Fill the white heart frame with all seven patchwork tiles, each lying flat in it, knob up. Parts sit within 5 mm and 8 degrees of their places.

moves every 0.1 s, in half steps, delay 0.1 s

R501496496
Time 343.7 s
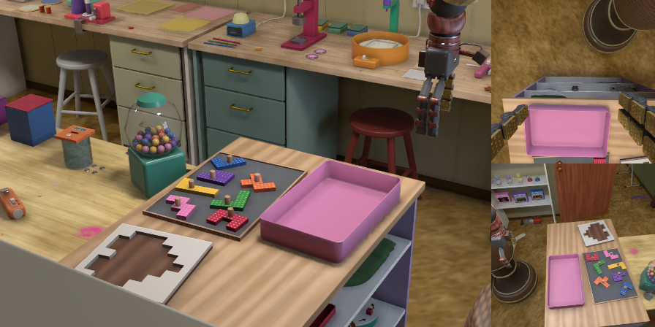C527 R598669621501600499452500412132e620554530

B502498500
B507493500
B514485500
B521477500
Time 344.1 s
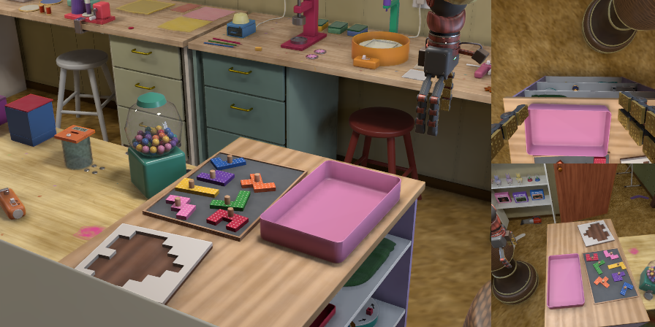C527 R598668624500600500452500413132e619554534

B528470500
B534464500
B539459500
B543455500
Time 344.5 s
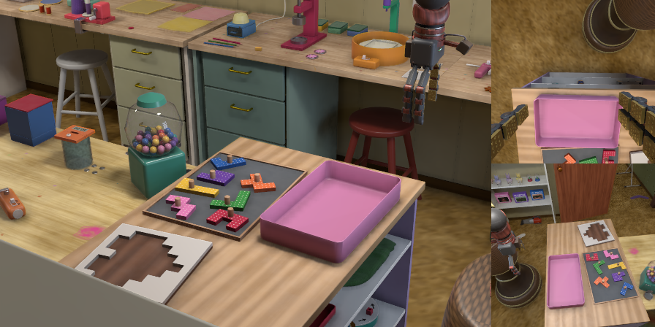C527 R593669643501600500452500412132e614554552

B546452500
B547451501
B546451501
B545452500
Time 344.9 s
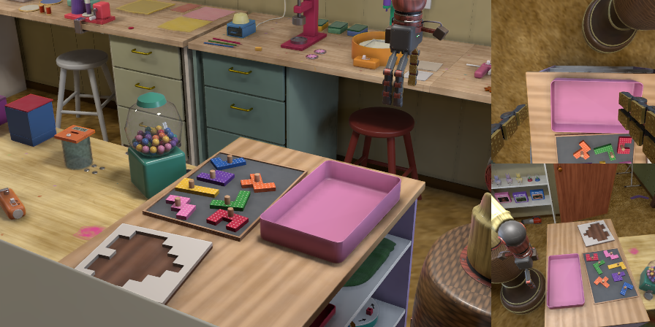C527 R586669666501600499452500412132e609554572

B542455500
B539459500
B534464500
B528470500
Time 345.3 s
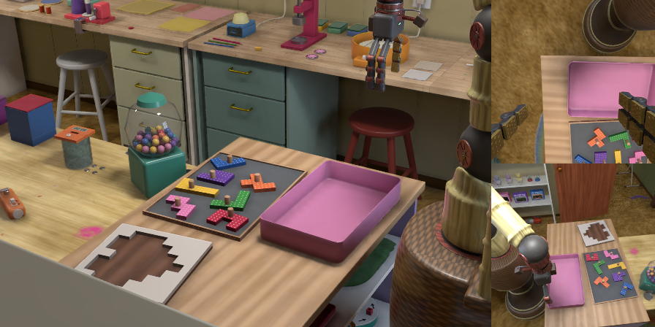C527 R580669692501600499452500412132e601554600

B522477500
R502496494 B515485500
B507492500
hold
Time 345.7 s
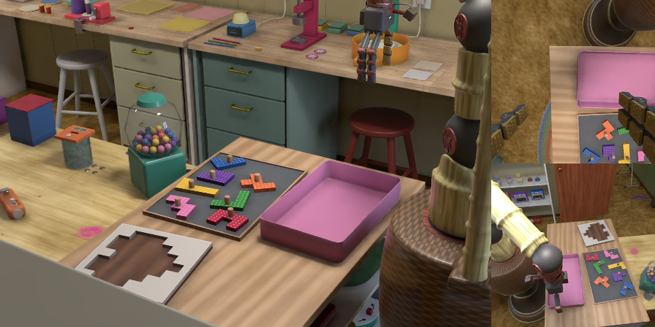C527 R577669702501600499452500412132e599554609

hold
hold
hold
hold
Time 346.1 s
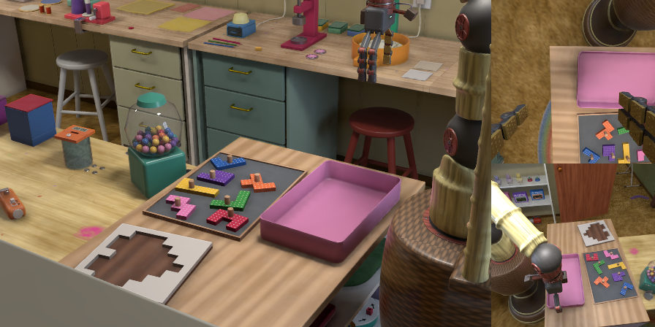C527 R578669701500600499452500412132e599554610

hold
hold
hold
R490502494502500501460
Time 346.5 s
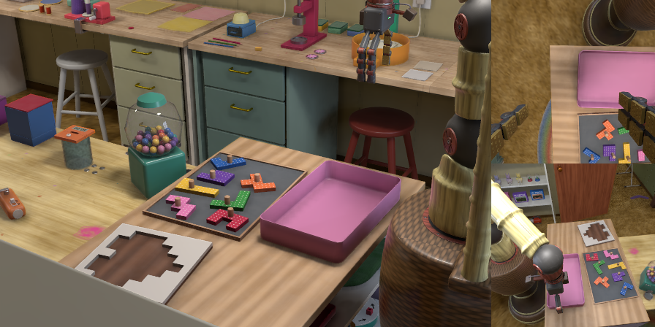C527 R578669701501600499452500412132e599554610

R475508492502500501460
R447520487502504501460
R424528480500508500500
R396542474500514500460
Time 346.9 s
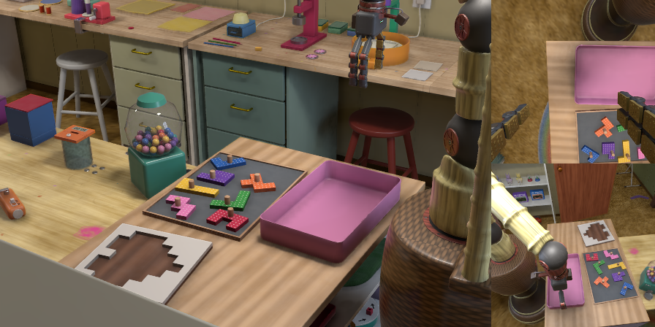C527 R568673699501600500449500414123e596555611

R380548471499520502460
R371552468499524502460
R370550469501526503460
R369552467501528503467
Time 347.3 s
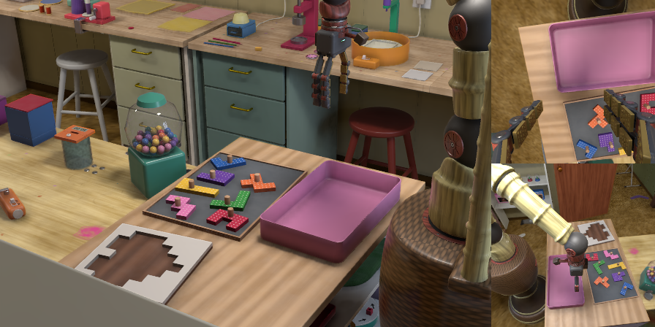C527 R543684694501600500436501423087e585559616

R369552467501528503500
R369552467499528502500
R368552469500528504500
R368552469500528504500
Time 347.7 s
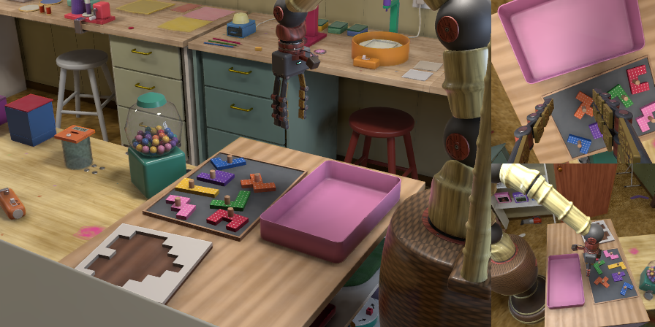C527 R519694689502600500424501435064e574564620

R370552469501526503500
R368552469499526502500
R368552469499528502500
R370552469500528504500
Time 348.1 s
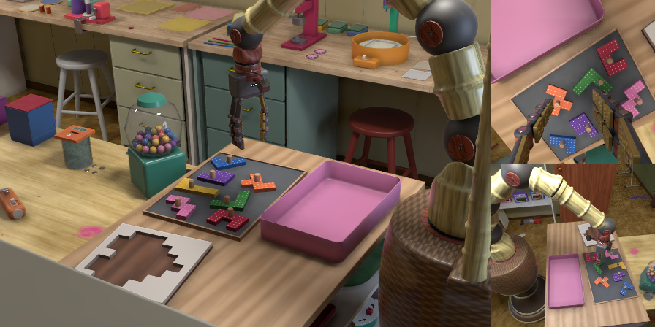C527 R489706683502600500412501453064e552578625

R370552469500528504500
R370554469500528504500
R371556472501526503500
R377560474501524503500
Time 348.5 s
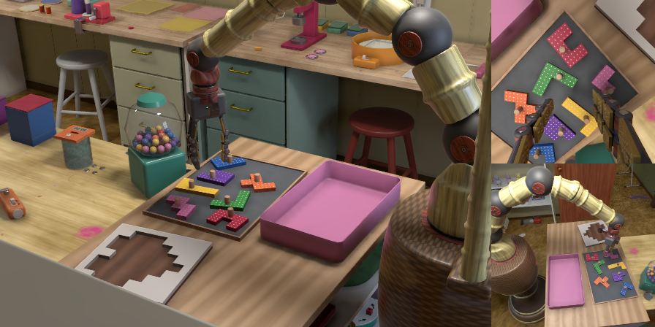C527 R462718677501600500404501471064e535593626

R389564475501520503500
R417562482500512504500
R449556488500506504500
R475538497
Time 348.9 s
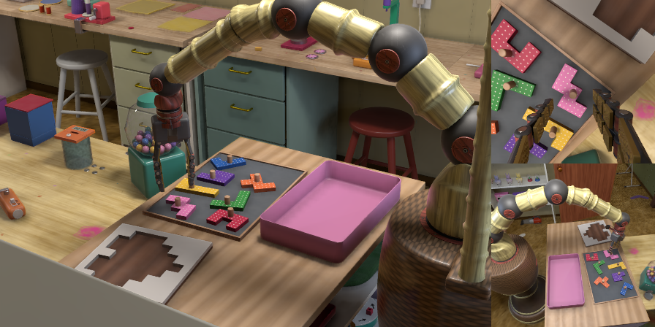C527 R444731673501600500402501480064e523609626

R494522500
R501508503499500502500
hold
hold
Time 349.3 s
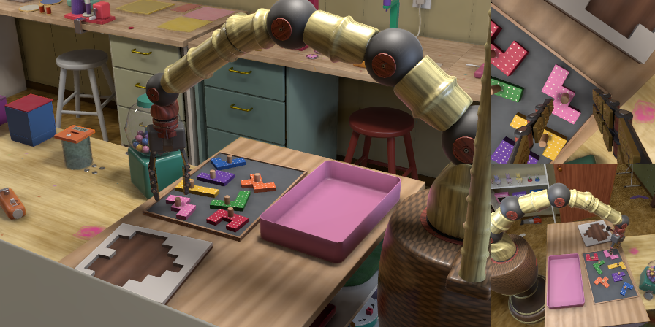C527 R443734673500600500402500481064e521612626

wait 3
R504496500
R506494500
hold
R504494500
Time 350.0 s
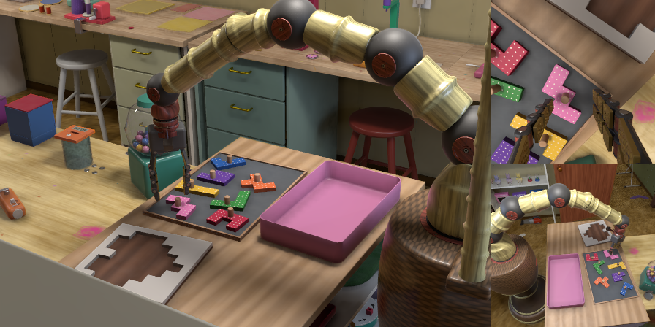C527 R443734673500600500402500481064e522611626

hold
hold
R509508504500500500460
R516518509500500500460
R519526512500500500460
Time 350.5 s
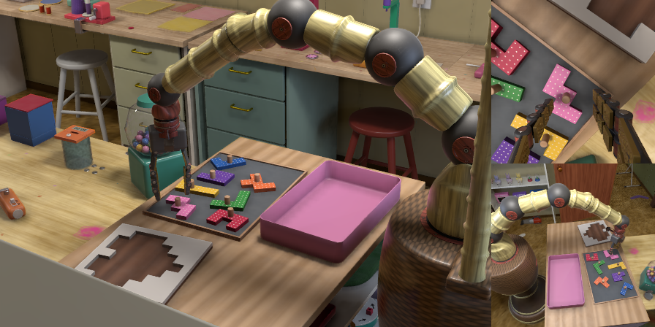C527 R444736674500600500402500481064e522612627

R513524510
R511518504
R506510500500500500460
R504500501502500501460
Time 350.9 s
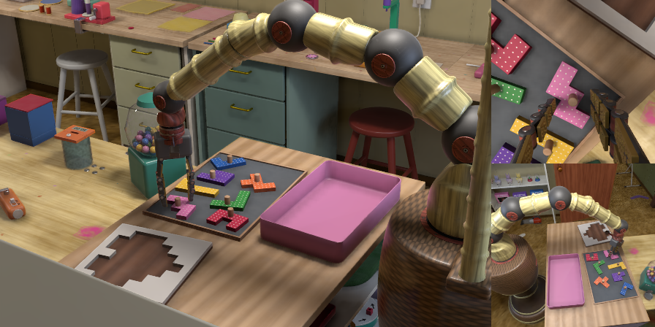C527 R446741675500600500402500481048e522614628

R502498501502500501460
R503496499500500500460
R503496499
hold
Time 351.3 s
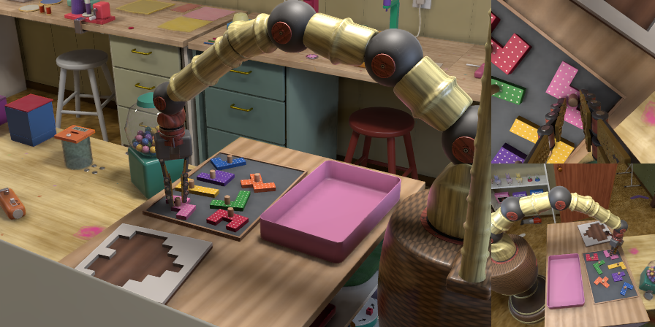C527 R446741675500600500402500481015e521614628

hold
R502494501
R503490499
R503482499
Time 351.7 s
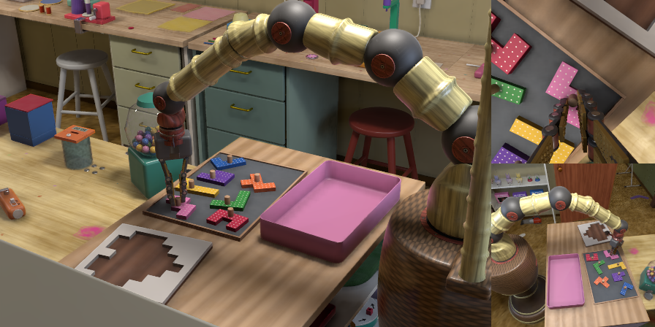C527 R446740675500600500402500481014e522614628

R503470499
R501448496
R501428487500498500500
R499418465500482500500
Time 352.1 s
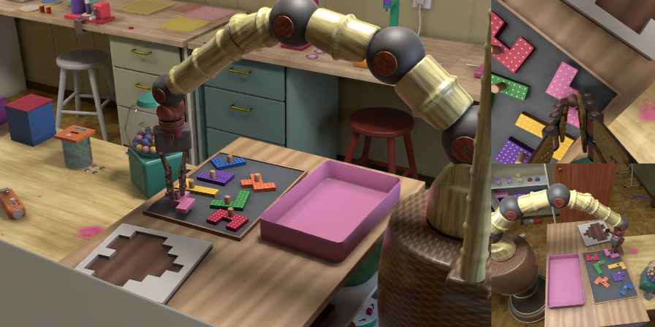C527 R446734675500600500402500481013e523611627

R497426436497464501500
R494450412497448501500
R494474396496438500500
R493492389495432502500
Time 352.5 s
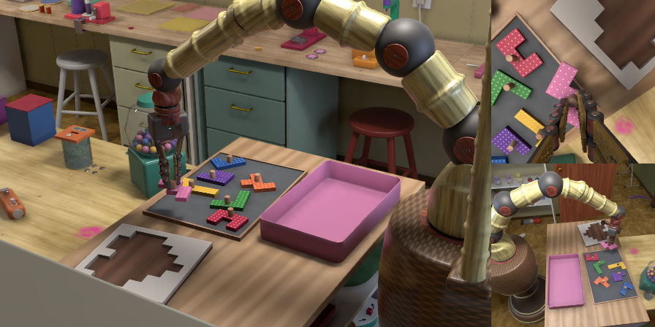C527 R445721661499600499411499455013e526599620

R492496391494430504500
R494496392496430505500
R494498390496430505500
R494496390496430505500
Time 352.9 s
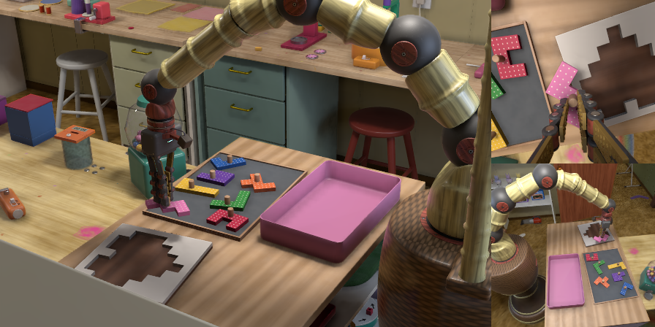C527 R443721636498600496448495415013e526593607

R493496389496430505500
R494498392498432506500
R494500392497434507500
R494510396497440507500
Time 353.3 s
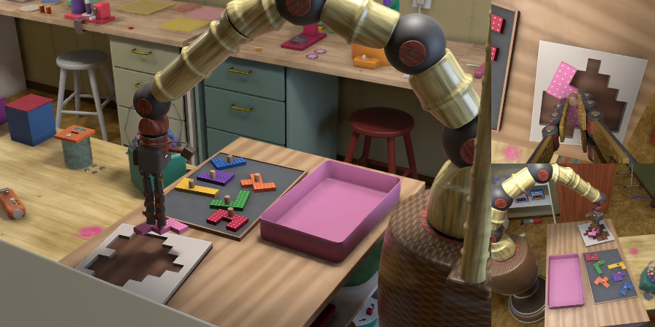C527 R440722614497600493493493400000e525590597

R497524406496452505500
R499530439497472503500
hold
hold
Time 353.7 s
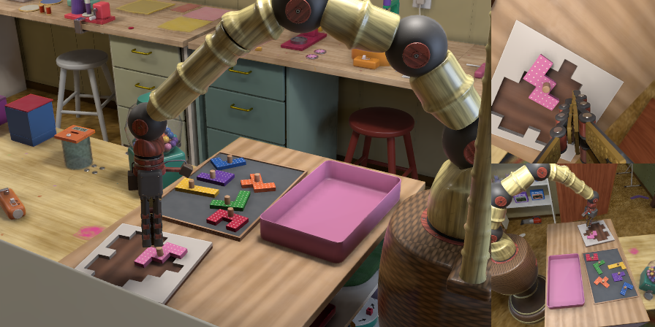C527 R439727600497600491517492402000e523592591

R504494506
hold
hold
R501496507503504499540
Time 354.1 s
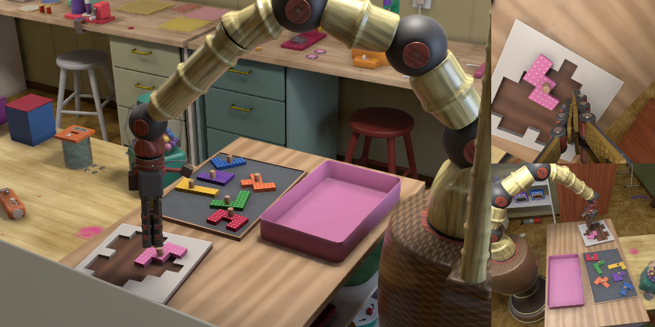C527 R440727601496599490516491402000e523592591

R501498518506510496540
R500504539518528488540
R501512552529544481540
R498520549528542483540
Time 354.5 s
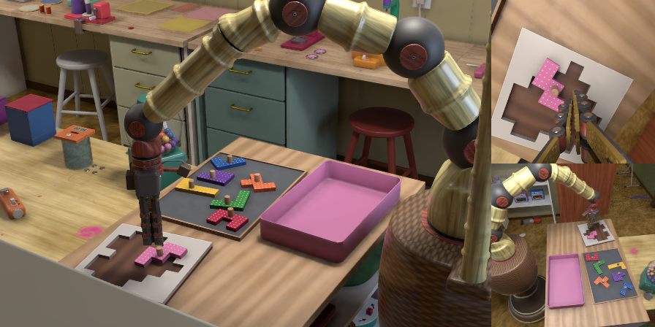C527 R439728607503600501499501400007e520595591

R499528534522530489539
R503522519513516494500
R504512506
hold
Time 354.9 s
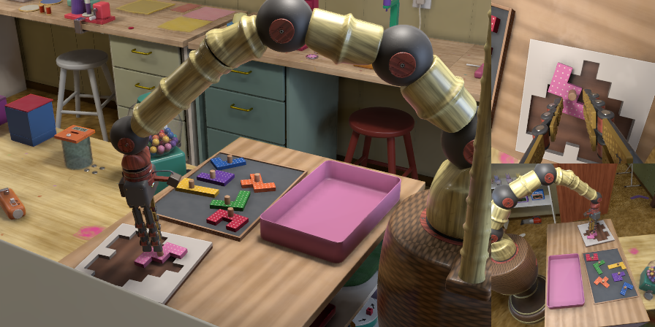C527 R439733612510599511485512402041e516601590

R504498500
hold
hold
hold
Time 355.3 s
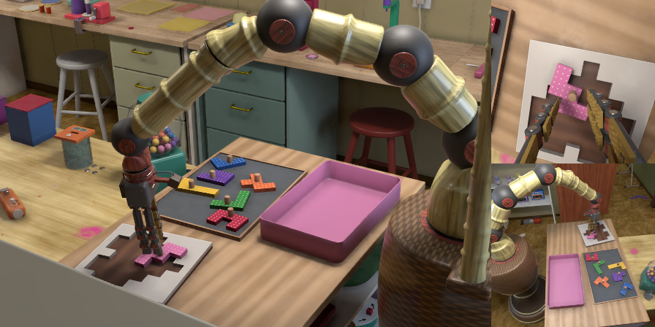C527 R439733612509599511485512402046e516601590

R503510503500500500460
R505524504500500500460
R507530505500500500460
R503522503
R503508503
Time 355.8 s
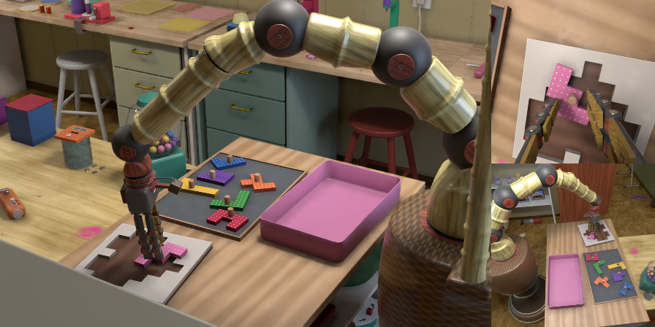C527 R439738612510599511485512402044e514604591

R504500501499500502460
hold
hold
hold
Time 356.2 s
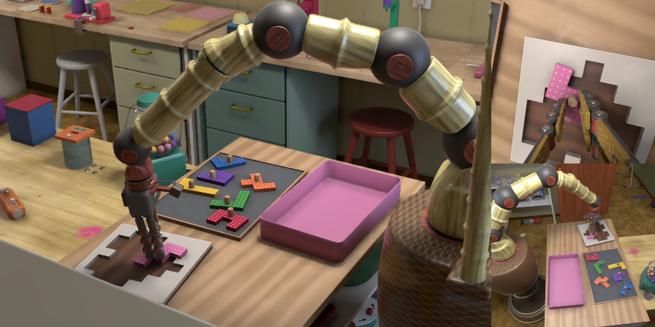C527 R439739613509599511485512402017e514604591

hold
R502494501
R502490501
R502484501
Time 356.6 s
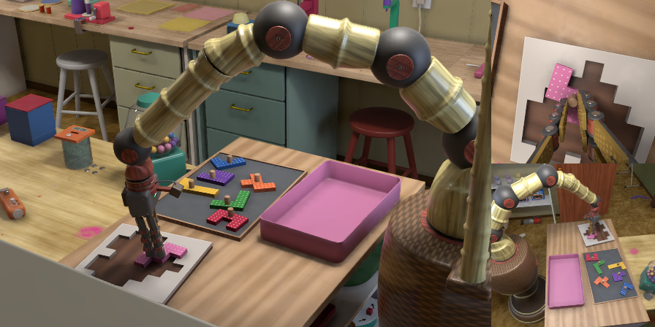C527 R439739613509599511485512402014e514604591

R503474499
R503452497
R503432493
R503428475489492506500
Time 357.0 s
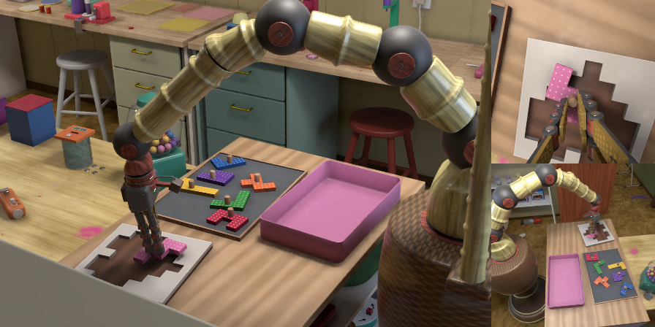C527 R439735612509599511485512402014e516601591

R503446456478484513500
R503482445470478516500
R503518445470478516500
R502544462480486512500
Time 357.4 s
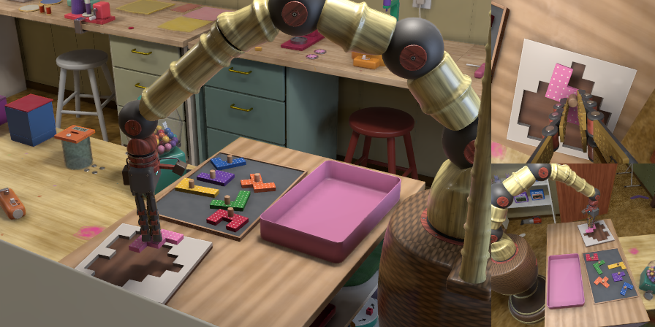C527 R439725603500600497496497400014e522593591

R503550482
R504536495
R504518500
R504504501
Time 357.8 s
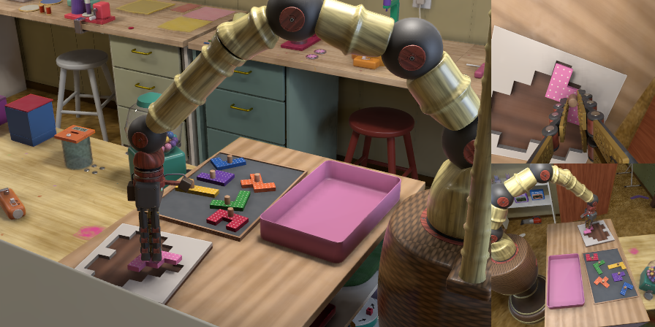C527 R439734599496599491500491400014e520596591

hold
hold
hold
R502498501
R502502501
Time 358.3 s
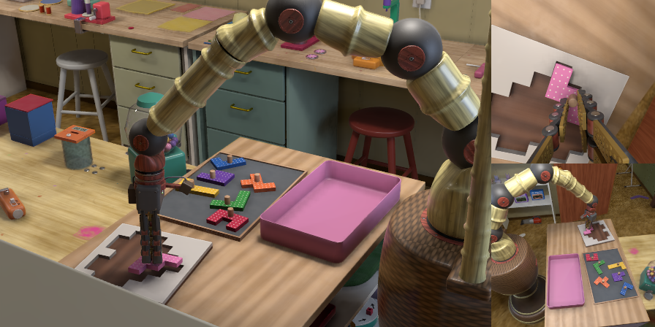C527 R439735599496599491500491400014e520597591

R502504501
R502506501
R502504501
R504502500
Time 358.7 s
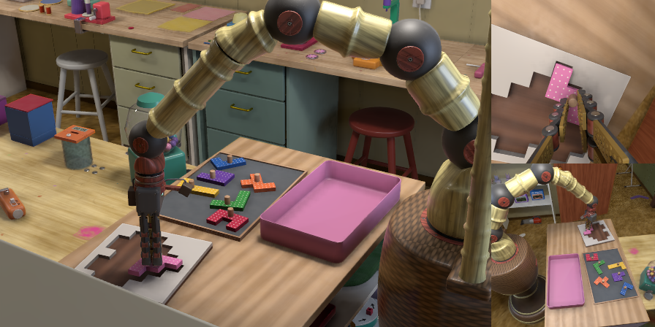C527 R439736599496599491500491400014e519598591

R504500501
R505502504
R504504506
R503504503
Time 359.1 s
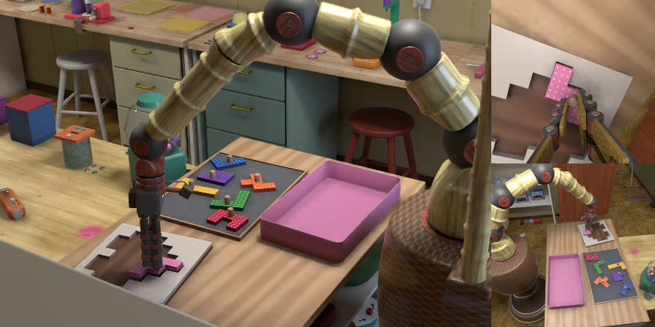C527 R439738600496599491500491400014e519599592

R504504501503500499500
R503506499508500497500
R504506495510500496500
R505506493513500494500
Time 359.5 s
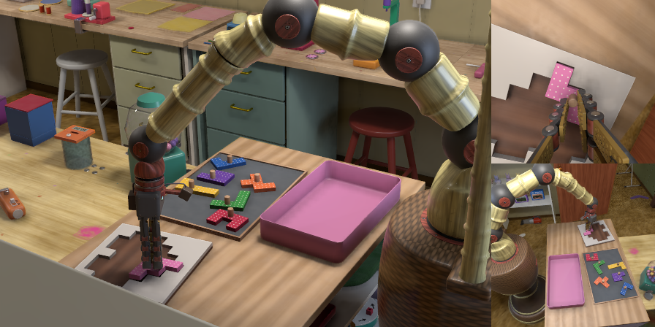C527 R439739600498600494500494400014e518600590

R505502493510500496500
R504498495507500499500
hold
R504496500
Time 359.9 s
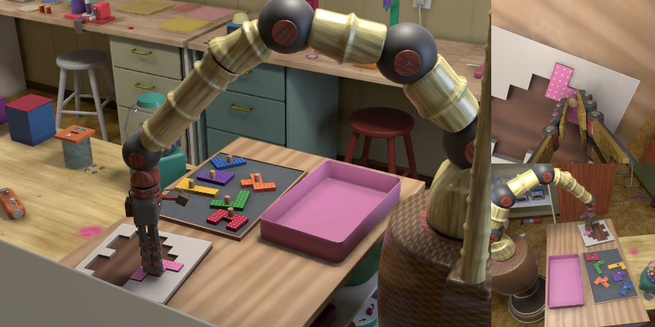C527 R439740599500600501500501400014e517600587

R504496500498500499500
hold
hold
R504498500499500502532
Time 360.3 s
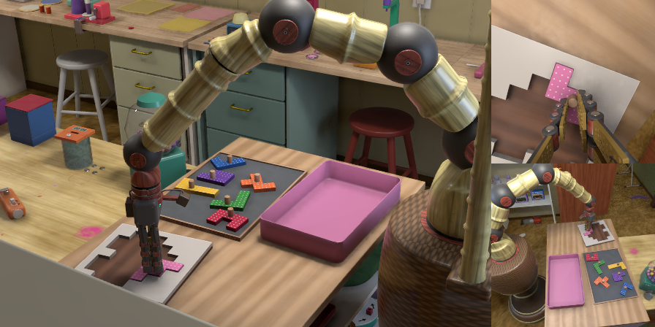C527 R439740599500600500501500400014e517600588

R503498499499498504500
hold
hold
hold
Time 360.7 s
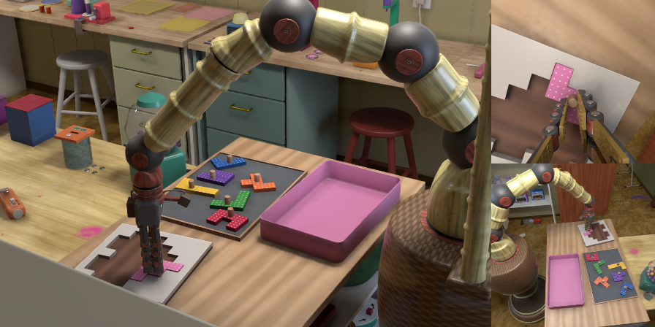C527 R439741598499600500502500400015e517600588

R502496501
R504494501
R504490501
R502480501
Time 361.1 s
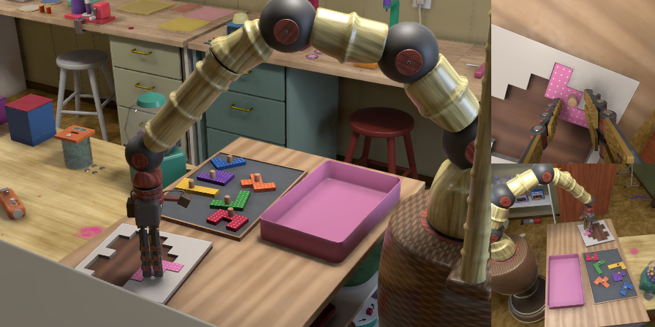C527 R439740598499600499502499400045e518600588

R503470503
R508456512
R519448529500504500500
R535454564500516500500
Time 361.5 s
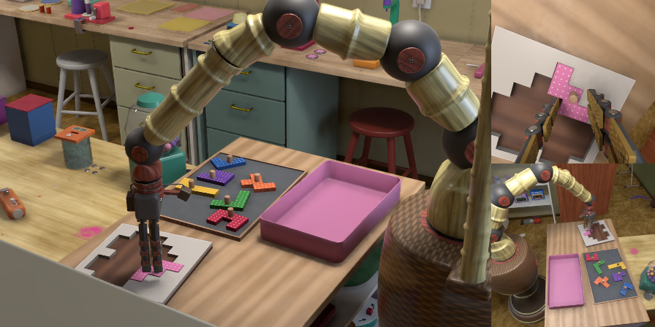C527 R440734600499600500501500400046e521595589

R555472595500528500500
R565488617500540500500
R569494624501548498500
R572496626499552497500
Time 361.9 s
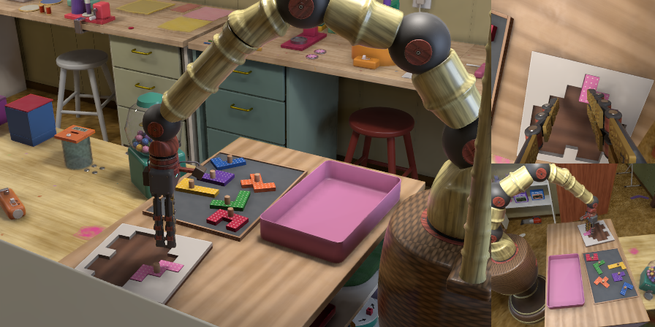C527 R451730619498600500480499402046e528590599

R571496625499552497500
R572496626501552498500
R570496625503552499500
R572498626501552498500
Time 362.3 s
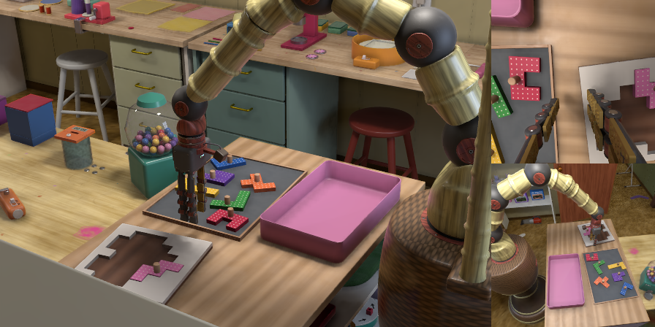C527 R465729644499600499446499416046e535588612

R572498626501552498500
R572498628501552498500
R570496627503554499500
R570496627503552499500
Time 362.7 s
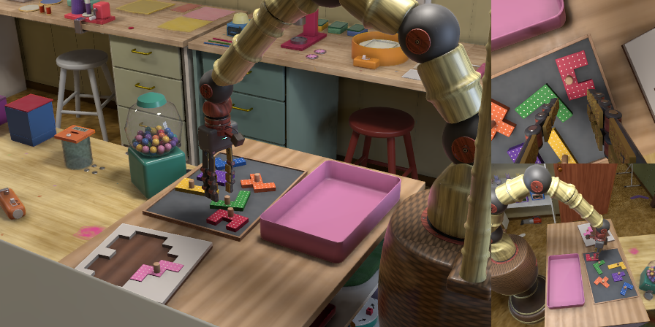C527 R479730670500600499419499441046e542589626

R571496625501552498500
R568500620501546498500
R562504613503540499500
R550512589503526499500
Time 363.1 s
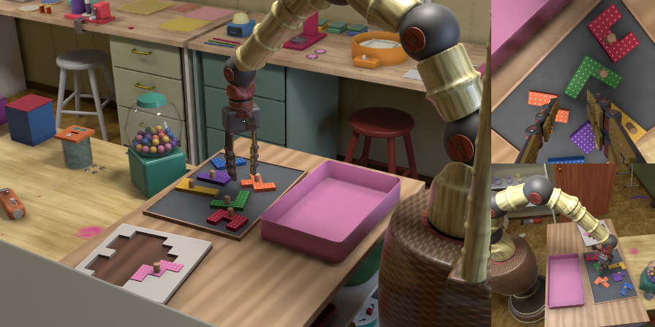C527 R491730692500600499405500469046e547592636

R537518562502512501500
R520520530
R506514511
R499508497503500499500
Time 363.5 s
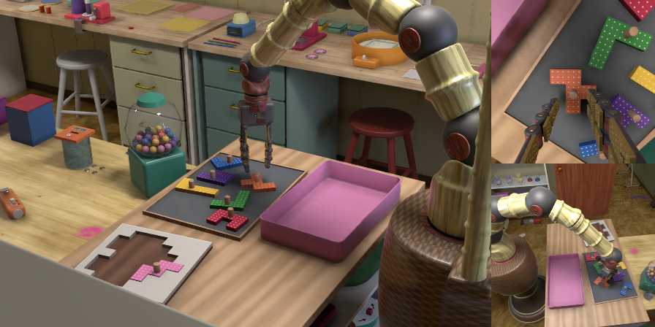C527 R500734707500600499402499481046e551597644

hold
hold
hold
hold
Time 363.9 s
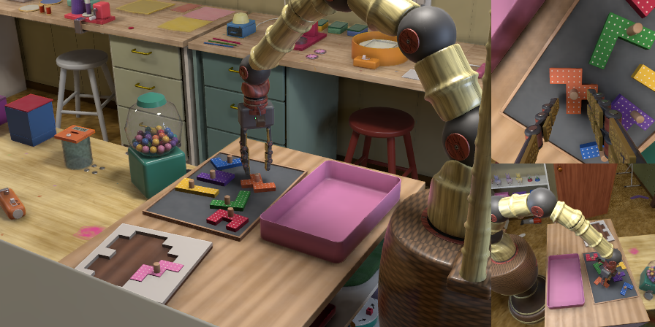C527 R499735707500600500402500481046e550598644

hold
R500496496
hold
R500496496
hold
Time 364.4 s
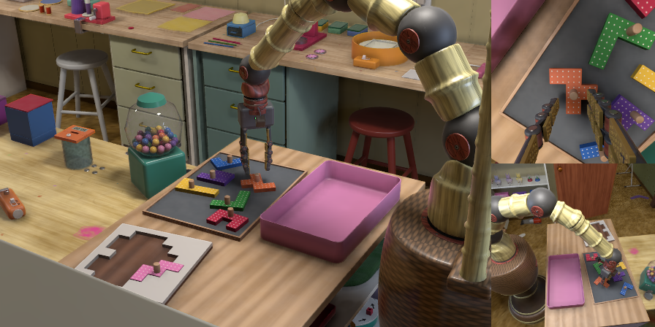C527 R499735706500600500402500481046e550598644

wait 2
R500510496500500500460
R500524496500500500460
R500530496500500500460
R499522497
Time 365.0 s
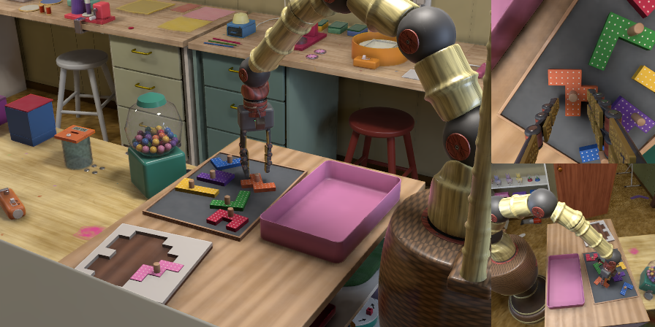C527 R499739706500600500402500481046e549600645

R500510496
R501500496502500501460
hold
R501494498500500500500
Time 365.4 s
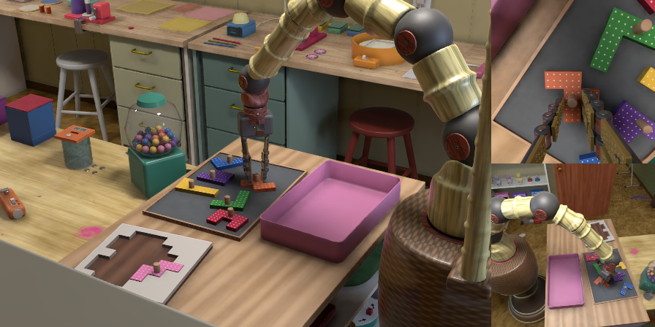C527 R499741706500600500402500481020e549601645

hold
hold
R501494498
R501490498
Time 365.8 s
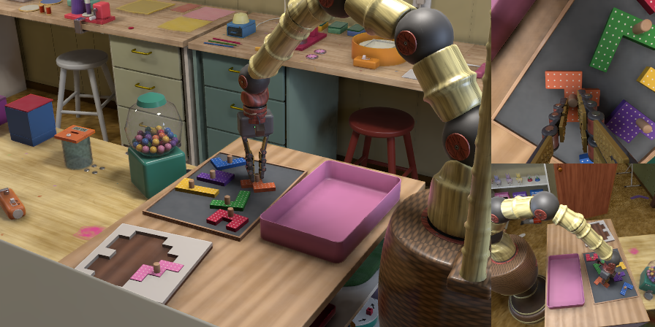C527 R499741706500600500402500481014e549601646

R501480498
R501468496
R497446490
R489430478500496500500
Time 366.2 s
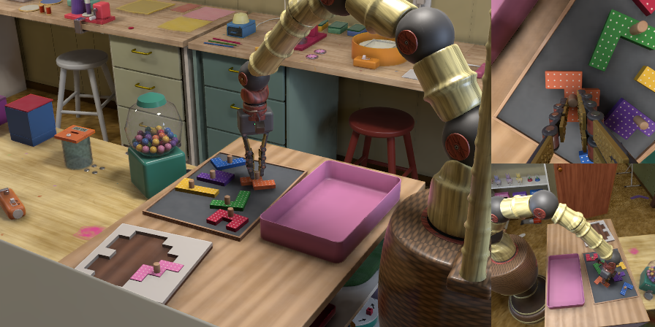C527 R499737706500600500402500481013e550598644

R471432454500482500500
R457450429500464500500
R450474415499446497500
R447488418500434500500
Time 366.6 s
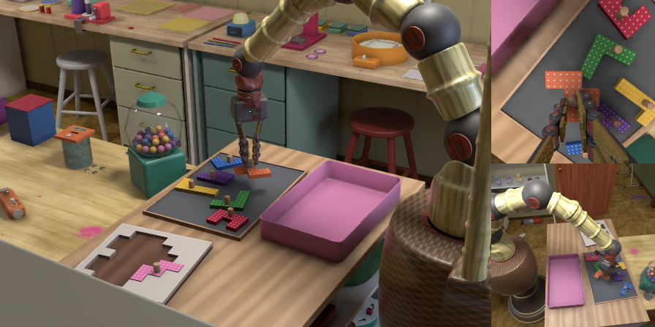C527 R492726696500600501406500465013e548590635

R450496420498430499500
R451496422500428500500
R451494422500428500500
R452496421500428500500
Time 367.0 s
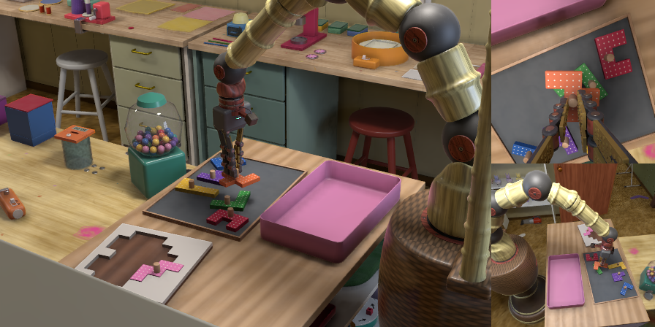C527 R482725680501600501435501424013e543588627

R452496421497430501500
R452496421497430501500
R451498422500428500500
R451498422500428500500
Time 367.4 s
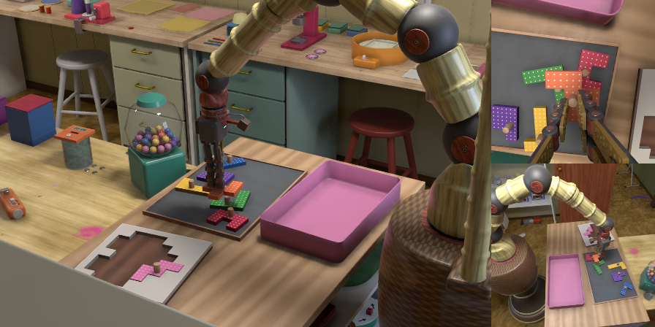C527 R471725664501600500479500402013e538588619

R451496422500428500500
R451496422497430501500
R451496422497430501500
R451496422497428501500
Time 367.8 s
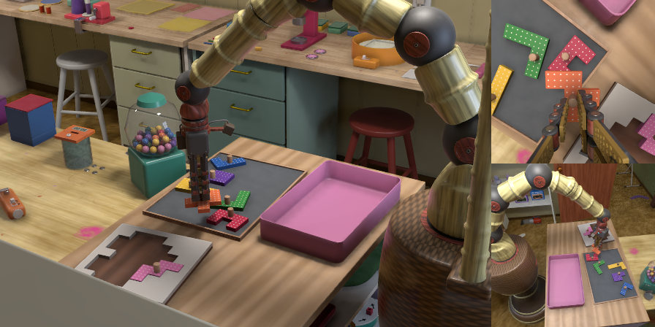C527 R461725648501600500529500404013e533589611

R451496422500428500500
R453496423500428500500
R453496423499430502500
R453498425497430501500
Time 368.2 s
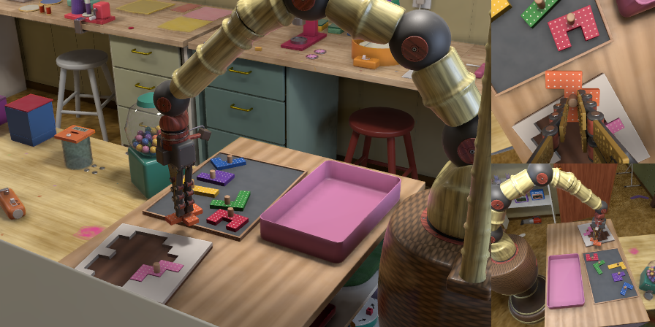C527 R450725633501600501572500431013e527591603

R451508422497438501500
R451522422500450500500
R465538441499470502500
R481546467499488502500
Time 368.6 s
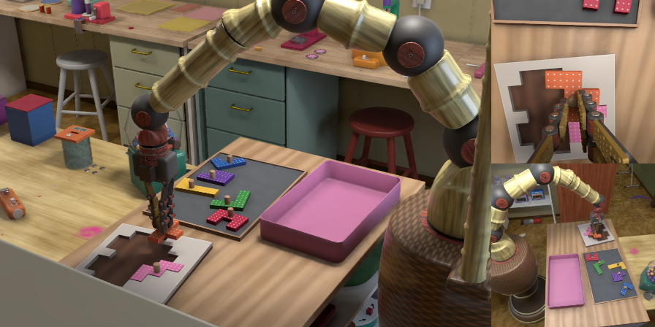C527 R440729617502600501593499465013e520597596

R496538490
R501522498499500502500
R504506501
hold
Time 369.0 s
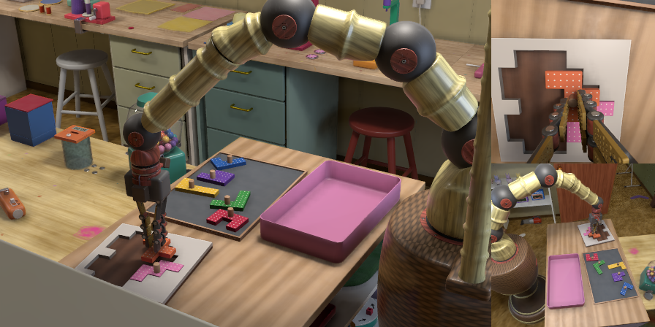C527 R438736614501600500594499467013e518601596

hold
hold
R502496501
hold
R504496501
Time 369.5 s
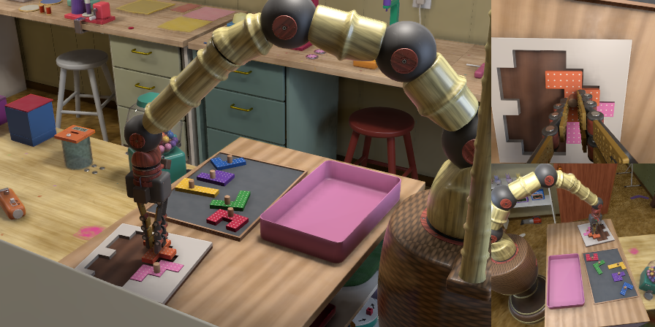C527 R438736614501600500594499467013e518601596

R505496504
hold
hold
hold
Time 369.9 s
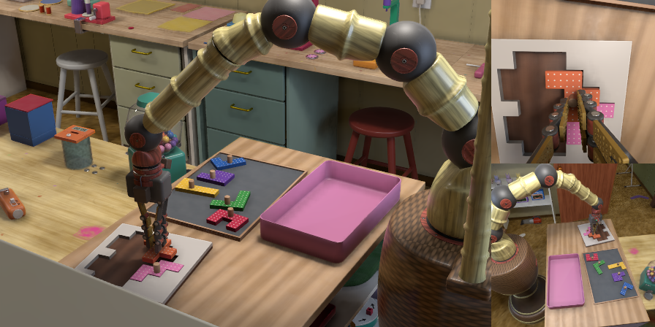C527 R438736615501600500594499467013e518601596

hold
R504500501
R504502501
R503506499
R501506496
hold
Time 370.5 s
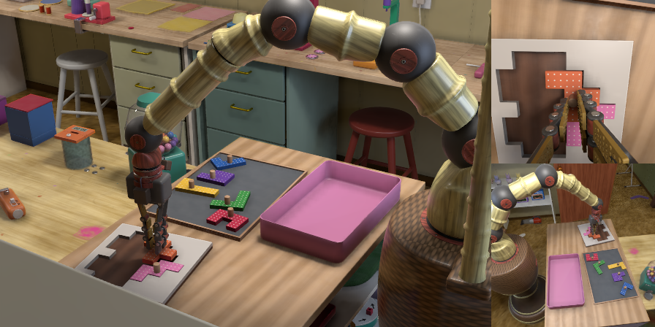C527 R438738615501600500594499467013e518601596

R503502499
R504500501
R504504500
R504504501
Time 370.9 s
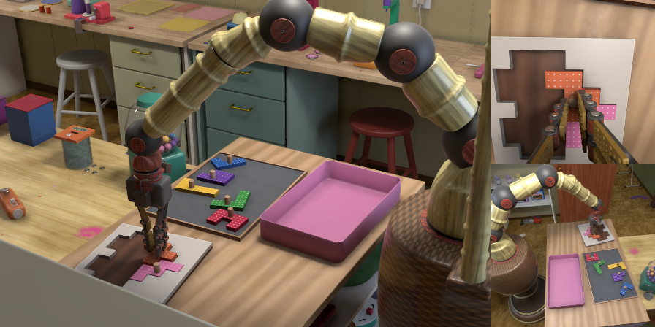C527 R439739614501600500594499467013e517602596

R506504500
R506500502500500500500
hold
hold
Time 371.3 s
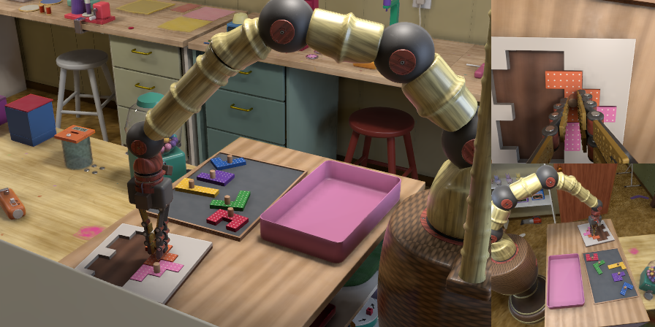C527 R439740614501600500594499467013e517603596

hold
R503498499500500500532
hold
R502498501
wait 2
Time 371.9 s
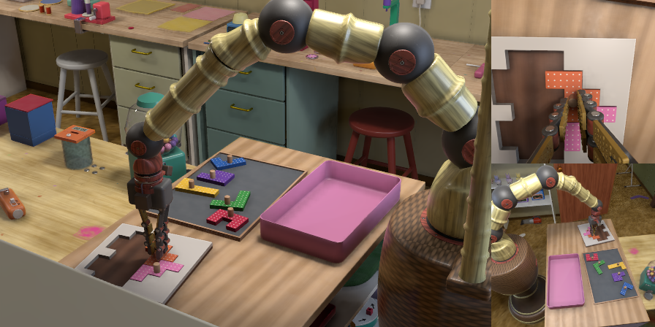C527 R439741614501600500594499467015e517603596

hold
R504494500
R504490500
R502482501
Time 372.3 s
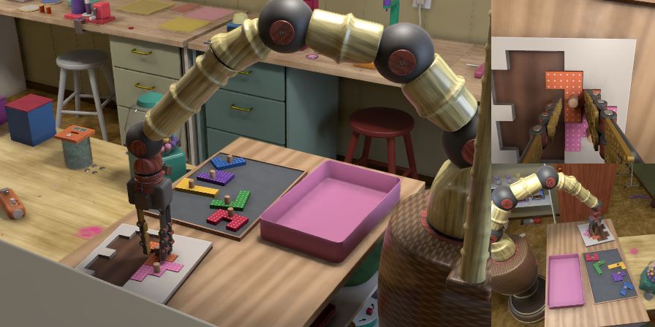C527 R439740614501600500594499467045e517603596

R503472503
R504458510
R510450523
R518454557500502500500
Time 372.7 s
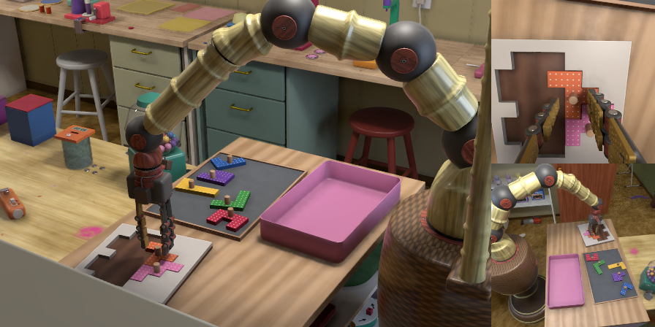C527 R439735615501600500594499467046e520599597

R527468588500504500500
R536484616500506500500
R537492627500506500500
R540496632500508500500
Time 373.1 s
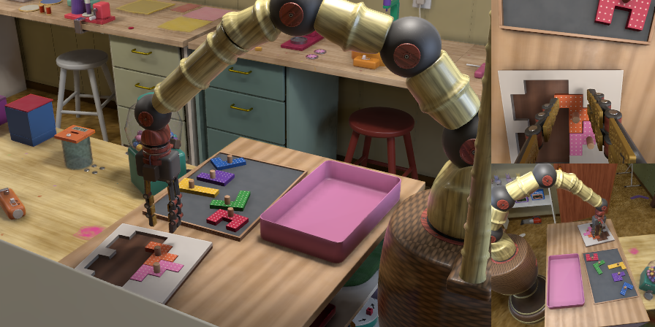C527 R444730631501600500594499465046e523597604

R540496632500508500500
R540496632502508501500
R542498631502508501500
R540496630502508501500
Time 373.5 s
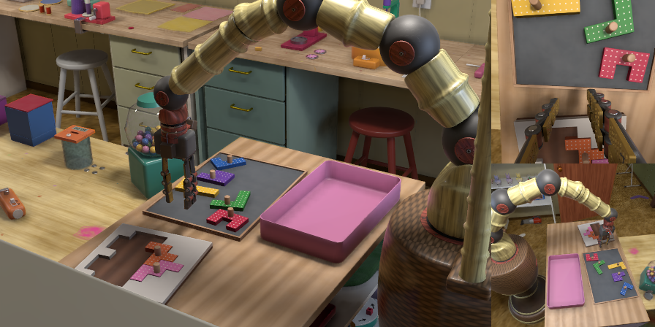C527 R452730661501600499591499459046e528600621

R540496630502506501500
R540496632502506501500
R540500630502508501500
R539500623502508501500
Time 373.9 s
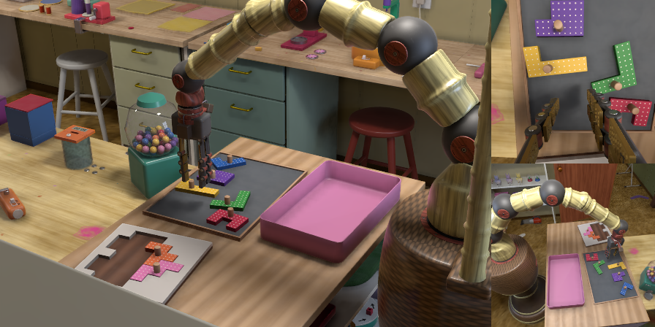C527 R460730687500600499589499455046e532606635

R535504611
R528512587502502501500
R517518559502502501500
R509518527
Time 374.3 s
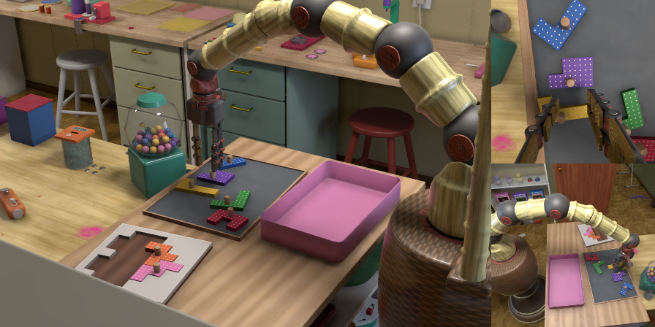C527 R467732708500600499588500452046e534614645

R503512508
R501506498
hold
hold
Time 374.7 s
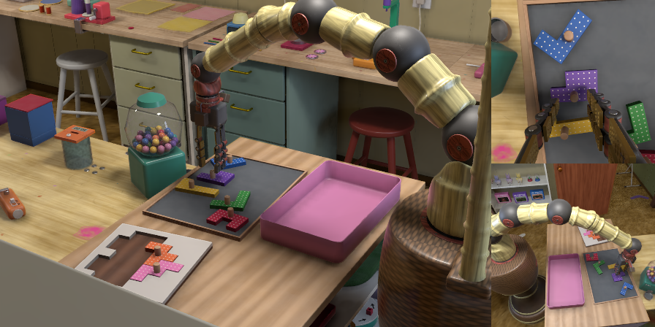C527 R467735711500600500588500452046e534616646

hold
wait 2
R500496494
hold
hold
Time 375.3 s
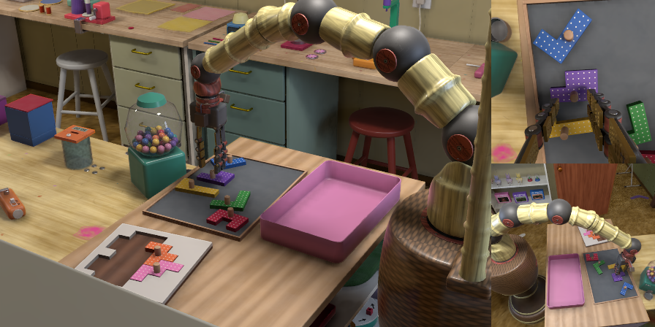C527 R467735710500600500588500452046e534615646

R501494496
hold
hold
R501512496500500500460
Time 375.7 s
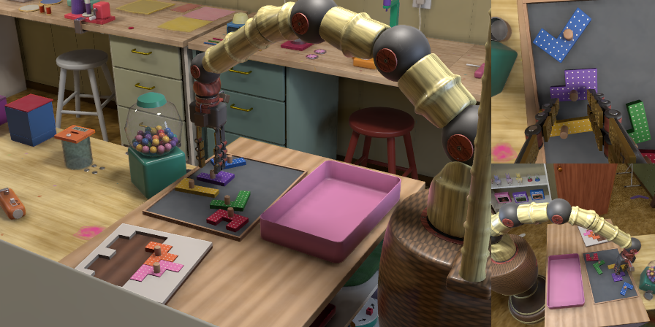C527 R467735710500600500588500452045e534615646

R502526494500500500460
R504532495500500500460
R501520496
R501508496500500500461
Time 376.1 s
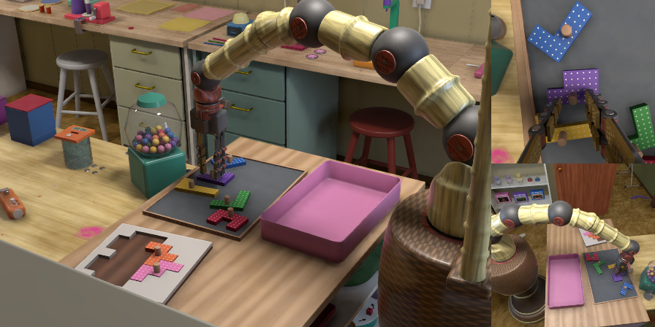C527 R467740710500600500588500452031e533618646

hold
hold
hold
hold
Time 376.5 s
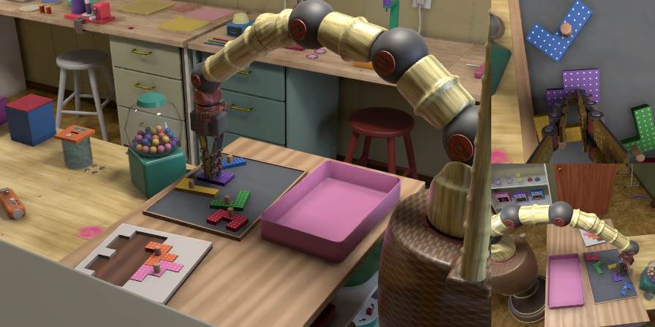C527 R467741710500600499588500452014e533619646

hold
R503494499
R503490499
R503480499
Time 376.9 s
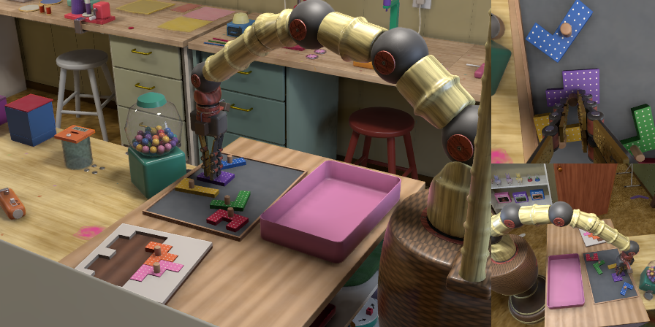C527 R467741710500600499588500452013e533618646

R501468496
R497444490
R491426479502506501500
R481428460502526501500
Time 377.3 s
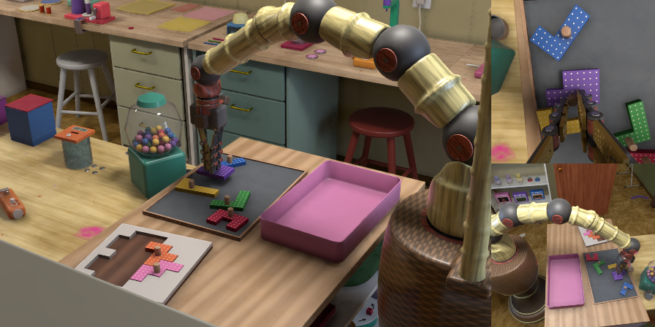C527 R466731709499600500587500450013e535612644

R476448441500548500500
R473472438500564500500
R473486439500570500500
R476494443499572502500
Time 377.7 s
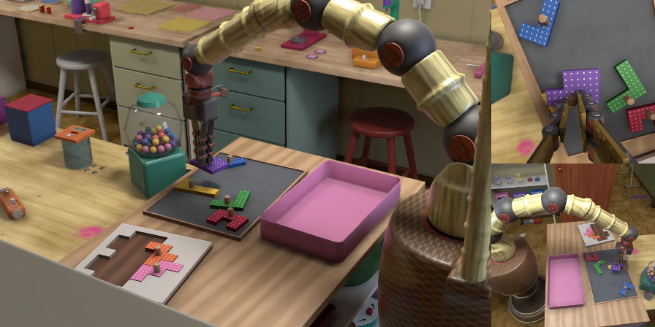C527 R462725699499600501566501424013e534606638

R475494445499574502500
R477494445499574502500
R477496444499574502500
R477496444499574504500
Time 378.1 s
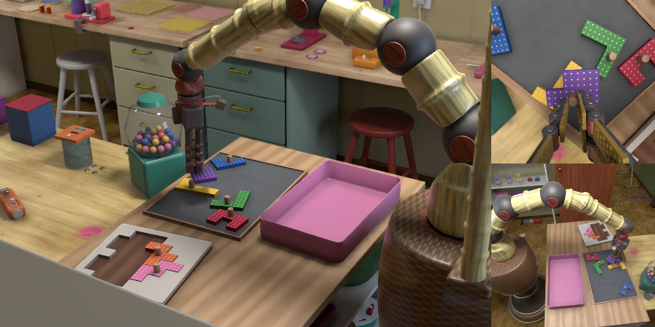C527 R456725686499600502513502401013e531603631

R475494445499574504500
R477496444499572504500
R477496445499572502500
R477496445499574504500
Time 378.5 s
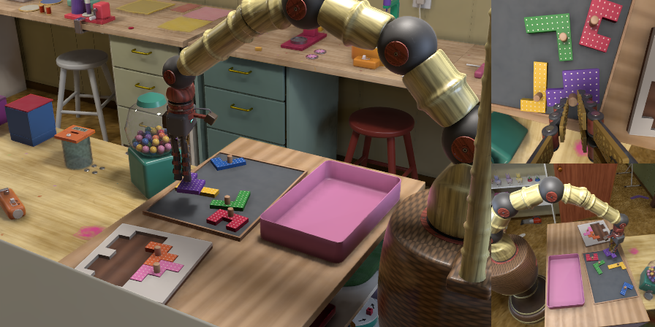C527 R450724675498600503463502407013e529601625

R477496445499574504500
R477496444499574504500
R478496446499574504500
R477496445499572504500
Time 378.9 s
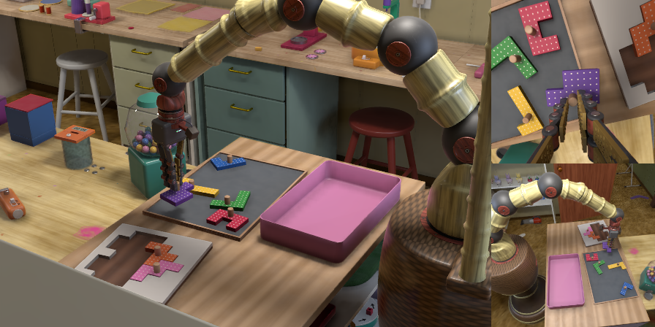C527 R445725664497600504422500438013e526599618

R477496445498572506500
R477496445496574505500
R478496446496574505500
R477496445496574505500
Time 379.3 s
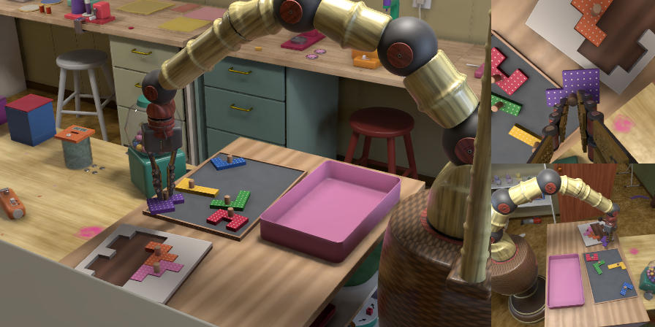C527 R440724653496600504401497484013e524599613

R477500445498572506500
R474508440498570506500
R475520438498562506500
R481536451499540504500
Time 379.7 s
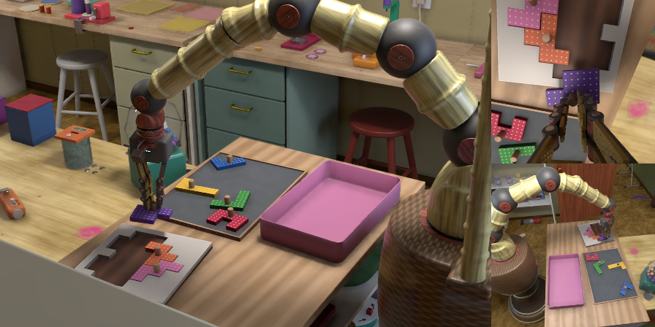C527 R434727641495600505405494532013e521600606

R489546470499518502500
R496538488
R501524496
hold
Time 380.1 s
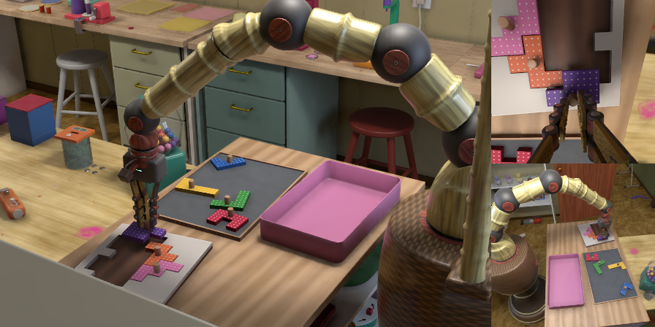C527 R432735637495600506408493539013e518605605

hold
hold
hold
hold
hold
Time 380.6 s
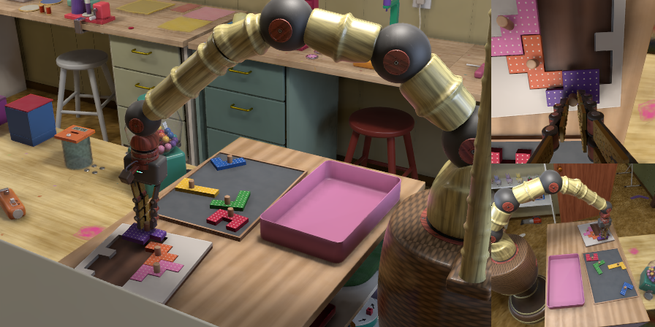C527 R432735636495600506408493539013e518605605

R504496501
R505496504
hold
R503496503
hold
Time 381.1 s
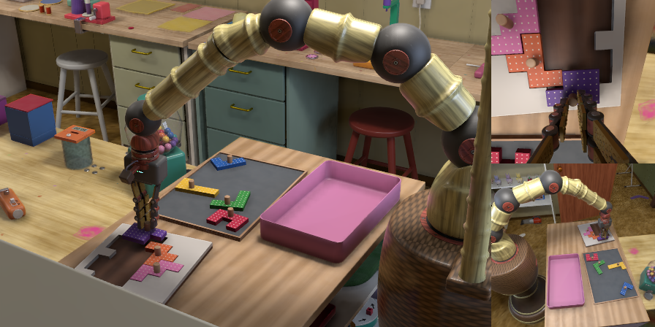C527 R432735637495600506408493539013e518605605

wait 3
R504500500500502500500
R504502500
R502502501
R502500501
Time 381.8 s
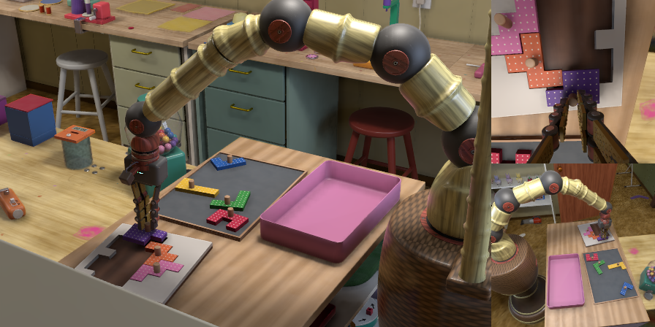C527 R432736637495600506409494540013e517606605

R503502499
R503502499
R503502499
R503502499
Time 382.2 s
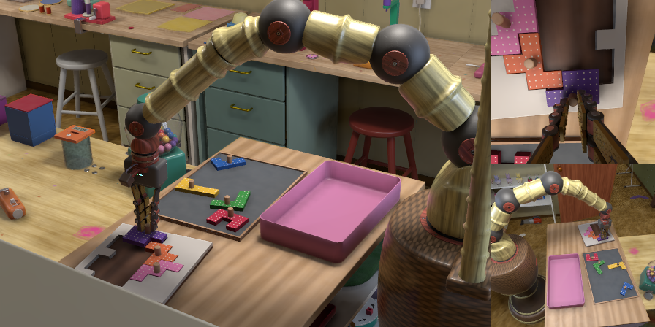C527 R432737637496600506409494540013e517606605

R504504500
R504504500
R504502501497500497500
R501502503494500493500
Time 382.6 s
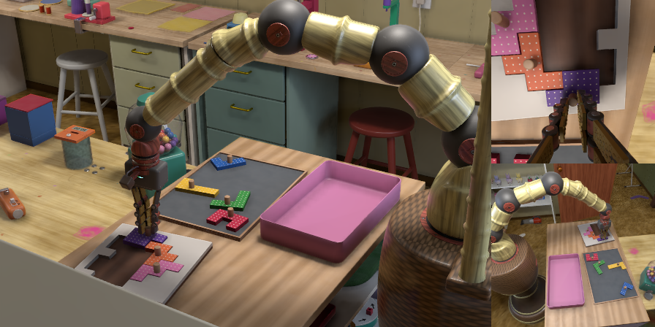C527 R432739637496600505409494540013e516608606

R502502505492500493500
R503502503494500493500
R503498503
R504496501498500499500
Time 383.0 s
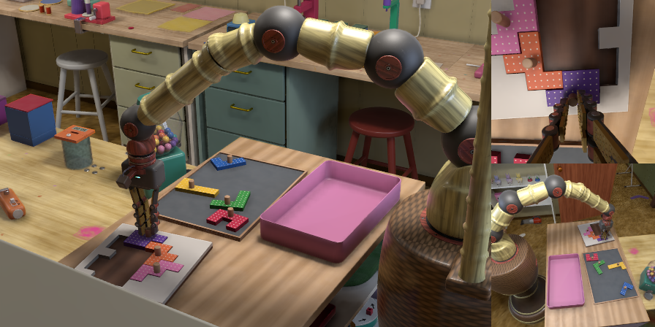C527 R432740637501600501408501540013e514611607

hold
hold
R504498501500500500532
R504500501
hold
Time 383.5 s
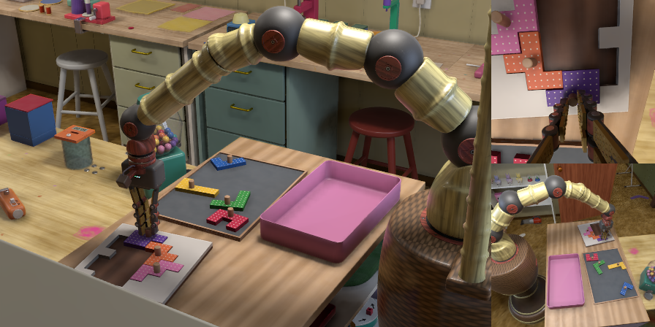C527 R432740637501600501408500540013e514612608

hold
hold
hold
R502494501
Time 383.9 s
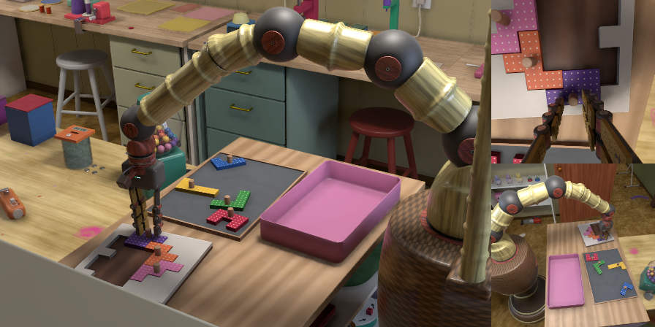C527 R432741637501600501408501540038e514612608

R502490501
R502480501
R504470501
R508456512
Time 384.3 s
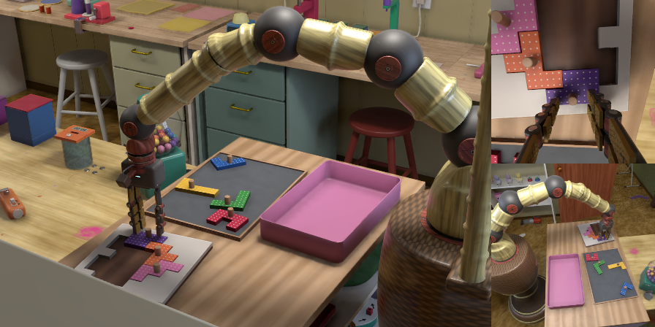C527 R432739638501600501408501540046e515611608

R514448529500494500500
R525454566500480500500
R535470600500464500500
R544488627498452499500
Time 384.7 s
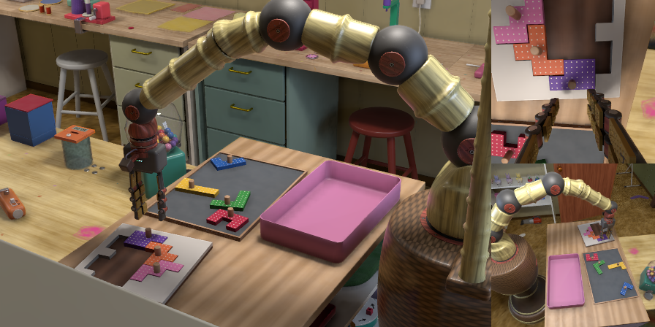C527 R434731643501600501406500535046e518606610

R546494637498446499500
R550498639500444500500
R551496637502444501500
R549498632502446501500
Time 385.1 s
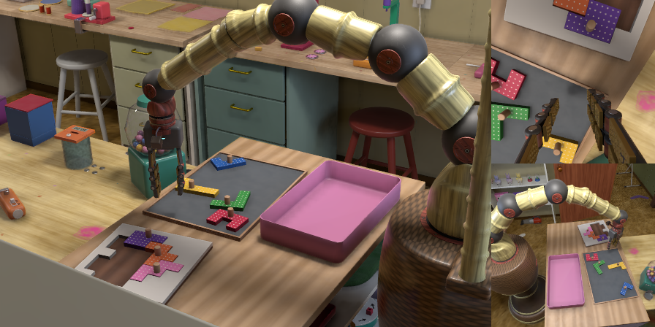C527 R445730674501600500400501495046e524609628

R543500623500450500500
R536514598500464500500
R526522569502482501500
R514522534502494501500
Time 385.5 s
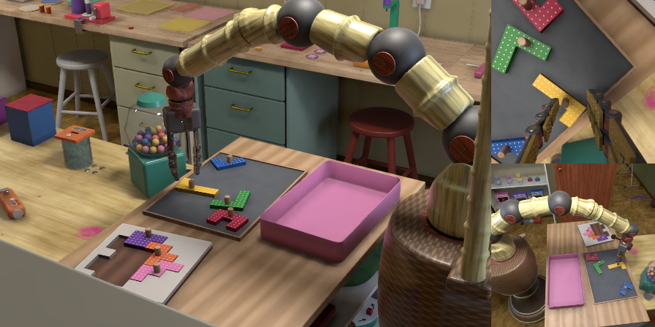C527 R453732697500600499406500465046e527617639

R505514509
R501506498
hold
hold
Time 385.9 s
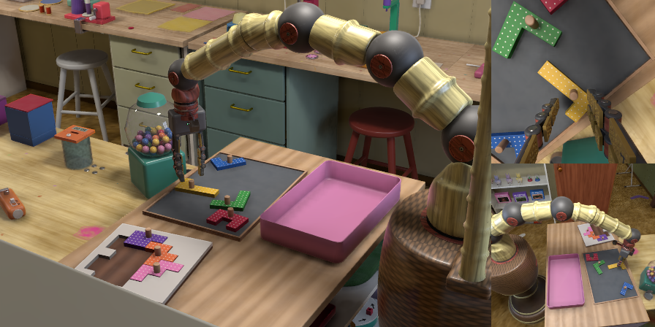C527 R454735699500600499407500464046e527619640

hold
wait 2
R501496496
R502496494
hold
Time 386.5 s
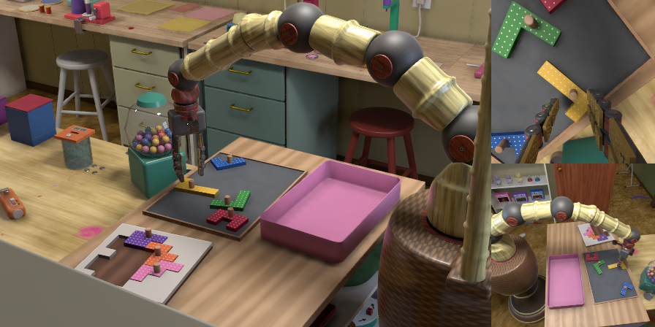C527 R453735699500600500407500464046e527618640

hold
R501496498
hold
R501504498500500500460
R503518497500500500460
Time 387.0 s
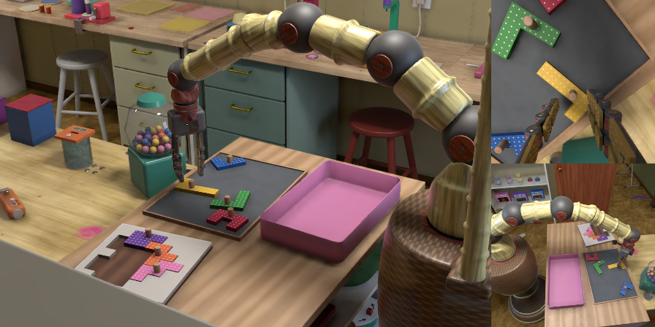C527 R453735699500600500407500464046e527619640

R503528497500500500460
R503526497
R503516499502500501460
hold
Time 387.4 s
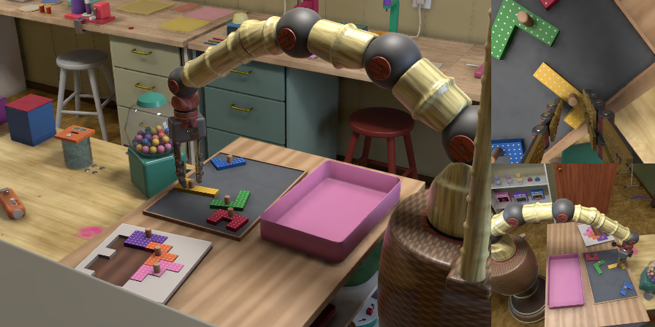C527 R453741699501600500407500464025e526622640

hold
hold
hold
hold
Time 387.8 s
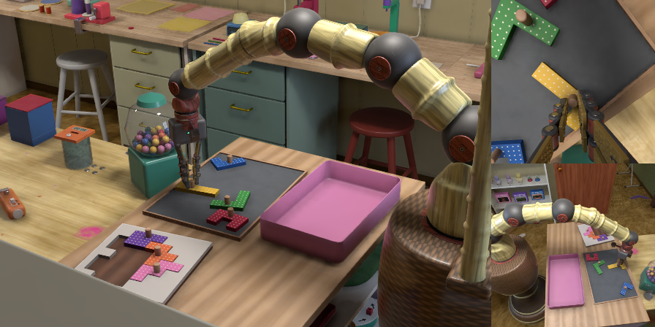C527 R454741699500600500407500464014e526622640

hold
R501492498
R503486499
R503478499
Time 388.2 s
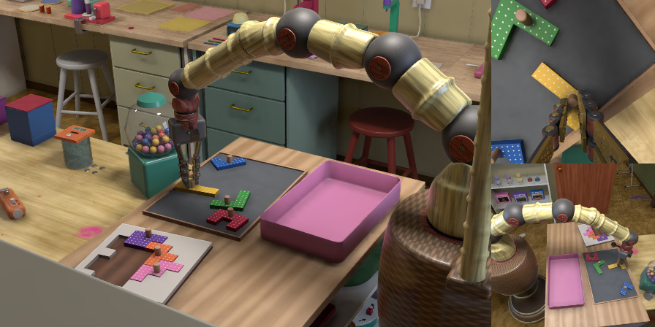C527 R453740699500600500407500464014e526621640

R501460496
R498438488
R487426469499500502500
R474434440
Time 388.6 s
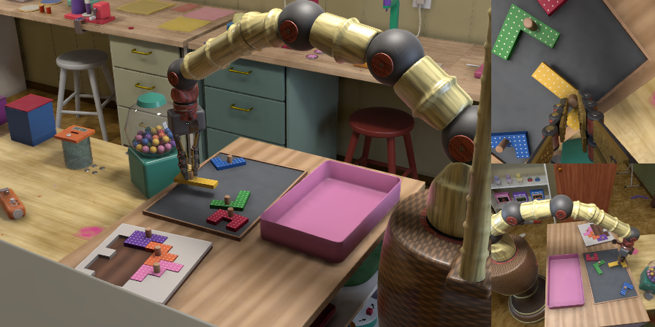C527 R452730697499600500407500464013e528614638

R459454408497500501500
R448476387496500500500
R442492376495500502500
R441496373494500504500
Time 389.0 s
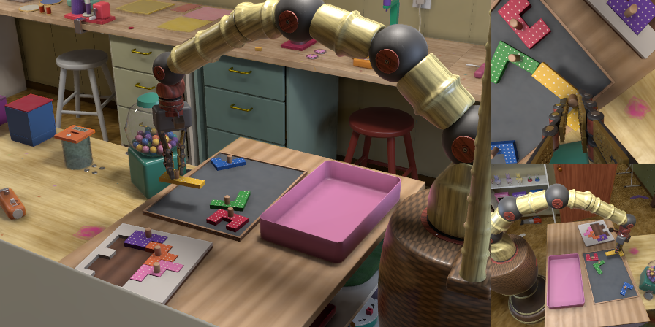C527 R444724679499600499407499464013e525609630

R441496373496500505500
R443494374496500505500
R443496374494500504500
R445498374493500506500
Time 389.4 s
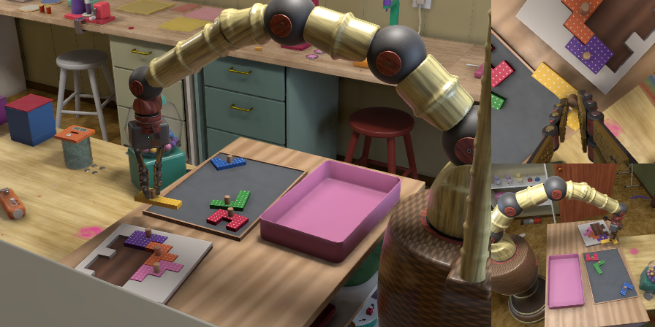C527 R430724650496600496407495465013e519607615

R446506382
R452518393496502505500
R464532419
R479542455
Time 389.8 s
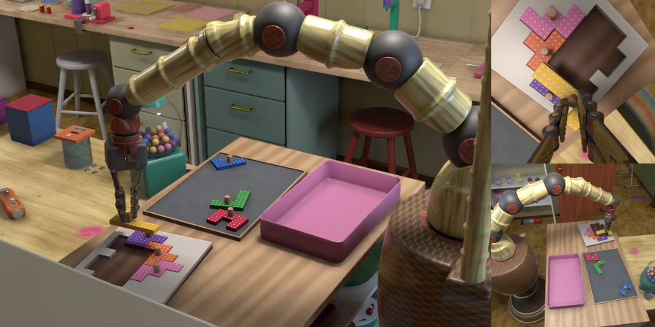C527 R419728628494600494406492465014e513610605

R494542483
R501530498
R504512501
hold
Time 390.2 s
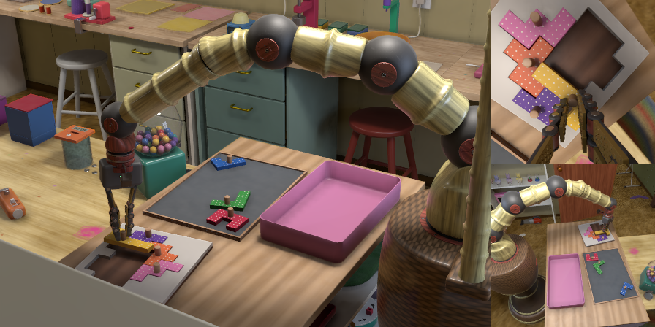C527 R418736626493600493407491466013e511614604

hold
hold
hold
hold
hold
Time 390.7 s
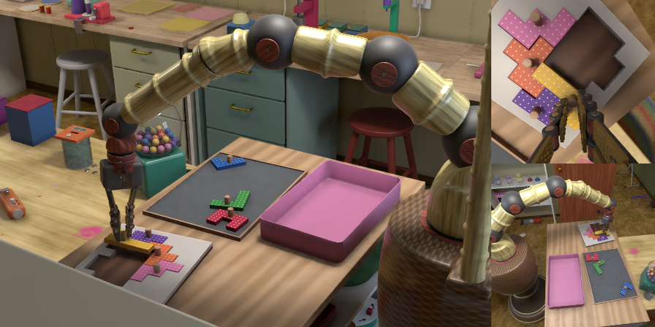C527 R418736626493600493407491466013e511614604

R504494501
R505494504
hold
hold
hold
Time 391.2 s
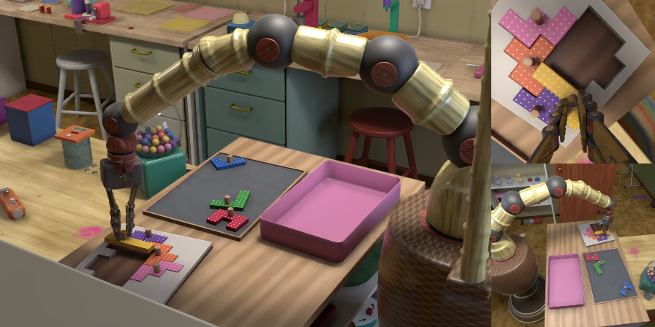C527 R418735627493600493407491466013e511614604

hold
R503500499
R503502499
R503504499
R503502499
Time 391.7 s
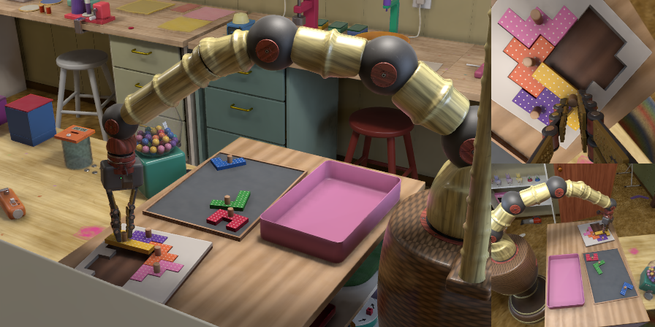C527 R418737626493600493407491466013e511615604

R504502500
R506500500
R506500500
R504500500
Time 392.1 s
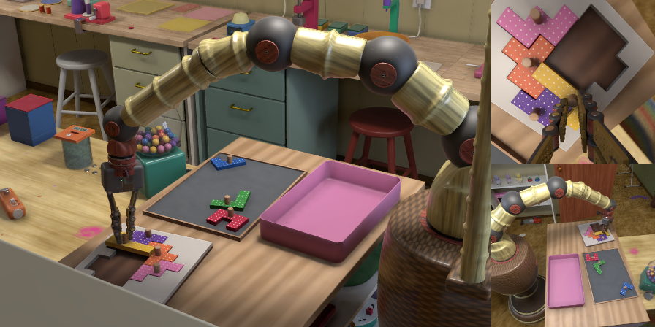C527 R419738626493600493407491466013e511615604

R504502501
R505502504
R505500504
R504500501
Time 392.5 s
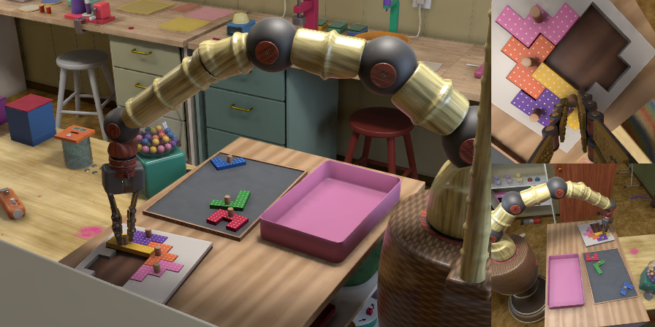C527 R419739627493600493407491466014e511616604

R502502501504500495500
R501504498507500492500
R499504497510500491500
R499502497510500491500
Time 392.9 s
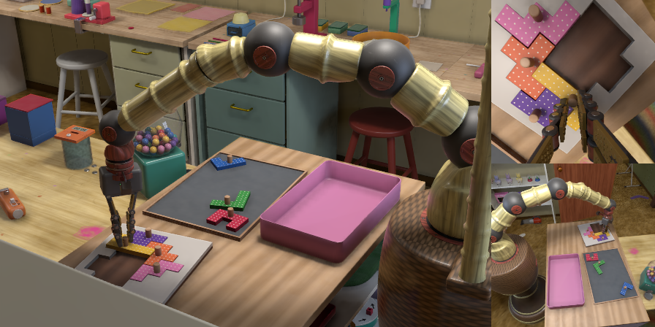C527 R418740626498600497406497465013e509619603

hold
hold
R504494501
hold
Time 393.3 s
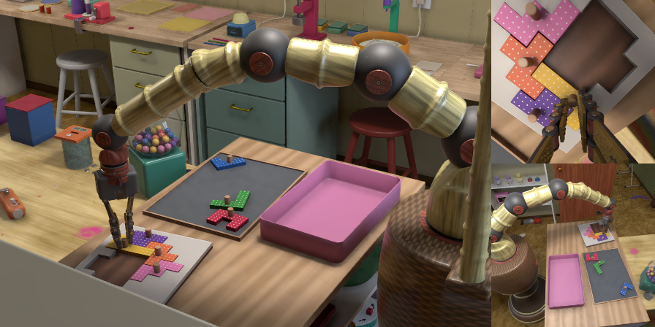C527 R418740626500600500406500465013e508620602

hold
R504498501500500500532
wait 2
R502498501
hold
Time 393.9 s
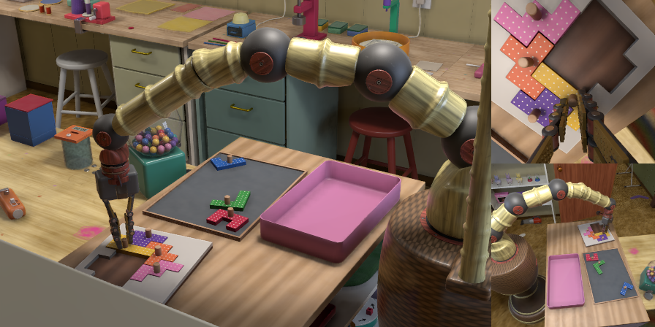C527 R418741626500600500406500465018e508620602

R503496499
R504494500
R504490500
R504480501
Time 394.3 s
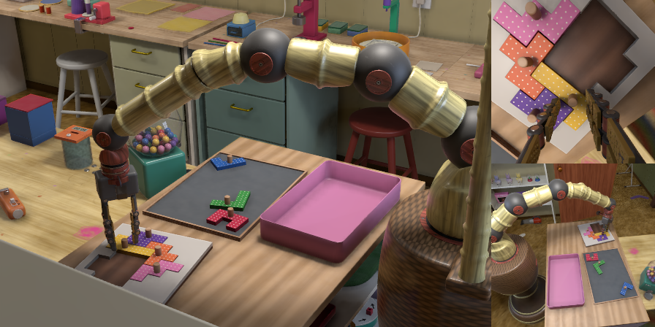C527 R418741626500600500406500465046e508620602

R504470501
R512456509
R525448519
R554452543
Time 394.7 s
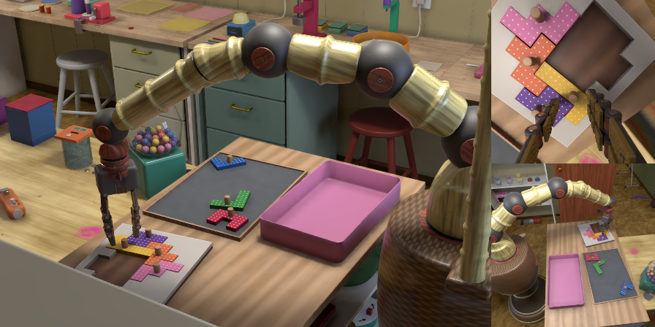C527 R419736627500600500406500465046e509617602

R582468565
R604486585
R611492590
R614496591
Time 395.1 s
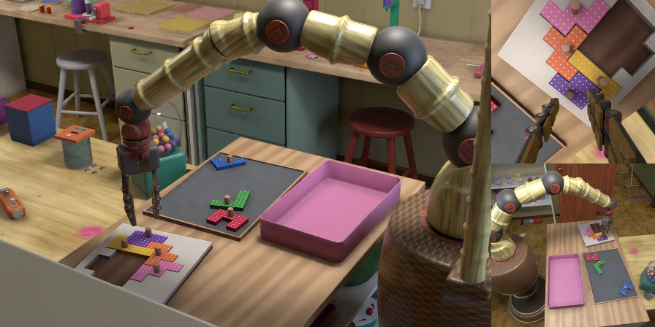C527 R435729641500600500406500465046e521602610

R614496591
R614498593501498498500
R612498592
R609500589
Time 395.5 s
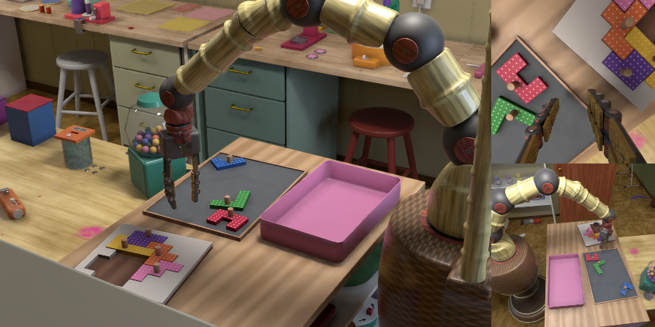C527 R455729657499600500406499465046e530596617

R600502583
R582512565
R558518545
R530520523
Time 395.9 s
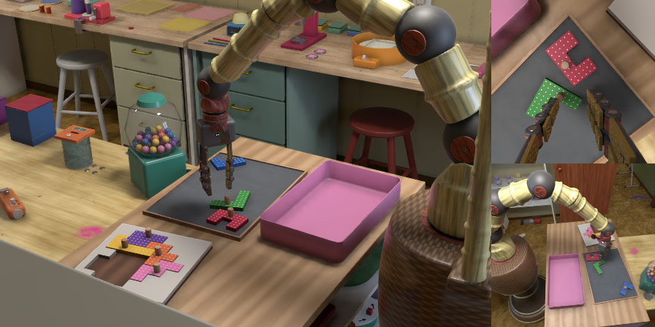C527 R477732674500600499407499464046e540593627

R512516509
hold
hold
R501496496
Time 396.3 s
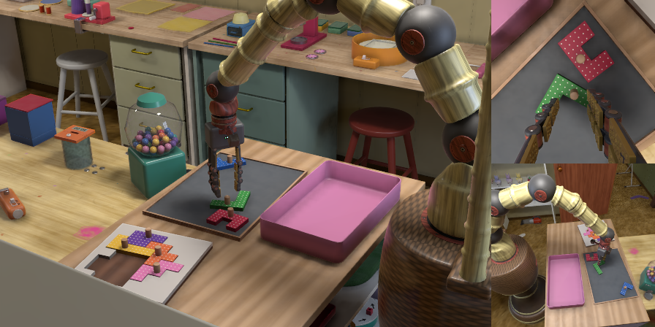C527 R479735676500600500407500464046e540594628

hold
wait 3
R501498498
hold
R501498496
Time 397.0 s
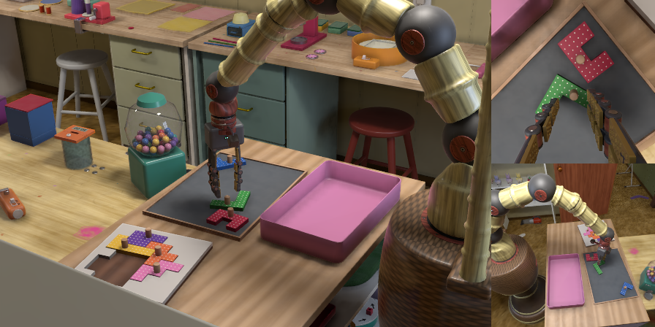C527 R479735676500600500407500464046e540594628

R501496498
hold
hold
R503512499500500500460
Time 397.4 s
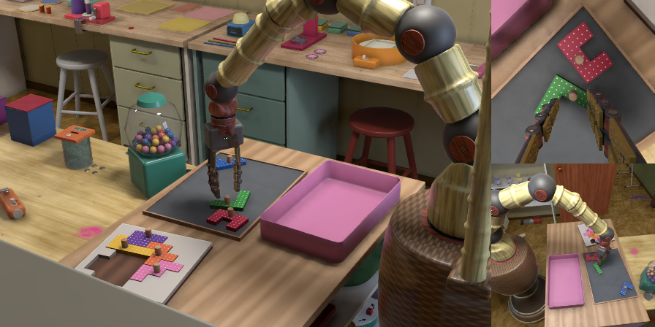C527 R479735676500600500407500464046e540594628

R501526498500500500460
R501532498500500500460
R500520500
R503508499
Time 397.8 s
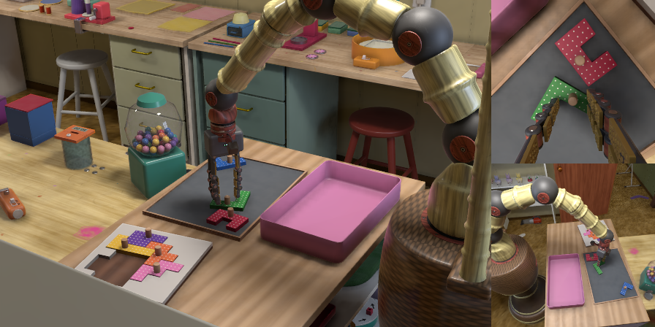C527 R478740676501600500407500464040e538598629

R503500499502500501460
hold
hold
hold
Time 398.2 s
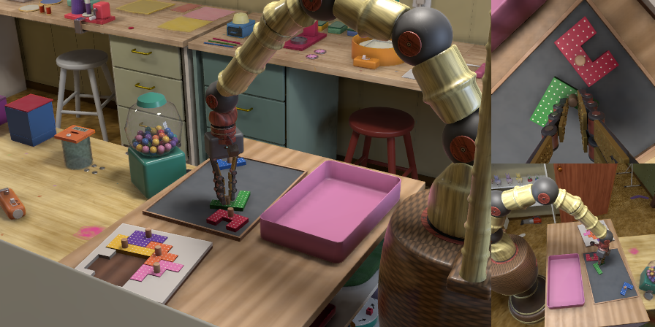C527 R479741675500600500407501464014e538598629

hold
R503494499
R503490499
R503482499
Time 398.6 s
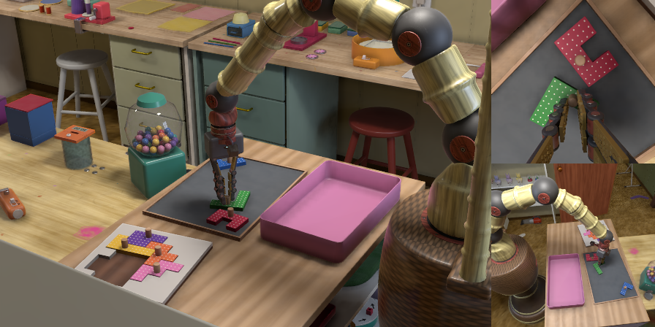C527 R479740675500600500407500464013e538597629

R501470498
R495446491
R485428479500496500500
R464432449500480500500
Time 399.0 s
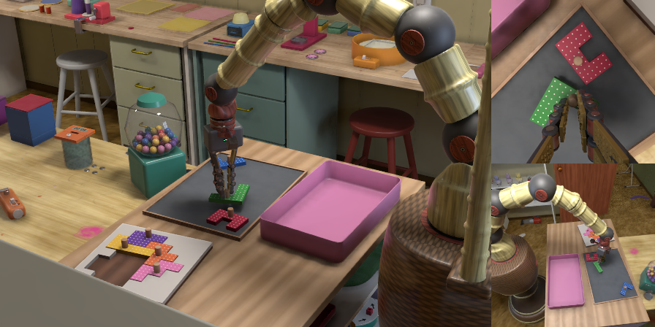C527 R477731674500600501407500463013e540592626

R445452418498462499500
R424476394498444499500
R414488386500432500500
R414498381500426500500
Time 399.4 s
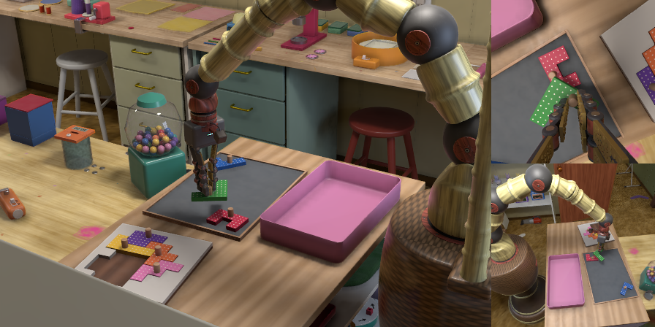C527 R463725655501600501425501433013e535590615

R414498381500426500500
R416496382497426501500
R415496384497426501500
R417496385497426501500
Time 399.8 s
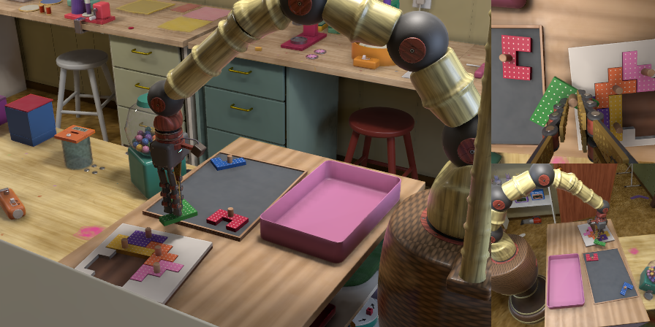C527 R445725631501600501469501405013e525594603

R417498385499428502500
R421508391499436502500
R429520403499448502500
R453540434499468502500
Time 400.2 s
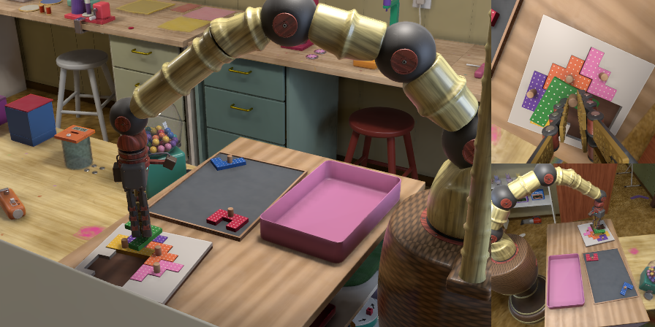C527 R428728609501600501513501401013e516602592

R475548464
R496542490
R502522501
R505506504
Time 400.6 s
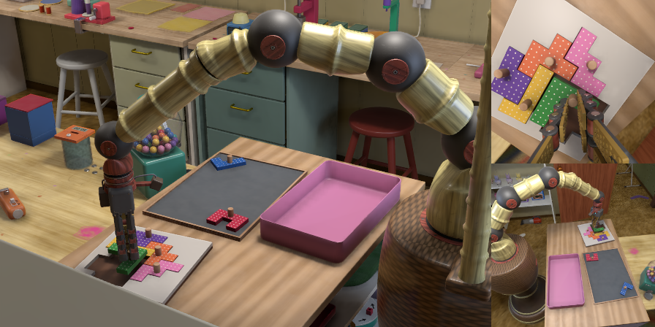C527 R425736604501600501519501402013e512608590

R504500501
hold
hold
hold
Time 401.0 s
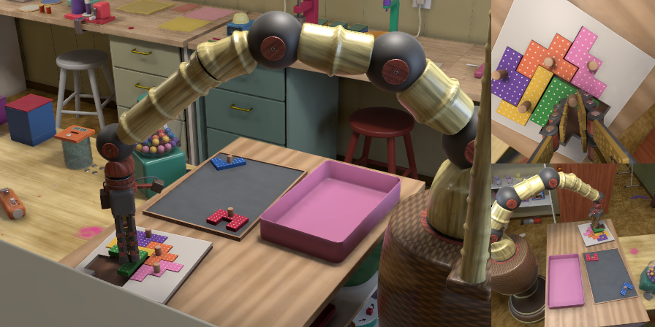C527 R425737604500600501519501402013e512609590

hold
R504494501
R505494504
R505494504
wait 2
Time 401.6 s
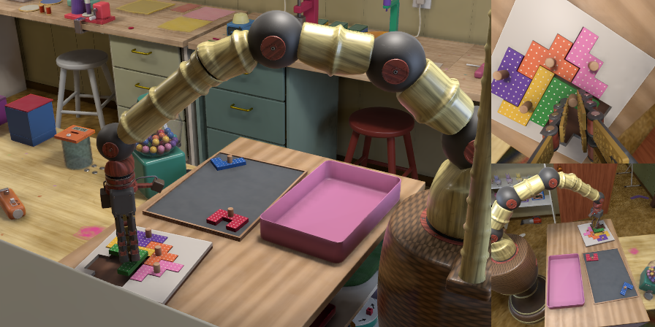C527 R425736605500600501519501402013e512608590

hold
R503498499
R503500499
R503500499
R504500500
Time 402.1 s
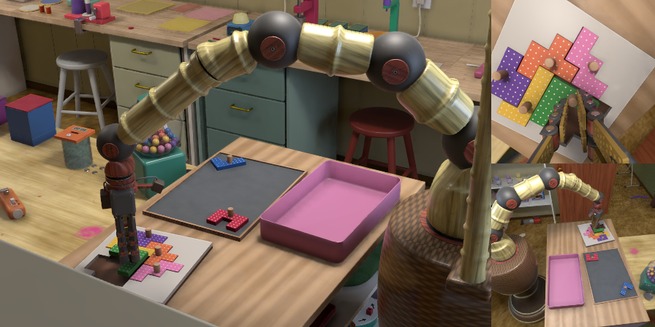C527 R425737604500600501519501402013e512609590

R504500500
R507502499
R504500500
R504500500
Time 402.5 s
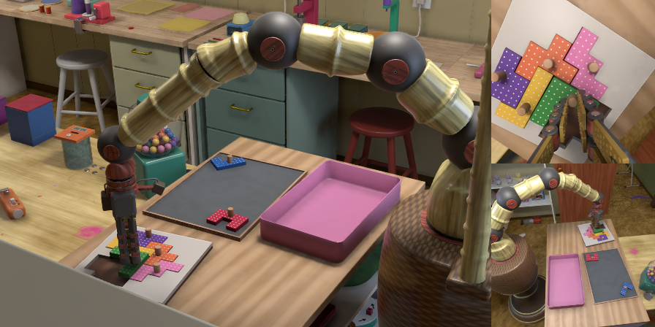C527 R425738604500600501519501402013e512609590

R504500501
R504502501
R503504503
R505504504
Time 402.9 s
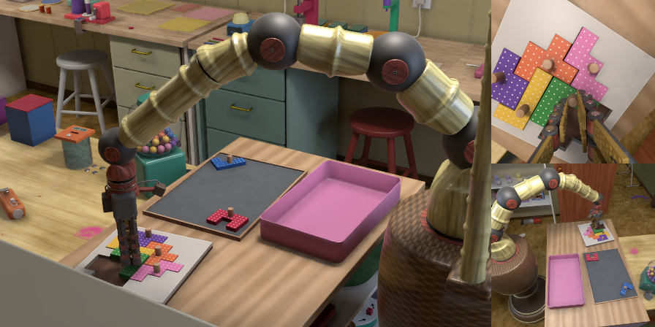C527 R426739604500600501519501402013e511610590

hold
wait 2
R504498501500500500532
hold
R504500501
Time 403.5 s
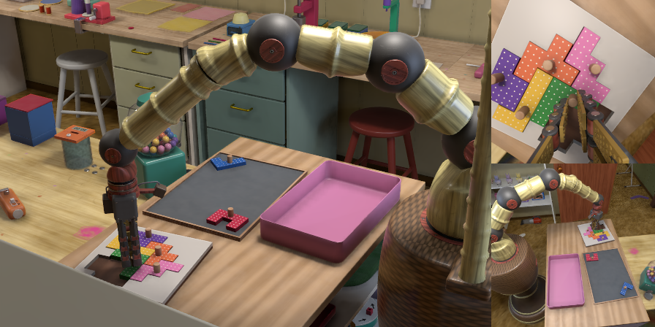C527 R426740605500600501519500402013e511610590

hold
hold
R503494499
R503492499
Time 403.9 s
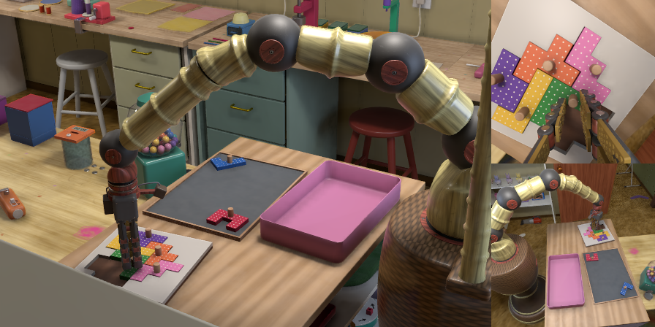C527 R426741605500600501519500402030e511610590

R503490499
R504482501
R505472504
R509456510
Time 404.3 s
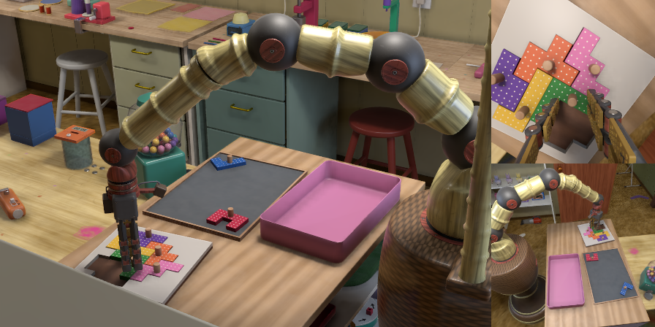C527 R426739605500600501519501402045e512608590

R522448520
R547454545
R573468570
R593484591
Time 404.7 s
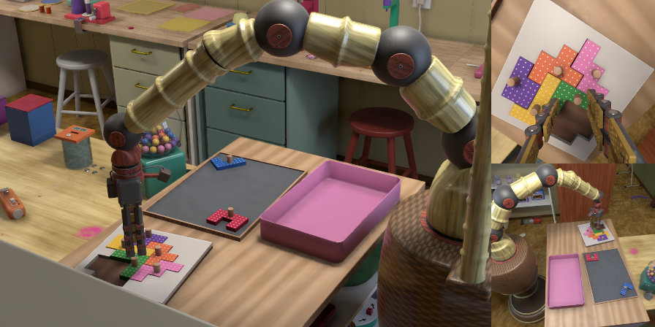C527 R432730611500600501519501402045e519599594

R601492598
R604498600
R602498599
R602496599
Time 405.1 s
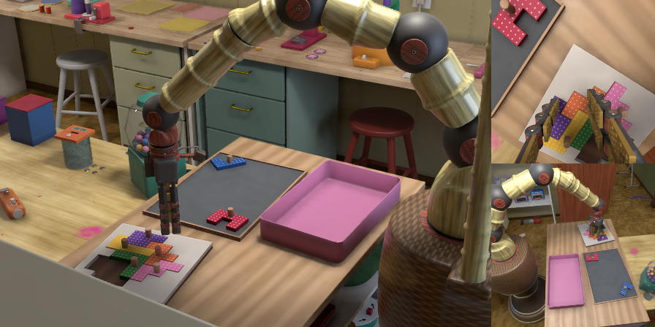C527 R452729630500600500519500402045e529591604

R602496599
R599498598
R591504590
R571512569
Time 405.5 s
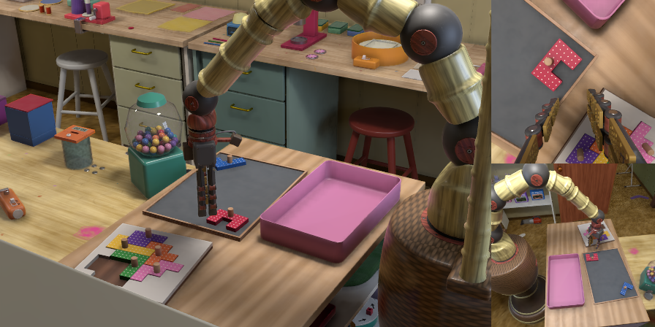C527 R469729647500600500519500402045e537587612

R550520548
R526520526
R512516509
R503506499
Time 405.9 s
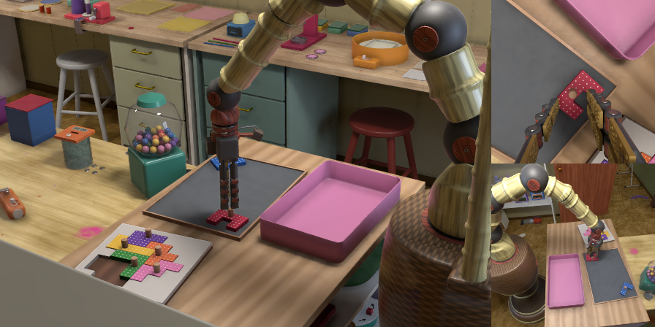C527 R481734659500600500519500402045e541588619

hold
hold
R502496501
hold
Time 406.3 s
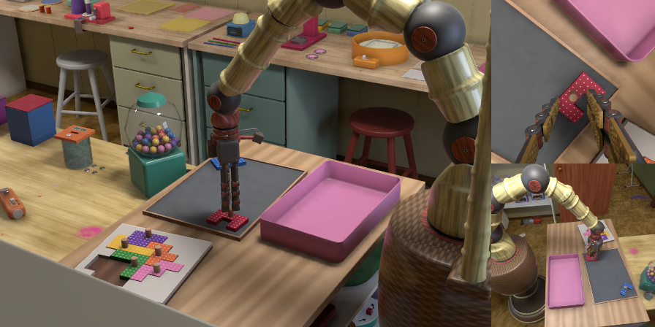C527 R481734658500600500519500402045e541588619

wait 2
R501498498
hold
R501498498
hold
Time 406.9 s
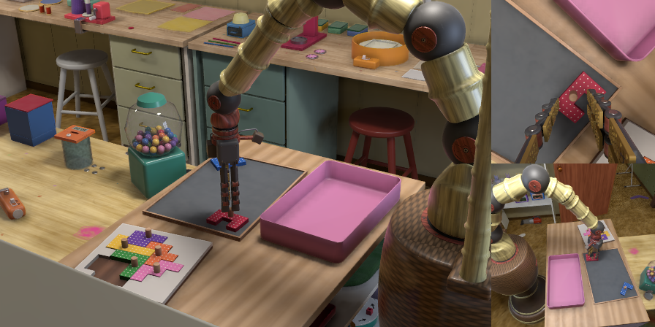C527 R480735658500600500519500402045e541589619

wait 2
R503512499499500502460
R503528499499500502460
R503534499500500500460
R500524500
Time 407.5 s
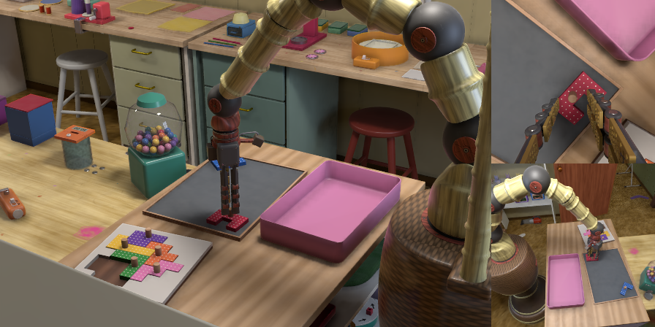C527 R481739658500600500519500402045e539592620

R500510500
R503500499500500500461
hold
hold
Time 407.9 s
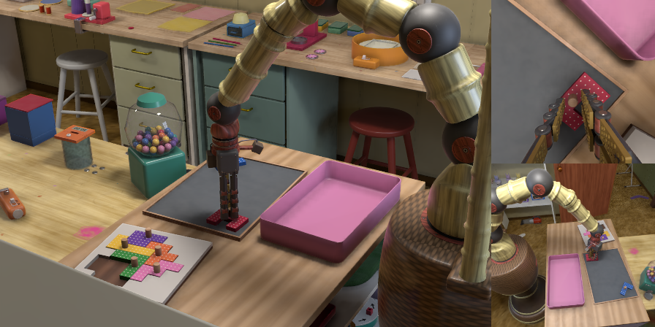C527 R480741658500600500519500402023e538593620

hold
hold
R502494501
R502492501
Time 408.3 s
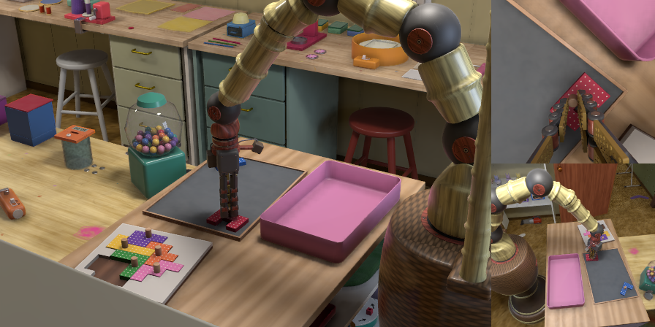C527 R480741658500600500519500402014e538593620

R502482501
R501470498
R495446496
R486428488
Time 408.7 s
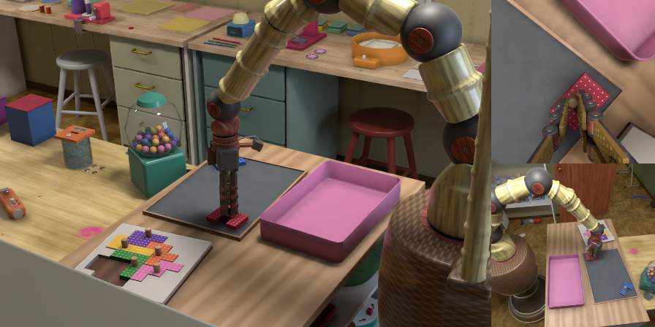C527 R480737658500600500519500402013e540589619

R459428468500496500500
R431446446501494498500
R405470430503492499500
R389488421503492499500
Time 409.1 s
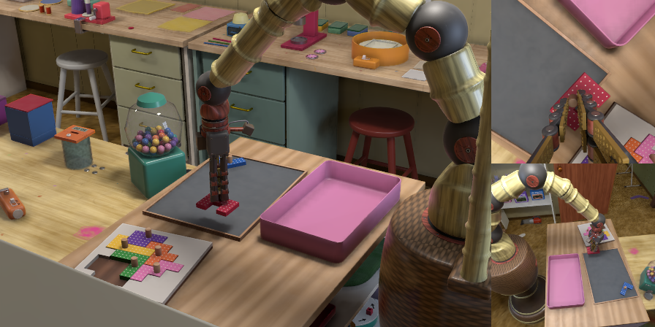C527 R470725651501600501522501402013e537587611

R385496417503490499500
R387498416503490499500
R389496417504490501500
R389496417504490501500
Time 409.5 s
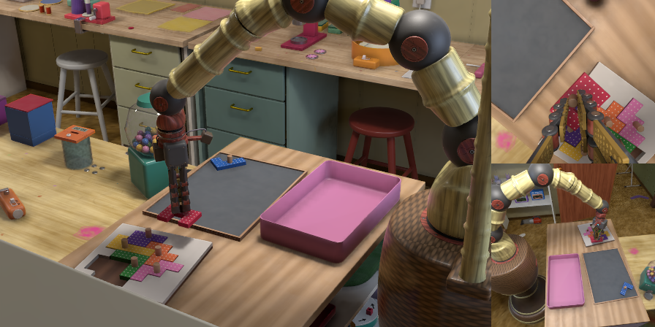C527 R446725634503600504528503404013e524595602

R386496418502488501500
R388500419503490499500
R396510426503490499500
R410522434
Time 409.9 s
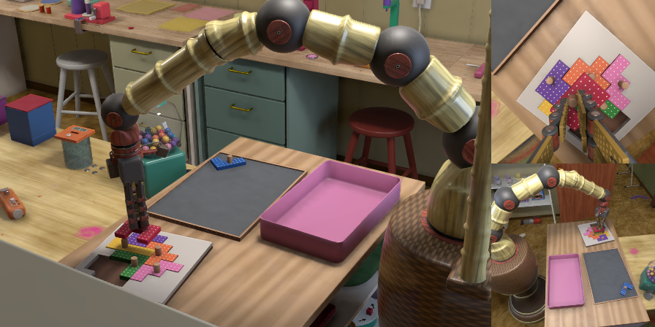C527 R423725617504600507535505406013e510610593

R440538457501496503500
R470546477
R493538495
R502522501
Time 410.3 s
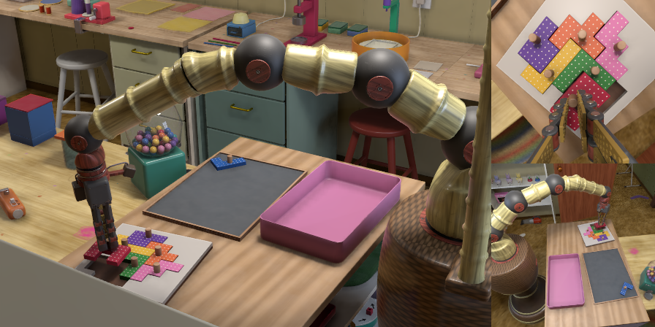C527 R411734609504600508537506407013e504622590

hold
hold
hold
hold
hold
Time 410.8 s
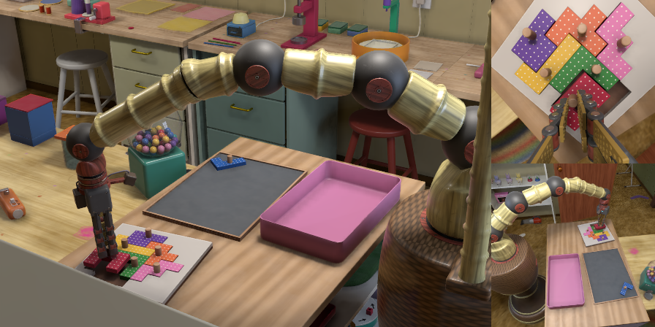C527 R411736609503600508537506407013e504622590

R506496502
hold
hold
R504494501
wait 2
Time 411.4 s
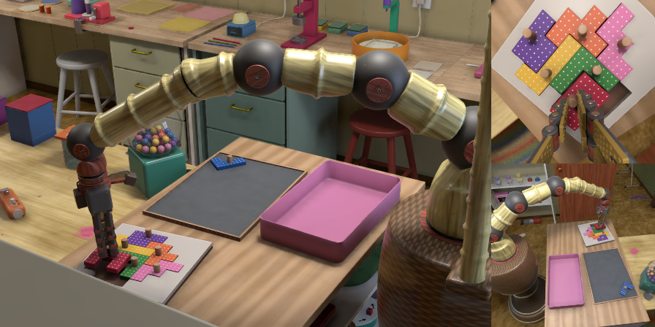C527 R411736609503600508537506407013e504622590

hold
R502498501
R502502501
R504502501
R504502501
R504500501
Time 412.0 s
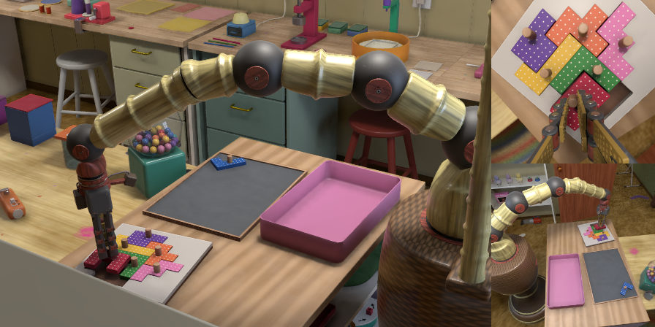C527 R411737610504600508537506407013e504623590

R504502500
R503502497
R503502497
R503502499
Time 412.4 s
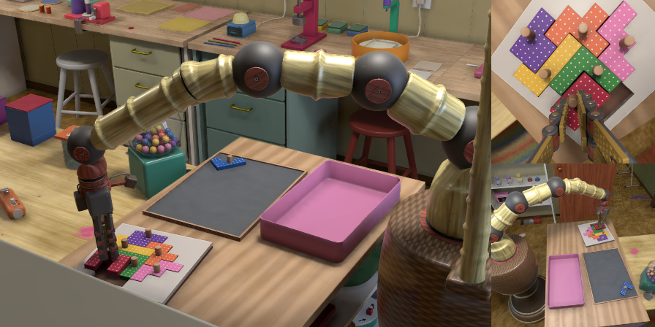C527 R411738609504600508537506407013e504624590

R502502501497500501500
R504502501495500502500
R503502503491500505500
R504502506490500504500
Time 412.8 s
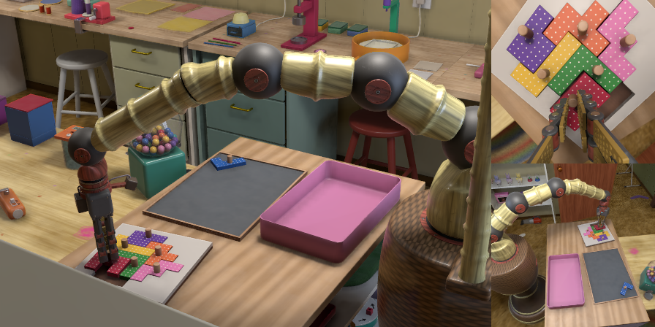C527 R411739609503600506537504407013e504624591

R504500506492500503500
R503498503496500500500
hold
hold
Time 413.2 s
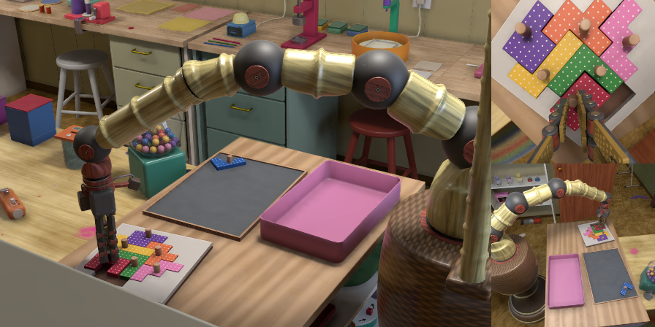C527 R411740610501600500537500407013e504624593

hold
R504498501500500500532
R504500501
hold
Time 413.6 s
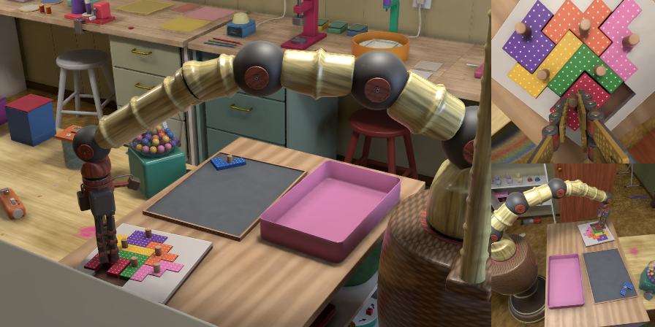C527 R411740610501600500537500407013e504624593

R504498501
hold
hold
R503492499
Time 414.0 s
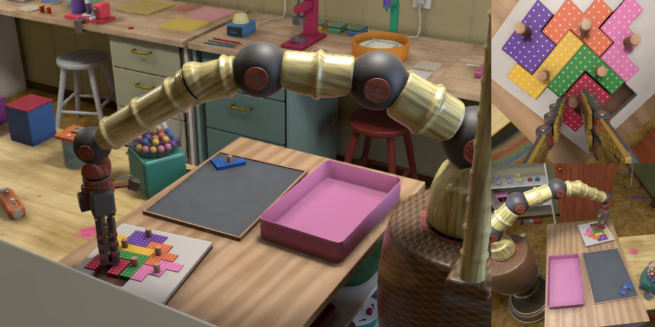C527 R411741610501600500537500407034e504624593

R503488499
R503480499
R505470504
R511454515
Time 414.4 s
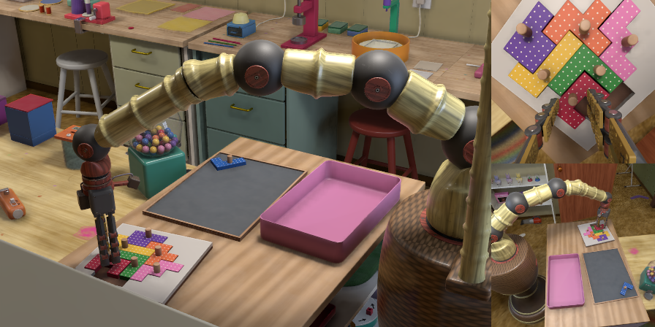C527 R411739610501600500537500407046e504623593

R522446532
R539454565500496500500
R556472598500492500500
R566488619498486499500
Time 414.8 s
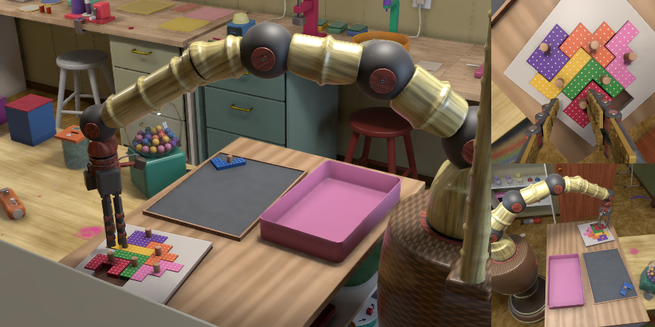C527 R418730622501600501540500408046e510614599

R570492627500484500500
R573496629500484500500
R572496628500484500500
R572496628500482500500
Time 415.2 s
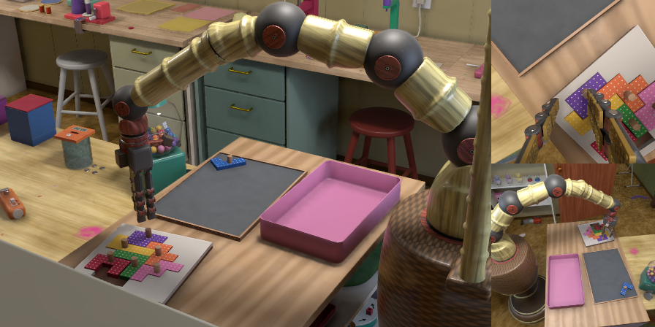C527 R432729648500600499550499413046e517609613

R572498628503482499500
R572498628503482499500
R572496628502484501500
R572494628500484500500
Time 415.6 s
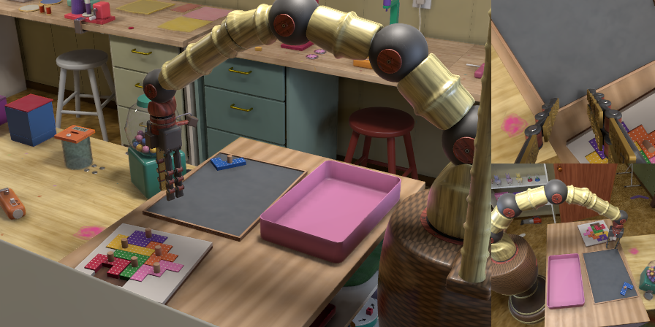C527 R446730674500600500560500420046e524608626

R572496628502484501500
R572496628502482501500
R572498626502482501500
R572496628500484500500
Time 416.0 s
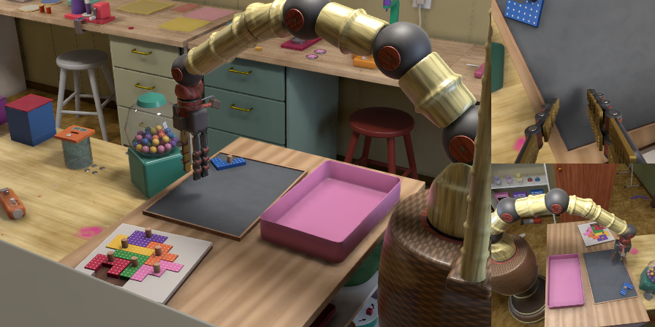C527 R460729700500600499570500428046e532611639

R571498625503484499500
R569498623503486499500
R565502612502488501500
R552510590502492501500
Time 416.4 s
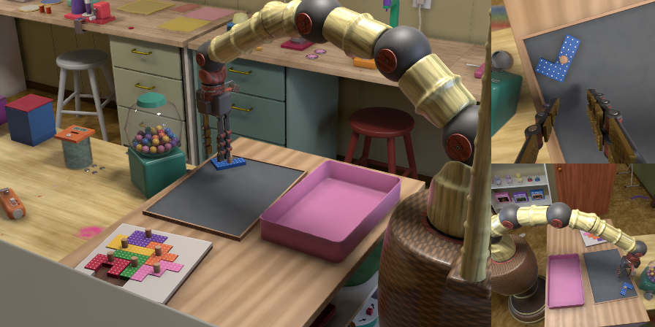C527 R474730725500600499576499436046e538619653

R537518564
R520520532503498499500
R509516510
hold
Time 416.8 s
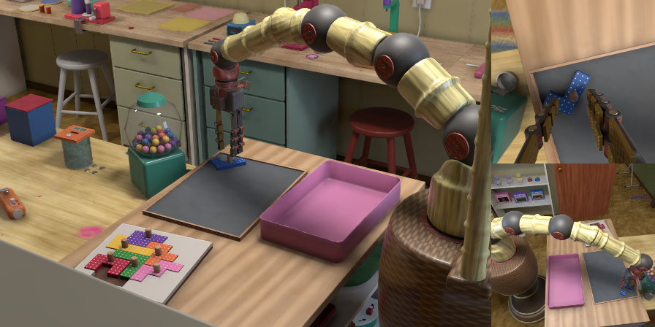C527 R479735734500600499578499437046e541625658

R499498497
hold
hold
R501496496
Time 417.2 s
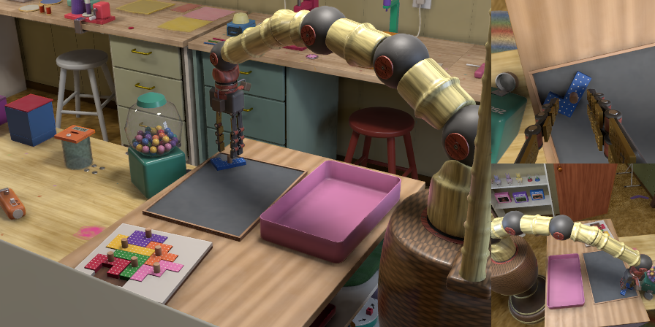C527 R479735734500600500578500437046e540626658

R502504494500500500460
R501518492500500500460
R501528492500500500460
R500526494
R501516496
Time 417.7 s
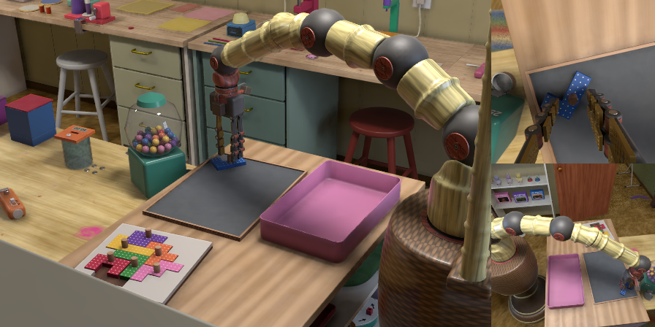C527 R479739734500600500578499437045e540629658

R501504496502500501460
R501496496502500501464
hold
hold
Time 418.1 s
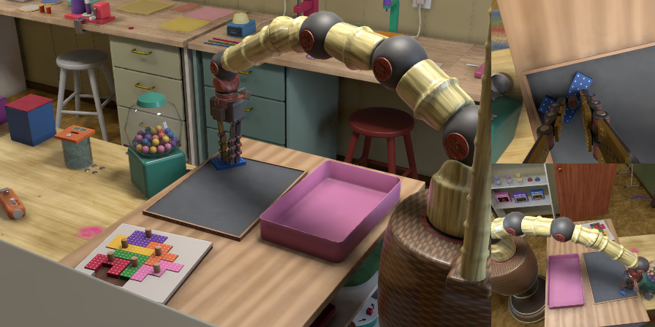C527 R479741734500600500578500437015e540629658

hold
hold
R501494496
R501486496
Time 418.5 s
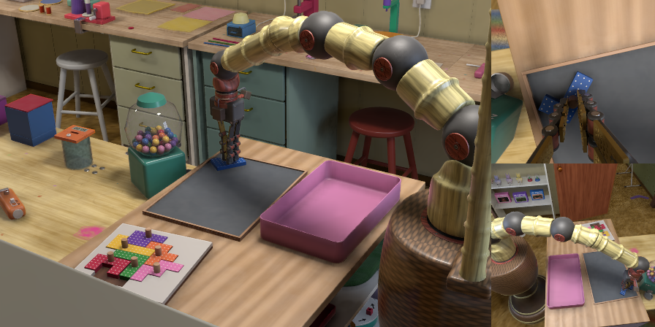C527 R479741734500600500578500437014e540629658

R501474496
R500454494
R497434486
R486424466500502500500
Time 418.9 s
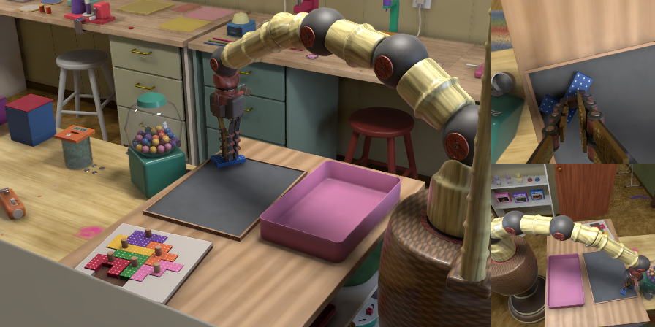C527 R479735733500600500578500437013e540623656

R472432435498504499500
R459456404497510501500
R448478382497516501500
R444492372499522502500
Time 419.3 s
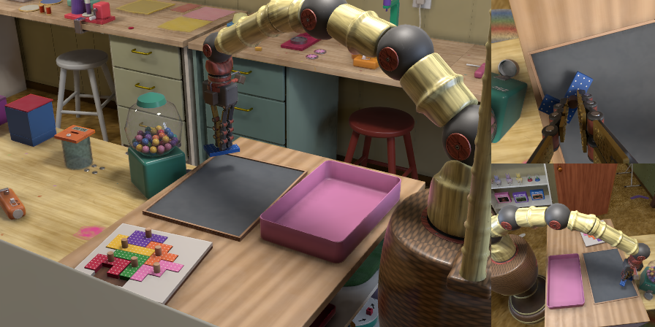C527 R472724719499600500575501433013e538611647

R442496371497522501500
R442494371497522503500
R444494372497522503500
R444496372497524503500
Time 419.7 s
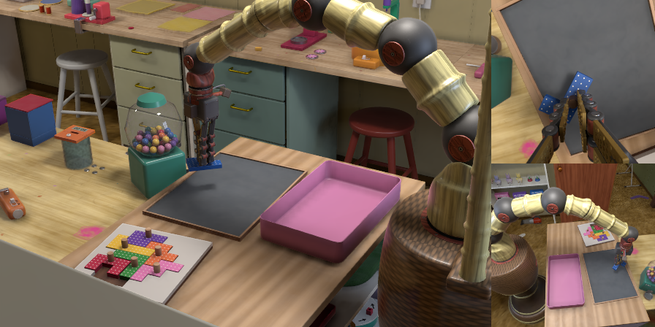C527 R460724694498600500563501423013e533603633

R442496371497524503500
R442496371497522503500
R442496371497522503500
R443496374496522505500
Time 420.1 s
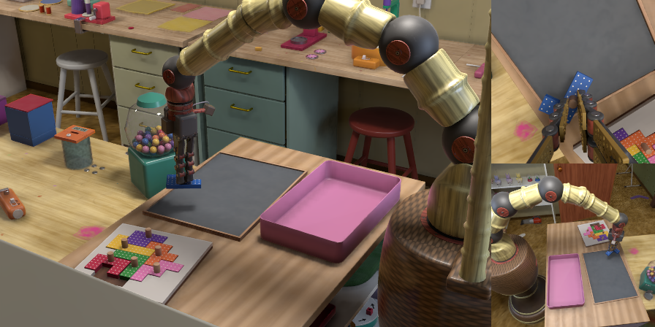C527 R448724667496600499550501413013e527600620

R443494374496522505500
R445496373497522503500
R443496374497524503500
R443496374495524502500
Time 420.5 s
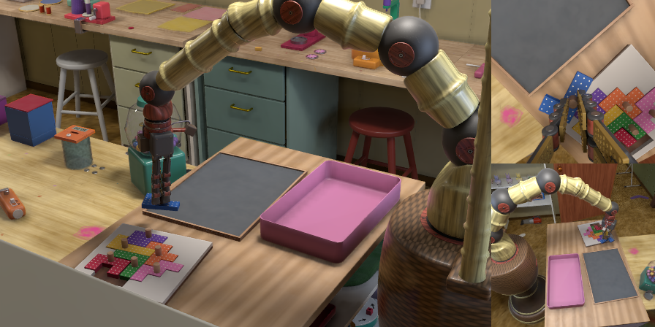C527 R436724642494600498536501407013e522599607

R445496374495522502500
R445496374495522502500
R445496374496522505500
R445500379496520505500
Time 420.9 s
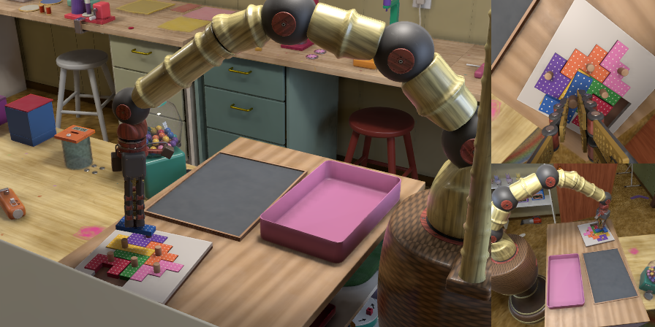C527 R423724616493600497520499402013e516601595

R450514387497514503500
R461530413497508501500
R478544448
R492544477
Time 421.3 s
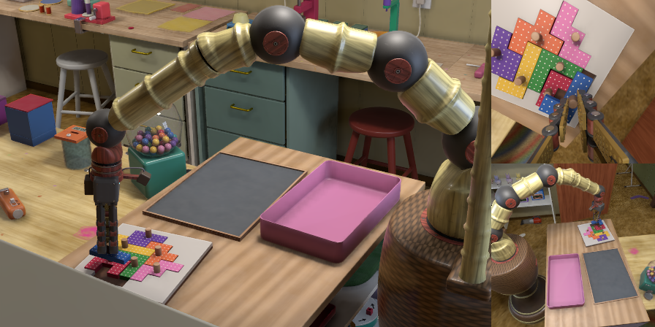C527 R413729595492600497511498401013e511609586

R500532496
R504514501
hold
hold
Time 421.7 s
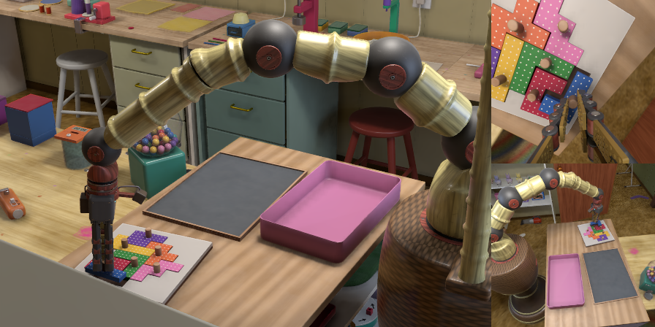C527 R412735593491600496511497401013e509612586

hold
hold
R504498501
R505500504
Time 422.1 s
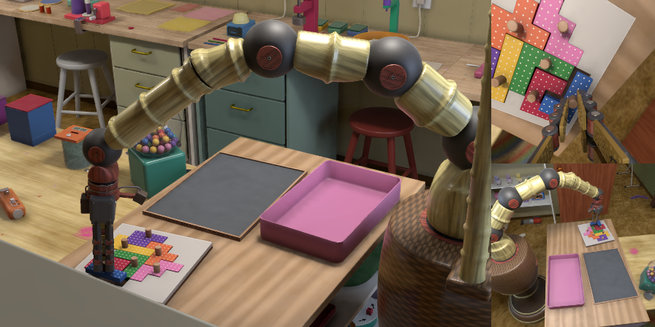C527 R413735593491600496511497401013e509612586

R507504503
R506506502
R506506502
R506502502
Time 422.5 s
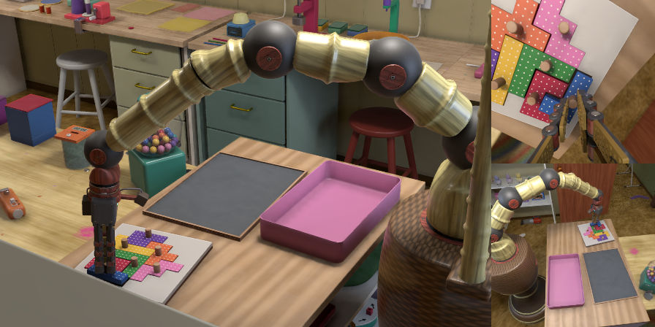C527 R413737594491600496511497401013e509612586

R507502503
R506504500
R504506500501500498500
R501506498503500493500
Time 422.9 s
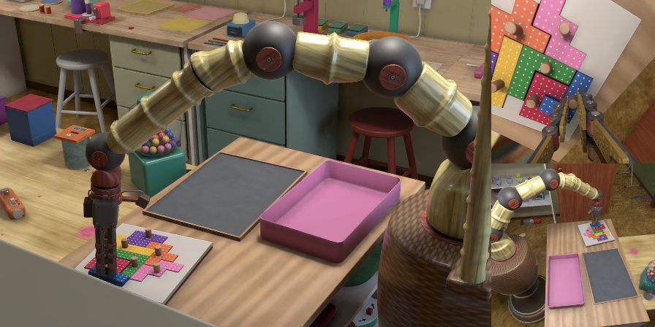C527 R414739594491600497511498401013e509613586

R499504497505500487500
R497506497505498487500
R499502497506500491500
hold
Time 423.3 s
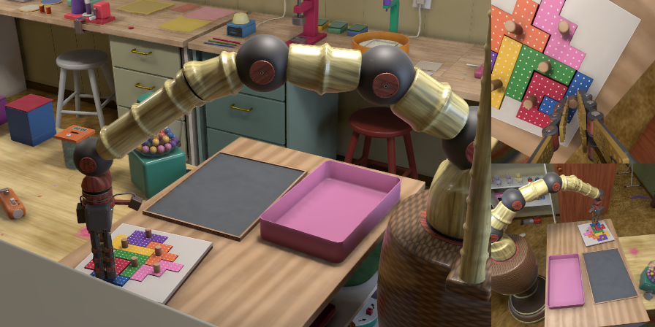C527 R413740593499600499511499401013e506618585

R504494501
hold
hold
R502498501500500500538
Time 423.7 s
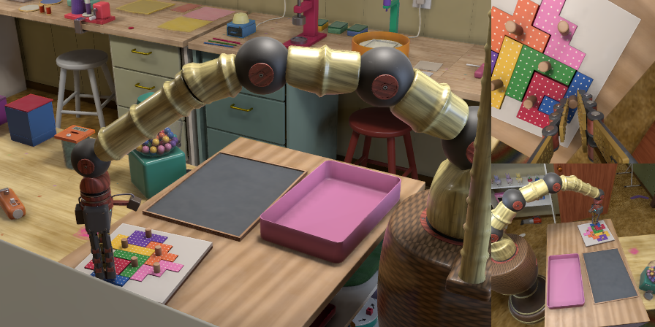C527 R413740594500600501511501401013e505619584

R502500501
R502498501
hold
hold
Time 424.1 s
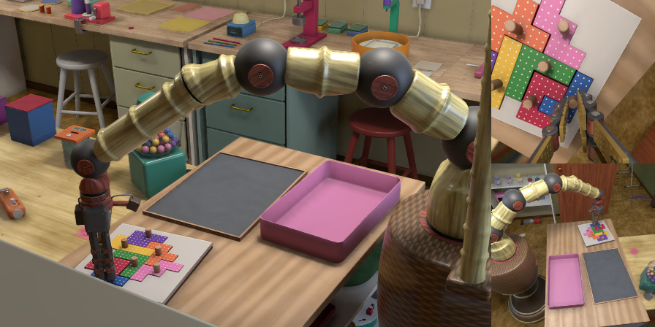C527 R413741594500600501511501401015e505620584

hold
R504494501
R504490501
R502484501
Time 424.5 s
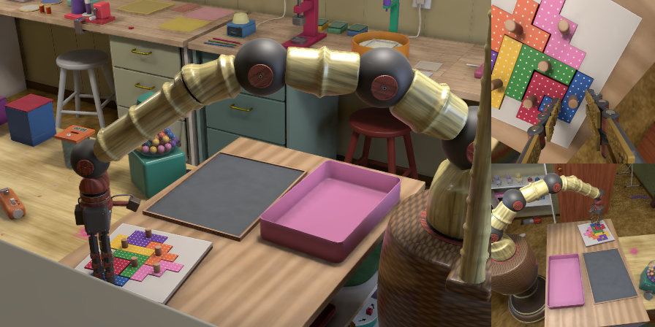C527 R413740594500600501511501401050e505620585

R503474499
R504450500
R508426501
R517402500
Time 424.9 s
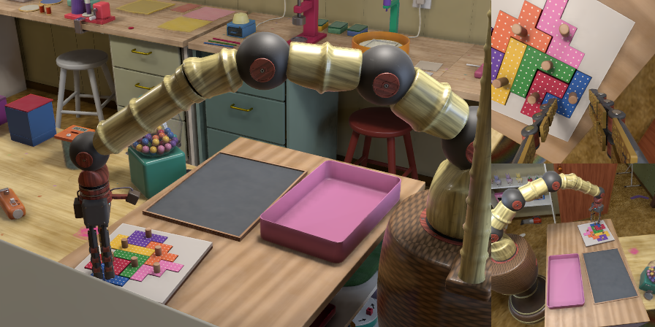C527 R413734593500600501511501401052e506617584

R531396497
R536410497
R534434496
R522464498
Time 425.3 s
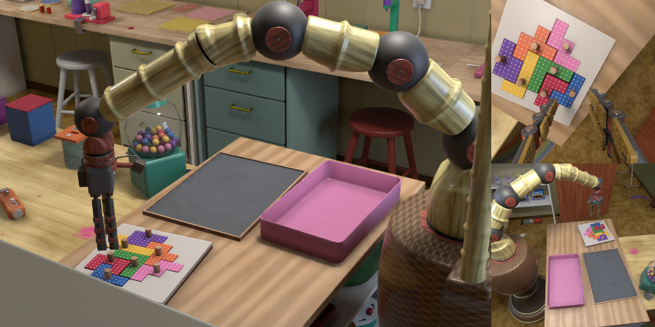C527 R419715593499600501511501401052e514600584

R511480500
R506492500
hold
hold
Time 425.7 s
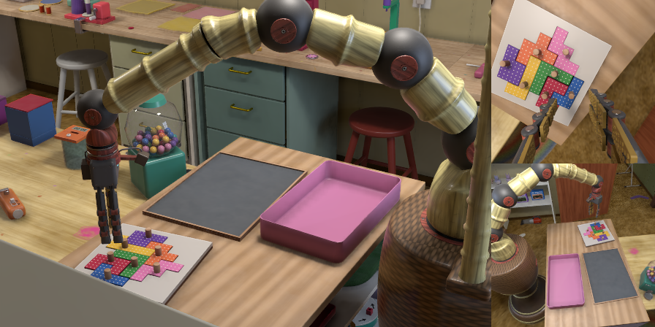C527 R420713593500600501511501401052e516598583

R504494501
hold
hold
hold
hold
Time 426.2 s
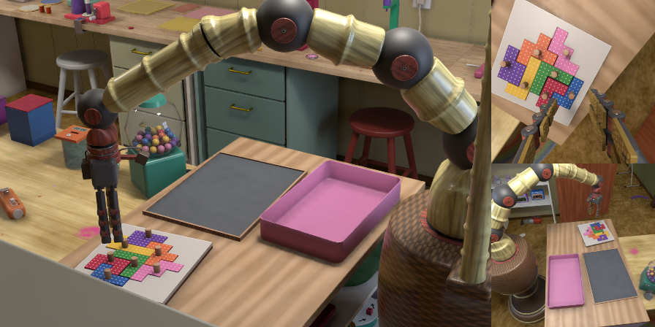C527 R420713593500600501511501401052e516598584

hold
R504494500
hold
hold
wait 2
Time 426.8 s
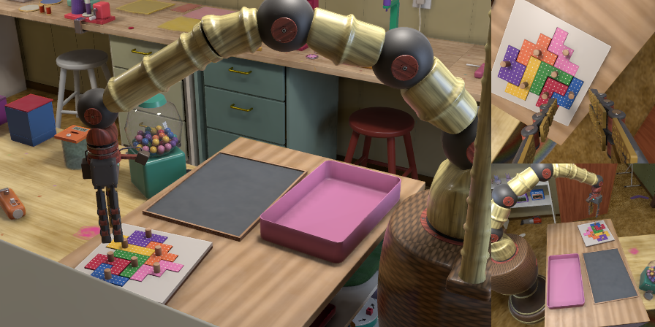C527 R420712593500600501511501401052e516598583

hold
hold
hold
hold
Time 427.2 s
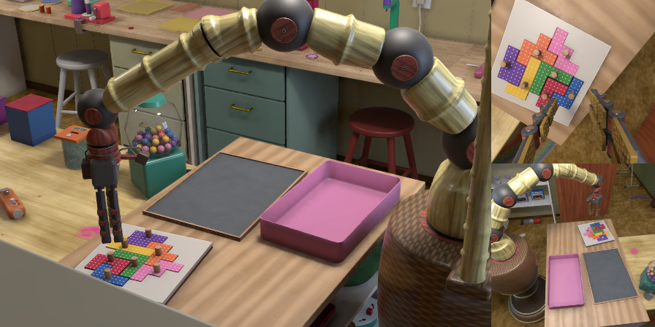C527 R420712593500600501511501401052e516598583

hold
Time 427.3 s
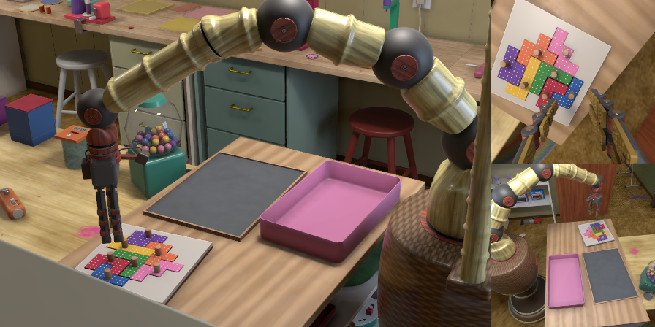C527 R420712593500600501511501401052e516598583

hold
hold
hold
hold
hold
hold
hold
hold
hold
hold
hold
hold
hold
hold
hold
hold
hold
hold
hold
hold
hold
hold
hold
hold
hold
R502496501
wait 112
done
